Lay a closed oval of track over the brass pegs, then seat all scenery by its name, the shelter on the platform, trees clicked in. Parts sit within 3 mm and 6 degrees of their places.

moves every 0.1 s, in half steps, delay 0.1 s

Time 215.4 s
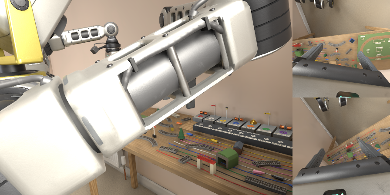C513 R517538383500600500461500592110e527494312 L465532469500600500461500592110e396488453

hold
R497494500
R493486498
R489470496
R482452493
R477438489
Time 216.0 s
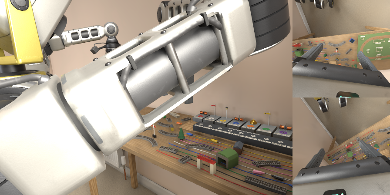C513 R516533382500600500461500592110e526493312 L465532469500600500461500592110e396488453

R473432487
R474432489e475454496
R476436491e470446493
R481450491e476460495
R488468494
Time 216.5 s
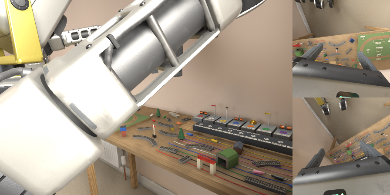C513 R509515379500600500461500592110e520482311 L465532469500600500461500592110e396488453

R493484498
R497494500
hold
hold
E498502
E485514
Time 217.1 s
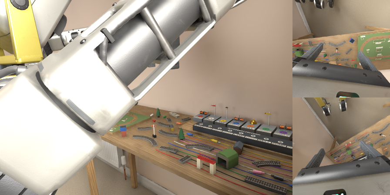C513 R507512378500600500461500592110e518479310 L465532469500600500461500592110e396488453

E469529
E463536
E472527
hold
hold
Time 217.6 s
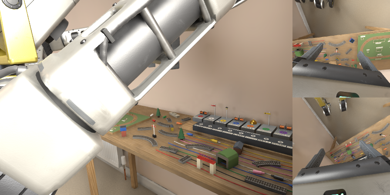C513 R508512378500600500461500592110e519479310 L465532469500600500461500592110e396488453

hold
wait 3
R500498500 L500498500
R500488500e499488501 L500488500e500490500
R500474500e499474501 L500474500e500476500
R500468500e500466500 L500468500e500466500
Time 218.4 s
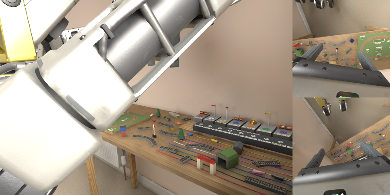C513 R508510378500600500461500592110e518478310 L465530469500600500461500592110e396487453

R500472500e500470500 L500472500e500470500
R500484500e500484500 L500484500e500484500
R500496500e500496500 L500496500
hold
hold
hold
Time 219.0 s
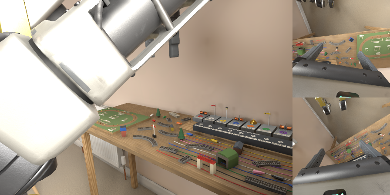C513 R508506378500600500461500592110e518472310 L465525469500600500461500592110e396481453

B500500502
B500500508
B500500519
B500500531
R499500501 B500500542
L497500500 B500500551
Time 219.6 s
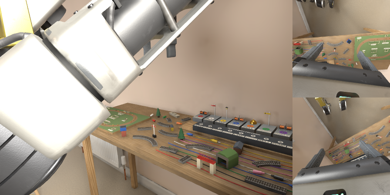C513 R505506382500600500456500590110e519472315 L458525471500600500456500590110e390481451

R498500501 L497500500 B500500560
B500500567
R498500501 L498500501 B500500572
L498500501 B500500575
B500500577
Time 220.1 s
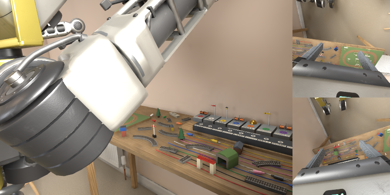C513 R492506399500600500437500577110e521472337 L425525474500600500436500577110e363482439

B500500577
B500500576
B500500573
B500500568
B500500561
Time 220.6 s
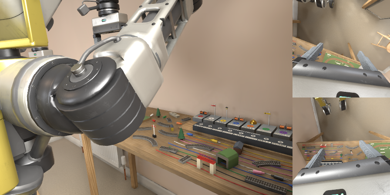C513 R470506415500600500417500556110e517472364 L385525468500600500417500556110e336482416

B500500552
L502500500 B500500543
R502500500 B500500533
B500500522
L502500500 B500500510
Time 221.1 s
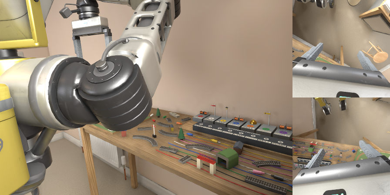C513 R455506421500600500408500539110e510472379 L361525457500600500408500539110e323482397

R502500500 L504500502 B504500502
B513500500
B525500500
L500502504 B536500500
B546500500
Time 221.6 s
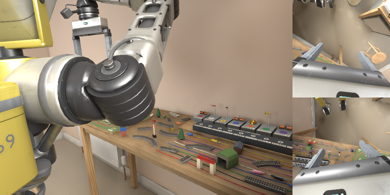C513 R455505426500600500407500538110e511472386 L361525461500600500407500537110e324481400

B554500500
B560500500
B564500500
B565500500
B564500500
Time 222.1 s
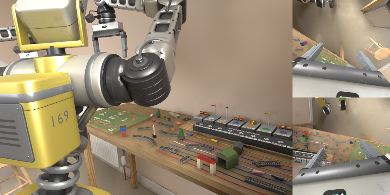C513 R467506454500600500407500538110e522472413 L373525489500600500407500537110e335481428

B560500500
B555500500
B547500500
B538500500
B528500500
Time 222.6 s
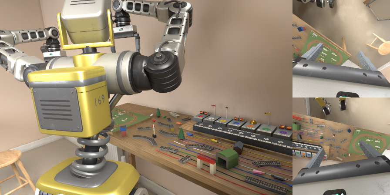C513 R479506484500600500407500538110e534472443 L385525518500600500407500537110e347481457

B517500500
hold
B500500495
B499500487
B500500479
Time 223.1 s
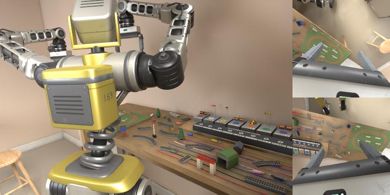C513 R482506491500600500408500538110e537472450 L388525526500600500407500538110e350481466

B500500471
R502500500 L502500500 B500500464
B500500457
L502500502 B501500450
B501500443
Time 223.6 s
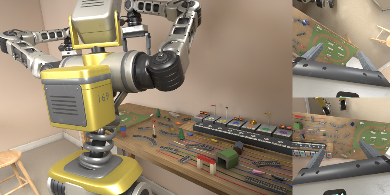C513 R492505487500600500413500549110e542472440 L403525533500600500413500549110e358481477

R502500500 B500500438
B500500433
B500500429
L502500499 B500500425
B500500422
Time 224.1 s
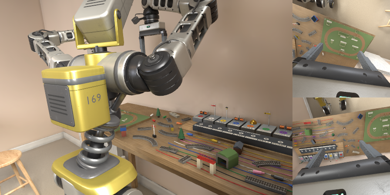C513 R511505476500600500427500568110e549472418 L436525542500600500427500568110e379481499

B500500420
B500500418
B500500417
B500500417
B500500419
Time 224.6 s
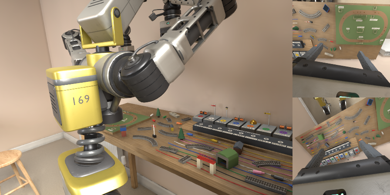C513 R531506456500600500451500587110e549472390 L479525542500600500451500587110e412481518

B500500421
B500500423
B500500426
B500500430
B500500434
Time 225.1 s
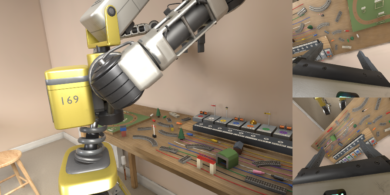C513 R543506432500600500479500598110e540472363 L519525529500600500479500598110e448481526

B500500440
B500500446
L499500502 B500500452
B500500459
B500500466
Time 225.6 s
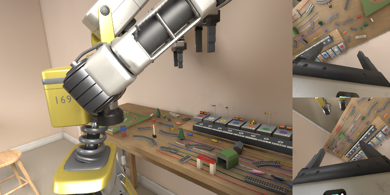C513 R547506412500600500501500600110e529472346 L545525512500600500501500600110e475481525

R499500502 B500500474
B500500481
L497500501 B500500489
hold
R499500502
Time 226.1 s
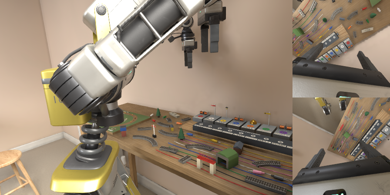C513 R547506404500600500510500599110e524472339 L554525504500600500510500599110e486481523

hold
hold
hold
hold
L499502502498500499500
L499506502496500499500
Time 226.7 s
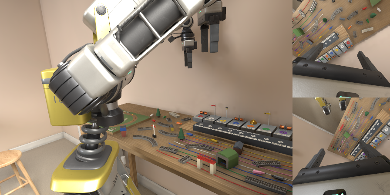C513 R547506404500600500510500599110e524472340 L554525504500600500510500599110e485481523

L501510504494498498500
L502514507490498497500
L502518507487498496500
L502524507483498495500
L505530504480498496500
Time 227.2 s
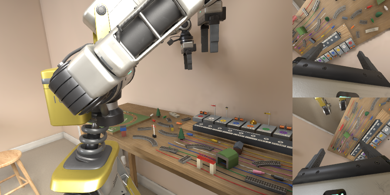C513 R547506404500600500510500599110e524472340 L554530506503599489509511599110e484490527

L509534498476498495500
L513538491474500495500
L517544484473502492500
L522546473473506492500
L529546458471508494500e522580502
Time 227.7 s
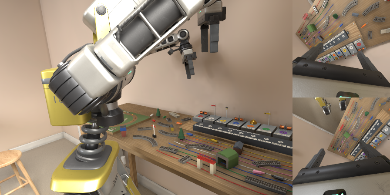C513 R547506404500600500510500599110e524472340 L558539503508594468510532594110e484505531

L533546445469510493500e534586497
L539542430469514493500e545586488
L543534415469518491500e554584478
L544526398471520492500e561576470
L544526390474520495500e570568460
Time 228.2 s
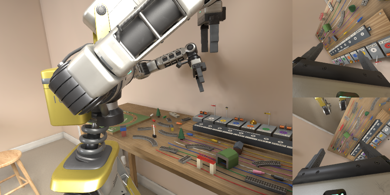C513 R547505404500600500510500599110e524472340 L568550485508580441525556579110e495527529

L550530385479516502500e579558450
L551540381485510515500e586544440
L548546378496504522500e589532430
L541550379505502526500e586518425
L536550383513502527500e583502420
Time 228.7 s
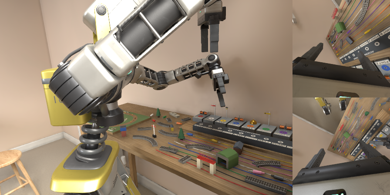C513 R547505404500600500510500599110e524472340 L581560452493572431526568568110e517541514

L530544388522500523500e578488418
L526536395529500517500e572476417
L521530404533500509500e564470416
L519522418536500504500e555460418
L520516431537498500500e546454422
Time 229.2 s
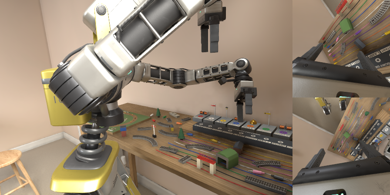C513 R547506404500600500510500599110e524472340 L588571423479584450517553583110e538538491

L521508443537496494500e538452426
L522502454536496490500e528452431
L525494464533494487500e520454437
L525490472531494486500e513460441
L523488479527494485500e511460449
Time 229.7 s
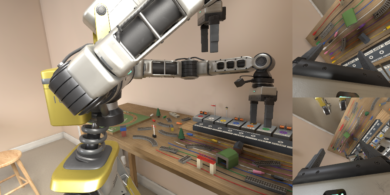C513 R547505404500600500510500599110e524472340 L595571409488598483515518597110e548523467

L520486487523494486500e505466462
L519486491518494487500e503472468
L514488494513496489500e503478474
L512490495510498493500e499486481
Le499494489
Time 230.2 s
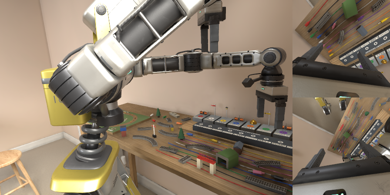C513 R547506404500600500510500599110e524472340 L599568407499600499512502599110e549516460

L502498499501500498500
hold
hold
L500510500500500500460
L500524500500500500460
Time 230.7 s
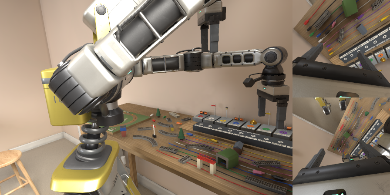C513 R547506404500600500510500599110e524472340 L600568407500600500512500599110e549515458

L499548502500500500460
L499568502500500500468
L500580500
L500582500
L500582500
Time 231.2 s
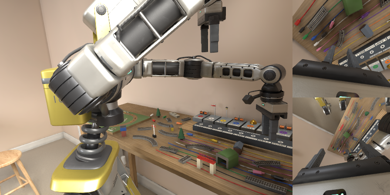C513 R547506404500600500510500599110e524472340 L600584407500600500512500599038e549523458

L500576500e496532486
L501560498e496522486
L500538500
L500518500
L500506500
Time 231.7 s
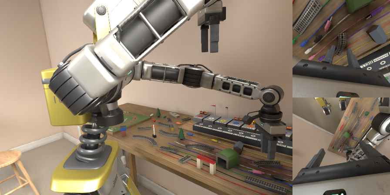C513 R547506404500600500510500599110e524472340 L600600407500600500512500599038e548531455

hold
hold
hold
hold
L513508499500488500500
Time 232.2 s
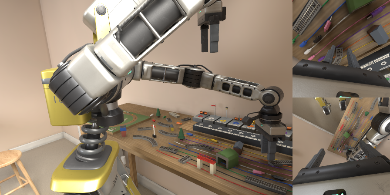C513 R547506404500600500510500599110e524472340 L600600407500600500512500599038e548531455

L523518498500478500500
L518528497500482500500
L506532500
L502528501500500500500
L500520500
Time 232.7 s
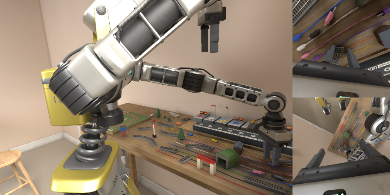C513 R547506404500600500510500599110e524472340 L603607407500600500501500600038e546534448

L500510500
L500504500
hold
hold
L500502500500500500484
hold
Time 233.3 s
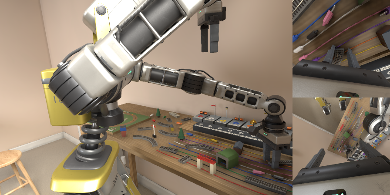C513 R547506404500600500510500599110e524472340 L603608407500600500501500600037e546536446

hold
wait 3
L497480503500500500492
L493456510500502500500
L482434528500504500500
L467422542499508502500e512456597
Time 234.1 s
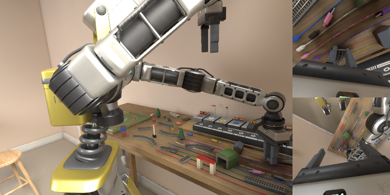C513 R547506404500600500510500599110e524472340 L603604407500600500502500600026e547534451

L453420561499512502500
L438426578499514502500
L430446590500516500500
L425472595501518502500
L422492596501518502500
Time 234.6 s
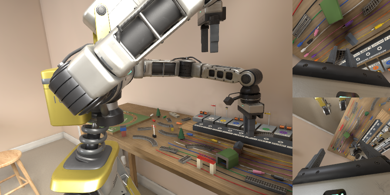C513 R547506404500600500510500599110e524472340 L589585425501600500513500599026e545524482

L422498598499518502500
L422500598499520502500e429486602
L422502598501520502500
L424502599501518502500
L424502599501518502500
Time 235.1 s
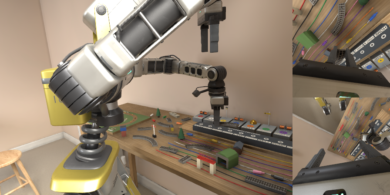C513 R547505404500600500510500599110e524472340 L568584451500600500530500595026e527521511

L422502598500520500500
L422502598500520500500
L422500598502518501500
L424500599501518502500
L424500597499518502500
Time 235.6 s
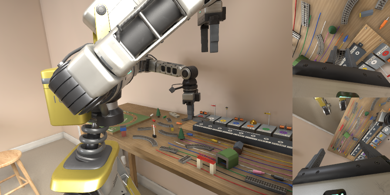C513 R547506404500600500510500599110e524472340 L547584478501600500546500589026e497518529

L424500597500518500500
L422500596502518501500e369482500
L422500596502518501500e373484486
L424500597500518500500e384482475
L422500598499520502500e395482468
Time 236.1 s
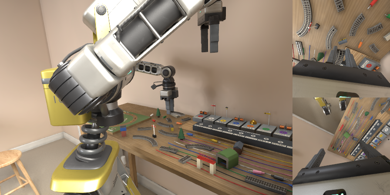C513 R547506404500600500510500599110e524472340 L526584504500600500561500579026e461513531

L422500598502520501500
L424500597502518501500
L424500597502520501500
L424500597500520500500e444492465
L422500596500520500500e454502470
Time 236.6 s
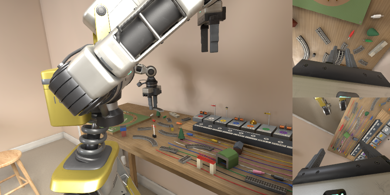C513 R547505404500600500510500599110e524473340 L505584530500600500574500567026e436507522

L422502596502520501500e469506478
L424512597502518501500
L425530595500518500500
L431550586500518500500
L444566571502516501500
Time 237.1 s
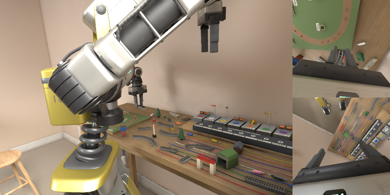C513 R547506404500600500510500599110e524472339 L484587557500600499584500554026e429509516

L463566550502510501500
L482550526502506501500
L495530509
hold
hold
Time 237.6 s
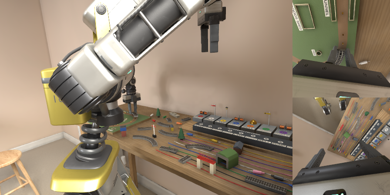C513 R547506404500600500510500599110e524472339 L474601568500600500588500547026e431516519

hold
hold
hold
L491500518499498502500
L484502533499496504500
L488504526499496504500
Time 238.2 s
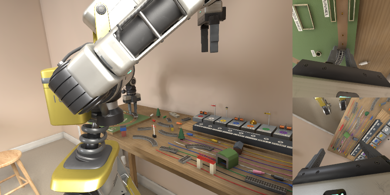C513 R547506404500600500510500599110e524472339 L474601570500600500588500547026e432516519

L495506509
L498510499
L500514500
L502514501
L502516499
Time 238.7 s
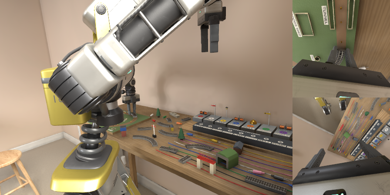C513 R547505404500600500510500599110e524472339 L472603573498600500587502549026e435518521

L502518499
hold
hold
L500498500e495502496
L500484500e490498493
L500482500e496496499
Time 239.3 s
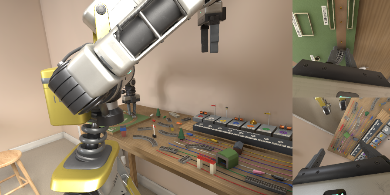C513 R547506404500600500510500599110e524472339 L472603573498600500587502549025e434518521

hold
hold
hold
hold
hold
L499500502487498494500
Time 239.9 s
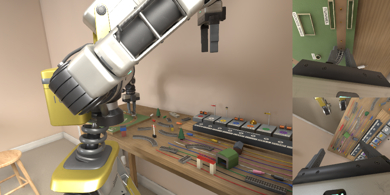C513 R547505404500600500510500599110e524472340 L472601573498600499587502549025e434517520

L499502502478498489500
L500504500484500491500
L500504500
L500508500
L500514500
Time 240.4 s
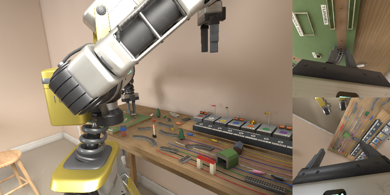C513 R547506404500600500510500599110e524472340 L472601573503599489587503549025e436521522

L500514500
L502512499
hold
hold
hold
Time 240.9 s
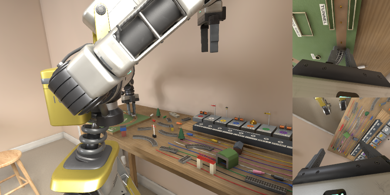C513 R547506404500600500510500599110e524472340 L472603573503599489587503549025e437522522

L500492500
L500478500
L500478500
hold
L500498500
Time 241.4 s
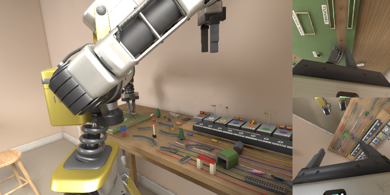C513 R547506404500600500510500599110e524472340 L472600573503599489587503549025e436520522

hold
hold
L498506501
L498510501
L499514502
L502516501
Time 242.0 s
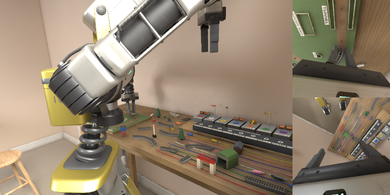C513 R547506404500600500510500599110e524472340 L472601573503599489587503549025e436521522

L502516499
L501512498
hold
hold
L500492500
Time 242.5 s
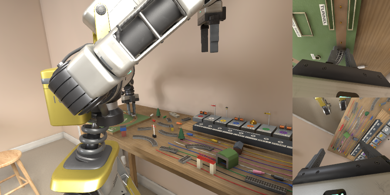C513 R547506404500600500510500599110e524472340 L472603573503599489587503549025e437522522

L498476499
L498478501
L500490500
hold
hold
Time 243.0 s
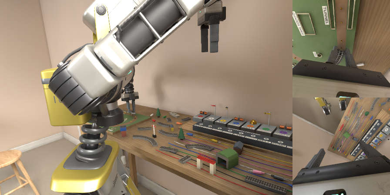C513 R547506404500600500510500599110e524472340 L472600573503599489587503549025e436520521

hold
L501504498501498498500
L501506496503498497500
L501506496503500497500
L500506500
L500512500
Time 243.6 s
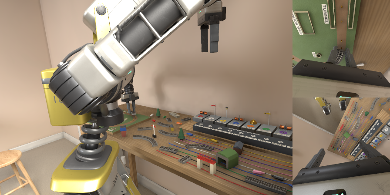C513 R547506404500600500510500599110e524472340 L472601573505599490587501550025e434520521

L500514500
L500514500
L500512500
L502510499
hold
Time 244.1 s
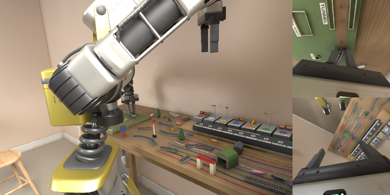C513 R547505404500600500510500599110e524472340 L472603573505599490587500549025e435522521

hold
L500492500
L500478500
L499478502
hold
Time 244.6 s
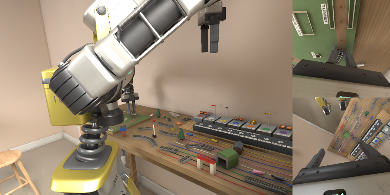C513 R547506404500600500510500599110e524472340 L472601573505599490587500549025e434520521

L500498500
hold
hold
L498504499500500494500
L496508501501500490500
L498508501
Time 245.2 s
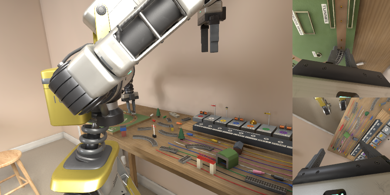C513 R547506404500600500510500599110e524472340 L472600573507599490587499549025e434520520

L500506500501500498500
L500510500
L500514500
L502514501
L502512499
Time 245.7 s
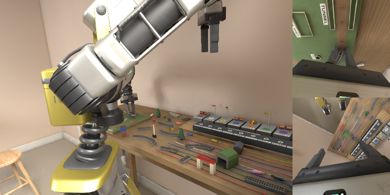C513 R547506404500600500510500599110e524472340 L472603573510599491587496549025e433522520

L501510498
hold
hold
L500492500
L500478500
L500478500
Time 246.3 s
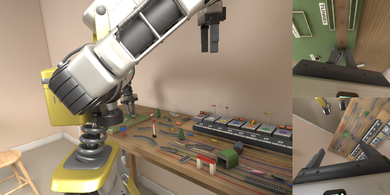C513 R547506404500600500510500599110e524472340 L472602573510599491587496549025e433521519

hold
hold
hold
hold
L501502502499498498500
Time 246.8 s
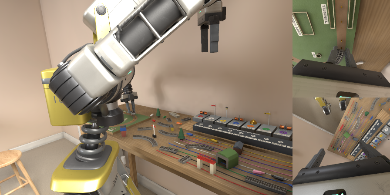C513 R547506404500600500510500599110e524472340 L472600573510599491587496549025e433521519

L501506502497498495500
L501508502
L502508501498500499500
L502510501
L500514500
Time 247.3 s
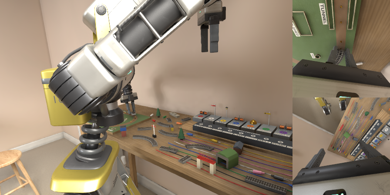C513 R547506404500600500510500599110e524472340 L472602573512599489586495550025e433523520

L501514498
L502512499
L502510499
hold
hold
L501494498
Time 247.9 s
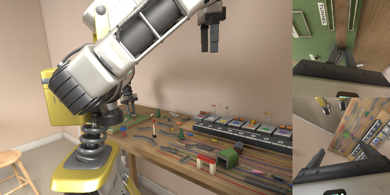C513 R547506404500600500510500599110e524472340 L472603573512599489586495550025e434524520

L500478500
L499478502
hold
hold
hold
hold
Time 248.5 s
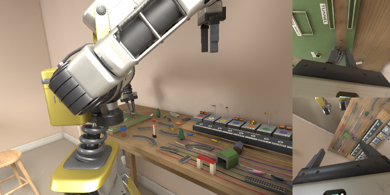C513 R547506404500600500510500599110e524472340 L472600573512599489586495550025e433522520

L497506503513484512500
L492510506524470524500
L493508504518478518500
L498508501507492506500
L499512502
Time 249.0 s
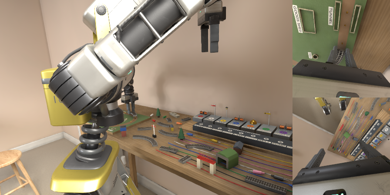C513 R547506404500600500510500599110e524472340 L471602574501600502578498562025e432518519

L500514500
L502514499
L502512499
hold
L501506498
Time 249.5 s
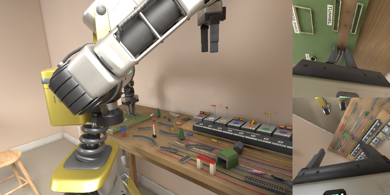C513 R547506404500600500510500599110e524472340 L471605574501600502578498562025e433519520

hold
hold
L501506498501500498510
L501506498501500498507
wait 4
L498494499496500501500
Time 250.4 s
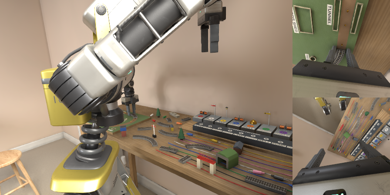C513 R547506404500600500510500599110e524472340 L471605574501600502578497562032e433519520

L500480500495500503500
L507460498497498503500
L514446494498494501500
L536438483500484500500
L562440472500472500506
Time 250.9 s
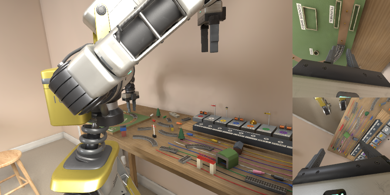C513 R547506404500600500510500599110e524472340 L473597574500600499577501564032e433515520

L588450461500460500500
L605464453500454500500
L613480449500450500500e545498525
L613492449498448499500
L613498449499448498500
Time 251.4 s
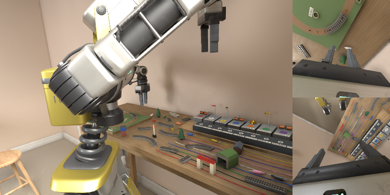C513 R547505404500600500510500599110e524472340 L497585563499600500549500587038e440509524

L613504449501448498500
L613512449500448500500
L613524449500448500500
L612536451500448500500
L610546451500448500500
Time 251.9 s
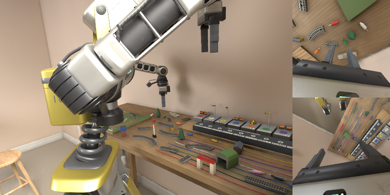C513 R547506404500600500510500599110e524472339 L531589547500600500498500600038e467512532

L605548453501452498500
L593544458501458498500
L567530469501468498500
L543518481501480498500
L519508493500490500500
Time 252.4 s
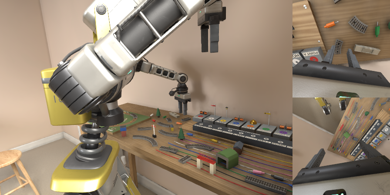C513 R547506404500600500510500599110e524472339 L553599537500600500463500593038e486517532

hold
hold
hold
L500500500
L500504500
L500522500
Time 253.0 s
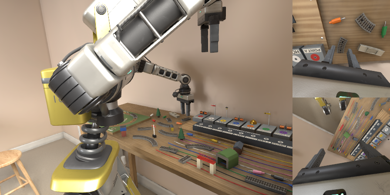C513 R547506404500600500510500599110e524472339 L556600536500600500459500591038e489518531

L500540500500502500500
L502536501
L500524500
L500510500
L500504500
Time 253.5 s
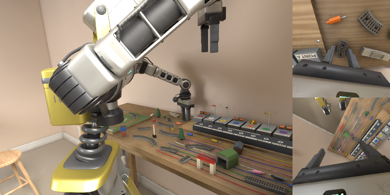C513 R547506404500600500510500599110e524472339 L556608536500600500460500592038e492519531

hold
L500500500500500500483
hold
hold
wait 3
L500490500500500500492
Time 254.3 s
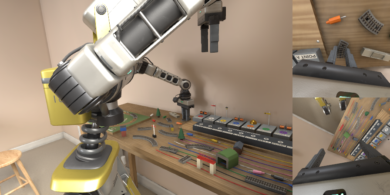C513 R547506404500600500510500599110e524472339 L556608536500600500460500592026e492520530

L496480501500498500500
L479462502500492500500
L457448506500486500500
L424440511500478500500e409476513
L398438514498470499500e382478505
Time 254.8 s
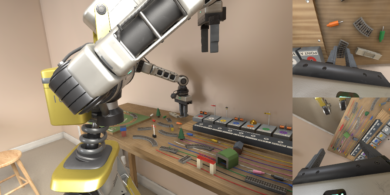C513 R547506404500600500510500599110e524472339 L551600537500600500455500589026e485517532

L383438514498464499500
L379444515499462502500
L377462516499462502500
L377484516499462502500e392480463
L377508516499462502500e402488457
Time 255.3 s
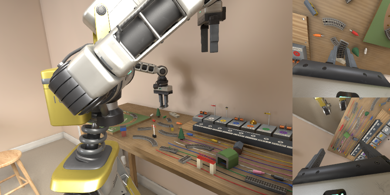C513 R547506404500600500510500599110e524472340 L520585541501600500428500570026e452509529

L379530517499462502500e413490454
L380544517500462500500e426494454
L383552516500464500500
L401550513500470500500
L426544510500476500500e482484482
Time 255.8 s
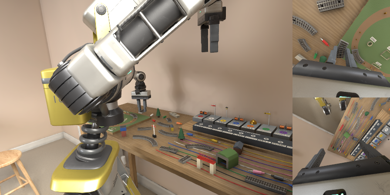C513 R547505404500600500510500599110e524472340 L487593545501600500409500540026e429507516

L458530507500486500500e504478499
L482518503e511482505
L496508501e507494504
hold
hold
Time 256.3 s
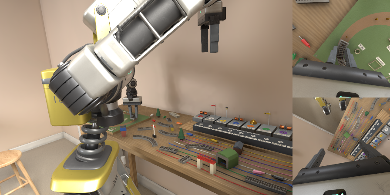C513 R547506404500600500510500599110e524472340 L477601547501600500404501530026e427504514

hold
L500500500
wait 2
L502504501
L502508501500498500500e510492507
L501508502e518488511
L499506504e514488508
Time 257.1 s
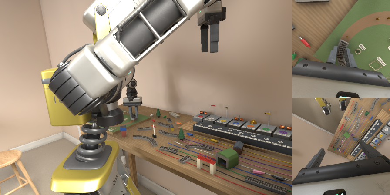C513 R547505404500600500510500599110e524472340 L477602547501600500404501529026e428503515

L499506502
L500508500
L500510500
L501510502
L501506502
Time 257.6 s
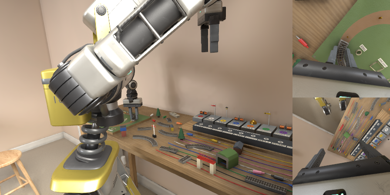C513 R547506404500600500510500599110e524472340 L477604548501600500404501529026e431502517

hold
L500502500
hold
L500502500500500500510
L500502500500500500506
hold
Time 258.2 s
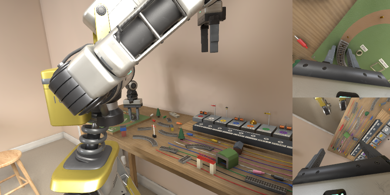C513 R547506404500600500510500599110e524472340 L477605548500600500404500529034e431503517

hold
hold
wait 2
L500480500
L503456497499502502500
L520436483499508502500
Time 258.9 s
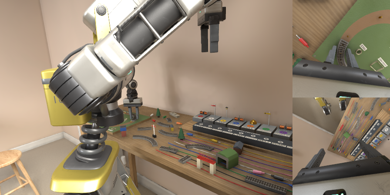C513 R547506404500600500510500599110e524472340 L477602548500600500404500529032e431502517

L539428467500514500506
L561446449500522500500
L580474433500530500500e526494518
L591492422500534500500e541508533
L590498418500536500500e553514538
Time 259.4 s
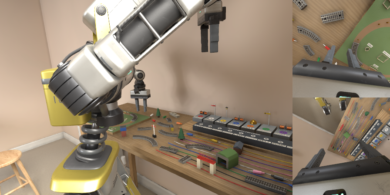C513 R547506404500600500510500599110e524472340 L492589535500600500412500547038e433495516

L589500415500536500500e565520542
L588502413498536499500e571530543
L586500410498534499500
L585500408500534500500
L581502407500536500500
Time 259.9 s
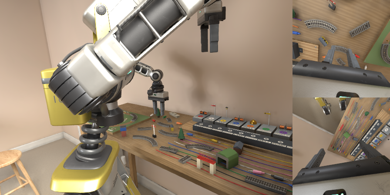C513 R547505404500600500510500599110e524472340 L516589511500600500432500574038e451501527

L579500406498536499500
L576500403498536499500
L574500401500534500500
L573500400500534500500
L571500398500536500500
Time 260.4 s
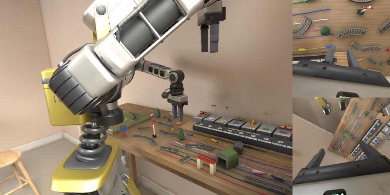C513 R547506404500600500510500599110e524472340 L537589485499600500460499592038e482515532

L567500397499536498500
L566500394499536498500e618538445
L562500393500536500500
L560500392500536500500
L557500389498534499500
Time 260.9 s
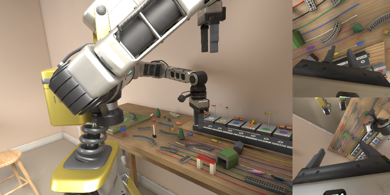C513 R547506404500600500510500599110e524472340 L555589456499600501493499600038e515527520

L553500388498534499500
L549500387500536500500
L547500387501536498500e569504397
L544500384499536498500e560498392
L542500383498536499500
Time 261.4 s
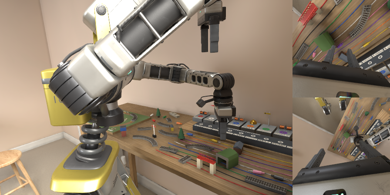C513 R547506404500600500510500599110e524472340 L570589423500600501530499595038e541532488

L538504382498536499500
L534510381499536498500
L532522382501534498500
L529534386500534500500
L522542402498530499500
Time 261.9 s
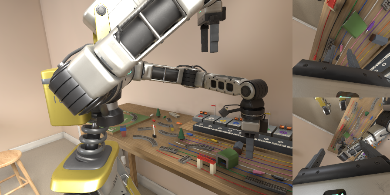C513 R547506404500600500510500599110e524472340 L579592394500600501557499582038e547533461

L515542425499522498500
L509532455499512498500
L504520480
L504510495498502499500
L502504501
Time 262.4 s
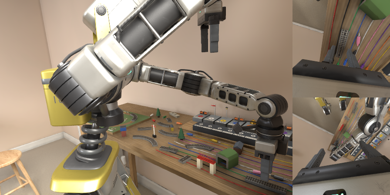C513 R547506404500600500510500599110e524472340 L582600379500600500568500574038e544536440

L500502500500500500500
hold
hold
L499508504
L496516505
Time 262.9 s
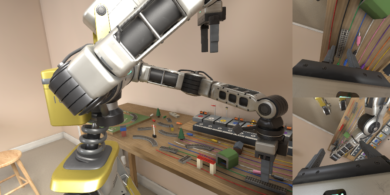C513 R547506404500600500510500599110e524472340 L582600379500600500568500573038e544536440

L497524503
L500530500
L501528498e494508492
L500520500e497502495
hold
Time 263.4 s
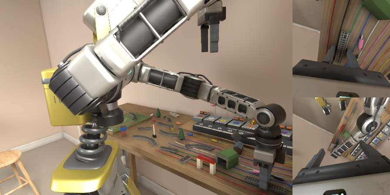C513 R547505404500600500510500599110e524472340 L581607380500600500568500573038e543539439

L500504500
hold
L500500500500500500484
hold
hold
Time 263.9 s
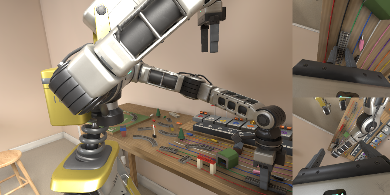C513 R547506404500600500510500599110e524472340 L581608380500600500568500573025e543539439

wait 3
L498480506500500500492
L496456515
L488430540500502500500
L481416567500504500500
L473416592500504500500e517460615
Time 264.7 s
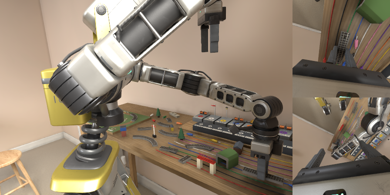C513 R547506404500600500510500599110e524472339 L580597386501600500569500573025e547534453

L466430611499506502500
L462458618501506502500
L459484619501506502500
L457498619501506502500
L455502618501506502500
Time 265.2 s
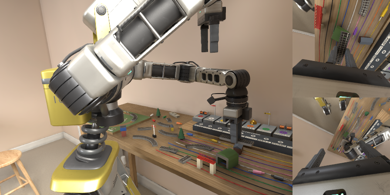C513 R547506404500600500510500599110e524472340 L571584412501600500572500569025e545529480

L452502615501506502500
L450502615500506500500e433484603
L448502614500506500500
L448500614499506502500
L446500614501506502500
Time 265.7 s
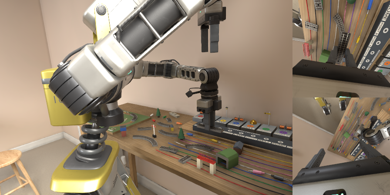C513 R547506404500600500510500599110e524472340 L558584444501600500576499565025e528527510

L445502611502506501500
L444500609500506500500
L439500609500506500500
L440500608502506501500
L438500607501506502500
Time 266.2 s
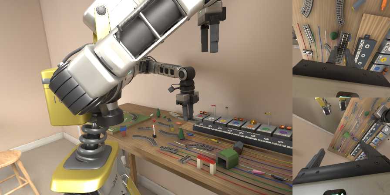C513 R547506404500600500510500599110e524472340 L543584474501600499580500560025e496520529

L436500606
L434500606500504500500e371462498
L433500603500506500500
L431500603500506500500
L429500602502506501500
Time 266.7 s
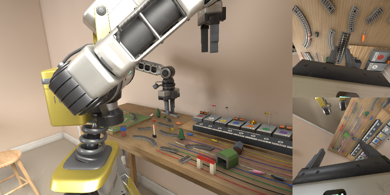C513 R547506404500600500510500599110e524473340 L525584503500600499582500557025e462509531

L429500602502506501500e414474467
L427500600502506501500e425482466
L426500597500508500500e437484465
L426502597500508500500e449488469
L424504597502506501500e460496474
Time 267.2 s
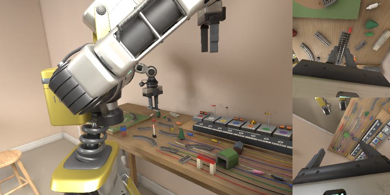C513 R547506404500600500510500599110e524472340 L506584530501600499586500552025e439502522

L428506590502506501500e468502480
L435508579500506500500e479508488
L452508557
L470504533502502501500
L487500515
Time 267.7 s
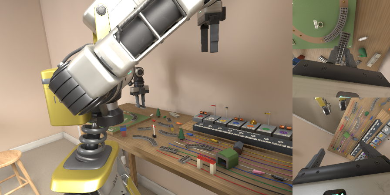C513 R547506404500600500510500599110e524472340 L488586552501600499588500548025e431502517

L496500505
hold
hold
B499500501
B491500510
B477500525
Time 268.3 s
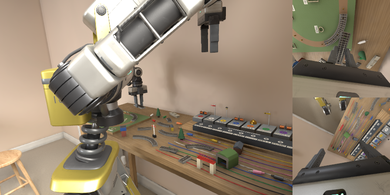C513 R547506404500600500510500599110e524472340 L486586554500600500588500547025e431502517

L494500500 B461499540
R491496503 L491500501 B450498551
R495498502 B446497556
B449497555
B457498546
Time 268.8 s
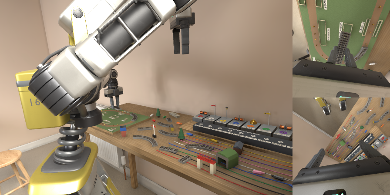C513 R525505419500600500495500600110e512472352 L441586558501600500580499560025e393502512

B470499532
L504500500499500502500 B486499515
R506502497 L507500500
hold
hold
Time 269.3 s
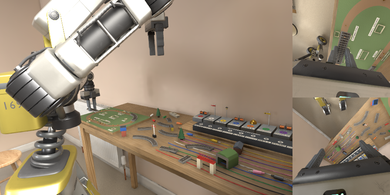C513 R509505426500600500485500599110e503472358 L412586556501600500573500568025e368503506

hold
hold
hold
L500510500
L498526499
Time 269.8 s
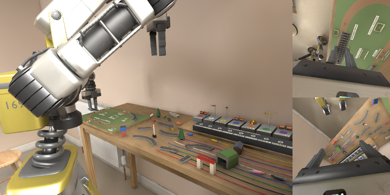C513 R510506426500600500485500599110e503472358 L413586556500600500573500568025e369502506

L496548500
L493562500
L495556501
L497538501
L500518500
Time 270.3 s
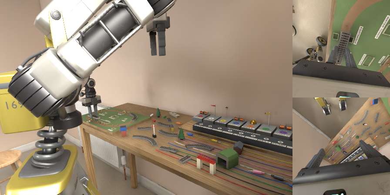C513 R509506426500600500485500599110e503472358 L412599556500600500573500568025e371506509

hold
L500500500
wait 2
L500502500500498500500
L500506500
L501510498
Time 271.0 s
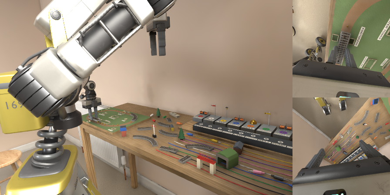C513 R510506426500600500485500599110e503472358 L411601556500600500573500568025e372507510

L501514498
L501514498
L501512498
L500508500
hold
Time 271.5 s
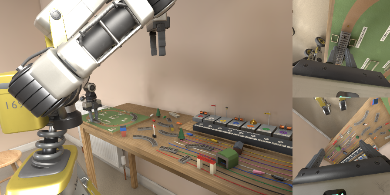C513 R510506426500600500485500599110e503472358 L412604556500600500573500569025e372508511

hold
L500502500500500500510
L500502500500500500507
hold
hold
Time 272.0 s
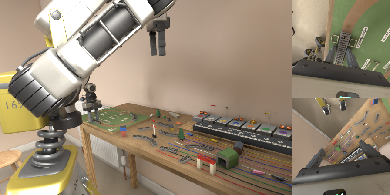C513 R509506426500600500485500599110e503472358 L412605556500600500573500569032e372509511

hold
hold
L500490500
L500480500
L501464498
L509448493e487486483
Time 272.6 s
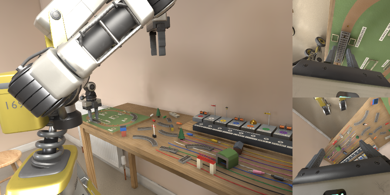C513 R509506426500600500485500599110e503472358 L412602556500600500573500569032e372508511

L527440481
L551438470500500500506
L576442454
L595450442499498502500
L603468436
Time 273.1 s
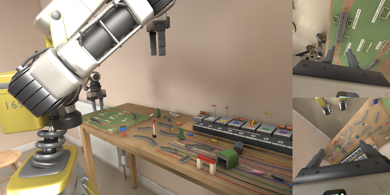C513 R509506426500600500485500599110e503472358 L425586547500600500573500569038e371502508

L606484435e540510542
L606494435e548522549
L606498435499498497500
L606500435
L605502437500498500500
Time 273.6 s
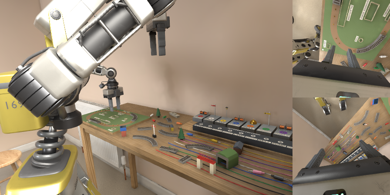C513 R509505426500600500485500599110e503472358 L454582530500600500572500570038e384504520

L605502437
L606500435500498500500
L604500434
L604500434498498499500
L606502435
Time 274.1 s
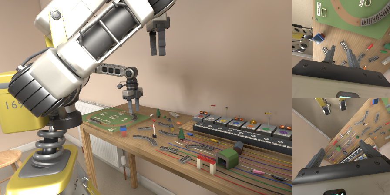C513 R510506426500600500485500599110e503472358 L482582512499600500571500571038e412514533

L606504435
L606520435501498498500e625534486
L602540438
L592560443
L575574452
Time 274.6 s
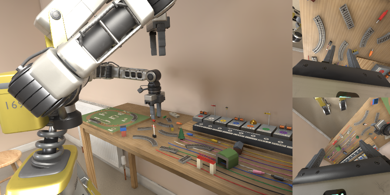C513 R510506426500600500485500599110e503472358 L511588495499600500570500572038e446524531

L549562469
L525542485
L509520496
L503508499
hold
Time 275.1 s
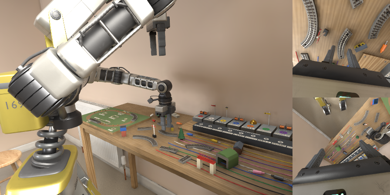C513 R509505426500600500485500599110e503472358 L520600489500600500570500572038e459532525

hold
L497522501
L497542501
L499538502
L500522500
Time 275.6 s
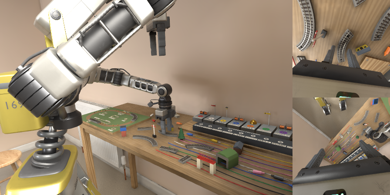C513 R510506426500600500485500599110e503472358 L520606489500600500570500572038e460534524

L500510500
hold
L500502500
L500500500500500500484
L500500500
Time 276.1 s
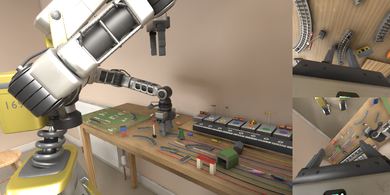C513 R510506426500600500485500599110e503472358 L520608489500600500570500572038e460535524

hold
hold
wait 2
L500480500500500500492
L497456501499498502500
L488430509500492500500
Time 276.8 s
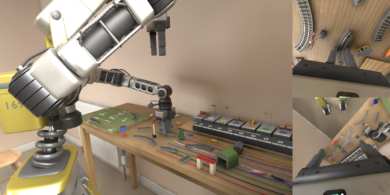C513 R510506426500600500485500599110e503472358 L520605489500600500570500572026e460534524

L473412521500482500500
L447408538500466500500
L426414554499454502500
L410440565499444502500
L403468570499438502500
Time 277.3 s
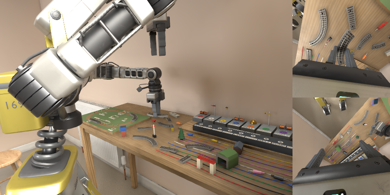C513 R509506426500600500485500599110e503472358 L507583498500600500546500589026e446525531

L399492572500436500500
L400510573500436500500
L400536573499438502500
L401558572499438502500e403464484
L408572569500442500500e425472481
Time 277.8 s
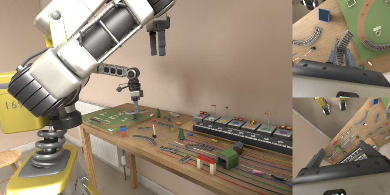C513 R509506426500600500485500599110e503472358 L480586518500600499488501599026e414514533

L417574562500448500500e443478482
L438558545502462501500
L463538527502476501500
L483518513
L495506504500498500500
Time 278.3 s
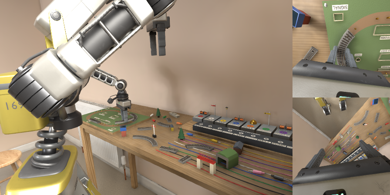C513 R510505426500600500485500599110e503473358 L463601530500600500453500588026e401509530

hold
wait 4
L503500499
hold
hold
hold
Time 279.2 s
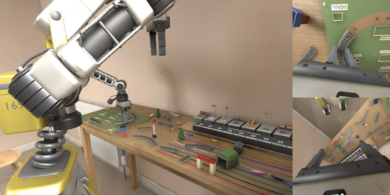C513 R510506426500600500485500599110e503473358 L463601531500600500453500588026e401509530

L500504500
L500508500
L499506502
L501504503
L501506503
L500510500
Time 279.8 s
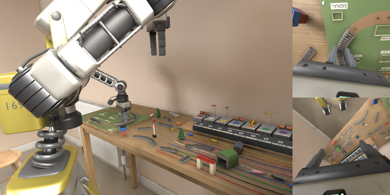C513 R509506426500600500485500599110e503473358 L463602531500600500453500588026e402509530

L501512498
L503510499
hold
hold
L503502499500500500510
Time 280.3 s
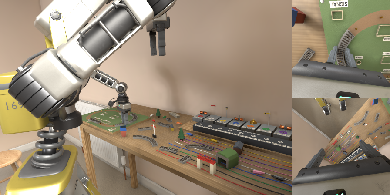C513 R509505426500600500485500599110e503473358 L463604531500600500453500588026e403510531

L503502499500500500506
hold
hold
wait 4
L497500501
hold
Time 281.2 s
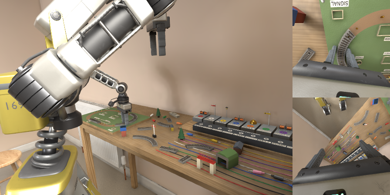C513 R510506426500600500485500599110e503473358 L464605531500600500453500588032e404510531

L499500502
hold
hold
L501480498501500498500
L503456495
L513434478
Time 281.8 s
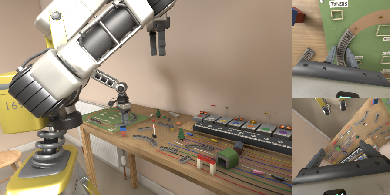C513 R510506426500600500485500599110e503473358 L463603531500600500453500588032e402510530

L527426455500498500506
L544446431
L556474410500496500500
L565492399
L565498394497496501500
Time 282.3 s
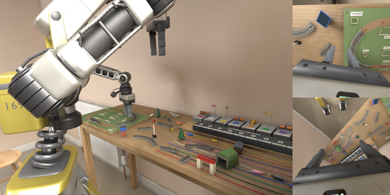C513 R509505426500600500485500599110e503473358 L472589517501600501451500587038e405511531

L565500394497496501500
L565500394500496500500e615544506
L565502394500496500500e622538494
L567500395500494500500
L565500394
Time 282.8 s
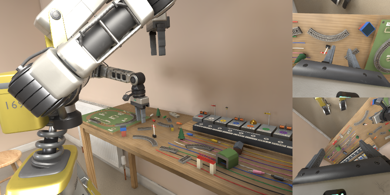C513 R509505426500600500485500599110e503472358 L490588488500600500448500586038e435523534

L565500394498496499500
L565500394499496497500
L565500394501496498500
L565504394500496500500
L565510394498496499500e591516414
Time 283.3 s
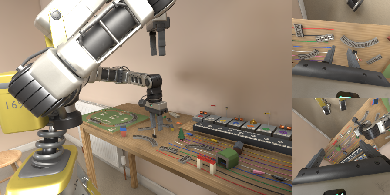C513 R509506426500600500485500599110e503472358 L508588459500600501444500583038e468532519

L565522394498496499500e580514408
L564534396
L558542406498498499500
L546542423498498499500
L531532448
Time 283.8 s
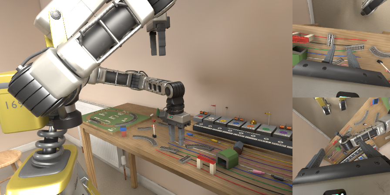C513 R510506426500600500485500599110e503472358 L525595432500600500441500581038e489538494

L516520472
L508510491
hold
hold
hold
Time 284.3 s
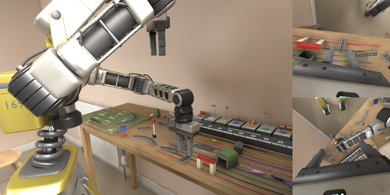C513 R509506426500600500485500599110e503472358 L530600424500600500441500581038e492540485

L501508503500498500500
L500516504
L500524504
L499528502
L500526500
L500520500
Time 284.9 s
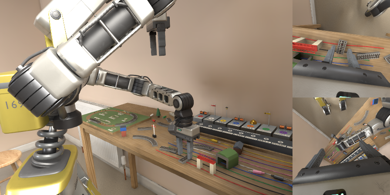C513 R510506426500600500485500599110e503472358 L530605425500600500440500580038e491543485

L501510498
hold
L500500500
L500500500500500500484
hold
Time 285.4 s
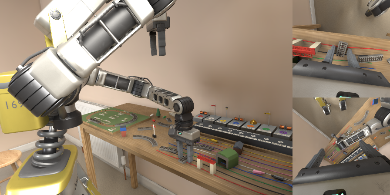C513 R510506426500600500485500599110e503472358 L530607425500600500440500580038e490544485

hold
hold
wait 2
L498480503500502500492
L496456511e504476516
L488430532502508501500e499458541
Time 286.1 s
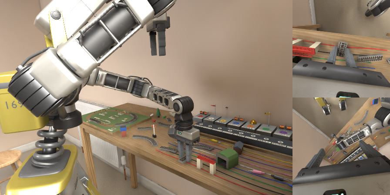C513 R510506426500600500485500599110e503472358 L530604425500600500441501581026e491541486

L475416557502516501500
L460422583500524500500
L448440599500530500500
L441468607502534501500
L438490608501534503500
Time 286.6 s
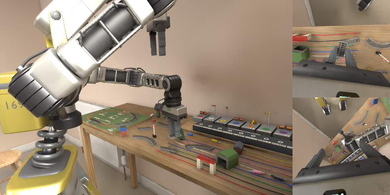C513 R509506426500600500485500599110e503472358 L521587442501600500455501590026e484533504

L434500607501532503500
L430502605500532500500e397476579
L428502601500534500500
L427500599502534501500
L426500598502532501500
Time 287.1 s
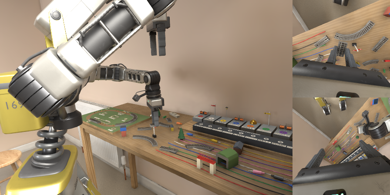C513 R509506426500600500485500599110e503473358 L501586473501600500489500599026e451526530

L422500596500532500500
L417502593501532503500
L415500592501532503500
L415500589500534500500
L411500587500534500500
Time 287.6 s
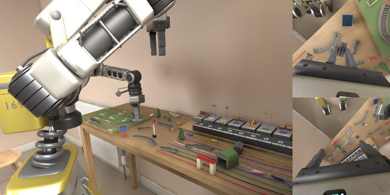C513 R510506426500600500485500599110e503473358 L479586499501600500519500598026e414515533

L408502585502534501500e382454464
L407502582502534501500e392458454
L406510579500532500500e402460449
L403522577500532500500e420464448
L401534576502534501500e437470453
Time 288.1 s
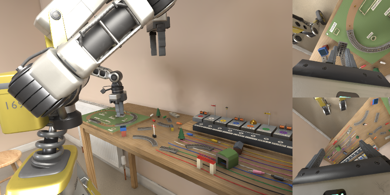C513 R510506426500600500485500599110e503473358 L457587519500600499545500589026e390505524

L399544572502534501500e454478461
L406546565500532500500e465486470
L415544557502528501500
L438532542502522501500
L460518525500514500500
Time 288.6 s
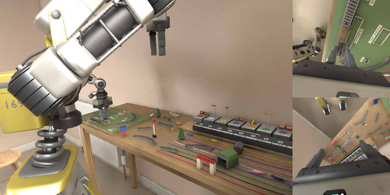C513 R509505426500600500485500599110e503472357 L429599539500600500570500571026e377500514

L482506510
L496502502
hold
hold
hold
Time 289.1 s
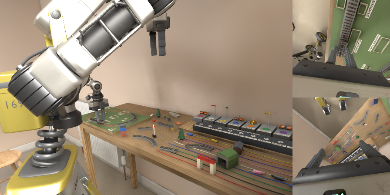C513 R510506426500600500485500599110e503472357 L426600541501600499573500568026e377500514

hold
hold
hold
L501500498
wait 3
L500504500
L499508502
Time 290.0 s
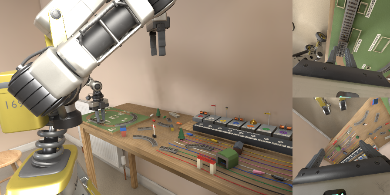C513 R509506426500600500485500599110e503472358 L426601540501600499573500568026e377500514

L499508502
L496504502
L497506501
L499510502
L499512502
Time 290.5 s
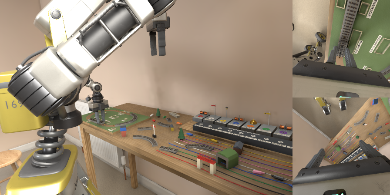C513 R509505426500600500485500599110e503472358 L426602541501600499573500568026e377500514

L499510502
hold
hold
hold
L500502500500502500510
L500502500500502500506
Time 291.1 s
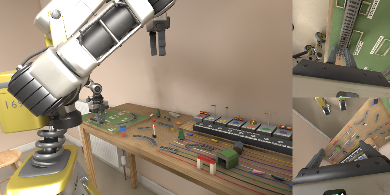C513 R509506426500600500485500599110e503472357 L425604541501600500573500568026e378501515

L501502503500500500500
L500502500
hold
hold
L500492500501500503500
L501480498
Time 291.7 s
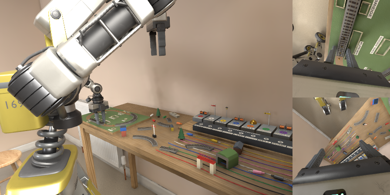C513 R509506426500600500485500599110e503472358 L425604541501600500573500568031e378501515

L511462493
L523448486500498500507e489488484
L548442470500496500500e495492492
L572444454500496500500e511498509
L589460441500494500500e529506529
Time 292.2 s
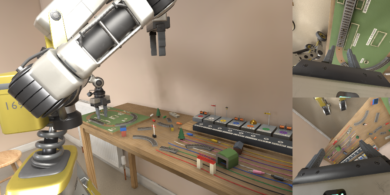C513 R509506426500600500485500599110e503473358 L431593537500600500572500569039e376498513

L598478433498494499500e548520545
L601490428498494499500e568530554
L599498424500494500500e580538557
L595500422500492500500e588544555
L592500420500492500500e599552549
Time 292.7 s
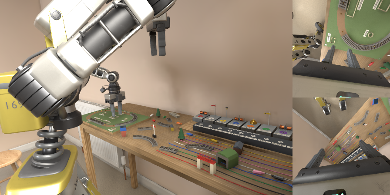C513 R510506426500600500485500599110e503473358 L457587519499600500569500573039e391504525

L591500417498492499500
L591500414498492499500
L585502411500494500500
L585502408500494500500
L581500406500492500500
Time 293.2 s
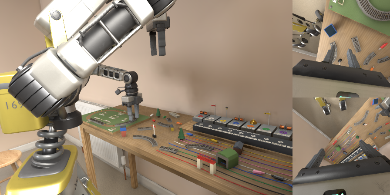C513 R509505426500600500485500599110e503472358 L484587494499600500563500577039e430521534

L580500405498492499500
L577500402499494497500
L574500400501494498500e623528450
L569508396500494500500e617526437
L566518397498494499500e603528429
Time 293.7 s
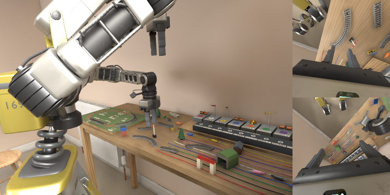C513 R509505426500600500485500599110e503472358 L503587470500600501558500581039e458530526

L555540407498494499500e581532430
L545558424
L528556449500498500500
L514540473
L503520490
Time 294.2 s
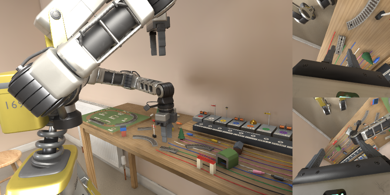C513 R510506426500600500485500599110e503472358 L516598448499600501555500584039e478538508

hold
hold
hold
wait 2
L499500502
hold
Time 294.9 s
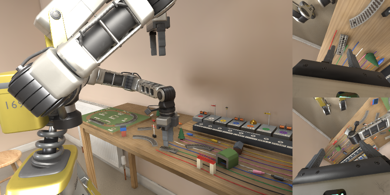C513 R510506426500600500485500599110e503472358 L517600447499600500555500584039e479539507

hold
hold
L499522502
L499540502
L500536500
L500522500
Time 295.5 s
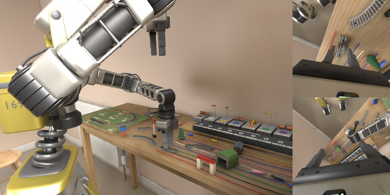C513 R509506426500600500485500599110e503472358 L517604447499600500555500584039e478541507

L500512500
hold
hold
L500500500500500500483
hold
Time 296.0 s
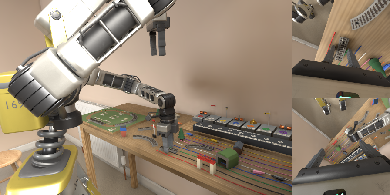C513 R510506426500600500485500599110e503472358 L517608447499600500555500584039e478543507

hold
hold
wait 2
L498480503498502499492
L496456511
L487430534
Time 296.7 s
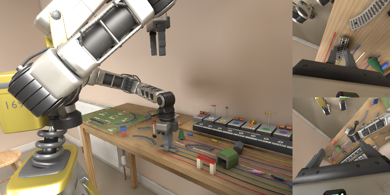C513 R510506426500600500485500599110e503472358 L516604448500600500555500583025e477542507

L477414558500502500500
L466416585500504500500
L459430604500506500500
L455458615502506501500e404454568
L454484617502506501500
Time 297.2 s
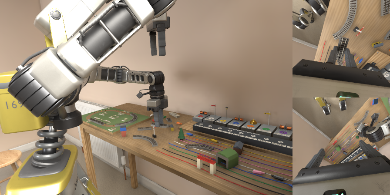C513 R510506426500600500485500599110e503472358 L508584469501600499558500581025e464531522

L455498615500506500500
L455502615499506502500
L455500615502506501500
L455500615502506501500
L455500615500506500500
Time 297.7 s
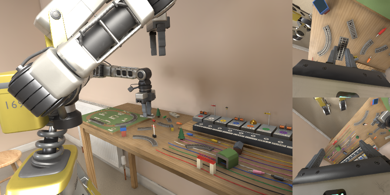C513 R510506426500600500485500599110e503472358 L496584500500600500563500578025e435522534

L455500615500506500500
L455500615500506500500
L456500613502506501500
L456500613502506501500
L455500615500506500500e462490494
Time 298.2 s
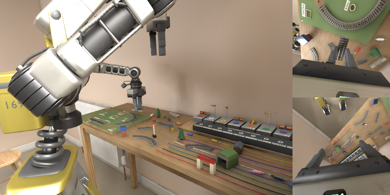C513 R509506426500600500485500599110e503472358 L483584532500600499567500574025e414514534

L455502615501506498500
L455504615503506499500
L453516614502506501500
L456534613500506500500
L460556606500506500500
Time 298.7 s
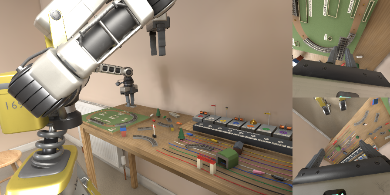C513 R509505426500600500485500599110e503473358 L471586563500600499570500571025e408512532

L464570595502506501500
L472560570
L484540542503504499500
L494520518
L500508504
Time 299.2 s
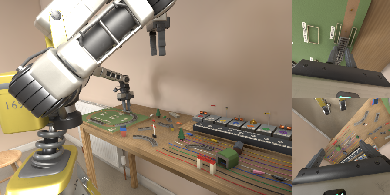C513 R510505426500600500485500599110e503473358 L463600582500600500573500568025e417517534

hold
hold
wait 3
L501500498
hold
hold
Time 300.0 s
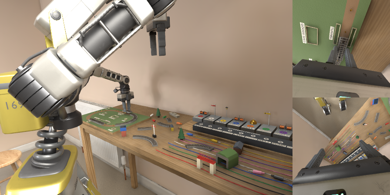C513 R509506426500600500485500599110e503473358 L463601582500600500573500568025e418518534

hold
L500504500
L500508500500498500500
L501508498
L501504498
L501506498
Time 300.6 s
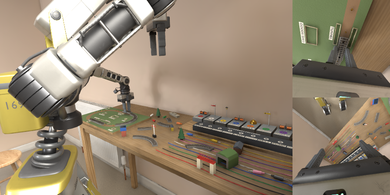C513 R510506426500600500485500599110e503473358 L464602582500600500573500569025e418518534

L501510498
L503512499
L501510498
L501506498
hold
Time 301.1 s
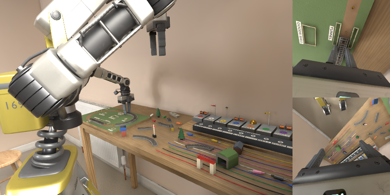C513 R509505426500600500485500599110e503473358 L464604582500600500573500569025e419519534

hold
L501502498498500499510
L501502498498500499507
hold
L500500500500500500500
hold
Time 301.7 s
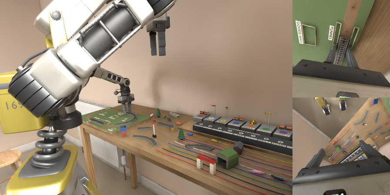C513 R510506426500600500485500599110e503473358 L464604582500600500573500569032e419519534

hold
L500480500
L502460497
L514446485
L526448471502500501506
L547468449
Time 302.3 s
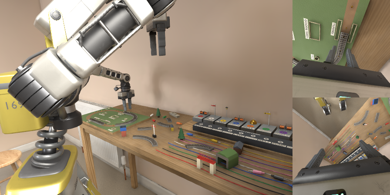C513 R509505426500600500485500599110e503473358 L466595579500600500573500569032e416516534

L566490428
L581502415
L584506410498502499500
L584510410
L584512410
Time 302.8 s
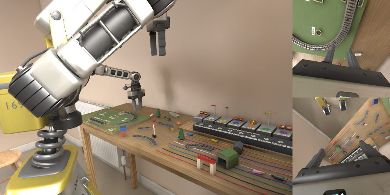C513 R509505426500600500485500599110e503473358 L487594556500600500573500568038e422518534

L585516408e560520501
L585518408e572518496
L584518410500502500500
L580518413
L572514422
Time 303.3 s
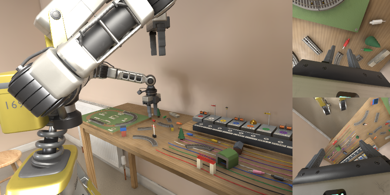C513 R509505426500600500485500599110e503472358 L508598534500600500574500567038e436523533

L559510435
L539506458
L519504479
L506502494
hold
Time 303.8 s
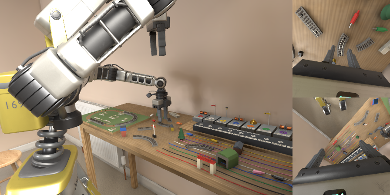C513 R509506426500600500485500599110e503472358 L520600521500600500574500567038e450528529

hold
hold
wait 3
L497522501500502500500
L498542499
L498540499500502500500
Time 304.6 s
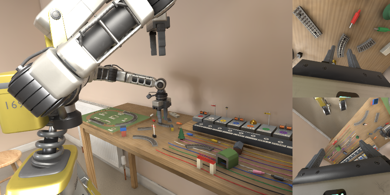C513 R509505426500600500485500599110e503472358 L519603521500600500574500567038e450528529

L500524500
L500510500
hold
hold
L500500500500500500484
hold
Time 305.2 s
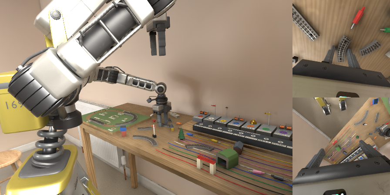C513 R510506426500600500485500599110e503472358 L519608521500600500575500566038e451530529

hold
hold
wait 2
L500490500500500500492
L493480500
L475462504500496500500
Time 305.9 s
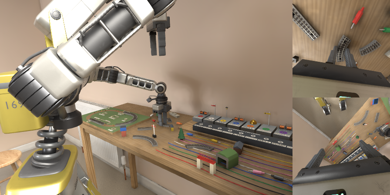C513 R510506426500600500485500599110e503472358 L519606521500600500575500566025e451530529

L452448506500492500500
L422444510500488500500
L395448512499484502500
L382464514497482501500
L378480514497482501500
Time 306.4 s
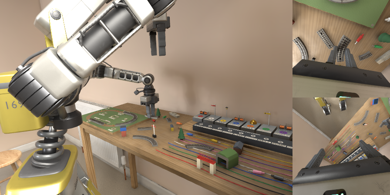C513 R510506426500600500485500599110e503472358 L499593524500600501568499574025e433522534

L376492512499482502500
L376498512499482502500e390458481
L376502512499482502500e390460470
L378504514500482500500
L377512515500482500500
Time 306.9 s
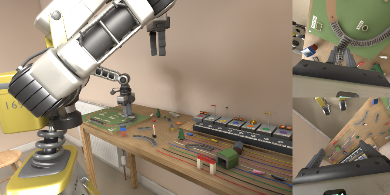C513 R510506426500600500485500599110e503473358 L466592527500600500554500584025e402510530

L382522514499482502500
L401532511499486502500e442472461
L425536509502490501500
L456530507502494501500
L479518504500496500500
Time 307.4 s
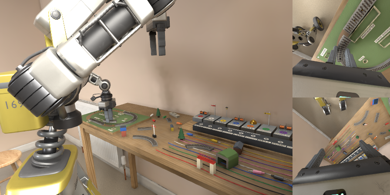C513 R509505426500600500485500599110e503472358 L439599530500600500542500591025e383501519

L495508501
hold
L500500500
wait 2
L500502500
L500506500
L500510500
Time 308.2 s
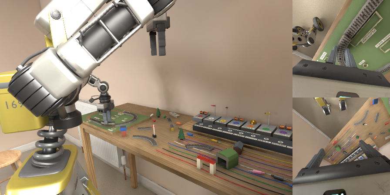C513 R509506426500600500485500599110e503472358 L438601530500600500541500591025e383501519

L502514501
L502516501
L500514500
hold
hold
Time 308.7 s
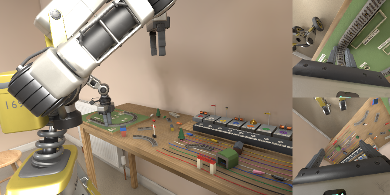C513 R510505426500600500485500599110e503472358 L438604530500600500541500591025e385502521

L500502500500500500510
L500502500500500500507
hold
hold
hold
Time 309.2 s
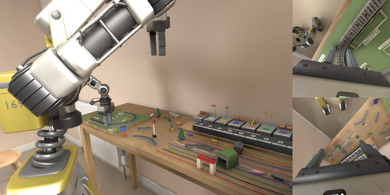C513 R510506426500600500485500599110e503472358 L438605530500600500541500591032e385502521

hold
L500490500
L500480500
L501462498
L509448493499502502500e478490482
L531444479499506502500
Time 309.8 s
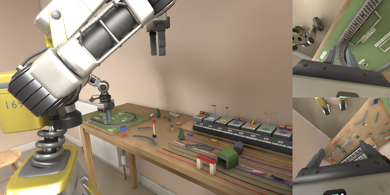C513 R510506426500600500485500599110e503472358 L439599530500600500541500591032e383500519

L554448464500510500468
L577462448500514500500
L593476434500518500500
L598490426498518499500
L595498422498518499500
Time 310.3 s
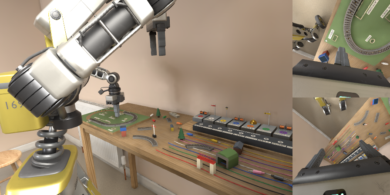C513 R509505426500600500485500599110e503472358 L457588517500600500552500585000e390503524

L594500421500518500500
L591500417500518500500
L589500413500518500500
L585500411498518499500
L578500416498518499500
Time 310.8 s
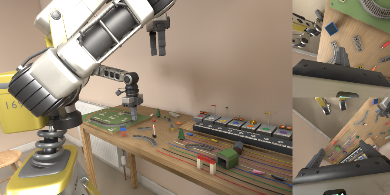C513 R510506426500600500485500599110e503472358 L484588492499600500567501574000e427521534

L567502423501516498500e612534483
L547506444501512498500
L528514468
L511536486498502499500
L502554497
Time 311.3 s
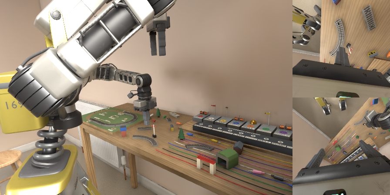C513 R509505426500600500485500599110e503472358 L496590479500600500573500568000e445526531

L499552502
L499538502
L498520499
hold
hold
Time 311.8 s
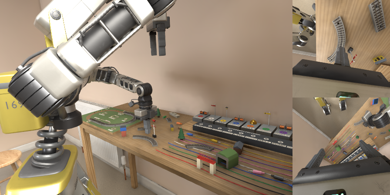C513 R509506426500600500485500599110e503472358 L495600479500600500574500568000e446530530

hold
L498520499500502500500
L497538498
L498534499
L498520499
L492508502
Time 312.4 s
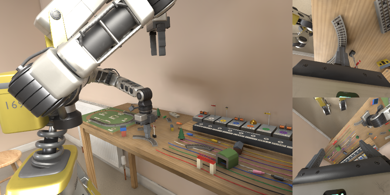C513 R510505426500600500485500599110e503472358 L495606479500600500574500567000e447533530

L485508505
L482508508
L480506507
L486500503
L495490501499500502538
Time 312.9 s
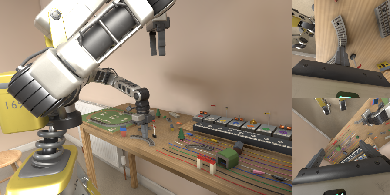C513 R509506426500600500485500599110e503472358 L492606480500600500574500567000e444532531

L500476500
L500468500
L500476500
L500486500
hold
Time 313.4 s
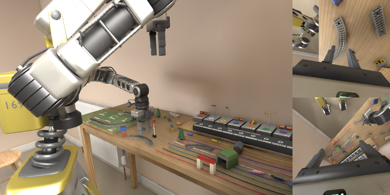C513 R510505426500600500485500599110e503472358 L491600480500600499574501567038e443530531

hold
hold
L500524500
L500544500
L500538500500498500500
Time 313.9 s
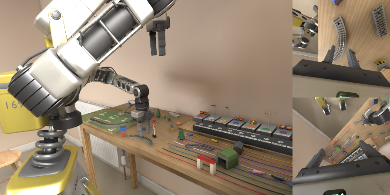C513 R509505426500600500485500599110e503472358 L491603480500600499574501567038e443530531

L500522500
L500512500
hold
hold
L500500500500500500484
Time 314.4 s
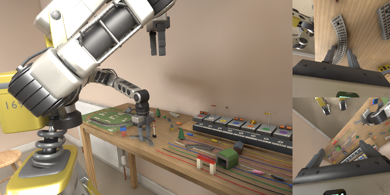C513 R510506426500600500485500599110e503472358 L491608480500600499574501568038e443533530

hold
hold
hold
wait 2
L500480500503500499492
L499456502
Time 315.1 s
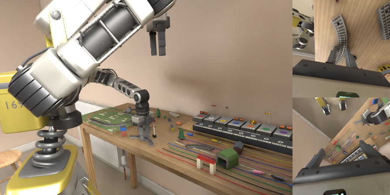C513 R510506426500600500485500599110e503472358 L491608480500600500574500568026e443533530

L499430502
L494416506500496500500
L482420522499486502500
L466438542499474502500
L446466568500460500500
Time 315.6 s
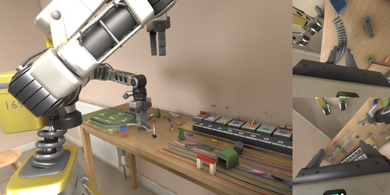C513 R510506426500600500485500599110e503472358 L489588484500600500569500573026e439526533

L431490585500448500500
L424500592500444500500
L422500596500442500500e376448478
L422500596502442501500
L422500596500442500500
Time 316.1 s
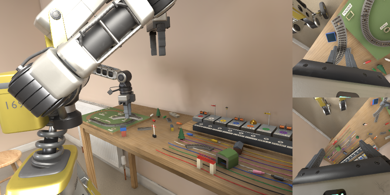C513 R510506426500600500485500599110e503472358 L469586507500600500525500597026e407512532

L418500595499442502500
L419500594502442501500
L419500594502442501500e435478457
L417500593500442500500
L418500591500442500500
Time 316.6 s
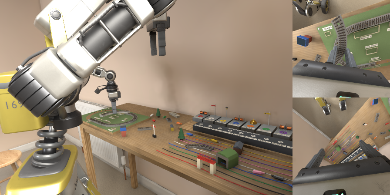C513 R510505426500600500485500599110e503472358 L447586533500600500470500595026e385502520

L416500590502442501500
L416500590502442501500e477500480
L415500589500442500500e481504484
L413500588500442500500e491510495
L413502588502442501500
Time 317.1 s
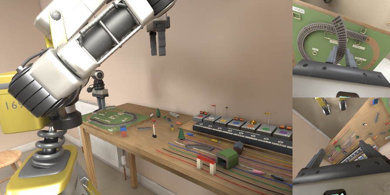C513 R509505426500600500485500599110e503473358 L424586558500600500424500565026e377500513

L414512586502442501500
L415526584502444501500
L416548578500446500500
L425564572500452500500
L446558552502464501500
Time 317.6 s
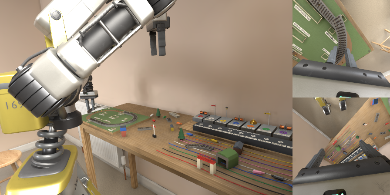C513 R509505426500600500485500599110e503472358 L401594580501600499402501518026e379507517

L467540532501478503500
L485520514
L497506505502498501500
hold
hold
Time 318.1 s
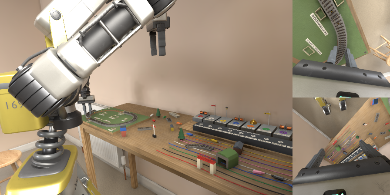C513 R510505426500600500485500599110e503472358 L394601586500600500400500503026e385515522

hold
L502504501
L502508501
hold
L503504499
L503506499
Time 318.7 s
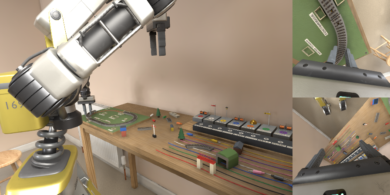C513 R510506426500600500485500599110e503472358 L395602586499600500400499503026e385515522

L501510498
L498512499
L498510499
L498506499
hold
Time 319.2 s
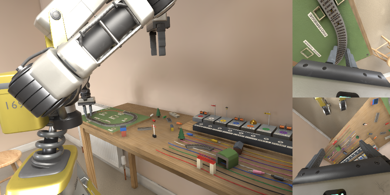C513 R510506426500600500485500599110e503472358 L395605586500600500400500503026e386516523

hold
L498502499499502502510
L498502499499502502506
hold
L502500501500500500500
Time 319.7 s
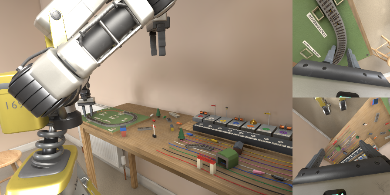C513 R509506426500600500485500599110e503472358 L395605586500600500400500504036e386516523

hold
hold
hold
L500478500
L504456498501502498500
L515434486501508498500
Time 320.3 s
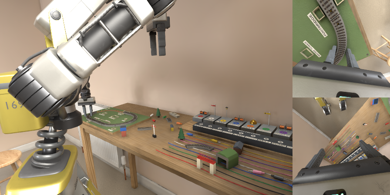C513 R510506426500600500485500599110e503472358 L395603586500600500400500504032e385516522

L535422472500514500506
L563438453500524500500
L585464439500534500500
L595486431500540500500
L598496428498540499500
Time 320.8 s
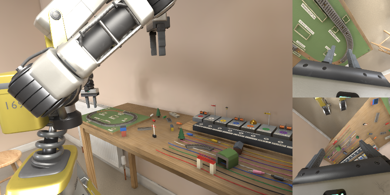C513 R509506426500600500485500599110e503472358 L408587576500600501402500522038e379503516

L600500427498540499500
L600502427498542499500e513498510
L600502427498542499500e520504517
L601500428498540499500e528510524
L601500428500540500500e536514529
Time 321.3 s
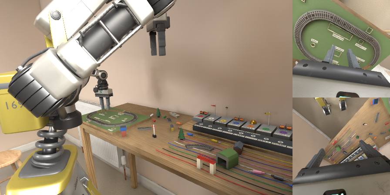C513 R509506426500600500485500599110e503473358 L435587557500600500418500558038e382501518

L600500427500540500500
L598502428500540500500
L595502431498540499500
L580500440498534499500
L560500454500524500500
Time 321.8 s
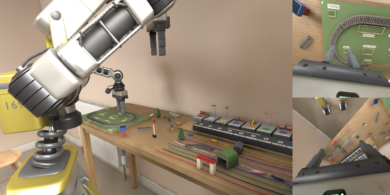C513 R510506426500600500485500599110e503473358 L461587537500600500446500584038e395506527

L536500475500514500500
L516500489
hold
hold
hold
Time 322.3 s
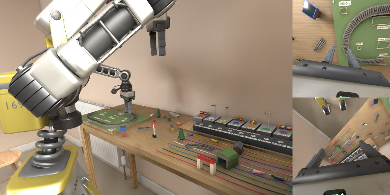C513 R509505426500600500485500599110e503472358 L470587530500600500456500590038e402509530

B501500497
L500500500500502500500 B501500490
B500500480
R501500498 B499500469
L501500498 B500500459
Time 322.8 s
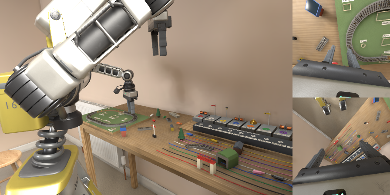C513 R511506423500600500489500599110e502473355 L476587528500600500461500592038e406509531

L503500499 B500500450
B500500442
B500500435
R499500497 B500500429
B500500425
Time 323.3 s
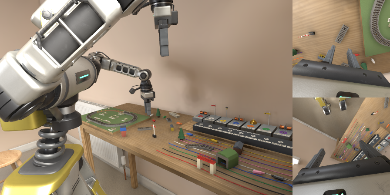C513 R513505403500600500511500599110e491473340 L501587514500600500481500598038e432509531

L500500498 B500500422
B500500421
B500500421
B500500423
B500500426
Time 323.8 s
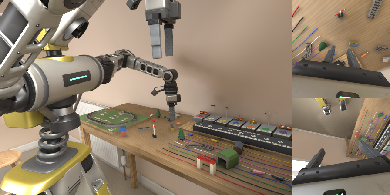C513 R509506376500600500539500592110e469473323 L531587485500600500511500599038e469509523

B500500431
B500500437
B500500445
L500500502 B500500453
R500500502 B500500462
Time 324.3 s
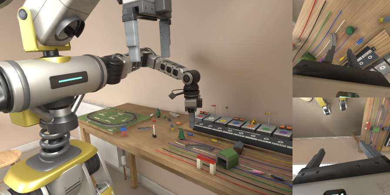C513 R499506355500600500562500579110e445473313 L548587455500600500536500593038e501509505

B500500472
L499500503 B500500483
R501500502 B500500493
hold
hold
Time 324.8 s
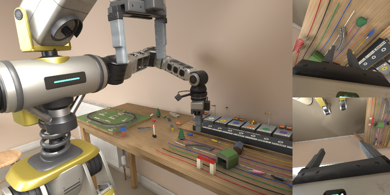C513 R496506351500600500566500575110e439473312 L551587448500600500541500591038e507509500

hold
hold
L500524500
L500550500
L500560500
L500558500
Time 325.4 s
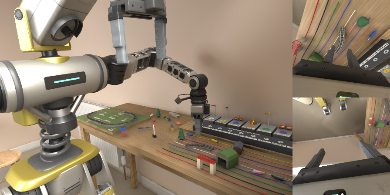C513 R496506351500600500566500575110e440473312 L551594448500600500541500591038e509510499

L500556500
L500554500
L500540500
L500524500
L500510500
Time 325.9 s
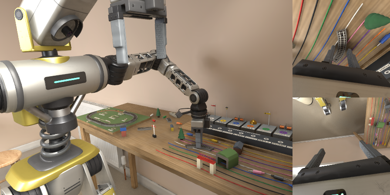C513 R496506351500600500566500575110e440473312 L551607448500600500541500591038e513513496

hold
hold
L500500500500500500484
hold
hold
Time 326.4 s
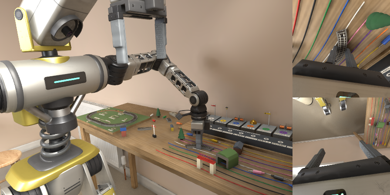C513 R496506351500600500566500575110e440473312 L551608448500600500541500591026e514513496

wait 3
L500480500500500500492
L501456502500502500500
L505430509500506500500
L514414521500512500500
L530416545500524500500
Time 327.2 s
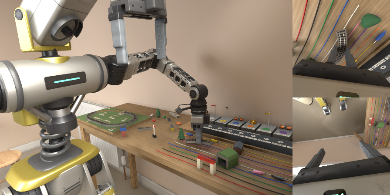C513 R496506351500600500566500575110e440473312 L551597449500600500544500590026e508509499

L547430568500538500500e468488518
L558460588501548502500e481500511
L564486598500554500500e495506504
L568500603502556499500
L567506602502556499500
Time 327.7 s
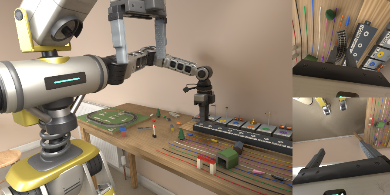C513 R496506351500600500566500575110e440473312 L564584468499600499572501569026e504508502

L559510590502550499500
L549510574501542497500
L532506548501528497500
L517504526502514499500
L507504508502506499500
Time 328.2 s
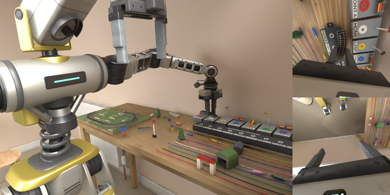C513 R496506351500600500566500575110e440472312 L578586490500600499594500535026e509511499

hold
hold
hold
B497500503
B489500513
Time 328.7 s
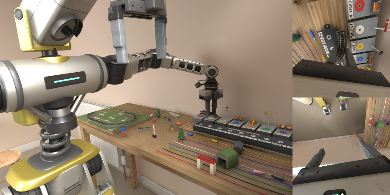C513 R496506351500600500566500575110e440472312 L579586491500600500595500533026e510511498

B476499526
R497498505 L497498505 B464499540
L495498506 B453498551
L497498505 B445497560
R498500502 B440496566
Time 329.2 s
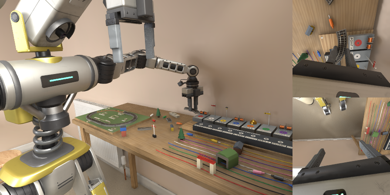C513 R490506369500600500557500582110e438472323 L556586517500600501590500543026e487511517

B438496569
L498500500 B437496569
B439496567
B444497562
B451497555
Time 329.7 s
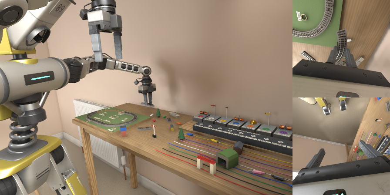C513 R466506410500600500532500595110e428472353 L488586571500600500575500567026e416511552

L504500496 B461498544
R502500496 B472499532
B484500518
L505500497 B497500509
L507500497 B511500512
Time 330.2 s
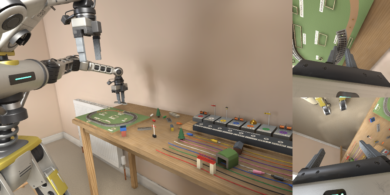C513 R451505425500600500520500598110e423472362 L453586587501600500566499575026e390511559

B524501527
L500502502 B536502543
B546502556
L498502501 B553503565
B556503569
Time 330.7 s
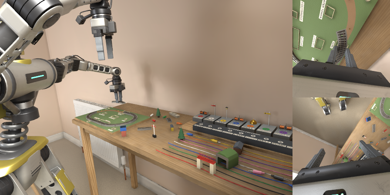C513 R466505434500600500508500600110e445472368 L449586595500600500556499583026e389511560

L499502502 B555504568
B551503563
R497500501 B544503555
L500498500 B534502543
L500498500 B522501527
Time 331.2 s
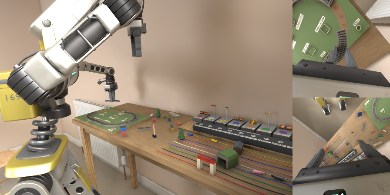C513 R492506457500600500483500599110e487472388 L435586609500600500534500594026e386511560

R497498498 B509500511
L502498497
hold
hold
hold
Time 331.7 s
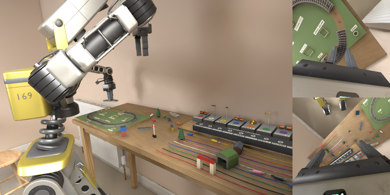C513 R496505462500600500478500598110e495472393 L432586611500600501530499596026e386511560

hold
hold
L500510500
L500526500
L497548501
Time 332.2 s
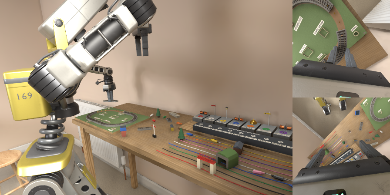C513 R496506462500600500478500598110e495472393 L433589611500600500530500596026e386511561

L493564500
L492556502
L493538503500498500500
L497518501
hold
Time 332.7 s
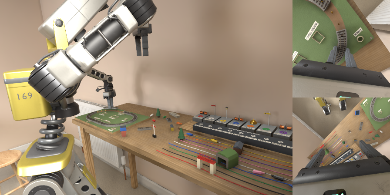C513 R496506462500600500478500598110e495472393 L431601612500600500529500596026e390513562

hold
L500500500
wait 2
L500502500
L498506499500502500500
L498510499
L500514500
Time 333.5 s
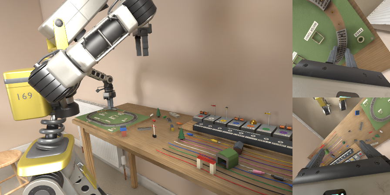C513 R496506462500600500478500598110e495472393 L431601612500600500529500596026e390514562

L502514501
L502512501
L502508501
hold
hold
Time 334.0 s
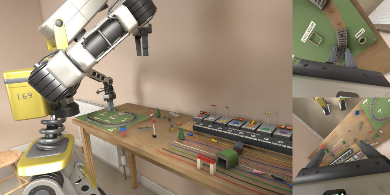C513 R496506462500600500478500598110e495472393 L431604612500600500530500596026e392515562

L501502498500500500510
L501502498500500500506
hold
hold
hold
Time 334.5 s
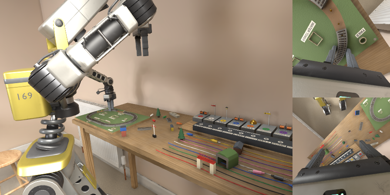C513 R496506462500600500478500598110e495472393 L431605611500600500530500596032e392515562

hold
L500480500
L503458495
L513444477500498500500
L528444456498496499506
L543464430500494500500
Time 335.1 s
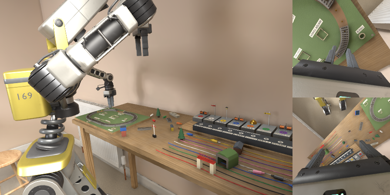C513 R496506462500600500478500598110e495472393 L433596608500600500529500596032e388512561

L557488410500494500500
L562500399500494500500
L564502396498492499500
L565502395498492499500
L565502395498492499500
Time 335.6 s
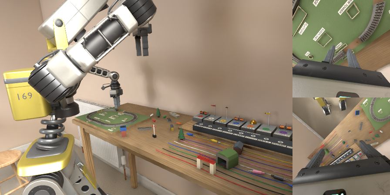C513 R496506462500600500478500598110e495472393 L449593583501600500523500597038e385510560

L565504395499492502500
L565506395499492502500
L565510395498490499500
L564512396498490499500
L564516396500492500500
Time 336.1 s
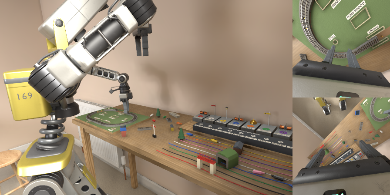C513 R496506462500600500478500598110e495472393 L467594554500600500515500599038e397516564

L565518395500492500500e591544502
L565518395500492500500e598540495
L565514399500492500500e602538486
L560514403498492499500
L553510413498494499500
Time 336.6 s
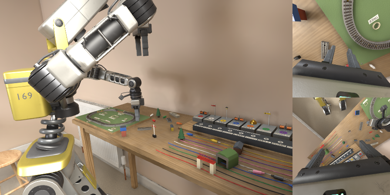C513 R496506462500600500478500598110e495472393 L485599526500600501508499600038e422528563

L537508436500496500500
L524504461500496500500
L511502484
hold
L500500500
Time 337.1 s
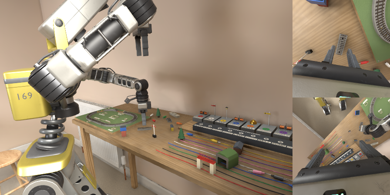C513 R496506462500600500478500598110e495472393 L492600513500600500504500600038e437534558

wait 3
L498500499
hold
hold
L499500502
hold
hold
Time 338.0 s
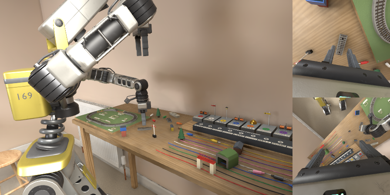C513 R496506462500600500478500598110e495472393 L492600513500600500504500600038e436534558

L499520497
L499540497
L498536499
L498522499
L500510500
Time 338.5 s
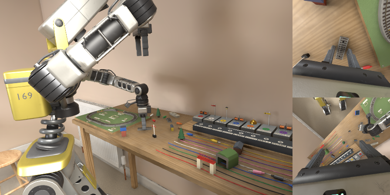C513 R496506462500600500478500598110e495472393 L492606513500600500504500600038e437536557

hold
hold
L500500500500500500484
hold
hold
hold
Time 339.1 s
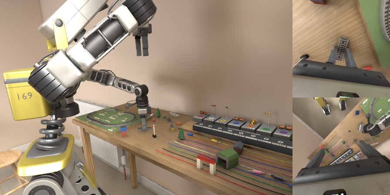C513 R496506462500600500478500598110e495472393 L492607513500600500504500600025e437537557

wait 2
L500496500500500500492
L499490502
L495480507500502500500
L491472516500504500500
L482464541500510500500
L469460566500518500500
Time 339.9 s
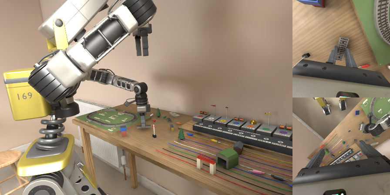C513 R496506462500600500478500598110e495472393 L491603514500600500506500600025e435535558

L455460590500524500500
L447462605500526500500
L446468611500528500500
L446476611500530500500
L446488611502530501500
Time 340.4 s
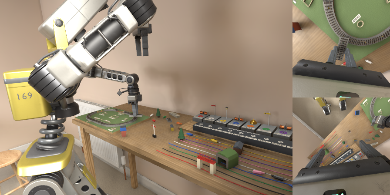C513 R496506462500600500478500598110e495472393 L479593539501600500527500596025e412523564

L446496611502530501500
L446498611502530501500
L446498611500530500500
L446500611500530500500
L447506609502530501500
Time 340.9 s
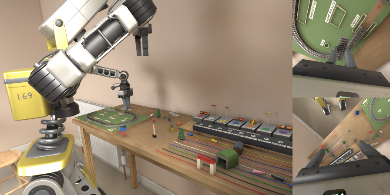C513 R496506462500600500478500598110e495472393 L464591569500600499553500585025e395515563

L448522603502530501500
L454538592500526500500
L466540567501518498500
L480534540503512499500
L490520518
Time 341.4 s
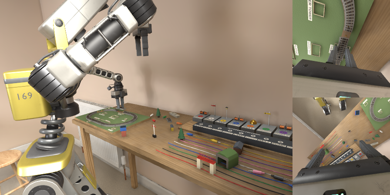C513 R496506462500600500478500598110e495472393 L451598595501600499571500571025e393514563

hold
hold
hold
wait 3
L503500499
hold
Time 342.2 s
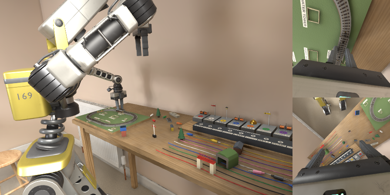C513 R496506462500600500478500598110e495472393 L450600597500600500573500569025e394514563

hold
hold
L500502500500502500500
L500504500
L500510500
L500514500
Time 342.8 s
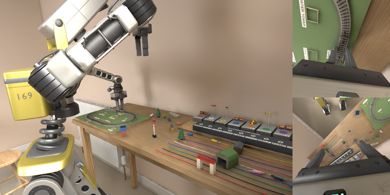C513 R496506462500600500478500598110e495472393 L450601597500600500573500568025e394515563

L500516500
L500514500
hold
hold
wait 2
L500502500500500500510
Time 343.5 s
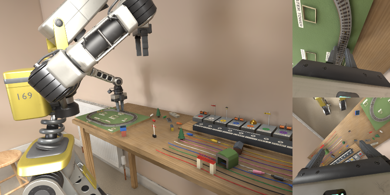C513 R496506462500600500478500598110e495472393 L450604597500600500573500568025e395516563

L500502500500500500507
L498502499
hold
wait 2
L501480498
L505456496500502500500
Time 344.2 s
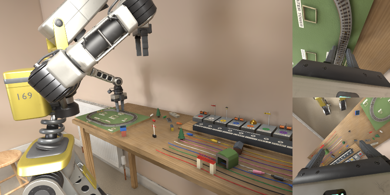C513 R496506462500600500478500598110e495472393 L450604597500600500573500568032e395516563

L522430486500506500500
L542414471500510500506
L567414452500516500500
L586428438500522500500
L598456432500524500500
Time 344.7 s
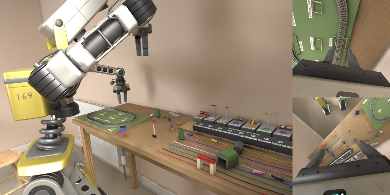C513 R496506462500600500478500598110e495472393 L459585590500600500578500562038e394514563

L602484429499524502500
L602498429499524502500e588526507
L602500429500524500500e588518500
L602498429501526498500
L600502428500526500500
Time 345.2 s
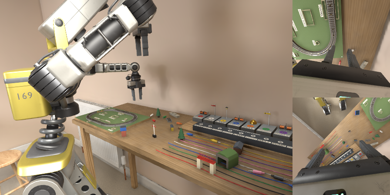C513 R496506462500600500478500598110e495472393 L486579571500600500590500543038e415521565

L600506428500524500500
L600512428500524500500
L600532428498526499500
L598556432499524497500
L589574438501522498500
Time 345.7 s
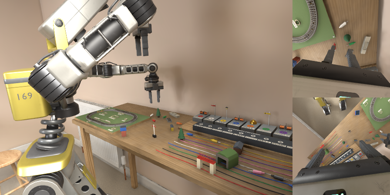C513 R496506462500600500478500598110e495472393 L514583552499600500598501520038e442527557

L574576449500518500500e578526440
L548560465500512500500
L526540484501506498500
L509522494
L503508499
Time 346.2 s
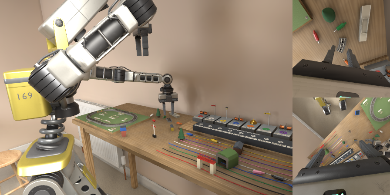C513 R496506462500600500478500598110e495472393 L531599540499600500600501506038e460533544

hold
hold
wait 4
L499500502
hold
hold
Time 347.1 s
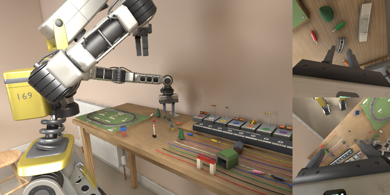C513 R496506462500600500478500598110e495472393 L531600540500600500600500506038e460534543

hold
L498522499500502500500
L499542497
L501540498
L501524498
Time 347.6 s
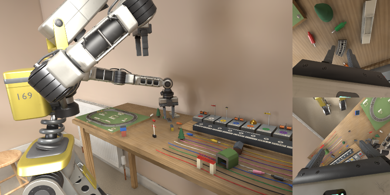C513 R496506462500600500478500598110e495472393 L531606540500600500600500505038e460536542

L500510500
hold
hold
L500500500500500500484
hold
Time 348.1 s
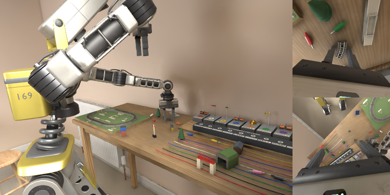C513 R496506462500600500478500598110e495472393 L531608540500600500600500505037e460537541

hold
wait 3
L500480500500500500492
L496456502
L483430510498492499500
L465414519500484500500
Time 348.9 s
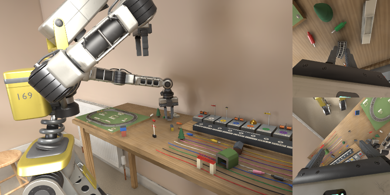C513 R496506462500600500478500598110e495472393 L531603540500600500600500505026e460535543

L439410536500472500500
L415420549500460500500e415460563
L401448558499452502500
L393476560499450502500
L392494562499448502500
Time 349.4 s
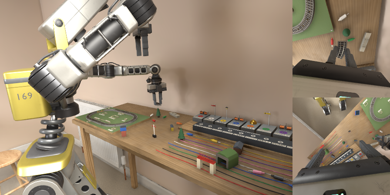C513 R496506462500600500478500598110e495473393 L513583550501600501594499534026e441526558

L391500563499448502500
L394500563499448502500
L394500563500450500500
L392500562500450500500
L392500562500450500500
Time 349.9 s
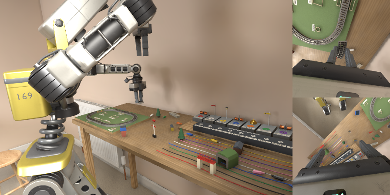C513 R496506462500600500478500598110e495473393 L483582567500600500567499574026e411521565

L395500561499450502500
L395500561499450502500
L394500563500448500500
L392500562500448500500e428472474
L392502562500450500500
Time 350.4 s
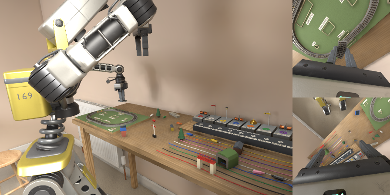C513 R496506462500600500478500598110e495473393 L454582584500600500525500597026e387511561

L395508561500450500500
L394528563501450503500
L395548561502450501500
L401564558500454500500
L410570552500458500500
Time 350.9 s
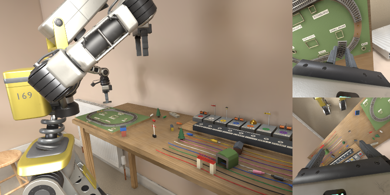C513 R496506462500600500478500598110e495472393 L425588601500600500477500597026e376506555

L435558538502470501500
L461540522502482501500
L483518510502492501500
L495504504
L500500500500500500500
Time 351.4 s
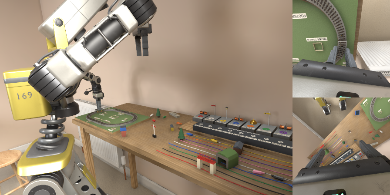C513 R496506462500600500478500598110e495472393 L409601610500600500454500589026e378508557

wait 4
L503500499
hold
L501500498
hold
hold
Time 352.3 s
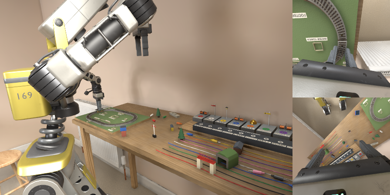C513 R496506462500600500478500598110e495472393 L410601609500600500454500589026e378508557

hold
L500502500
L500506500
L500512500
L500514500
L500514500
L502512501
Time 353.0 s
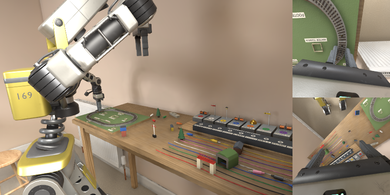C513 R496506462500600500478500598110e495472393 L410603609500600500454500589026e379509557

hold
L500502500
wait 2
L500502500500500500510
L500502500500500500506
hold
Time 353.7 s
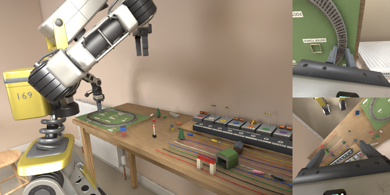C513 R496506462500600500478500598110e495472393 L410604610500600500454500589030e379510558

hold
hold
hold
L501490498
L503480495
L514462483498498499500
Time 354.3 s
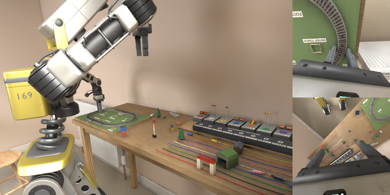C513 R496506462500600500478500598110e495472393 L410603609500600500453500589032e378509557

L531448466e471484482
L553442441500498500500
L569444424500496500515
L579458414500494500500
L582474409500494500500
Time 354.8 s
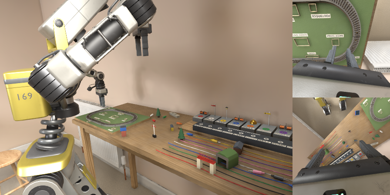C513 R496506462500600500478500598110e495473393 L421591597500600500452500587043e373504553

L582488409
L582496409498496499500
L582500406498494499500
L582502406498494499500
L584502407498494499500
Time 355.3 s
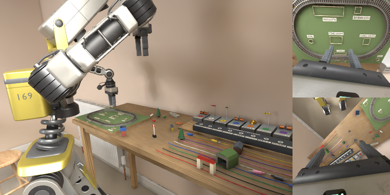C513 R496506462500600500478500598110e495473393 L443587572500600500448500585047e378505556

L582500409498494499500
L582500409500494500500
L582500409500494500500
L582500409498494499500
L581500408498494499500e606546508
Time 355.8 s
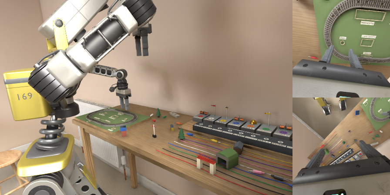C513 R496506462500600500478500598110e495473393 L466587547500600500443500582047e397516564

L582500409500496500500e616544497
L582500409500496500500
L582502406500494500500
L584500407498494499500
L582500409498496499500
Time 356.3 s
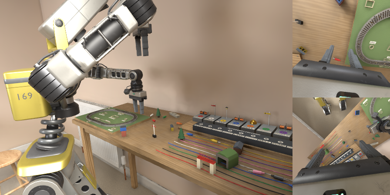C513 R496506462500600500478500598110e495472393 L488587522500600500439500580047e428528562

L581500408500496500500
L582500406500496500500e606514435
L582500406500496500500e598506429
L581500408499494497500
L581500408499494497500
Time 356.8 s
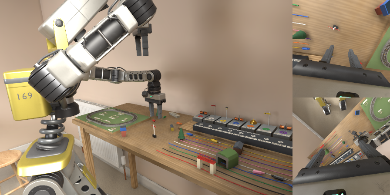C513 R496506462500600500478500598110e495472393 L511587497499600500436500577047e458534545

L582500409498496499500
L580502412500496500500
L566502426
L550504445499498497500
L532506468
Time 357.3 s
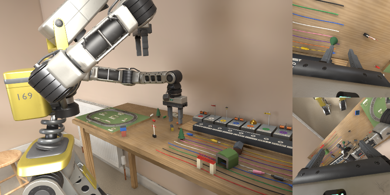C513 R496506462500600500478500598110e495473393 L531587473499600501432499574047e477534520

L515506486
hold
hold
hold
hold
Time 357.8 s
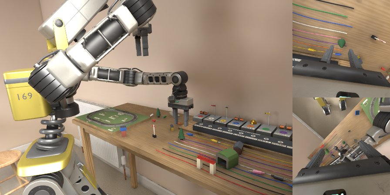C513 R496506462500600500478500598110e495473393 L535588469500600500432500573047e479534514

hold
L500526500
L501550503e495518497
L499560502e497518493
L500556500500498500500
L500542500
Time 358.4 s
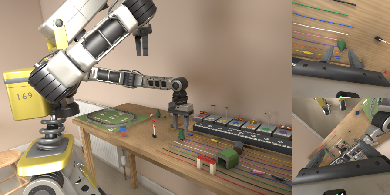C513 R496506462500600500478500598110e495472393 L536597469500600500432500573047e478537513

L500524500
L500510500
hold
hold
L500500500500500500476
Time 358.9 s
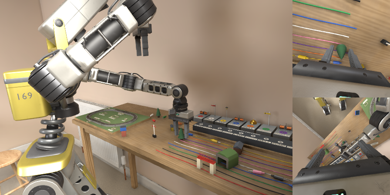C513 R496506462500600500478500598110e495472393 L535603469500600500431500573047e478540512

hold
hold
hold
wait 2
L500492500500500500504
L498480503
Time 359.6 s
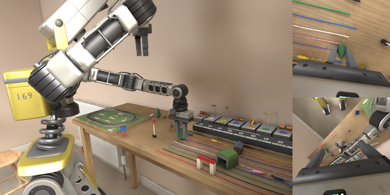C513 R496506462500600500478500598110e495472393 L535603469500600500431500573027e478540512

L487460515
L471448531
L451440556
L435438577
L424438586
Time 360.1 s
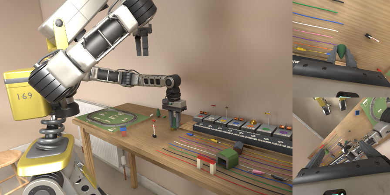C513 R496506462500600500478500598110e495472393 L528590478501600500431501573027e474537523

L419442590e433472597
L416456593e422474592
L417472596e410480584
L416488593
L416498593501502503500
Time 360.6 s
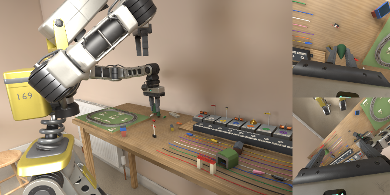C513 R496505462500600500478500598110e495472393 L506579503501600500431501573027e454531549

L418506594
L418512594
L418522591
L418534591
L418546594
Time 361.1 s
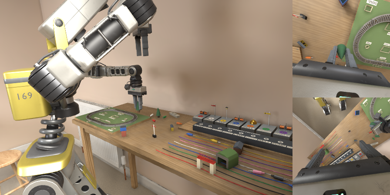C513 R496506462500600500478500598110e495472393 L483582528500600500432500573027e424526563

L420552591
L429550582
L442542567
L462530544
L480520522
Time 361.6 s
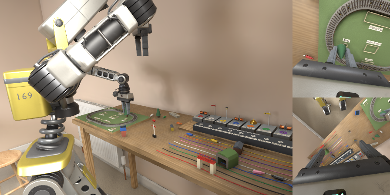C513 R496506462500600500478500598110e495472393 L464594549500600500432500573027e398517564

L492510509
hold
hold
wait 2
L503506499
L503514499
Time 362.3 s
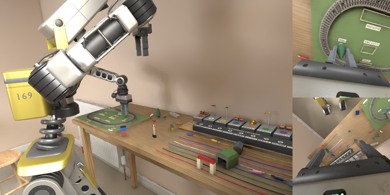C513 R496506462500600500478500598110e495472393 L463596551500600500432500573027e396516563

L500518500
L500516500
L500510500
hold
hold
L500510500
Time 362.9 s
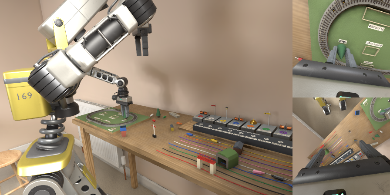C513 R496506462500600500478500598110e495472393 L463600551500600500432500573027e398517564

L500518500
L500522500
L500526500
L500526500
hold
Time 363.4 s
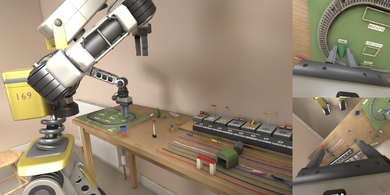C513 R496505462500600500478500598110e495472393 L463600551500600501432500573027e398517564

hold
L500514500
L500504500
L500500500
L500496500
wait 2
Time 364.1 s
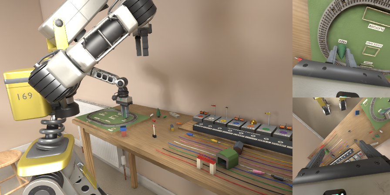C513 R496506462500600500478500598110e495473393 L463600551500600500432500573027e398517564

L500498500500500500514
L500500500
hold
hold
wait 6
L498480499
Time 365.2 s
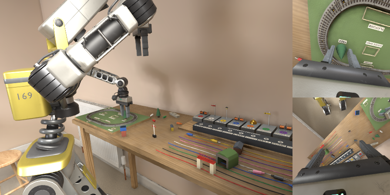C513 R496506462500600500478500598110e495472393 L463600551500600500432500573041e398517564

L498458499498500499500
L500436500
L502426501
L509444501500504500500
L519474504500508500506
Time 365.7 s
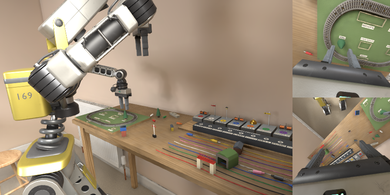C513 R496506462500600500478500598110e495472393 L463585551501600500433501574041e394513563

L548492509500520500500
L577500512500532500500
L601502516500542500500
L616504519500548500500e609544500
L623508519500552500500e616536490
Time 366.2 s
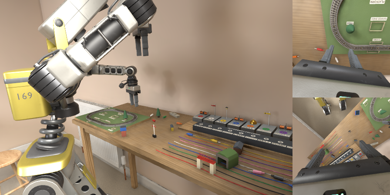C513 R496506462500600500478500598110e495472393 L482584554500600499455501589047e407521565

L620512520503552499500e616530480
L613518520503548499500e610526471
L602518517501544498500e599518466
L574514512501532498500
L545510509501520498500
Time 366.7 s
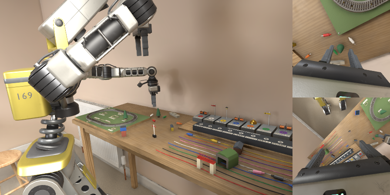C513 R496506462500600500478500598110e495472393 L512587559500600499498501600047e438529559

L520506506
L508502503
hold
hold
hold
L501526498
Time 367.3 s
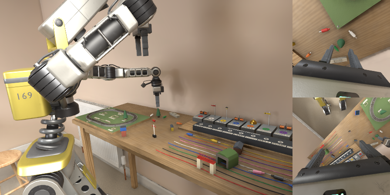C513 R496506462500600500478500598110e495472393 L516588560500600499503501600047e444530556

L501550498
L501560498
L500556500
L498542499
L500524500
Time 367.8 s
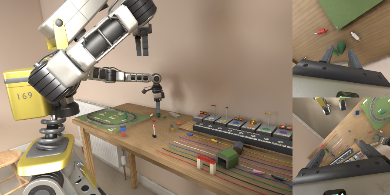C513 R496506462500600500478500598110e495472393 L516600560500600499503501600047e445534554

L500510500
L500504500
hold
L500500500500502500476
hold
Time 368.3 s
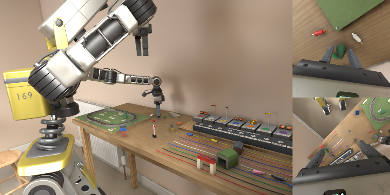C513 R496506462500600500478500598110e495472393 L516603560500600499503501600047e445536553

hold
hold
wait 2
L496490502502500501504
L491480506
L475462519
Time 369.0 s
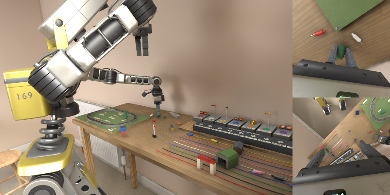C513 R496506462500600500478500598110e495472393 L516603560500600500504500600027e445535554

L455448534
L429444553500498500500
L410450567
L402464571
L400480572
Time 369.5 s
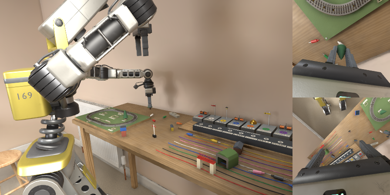C513 R496506462500600500478500598110e495472393 L501590571500600501503499600027e429529561

L401492573
L401498573
L401500573
L401500573
L400500574
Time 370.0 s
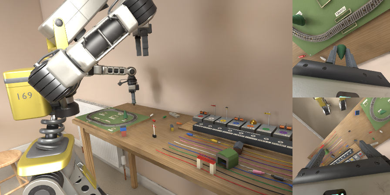C513 R496506462500600500478500598110e495472393 L474587591500600500503500600027e407521565

L400500574
L401502573
L401504573
L401512573
L402520571
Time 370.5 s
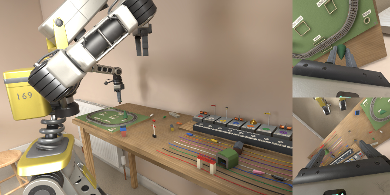C513 R496506462500600500478500598110e495472393 L446588611500600500503500600027e395514563

L414532565
L429536553
L455530534
L476518517
L491508506
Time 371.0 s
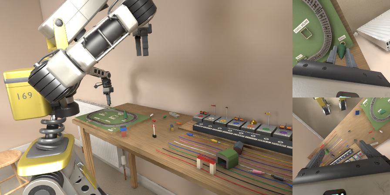C513 R496506462500600500478500598110e495472393 L425595626500600500503500600027e398517564

hold
hold
hold
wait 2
L503506499
L503514499
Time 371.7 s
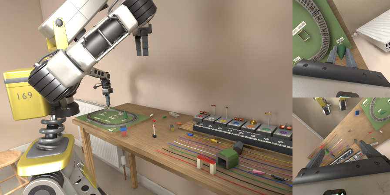C513 R496506462500600500478500598110e495472393 L424596627500600500503500600027e398518564

L500520500
L499518502
L500510500
hold
hold
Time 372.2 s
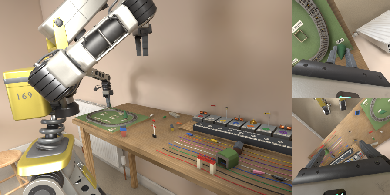C513 R496506462500600500478500598110e495472393 L425600627500600500503500600027e400520564

L500510500
L500516500
L500522500
L500526500
hold
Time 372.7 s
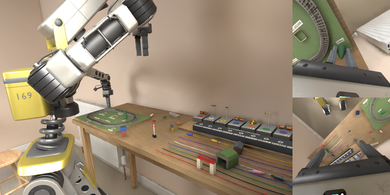C513 R496505461500600500478500598110e495472393 L425600627500600501503499600027e401520564

hold
hold
L500514500
L498504499
L498500499
L498498499
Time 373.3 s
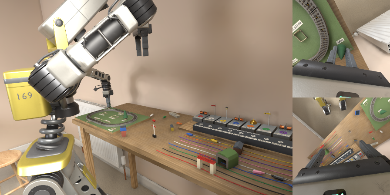C513 R496506462500600500478500598110e495472393 L425600627500600500503500600027e400520564

L498496499
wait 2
L498498499500500500514
L498500499
hold
L502502501
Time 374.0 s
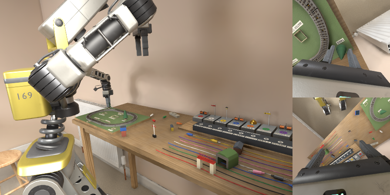C513 R496505462500600500478500598110e495472393 L424600627500600500503500600041e400519564

hold
hold
hold
hold
L500480500
L498458499
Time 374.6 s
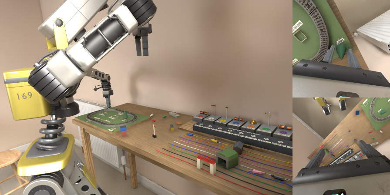C513 R496506462500600500478500598110e495472393 L425600627500600500503500600041e400520564

L498434499
L501426498
L506444492500502500500
L513472477500506500484
L526490452500510500500
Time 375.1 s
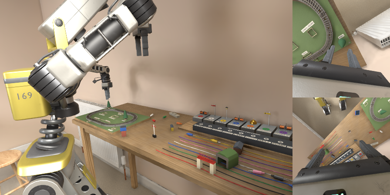C513 R496506462500600500478500598110e495472393 L426584625500600501505499600041e393512563

L540498428500516500500
L552500407498520499500
L558502394498522499500
L559502390500524500500
L561500391500524500500
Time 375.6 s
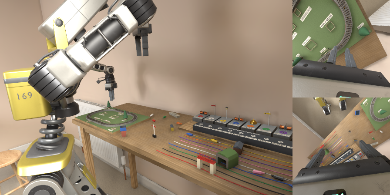C513 R496506462500600500478500598110e495472393 L439584600500600501524499597025e385504559

L562500392497524501500e502504501
L561502391497524501500e507514505
L561500391498524499500
L561500391498524499500
L561502391498524499500
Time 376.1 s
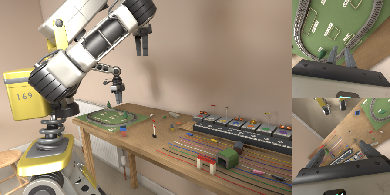C513 R496506462500600500478500598110e495472393 L456584570500600501545499589025e388507561

L561502391500522500500
L559500393499522502500
L559500393499524502500
L559500393498524499500
L561500391498524499500e591556502
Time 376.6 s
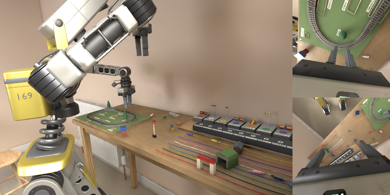C513 R496506462500600500478500598110e495472393 L471584543500600501562500579025e400517564

L561502391500524500500e602558493
L561504394500524500500
L559508393500522500500
L559510393500522500500
L559512390498524499500
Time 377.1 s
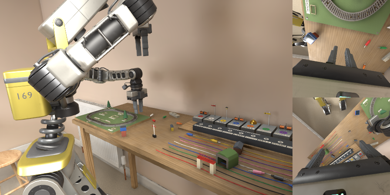C513 R496506462500600500478500598110e495472393 L487585514500600501577500564025e428534560

L559514393498524499500
L555512399500522500500
L548510409500520500500
L537506433498514499500
L523504460498508499500
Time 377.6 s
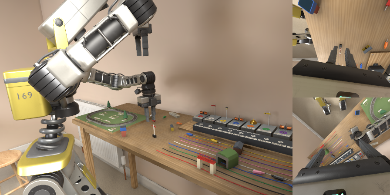C513 R496506462500600500478500598110e495472393 L502588486500600500589500546025e457544541

L510502482
L503500495500502500500
hold
hold
L499522502500498500500
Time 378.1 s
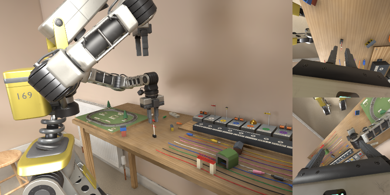C513 R496506462500600500478500598110e495472393 L504588484500600500590500544025e459544539

L499544502
L499552502500498500500
L499550502
L500552500e493512500
L500548500
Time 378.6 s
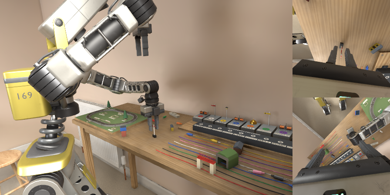C513 R496506462500600500478500598110e495472393 L503600484500600500589500545025e457548539

L500536500
L498522499
L500510500
hold
hold
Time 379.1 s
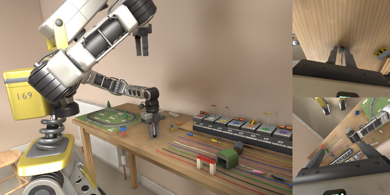C513 R496506462500600500478500598110e495472393 L503607484500600500589500545025e456550538

L500500500500500500484
hold
hold
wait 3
L499492502498500499497
L495480504498500499504
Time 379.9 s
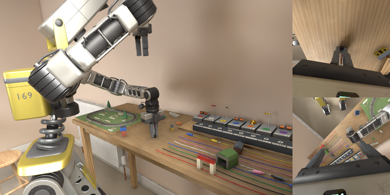C513 R496506462500600500478500598110e495472393 L503607484500600500589500545011e456550539

L484462516
L470448533500498500500
L449440557
L433442573
L436456568501498503500
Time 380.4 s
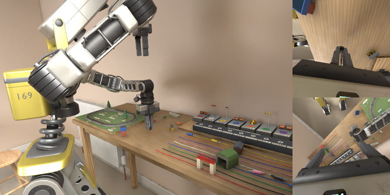C513 R496506462500600500478500598110e495472393 L495594493501600500589499546011e445543550

L448472554501498503500
L470486533
L487496515
hold
hold
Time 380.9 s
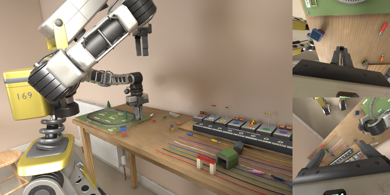C513 R496506462500600500478500598110e495472393 L485589504500600500588500547011e436539556

L500500500
hold
B499500501
B495500510
B487500527
L497500500 B479499544
R493498502 B474499556
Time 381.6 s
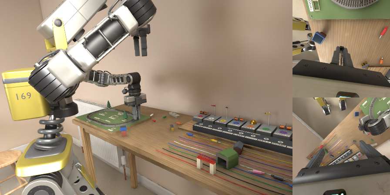C513 R493506465500600500475500597110e494472396 L481589506500600500587500550011e429539557

L497500500 B472499560
B474499556
B479499546
B486499530
B495499512
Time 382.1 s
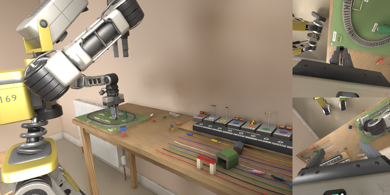C513 R471505477500600500456500590110e486472410 L450589514500600500575500567011e390539554

R504502499 L504500499
hold
hold
hold
R500500500
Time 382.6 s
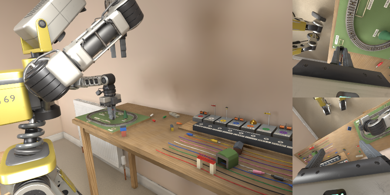C513 R470506477500600500454500589110e486472410 L448589515500600500573500568011e387539553

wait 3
L500502500
L500510500
L500530500
L500548500
L499548498
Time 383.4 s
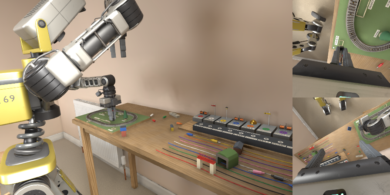C513 R469506477500600500454500589110e486472410 L448592515500600500573500568011e387540552

L497536500
L498520501
hold
hold
hold
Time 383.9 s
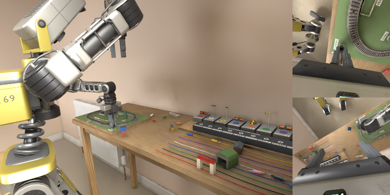C513 R469506477500600500454500589110e486472410 L448600515500600500573500568011e386543552

hold
hold
hold
L503498500
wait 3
L498508501
L497514500
L497518500
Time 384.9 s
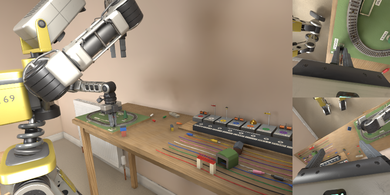C513 R469506477500600500454500589110e486472410 L448600515500600500573500568011e386543551

L498518501
hold
L500504500
hold
hold
L500502500500500500510
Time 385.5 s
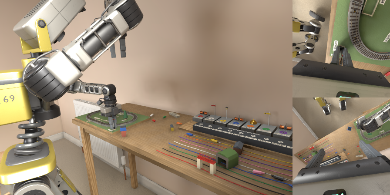C513 R469506477500600500454500589110e486472410 L448603515500600500573500568011e386544551

L500502500500500500507
hold
hold
hold
hold
L503480497500504500500
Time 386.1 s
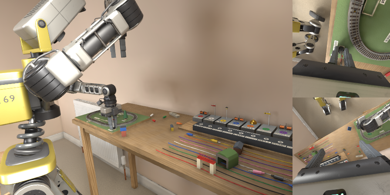C513 R469506477500600500454500589110e486472410 L448604515500600500573500568018e386544551

L509458489500512500500
L526442472500530500500
L544440452500550500500
L556462436500566500500
L561488433500572500526
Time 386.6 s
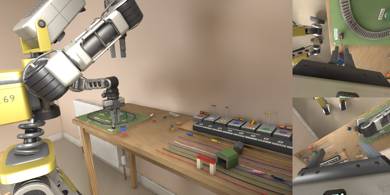C513 R469506477500600500454500589110e486472410 L455591507500600500589500545018e394542550

L547502447500558500500
L530508467502536499500
L514506486502516499500
hold
L500500500
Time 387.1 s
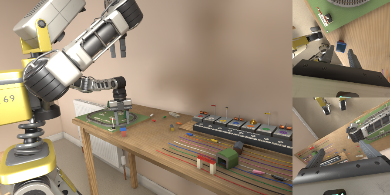C513 R469506477500600500454500589110e486472410 L464592497500600501600500508044e410544544

L500500500499500498500
hold
hold
L499508498
L497518497500498500500
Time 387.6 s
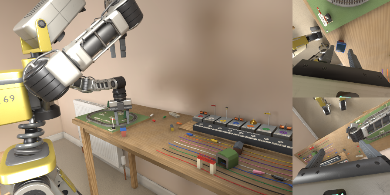C513 R469506477500600500454500589110e486472410 L464593497501600500600499508044e410544544

L497528497
L500532497
L502528499
L500520500
L500510500
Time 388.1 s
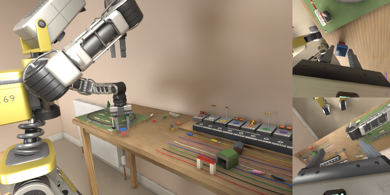C513 R470506477500600500454500589110e486472410 L464600496501600500600499509044e409547543

L500504500
hold
L500500500500500500484
hold
hold
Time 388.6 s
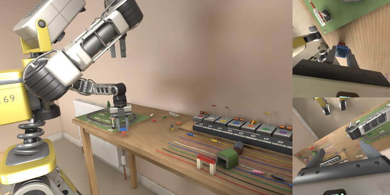C513 R469506477500600500454500589110e486472410 L464600496501600500600499509031e409547543

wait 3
L500480500498500501492
L498456501
L498430507
L493414516501496502500e504456517
L483408541501492502500
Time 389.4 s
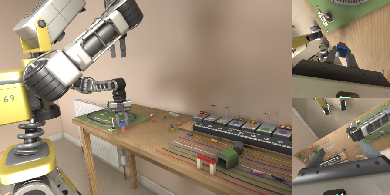C513 R470506477500600500454500589110e486472410 L464591497500600499600500509031e409544545

L472414566498488501500
L462442591498482501500
L453472605501480502500
L451490612501478502500
L453498614500478500500
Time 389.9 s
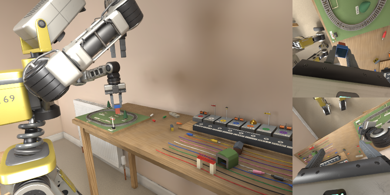C513 R469506477500600500454500589110e486472410 L455573516500600500597500522031e395533553

L453502614500478500500
L450504614500478500500
L451510612500478500500
L453520614501478502500
L453532614503478500500
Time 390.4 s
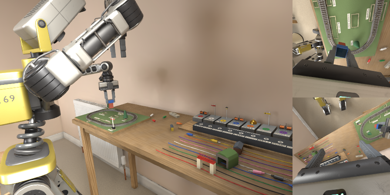C513 R469506477500600500454500589110e486472410 L442574547500600499591501542031e370526556

L450544614502480499500
L450550614502480499500
L453552611501478502500
L456550606501478502500
L461546593502482499500
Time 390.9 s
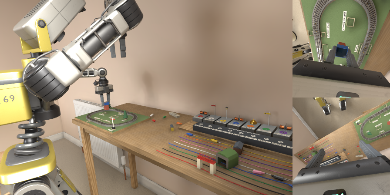C513 R469506477500600500454500589110e486472410 L428585578500600499580501560031e361524554

L470532567502488499500
L484518540501492502500
L494508518501496502500
hold
hold
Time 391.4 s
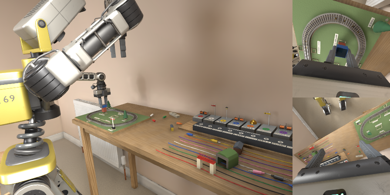C513 R470506477500600500454500589110e486472410 L421593595500600500573501568031e363526554

L502500499
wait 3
L500508500
L500514500
L500518500e504498502
L500518500
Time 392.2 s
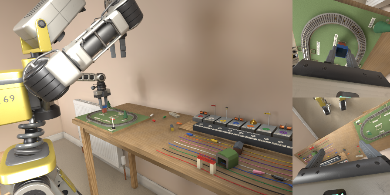C513 R469506477500600500454500589110e486472410 L422595595500600500573501568031e363527554

hold
hold
L500502500
hold
L500502500500500500510
L500502500500500500507
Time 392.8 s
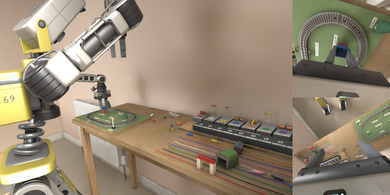C513 R469506477500600500454500589110e486472410 L422597595500600500573500568031e364527554

hold
hold
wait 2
L503496497
L508490491500504500500
L521480472500510500500
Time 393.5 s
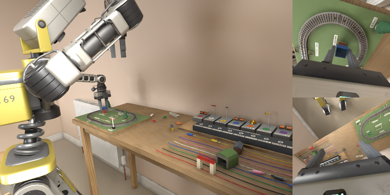C513 R469506477500600500454500589110e486472410 L422597594500600500573500568038e364527554

L537472450500516500500
L556464426500524500500
L567462409500530500528
L573464401499534498500
L573470401499534498500
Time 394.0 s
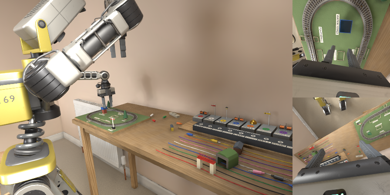C513 R469506477500600500454500589110e486472410 L433589579500600500584500554052e366526555

L573478401500534500500
L573488401500534500500
L573496401498534501500e574520497
L573500401498534501500e581516494
L573500401500534500500
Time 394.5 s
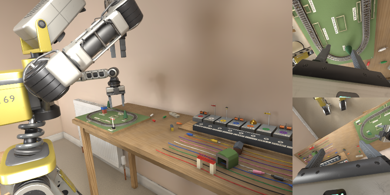C513 R469506477500600500454500589110e486472410 L453584552500600500597500524066e381531555

L572504399499532498500
L572506399499532498500
L573510401500534500500
L573512401500534500500
L573514401500532500500
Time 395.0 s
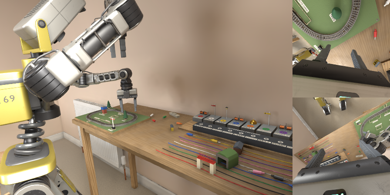C513 R469506477500600500454500589110e486472410 L473585524500600500600500492066e406537549

L573516401500532500500
L572516402499534498500
L564514414499530498500
L553510429499524498500
L535506452502516499500
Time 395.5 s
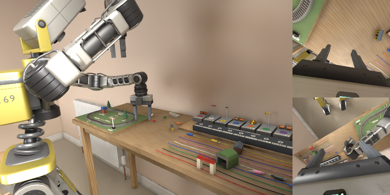C513 R470506477500600500454500589110e486472410 L492589498499600500593501462066e429540532

L519504473502508499500e520492480
L508502491
hold
hold
B498500496
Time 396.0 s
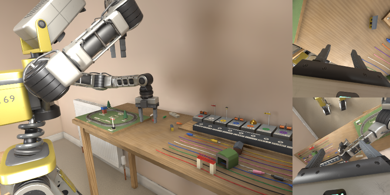C513 R469506477500600500454500589110e486472410 L498590491500600500589501455066e435538526

B492500484
B483500468
L499498496500502500500 B475501453
R499498496 B469502441
L500498497 B466502434
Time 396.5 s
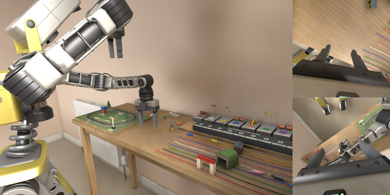C513 R467506465500600500464500593110e478472400 L497590476499600500584501445066e438538520

R499500499 B465502433
B466502436
B470502444
B477501456
L501502503 B485501471
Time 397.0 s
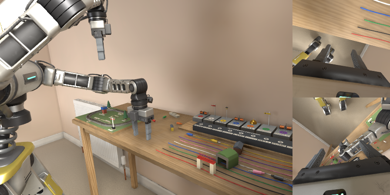C513 R457506441500600500487500599110e452473374 L488590444500600500568501427066e442538500

B494500487
R503502504 L502502505 B505500495
B516500495
B528500490
B538499485
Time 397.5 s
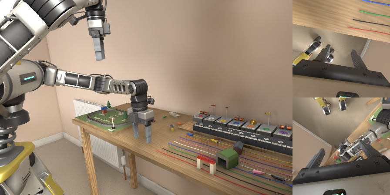C513 R459506437500600500491500600110e448472369 L491590439500600500565500424066e445538496

B547499481
B554499478
L501500498 B560499476
B564499475
B565498474
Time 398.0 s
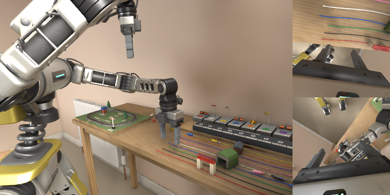C513 R489506431500600500499500600110e471473365 L521590431500600500559500419066e477538491

B565498474
B562498475
B557499477
B550499480
B541499483
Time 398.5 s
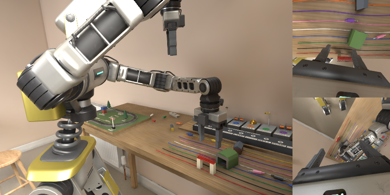C513 R524506421500600500509500600110e499473357 L555590418499600500551501414066e518538482

B531500487
B521500492
B510500496
R498498501
hold
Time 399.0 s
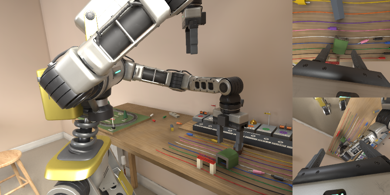C513 R537506417500600500512500599110e512473352 L567590412499600500548501412066e536538477

L499500502
hold
hold
hold
L496514499
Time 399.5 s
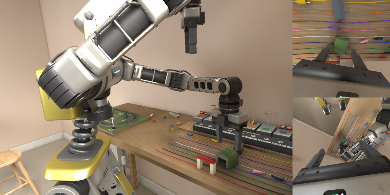C513 R536506417500600500512500599110e512473353 L567590412500600500548500412066e536538477

L494526498500498500500
L494530498
L498528499
L499536502
L499546502
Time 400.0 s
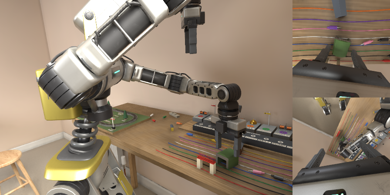C513 R536506417500600500512500599110e512472353 L566597412500600500548500412066e535541477

L500538500
L501524498
L500510500
L500504500
L502500501500500500484
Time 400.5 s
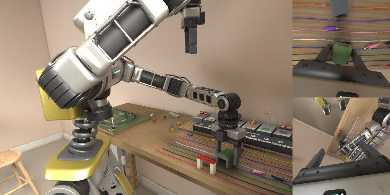C513 R536506417500600500512500599110e512472353 L566604412500600500548501412066e533545476

hold
L500500500
hold
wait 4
L498500501
hold
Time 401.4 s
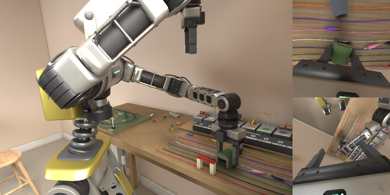C513 R536506417500600500512500599110e512472353 L566604412500600500548501412054e533545476

hold
hold
L500492500500500500492
L500480500
L499460502
L498446506498498499500
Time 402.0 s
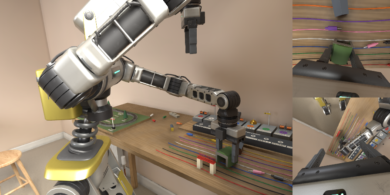C513 R536506417500600500512500599110e512472353 L566601413500600500548501412053e534544477

L492444523498494499500
L484450545500488500500
L473464576500480500500
L465480600502474501500
L460492611501470502500
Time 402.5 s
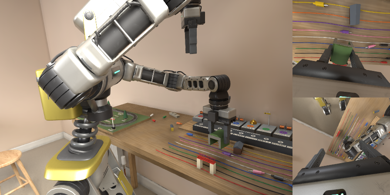C513 R536506417500600500512500599110e512473353 L561589425501600499558499419053e533540489

L455498614499470502500e451494611
L452502616499470502500e441486611
L450502615501468502500
L449502613502468501500
L449502613500470500500
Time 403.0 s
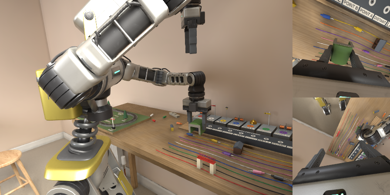C513 R536506417500600500512500599110e512473353 L549588456500600500579500439053e519538518

L447500612499470502500
L446500610499470502500
L444500609502470501500
L444500609502468501500
L441500611500468500500
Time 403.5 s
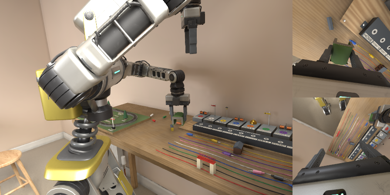C513 R536506417500600500512500599110e512473353 L534588486500600500593500464053e492526541

L437500609500470500500
L436498607500470500500
L437498605500470500500e396422493
L435500605501470502500
L433500604501468502500
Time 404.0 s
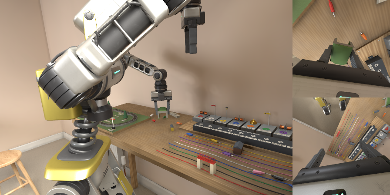C513 R536506417500600500512500599110e512472353 L515588518500600500600500495053e456500544

L429500603500468500500
L429498603500470500500
L427498601502470501500
L426500598502470501500e449482474
L424500598500470500500e452496479
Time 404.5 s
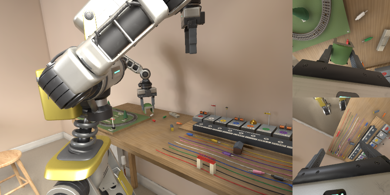C513 R536506417500600500512500599110e512473353 L497588543500600500598500522053e442489538

L422500597500470500500
L421500595502468501500
L421500593501468502500
L419500592499470502500
L418504590500470500500
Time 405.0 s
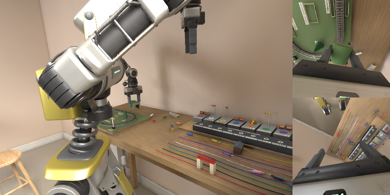C513 R536506417500600500512500599110e512472353 L476588569500600500587500549053e431490533

L421520584502472501500
L428536574502476501500
L450540555502482501500
L470534533502488501500
L486518515
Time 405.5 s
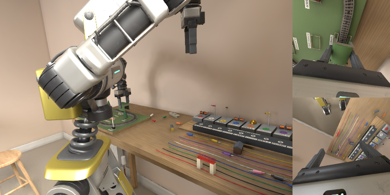C513 R536506417500600500512500599110e512472353 L458596589500600500574500567053e429500535

hold
hold
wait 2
L500508500498498499500
L501514498
L502518499
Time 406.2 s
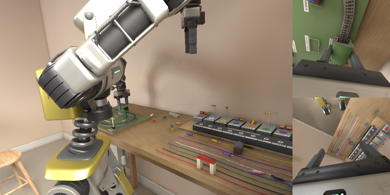C513 R536506417500600500512500599110e512472353 L457598590500600500573500569053e430503537

L502518501
L500510500
hold
hold
L500502500502500501510
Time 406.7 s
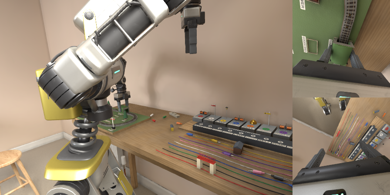C513 R536506417500600500512500599110e512472353 L457601589500600500573500569053e430504537

L500502500502500501507
L500502500500500500500
hold
hold
hold
L500480500
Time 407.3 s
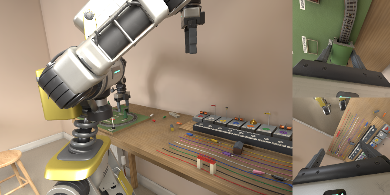C513 R536506417500600500512500599110e512472353 L457601589500600500573500569060e430504537

L500458500
L498440499
L501436498
L512458485
L527484470500498500504
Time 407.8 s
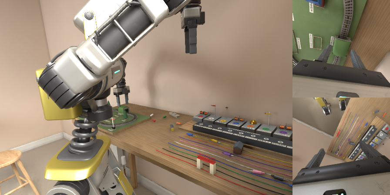C513 R536506417500600500512500599110e512472353 L457590589500600500573500569060e428498534

L546496446
L561500425498498499500
L573500412498498499500
L577500407500496500500
L579500405
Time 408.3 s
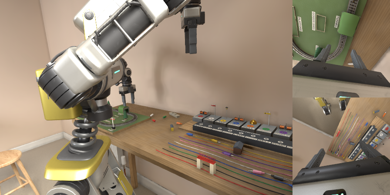C513 R536506417500600500512500599110e512472353 L470587573500600500572500570064e429489532

L580500403498496499500
L580502403
L577502405500496500500
L577500405
L579500405498496499500
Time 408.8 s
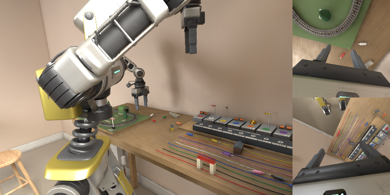C513 R536506417500600500512500599110e512472353 L492587547500600500570500572064e440484535

L579500405
L577502405498496499500
L577502405
L579500405500496500500
L579500405
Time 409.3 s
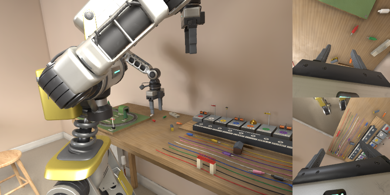C513 R536506417500600500512500599110e512472353 L513588521500600500568500573064e457493543

L577500405501496498500
L577500405
L580500403498496499500
L580502403
L578504403500498500500e611596443
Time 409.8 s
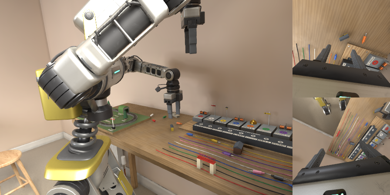C513 R536506417500600500512500599110e512472353 L535587495500600500565500576064e483522544

L578508403500498500500
L578510403500498500500
L578512403500498500500
L578514403501498498500
L578518403501498498500
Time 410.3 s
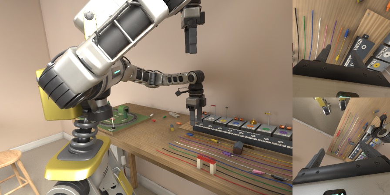C513 R536506417500600500512500599110e512472353 L556589469499600500563501577064e511542524

L578520403499496498500
L577520405
L577518407499498498500
L568514415
L556512430
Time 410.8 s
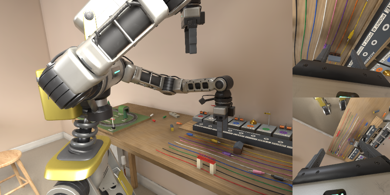C513 R536506417500600500512500599110e512472353 L577594443500600500561500579064e529546495

L539508455499498498500
L521506477
hold
L502502499500500500500
hold
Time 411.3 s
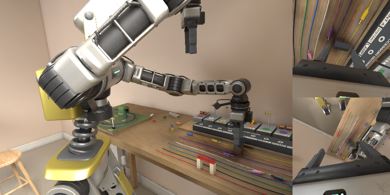C513 R536506417500600500512500599110e512472353 L586596432500600500560500580064e533544481

L500500500
L499504502
L499522502
L501540502
L500538500
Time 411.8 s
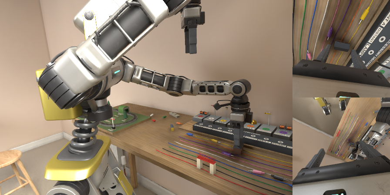C513 R536506417500600500512500599110e512473353 L586598432500600500560500580064e533545481

L500524500
L500510500
hold
L500500500500500500483
hold
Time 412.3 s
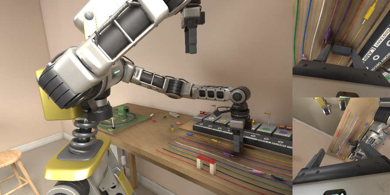C513 R536506417500600500512500599110e512473353 L586604432500600500560500580064e532547480

hold
hold
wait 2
L499480504500500500492
L494456509500498500500
L483430526500494500500e502478546
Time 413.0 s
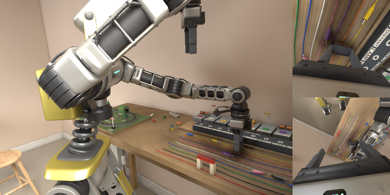C513 R536506417500600500512500599110e512473353 L586602432500600500560500580051e532547480

L469414547500488500500e496474569
L451408574500482500500
L438416591499478502500e471474608
L429444601499476502500e459470615
L425470602499476502500e444466615
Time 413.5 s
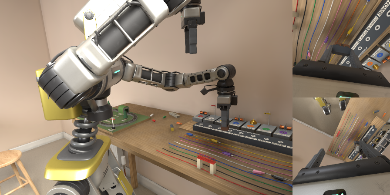C513 R536506417500600500512500599110e512473353 L576580447501600500549500587051e529541501

L422490599501476502500e432472608
L422500599499474502500e420478598
L420502597499474502500
L420500597499474502500
L419500594501476502500
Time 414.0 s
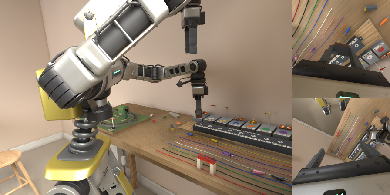C513 R536506417500600500512500599110e512472353 L556577474501600500528500596051e509533529

L417500594499476502500
L415500591499474502500
L414500589500474500500
L412500588500476500500
L410500588499476502500
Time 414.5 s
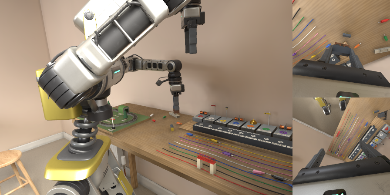C513 R536506417500600500512500599110e512472353 L530577502501600500502500600051e470509546

L411500586501476502500
L409498585502476501500e387420465
L407498585500474500500e390434456
L405498582500474500500e400444448
L406500580502476501500e413458446
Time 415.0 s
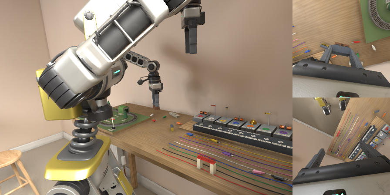C513 R536506417500600500512500599110e512472353 L508577522501600500481501598051e445490539

L404500578502476501500e421472446
L403498577499476502500e429480448
L406498572499476502500e442488453
L433500550502482501500
L462500525500492500500e496476482
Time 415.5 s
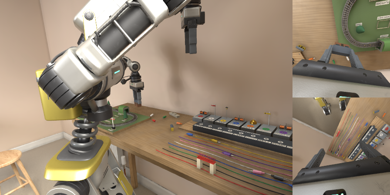C513 R536506417500600500512500599110e512473353 L482577543500600499459501591051e424483525

L477500515499496502500e553428489
L477500515499494502500e592402488
L478500519500494500500e603416486
L476500520502494499500e579446490
L476500520502494501500e547472494
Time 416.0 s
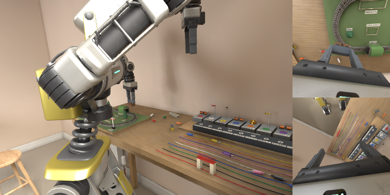C513 R536506417500600500512500599110e512473353 L474577549500600499453501588051e438466521

L474498518500494500500e523488498
L456502532500490500500e496502501
L424504552500482500500e466518503
L405522561500476500500
L402544563500476500500
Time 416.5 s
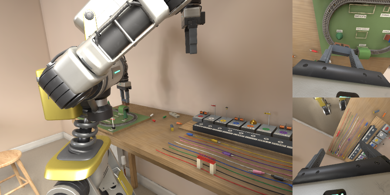C513 R536506417500600500512500599110e512472353 L462577558500600500445500583051e441464520

L420564551499482502500
L443576534501488502500
L468568520501492502500
L488548507
L498526501
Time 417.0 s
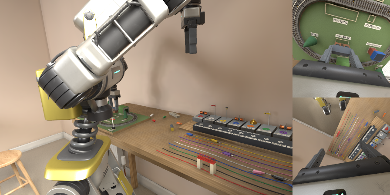C513 R536506417500600500512500599110e512473353 L443593570500600500432500574051e432480529

L500510500
hold
hold
hold
L502508499
L502514499
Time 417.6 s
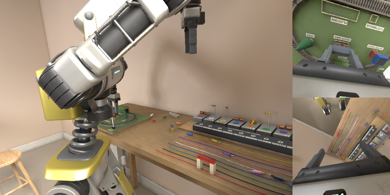C513 R536506417500600500512500599110e512473353 L443597570500600500432500574051e433482530

L502518501
L502518501
hold
hold
L500502500
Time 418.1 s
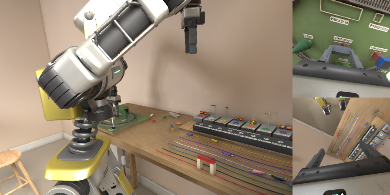C513 R536506417500600500512500599110e512472353 L443600570500600500432500574051e433485532

hold
L500502500500500500510
L500502500500500500507
hold
hold
hold
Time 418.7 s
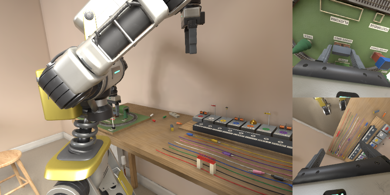C513 R536506417500600500512500599110e512473353 L443601570500600500432500574058e433485532

hold
L500492500
L500480500
L500462500
L505448497
L523440492500504500500
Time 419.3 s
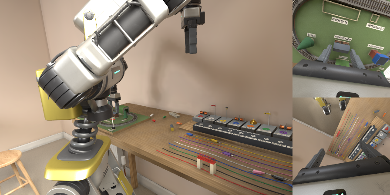C513 R536506417500600500512500599110e512472353 L444595570500600500432500574058e433482530

L539444486500510500500
L530466489e491482481
L511488497e466510487
L502500501499500498500e455524490
Le455528490
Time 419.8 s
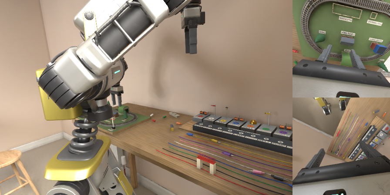C513 R536506417500600500512500599110e512472353 L449585568500600500436500577058e430475524

Le459528489
L516494494500504500470
L556484476500514500500
L594480457499522502500
L610488447500526500500
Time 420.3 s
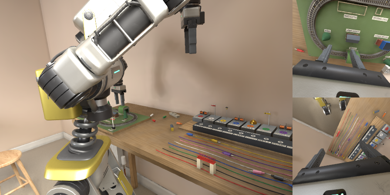C513 R536506417500600500512500599110e512472353 L458583564500600500441500581058e425478523

L609496440500528500500
L604500435500528500500
L602500430498526499500
L599500425499526498500
L596500422501526498500
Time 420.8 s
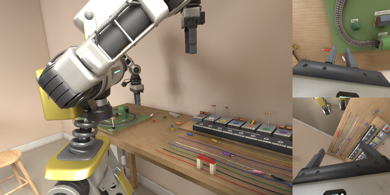C513 R536506417500600500512500599110e512472353 L486582547499600500463500593028e440473528

L592500419500528500500
L587502414498528499500
L585502409498526499500
L581500406501526498500
L576500402501528498500
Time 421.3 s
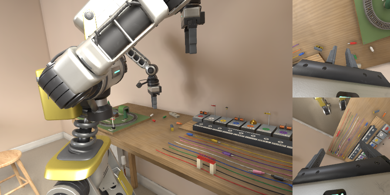C513 R536506417500600500512500599110e512472353 L511582523499600500488500599028e457478536

L569500405498526499500
L559500410498524499500
L553500417500522500500
L546500421500520500500
L538500427499516498500
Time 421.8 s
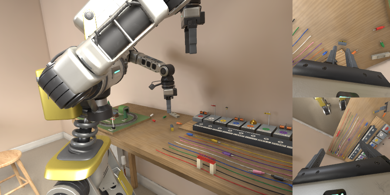C513 R536506417500600500512500599110e512472353 L527582499499600500512500599028e474503545

L533500430499516498500e559644474
L536500421500520500500e579624453
L542500399500524500500e602608428
L541502385500526500500e606590413
L538500382500528500500e603564403
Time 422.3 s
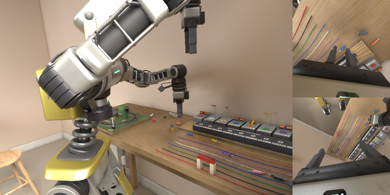C513 R536506417500600500512500599110e512472353 L538582476500600500530500596028e494541536

L532502380500528500500e597524410
L527506377500528500500e593488417
L521512377498528499500e585468421
L514518378498528499500e574470416
L509524376498526499500e559492404
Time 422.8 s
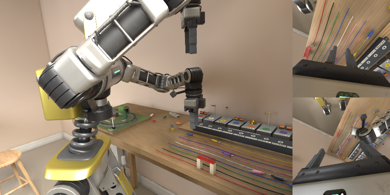C513 R536506417500600500512500599110e512472353 L546583443500600501554499584028e521545511

L503528374498526499500e543510394
L497530379498526501500
L493526388498524501500
L491520411498520499500
L491512440498514499500
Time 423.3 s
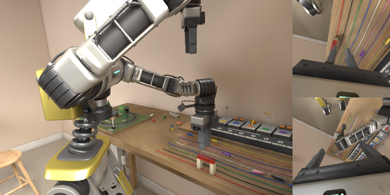C513 R536506417500600500512500599110e512472353 L545590411500600501572500569028e532546483

L496506468498508499500
hold
L499502498
hold
hold
L499526502
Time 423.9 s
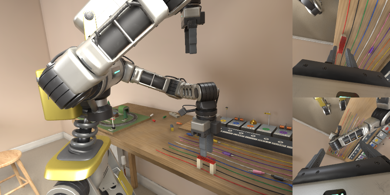C513 R536506417500600500512500599110e512473353 L545592405500600500576500566028e533547475

L499548504500502500500
L499544504
L500524500
L498510499
L498504499
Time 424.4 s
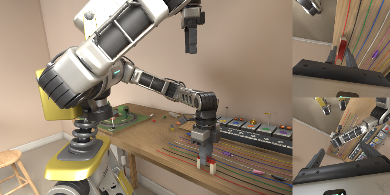C513 R536506417500600500512500599110e512473353 L544600405500600500576500565028e531550476

hold
hold
L502500501500500500484
hold
hold
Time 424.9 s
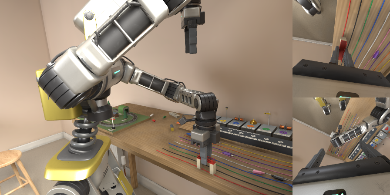C513 R536506417500600500512500599110e512473353 L544600405500600500576500565015e531550476

hold
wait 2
L499490502499500502492
L500480506499498502500
L504462524500496500500
L505448549500492500500
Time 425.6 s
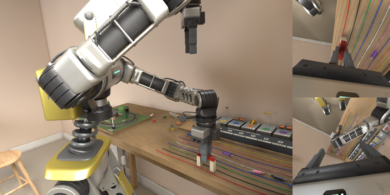C513 R536506417500600500512500599110e512473353 L545596408500600500575500566015e531549478

L509440581500484500500
L509438604500480500500e496456598
L504436617499478502500e489442611
L498438622501476502500e472452613
L491448624501476502500e457462606
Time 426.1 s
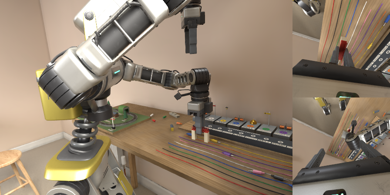C513 R536506417500600500512500599110e512473353 L546581432500600499564501577015e530540498

L487460625502478501500
L481478623500478500500
L476492622500476500500
L470500620501476502500
L466500617501476502500
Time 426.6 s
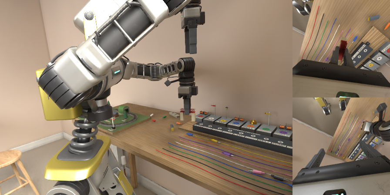C513 R536506417500600500512500599110e512473353 L541573465500600499545501589015e512532527

L461500616500478500500
L454500616500478500500
L448500615500476500500
L445500612502476501500
L442500609502476501500
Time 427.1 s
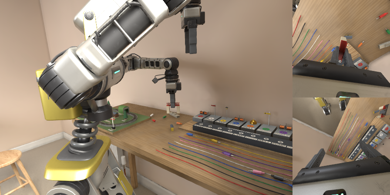C513 R536506417500600500512500599110e512473353 L529573497500600499525501597015e479516545

L437498605500478500500
L431498604500478500500
L427500603502476501500e390444468
L424500598502476501500e400458463
L419498594500476500500e410468457
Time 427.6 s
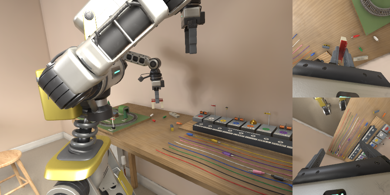C513 R536506417500600500512500599110e512473353 L509573527500600499501501600015e442494539

L413498591499476502500
L411500586501476502500
L408500581502478501500
L410500573502478501500
L432500552500484500500
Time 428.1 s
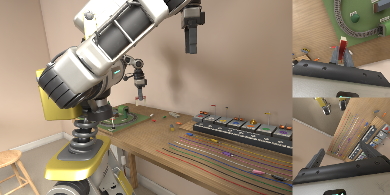C513 R536506417500600500512500599110e512473353 L487573548500600499481501598015e426489529

L461500529500490500500
L474500518501494502500
L474500518501494502500
L473500517500494500500
L473500516498494499500e499484489
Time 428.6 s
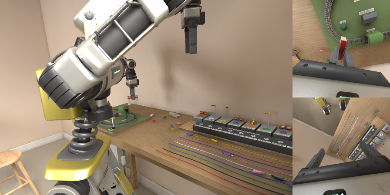C513 R536506417500600500512500599110e512473353 L475573557500600500472500596015e419488524

L474502514e536436491
L465508522500492500500e556416492
L438526537502486501500e526460495
L425540542502484501500e490510499
L440540530500488500500e484524504
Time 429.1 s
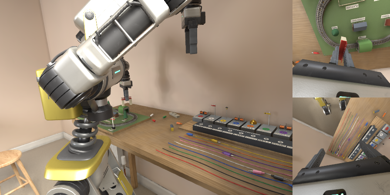C513 R536506417500600500512500599110e512472353 L464578563500600499464501593015e426477522

L465530515500492500500
L488514507
hold
L500500500
hold
B500500503
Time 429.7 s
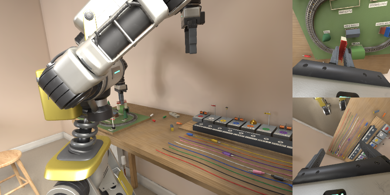C513 R536506417500600500512500599110e512473353 L457583566500600499460501591015e423481523

B500500514
B500500530
R499500502 L498500499 B500500546
L496500499 B500500558
R499500502 B500500564
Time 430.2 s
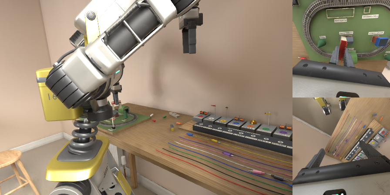C513 R536506424500600500504500600110e517473358 L445583567500600499452501588015e415481521

B500500565
L499500502 B500500561
B500500551
B500500536
R501500498 L503500499 B500500518
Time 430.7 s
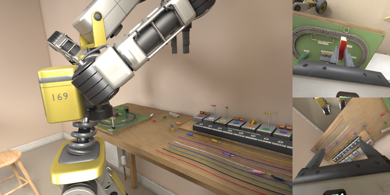C513 R532506445500600500481500598110e529473376 L411583563501600499433501575015e392481511

hold
L504500501
R501500498
L500500500
hold
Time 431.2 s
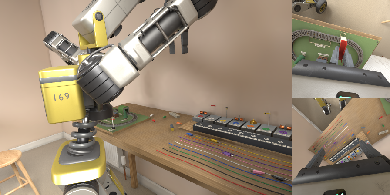C513 R531506448500600500478500598110e530473379 L407583562500600499431501573015e389481510

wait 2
L500502500
L500508500502500501500
L498528499
L498548499
L499548502
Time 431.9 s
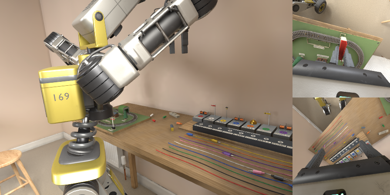C513 R531506447500600500478500598110e530473379 L407587561500600500431500572015e389482511

L499536502
L498518499
hold
hold
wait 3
L502506501
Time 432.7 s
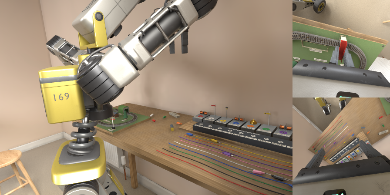C513 R531506448500600500478500598110e530473379 L406593561500600500431500572015e390486514

L503514499
L503518499
L500516500
L500510500
hold
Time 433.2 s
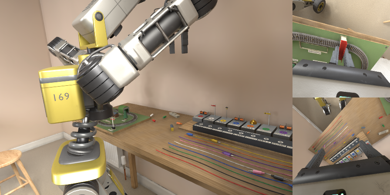C513 R531506448500600500478500598110e530473379 L407597561500600500431500573015e390488516

hold
L500502500500498500510
L500502500500498500507
hold
hold
hold
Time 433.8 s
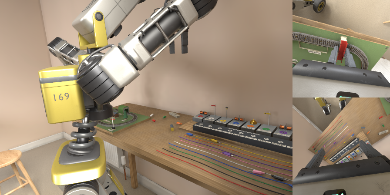C513 R531506448500600500478500598110e530473379 L407597561500600500431500572022e390488517

hold
L500480500
L503458499
L516440499500496500500
L534436500498492499500
L566458500498484499500
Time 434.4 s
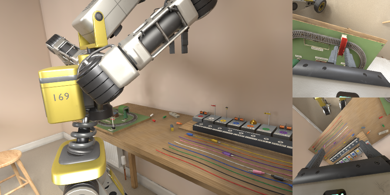C513 R531506448500600500478500598110e530473379 L408589561500600500430500571022e390483513

L595484500500476500512
L614498501500472500500
L621500501500470500500
L624502501500468500500
L625502499498468499500
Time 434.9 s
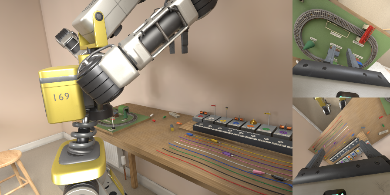C513 R531506448500600500478500598110e530473379 L434583561500600500416500554034e402477522

L623500498498468499500
L622500500501468498500
L624502501501468498500
L625504499501468498500
L625510499501468498500
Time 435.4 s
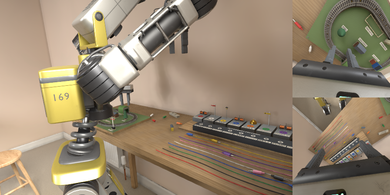C513 R531506447500600500478500598110e530473379 L467584561500600499404500528034e418483536

L622516500500470500500
L616520501500472500500
L609524500501472498500
L602526500501472498500
L602530500501474498500e572654499
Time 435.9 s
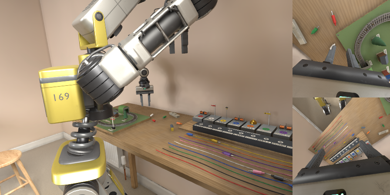C513 R531506448500600500478500598110e530473379 L502589561499600499400499497034e435521549

L608532499501474498500
L620530498501472498500
L619532497501472498500
L609526498501476498500
L589518498503480499500
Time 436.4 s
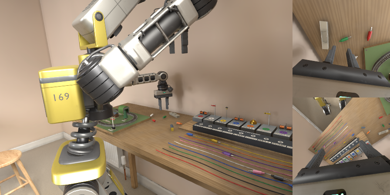C513 R531506448500600500478500598110e530473379 L529597561500600499404499473034e459543543

L559510499503488499500
L530506502502494497500
L512502504
hold
hold
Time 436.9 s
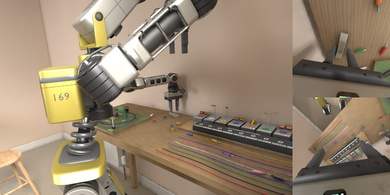C513 R531506448500600500478500598110e530473379 L542600561500600499407500462034e474546537

hold
hold
hold
L502500501
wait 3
Le501490506
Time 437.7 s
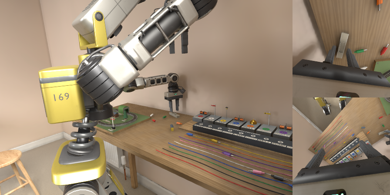C513 R531506448500600500478500598110e530473379 L543600561501600500407501463034e474546537

Le499478512
Le497470515
Le498472513
Le499472512
Le500472510
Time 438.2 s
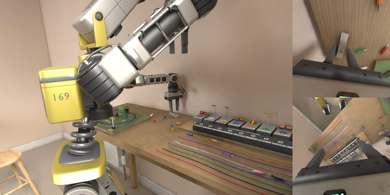C513 R531506448500600500478500598110e530473379 L543600561501600500407501463034e473540540

Le500470510
Le502472508
Le503474507
Le504474505
Le507472505
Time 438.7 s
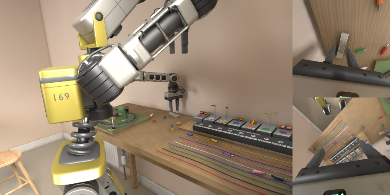C513 R531506448500600500478500598110e530473379 L543600561501600500407501463034e474533542

Le509470504
hold
Le502484501
hold
hold
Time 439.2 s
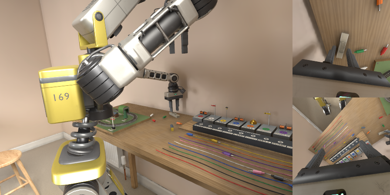C513 R531506448500600500478500598110e530473379 L543600561501600500407500463034e475527543

hold
L498504499
L496512499500498500500
L496518499
L498520499
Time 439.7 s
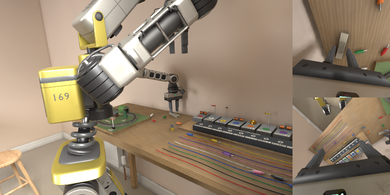C513 R531506448500600500478500598110e530473379 L542602561501600500407501462034e475527543

L500520500
L502516501
L501510498
hold
hold
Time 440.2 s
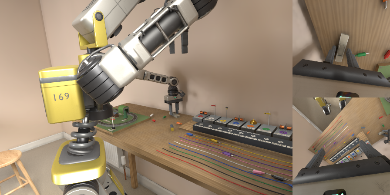C513 R531506448500600500478500598110e530473379 L542606560501600500408501462034e476529542

hold
L500500500500500500484
hold
hold
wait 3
L497490501501500503492
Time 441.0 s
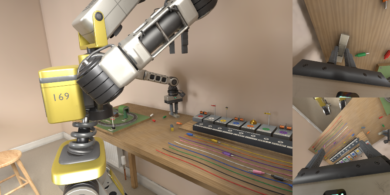C513 R531506448500600500478500598110e530473379 L542606560501600500408501462021e475529542

L490480500501498503500
L468462497500496500500
L441446493500494500500
L411438492500492500500
L389438488499490502500
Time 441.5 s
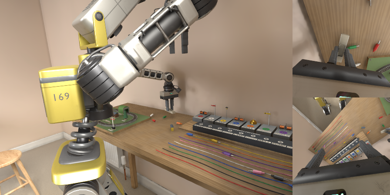C513 R531506448500600500478500598110e530473379 L530595559500600501409500458021e460523548

L380436487499488502500
L377438488499488502500
L375448487499488502500
L375460487497488501500
L375478487497488501500e380484466
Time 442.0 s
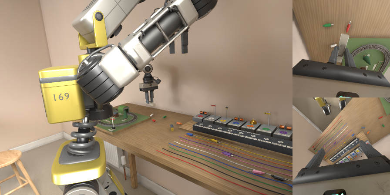C513 R531506448500600500478500598110e530473379 L500581556500600501414500449021e432516549

L375492487499488502500e381490454
L375500487499490502500e391488444
L375500487499490502500e396482433
L375504487499488502500e397486421
L377510488500488500500e411488414
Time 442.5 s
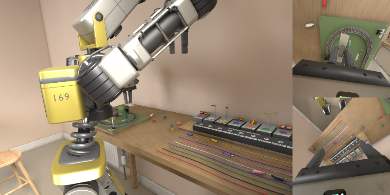C513 R531506448500600500478500598110e530473379 L466579553500600500420500441021e401512535

L379532489500488500500e422486412
L379552489499488502500e436494414
L393568489500490500500e456488430
L411574492500492500500e483466464
L443558494e506458499
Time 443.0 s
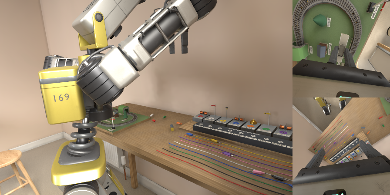C513 R531506447500600500478500598110e530473379 L435592549500600500426500432021e381509512

L470538498501498503500e511468512
L488520499e508486510
Le502496501
hold
L500498500
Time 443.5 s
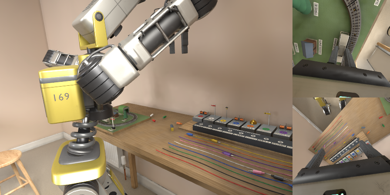C513 R531506448500600500478500598110e530473379 L429599549499600500427499431021e383503513

hold
hold
hold
L502506501e504496508
L502514501e508492513
L502518501e514492519
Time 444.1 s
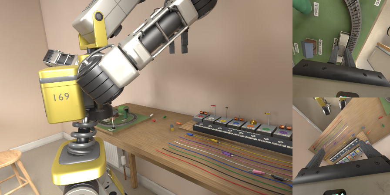C513 R531505448500600500478500598110e530473379 L429600549499600500427499431021e383502513

L500518500e511492515
Le508494510
L500504500
hold
hold
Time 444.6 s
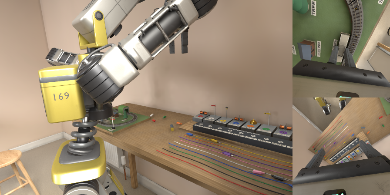C513 R531506447500600500478500598110e530472379 L429603549499600500427499431021e385501516

L500502500500500500510
L500502500500500500507
hold
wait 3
L500492500501500498500
L503478499e503476495
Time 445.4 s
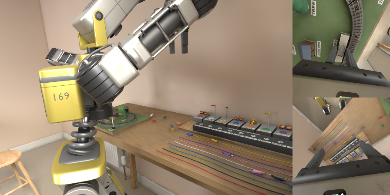C513 R531506447500600500478500598110e530472379 L429603549499600500427499431028e385501516

L512460496501508498500e509460494
L530448492500520500500
L559440482500536500500
L586440474500554500524
L604448465500566500500
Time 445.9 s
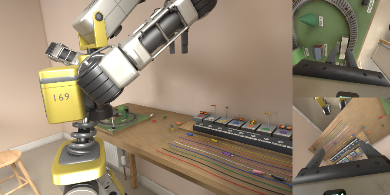C513 R531506448500600500478500598110e530473379 L436591547500600501418500443028e387493515

L615458461498572499500e539516556
L616476459498576499500e553532571
L615494458500576500500e571540581
L614508452500574500500e591550583
L615518451500574500500e601558580
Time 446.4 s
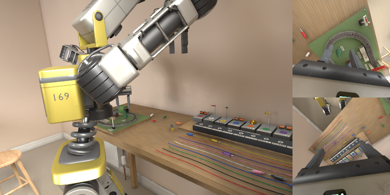C513 R531506448500600500478500598110e530473379 L466582536500600500400500507052e400498532

L613526449500574500500
L611530448498574499500
L611534446498576499500
L610536443500576500500
L608536439501574498500
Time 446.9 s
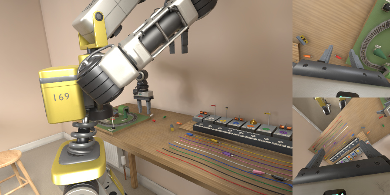C513 R531506448500600500478500598110e530473379 L497589522500600499429500571052e432516549

L607534438499574497500
L600528440498570499500e617548479
L588522444500562500500
L563514458501546498500
L538508473499528497500
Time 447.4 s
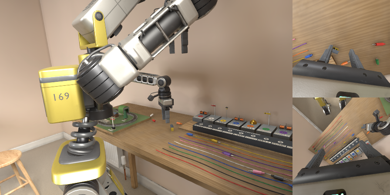C513 R531506448500600500478500598110e530472379 L524597506499600500488500599052e465532546

L518502488498514499500
L505500496500504500500
hold
hold
hold
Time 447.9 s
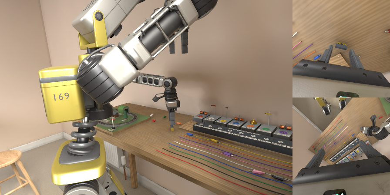C513 R531506448500600500478500598110e530472379 L529598503500600500502500600052e470534543

L499522502500502500500
L498540499500504500500
L498536499500504500500
L500522500
hold
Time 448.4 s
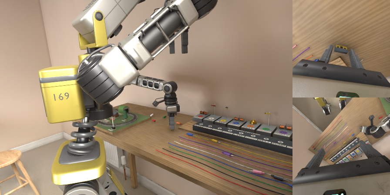C513 R531506448500600500478500598110e530472379 L529605503500600500504500600052e470536543

L501504498
L500500500500500500483
L500500500
hold
hold
hold
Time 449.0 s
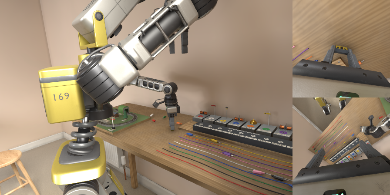C513 R531506448500600500478500598110e530472379 L529606503500600500504500600039e471537542

hold
L500496500500500500492
L499490502
L489482509501498498500
L473472518501494498500
L447464534498486499500
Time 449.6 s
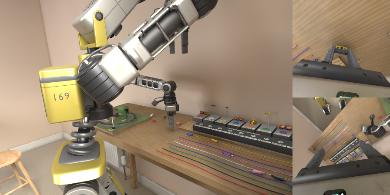C513 R531506448500600500478500598110e530472379 L527603504500600500503500600039e469536543

L423460548497480501500
L405458556499478502500
L396458559502476501500
L393458560502474501500
L391458558499474502500
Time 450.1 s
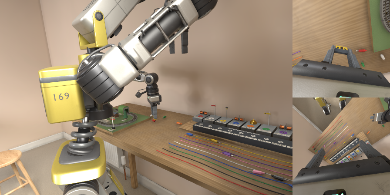C513 R531506448500600500478500598110e530473379 L504592518501600500483500599039e444523549

L390462557499476502500e371426469
L389470554500476500500e373430451
L389480552500474500500e382434438
L385490549499474502500e397438428
L385500549500474500500e413446422
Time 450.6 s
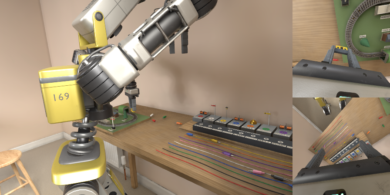C513 R531506448500600500478500598110e530473379 L474584533501600500460501592039e410503539

L385510547502474501500e429456424
L384522544502474501500e441468430
L384534541500476500500e456480440
L389542537500478500500e467488453
L401542531501478503500e477498467
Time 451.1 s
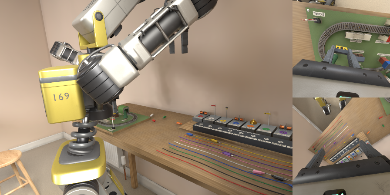C513 R531506448500600500478500598110e530473379 L443589545501600500440501580039e390492520

L428530523501484503500e483502479
L456518514502490501500
L479508505
hold
hold
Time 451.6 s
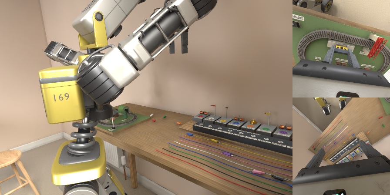C513 R531506448500600500478500598110e530473379 L428595549501600501431500573039e386493514

L502500501
hold
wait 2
L500506500
L500514500
L500518500
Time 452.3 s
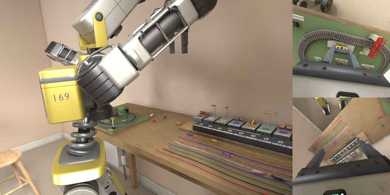C513 R531506448500600500478500598110e530473379 L429596549500600500432500573039e387493515

L500516500
L500510500
hold
L500502500
hold
L500502500500500500510
L500502500500500500507
hold
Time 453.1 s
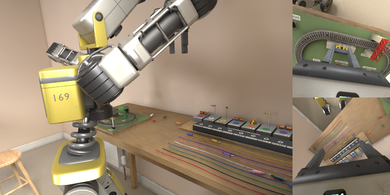C513 R531506447500600500478500598110e530473379 L429599549500600500432500573039e387494516

hold
hold
hold
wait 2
L502480501
L507456507497500501500
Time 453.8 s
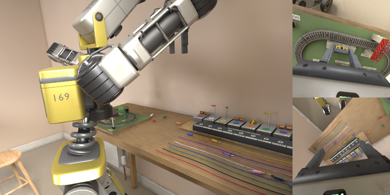C513 R531506448500600500478500598110e530473379 L429599549500600500432500573046e387494517

L524430522e500484490
L540414537500500500540e506486499
L545406544500500500540e510486507
L543406540500500500540e513486509
L529416525500500500529e507488500
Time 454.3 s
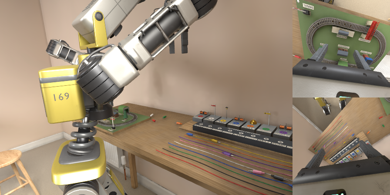C513 R531506448500600500478500598110e530473379 L437577557500600500432500573086e388490515

L512432511
L502460504
L500486500
L500498500
hold
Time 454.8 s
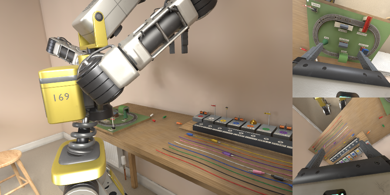C513 R531506448500600500478500598110e530473379 L440565559500600500432500573110e389487514

hold
hold
hold
hold
hold
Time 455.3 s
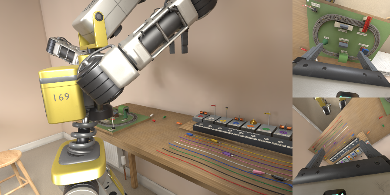C513 R531506448500600500478500598110e530473379 L440565559500600500432500573110e389487514

hold
hold
hold
hold
hold
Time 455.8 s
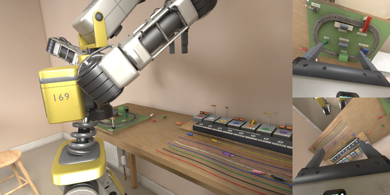C513 R531506448500600500478500598110e530473379 L440565559500600500432500573110e389487514

done
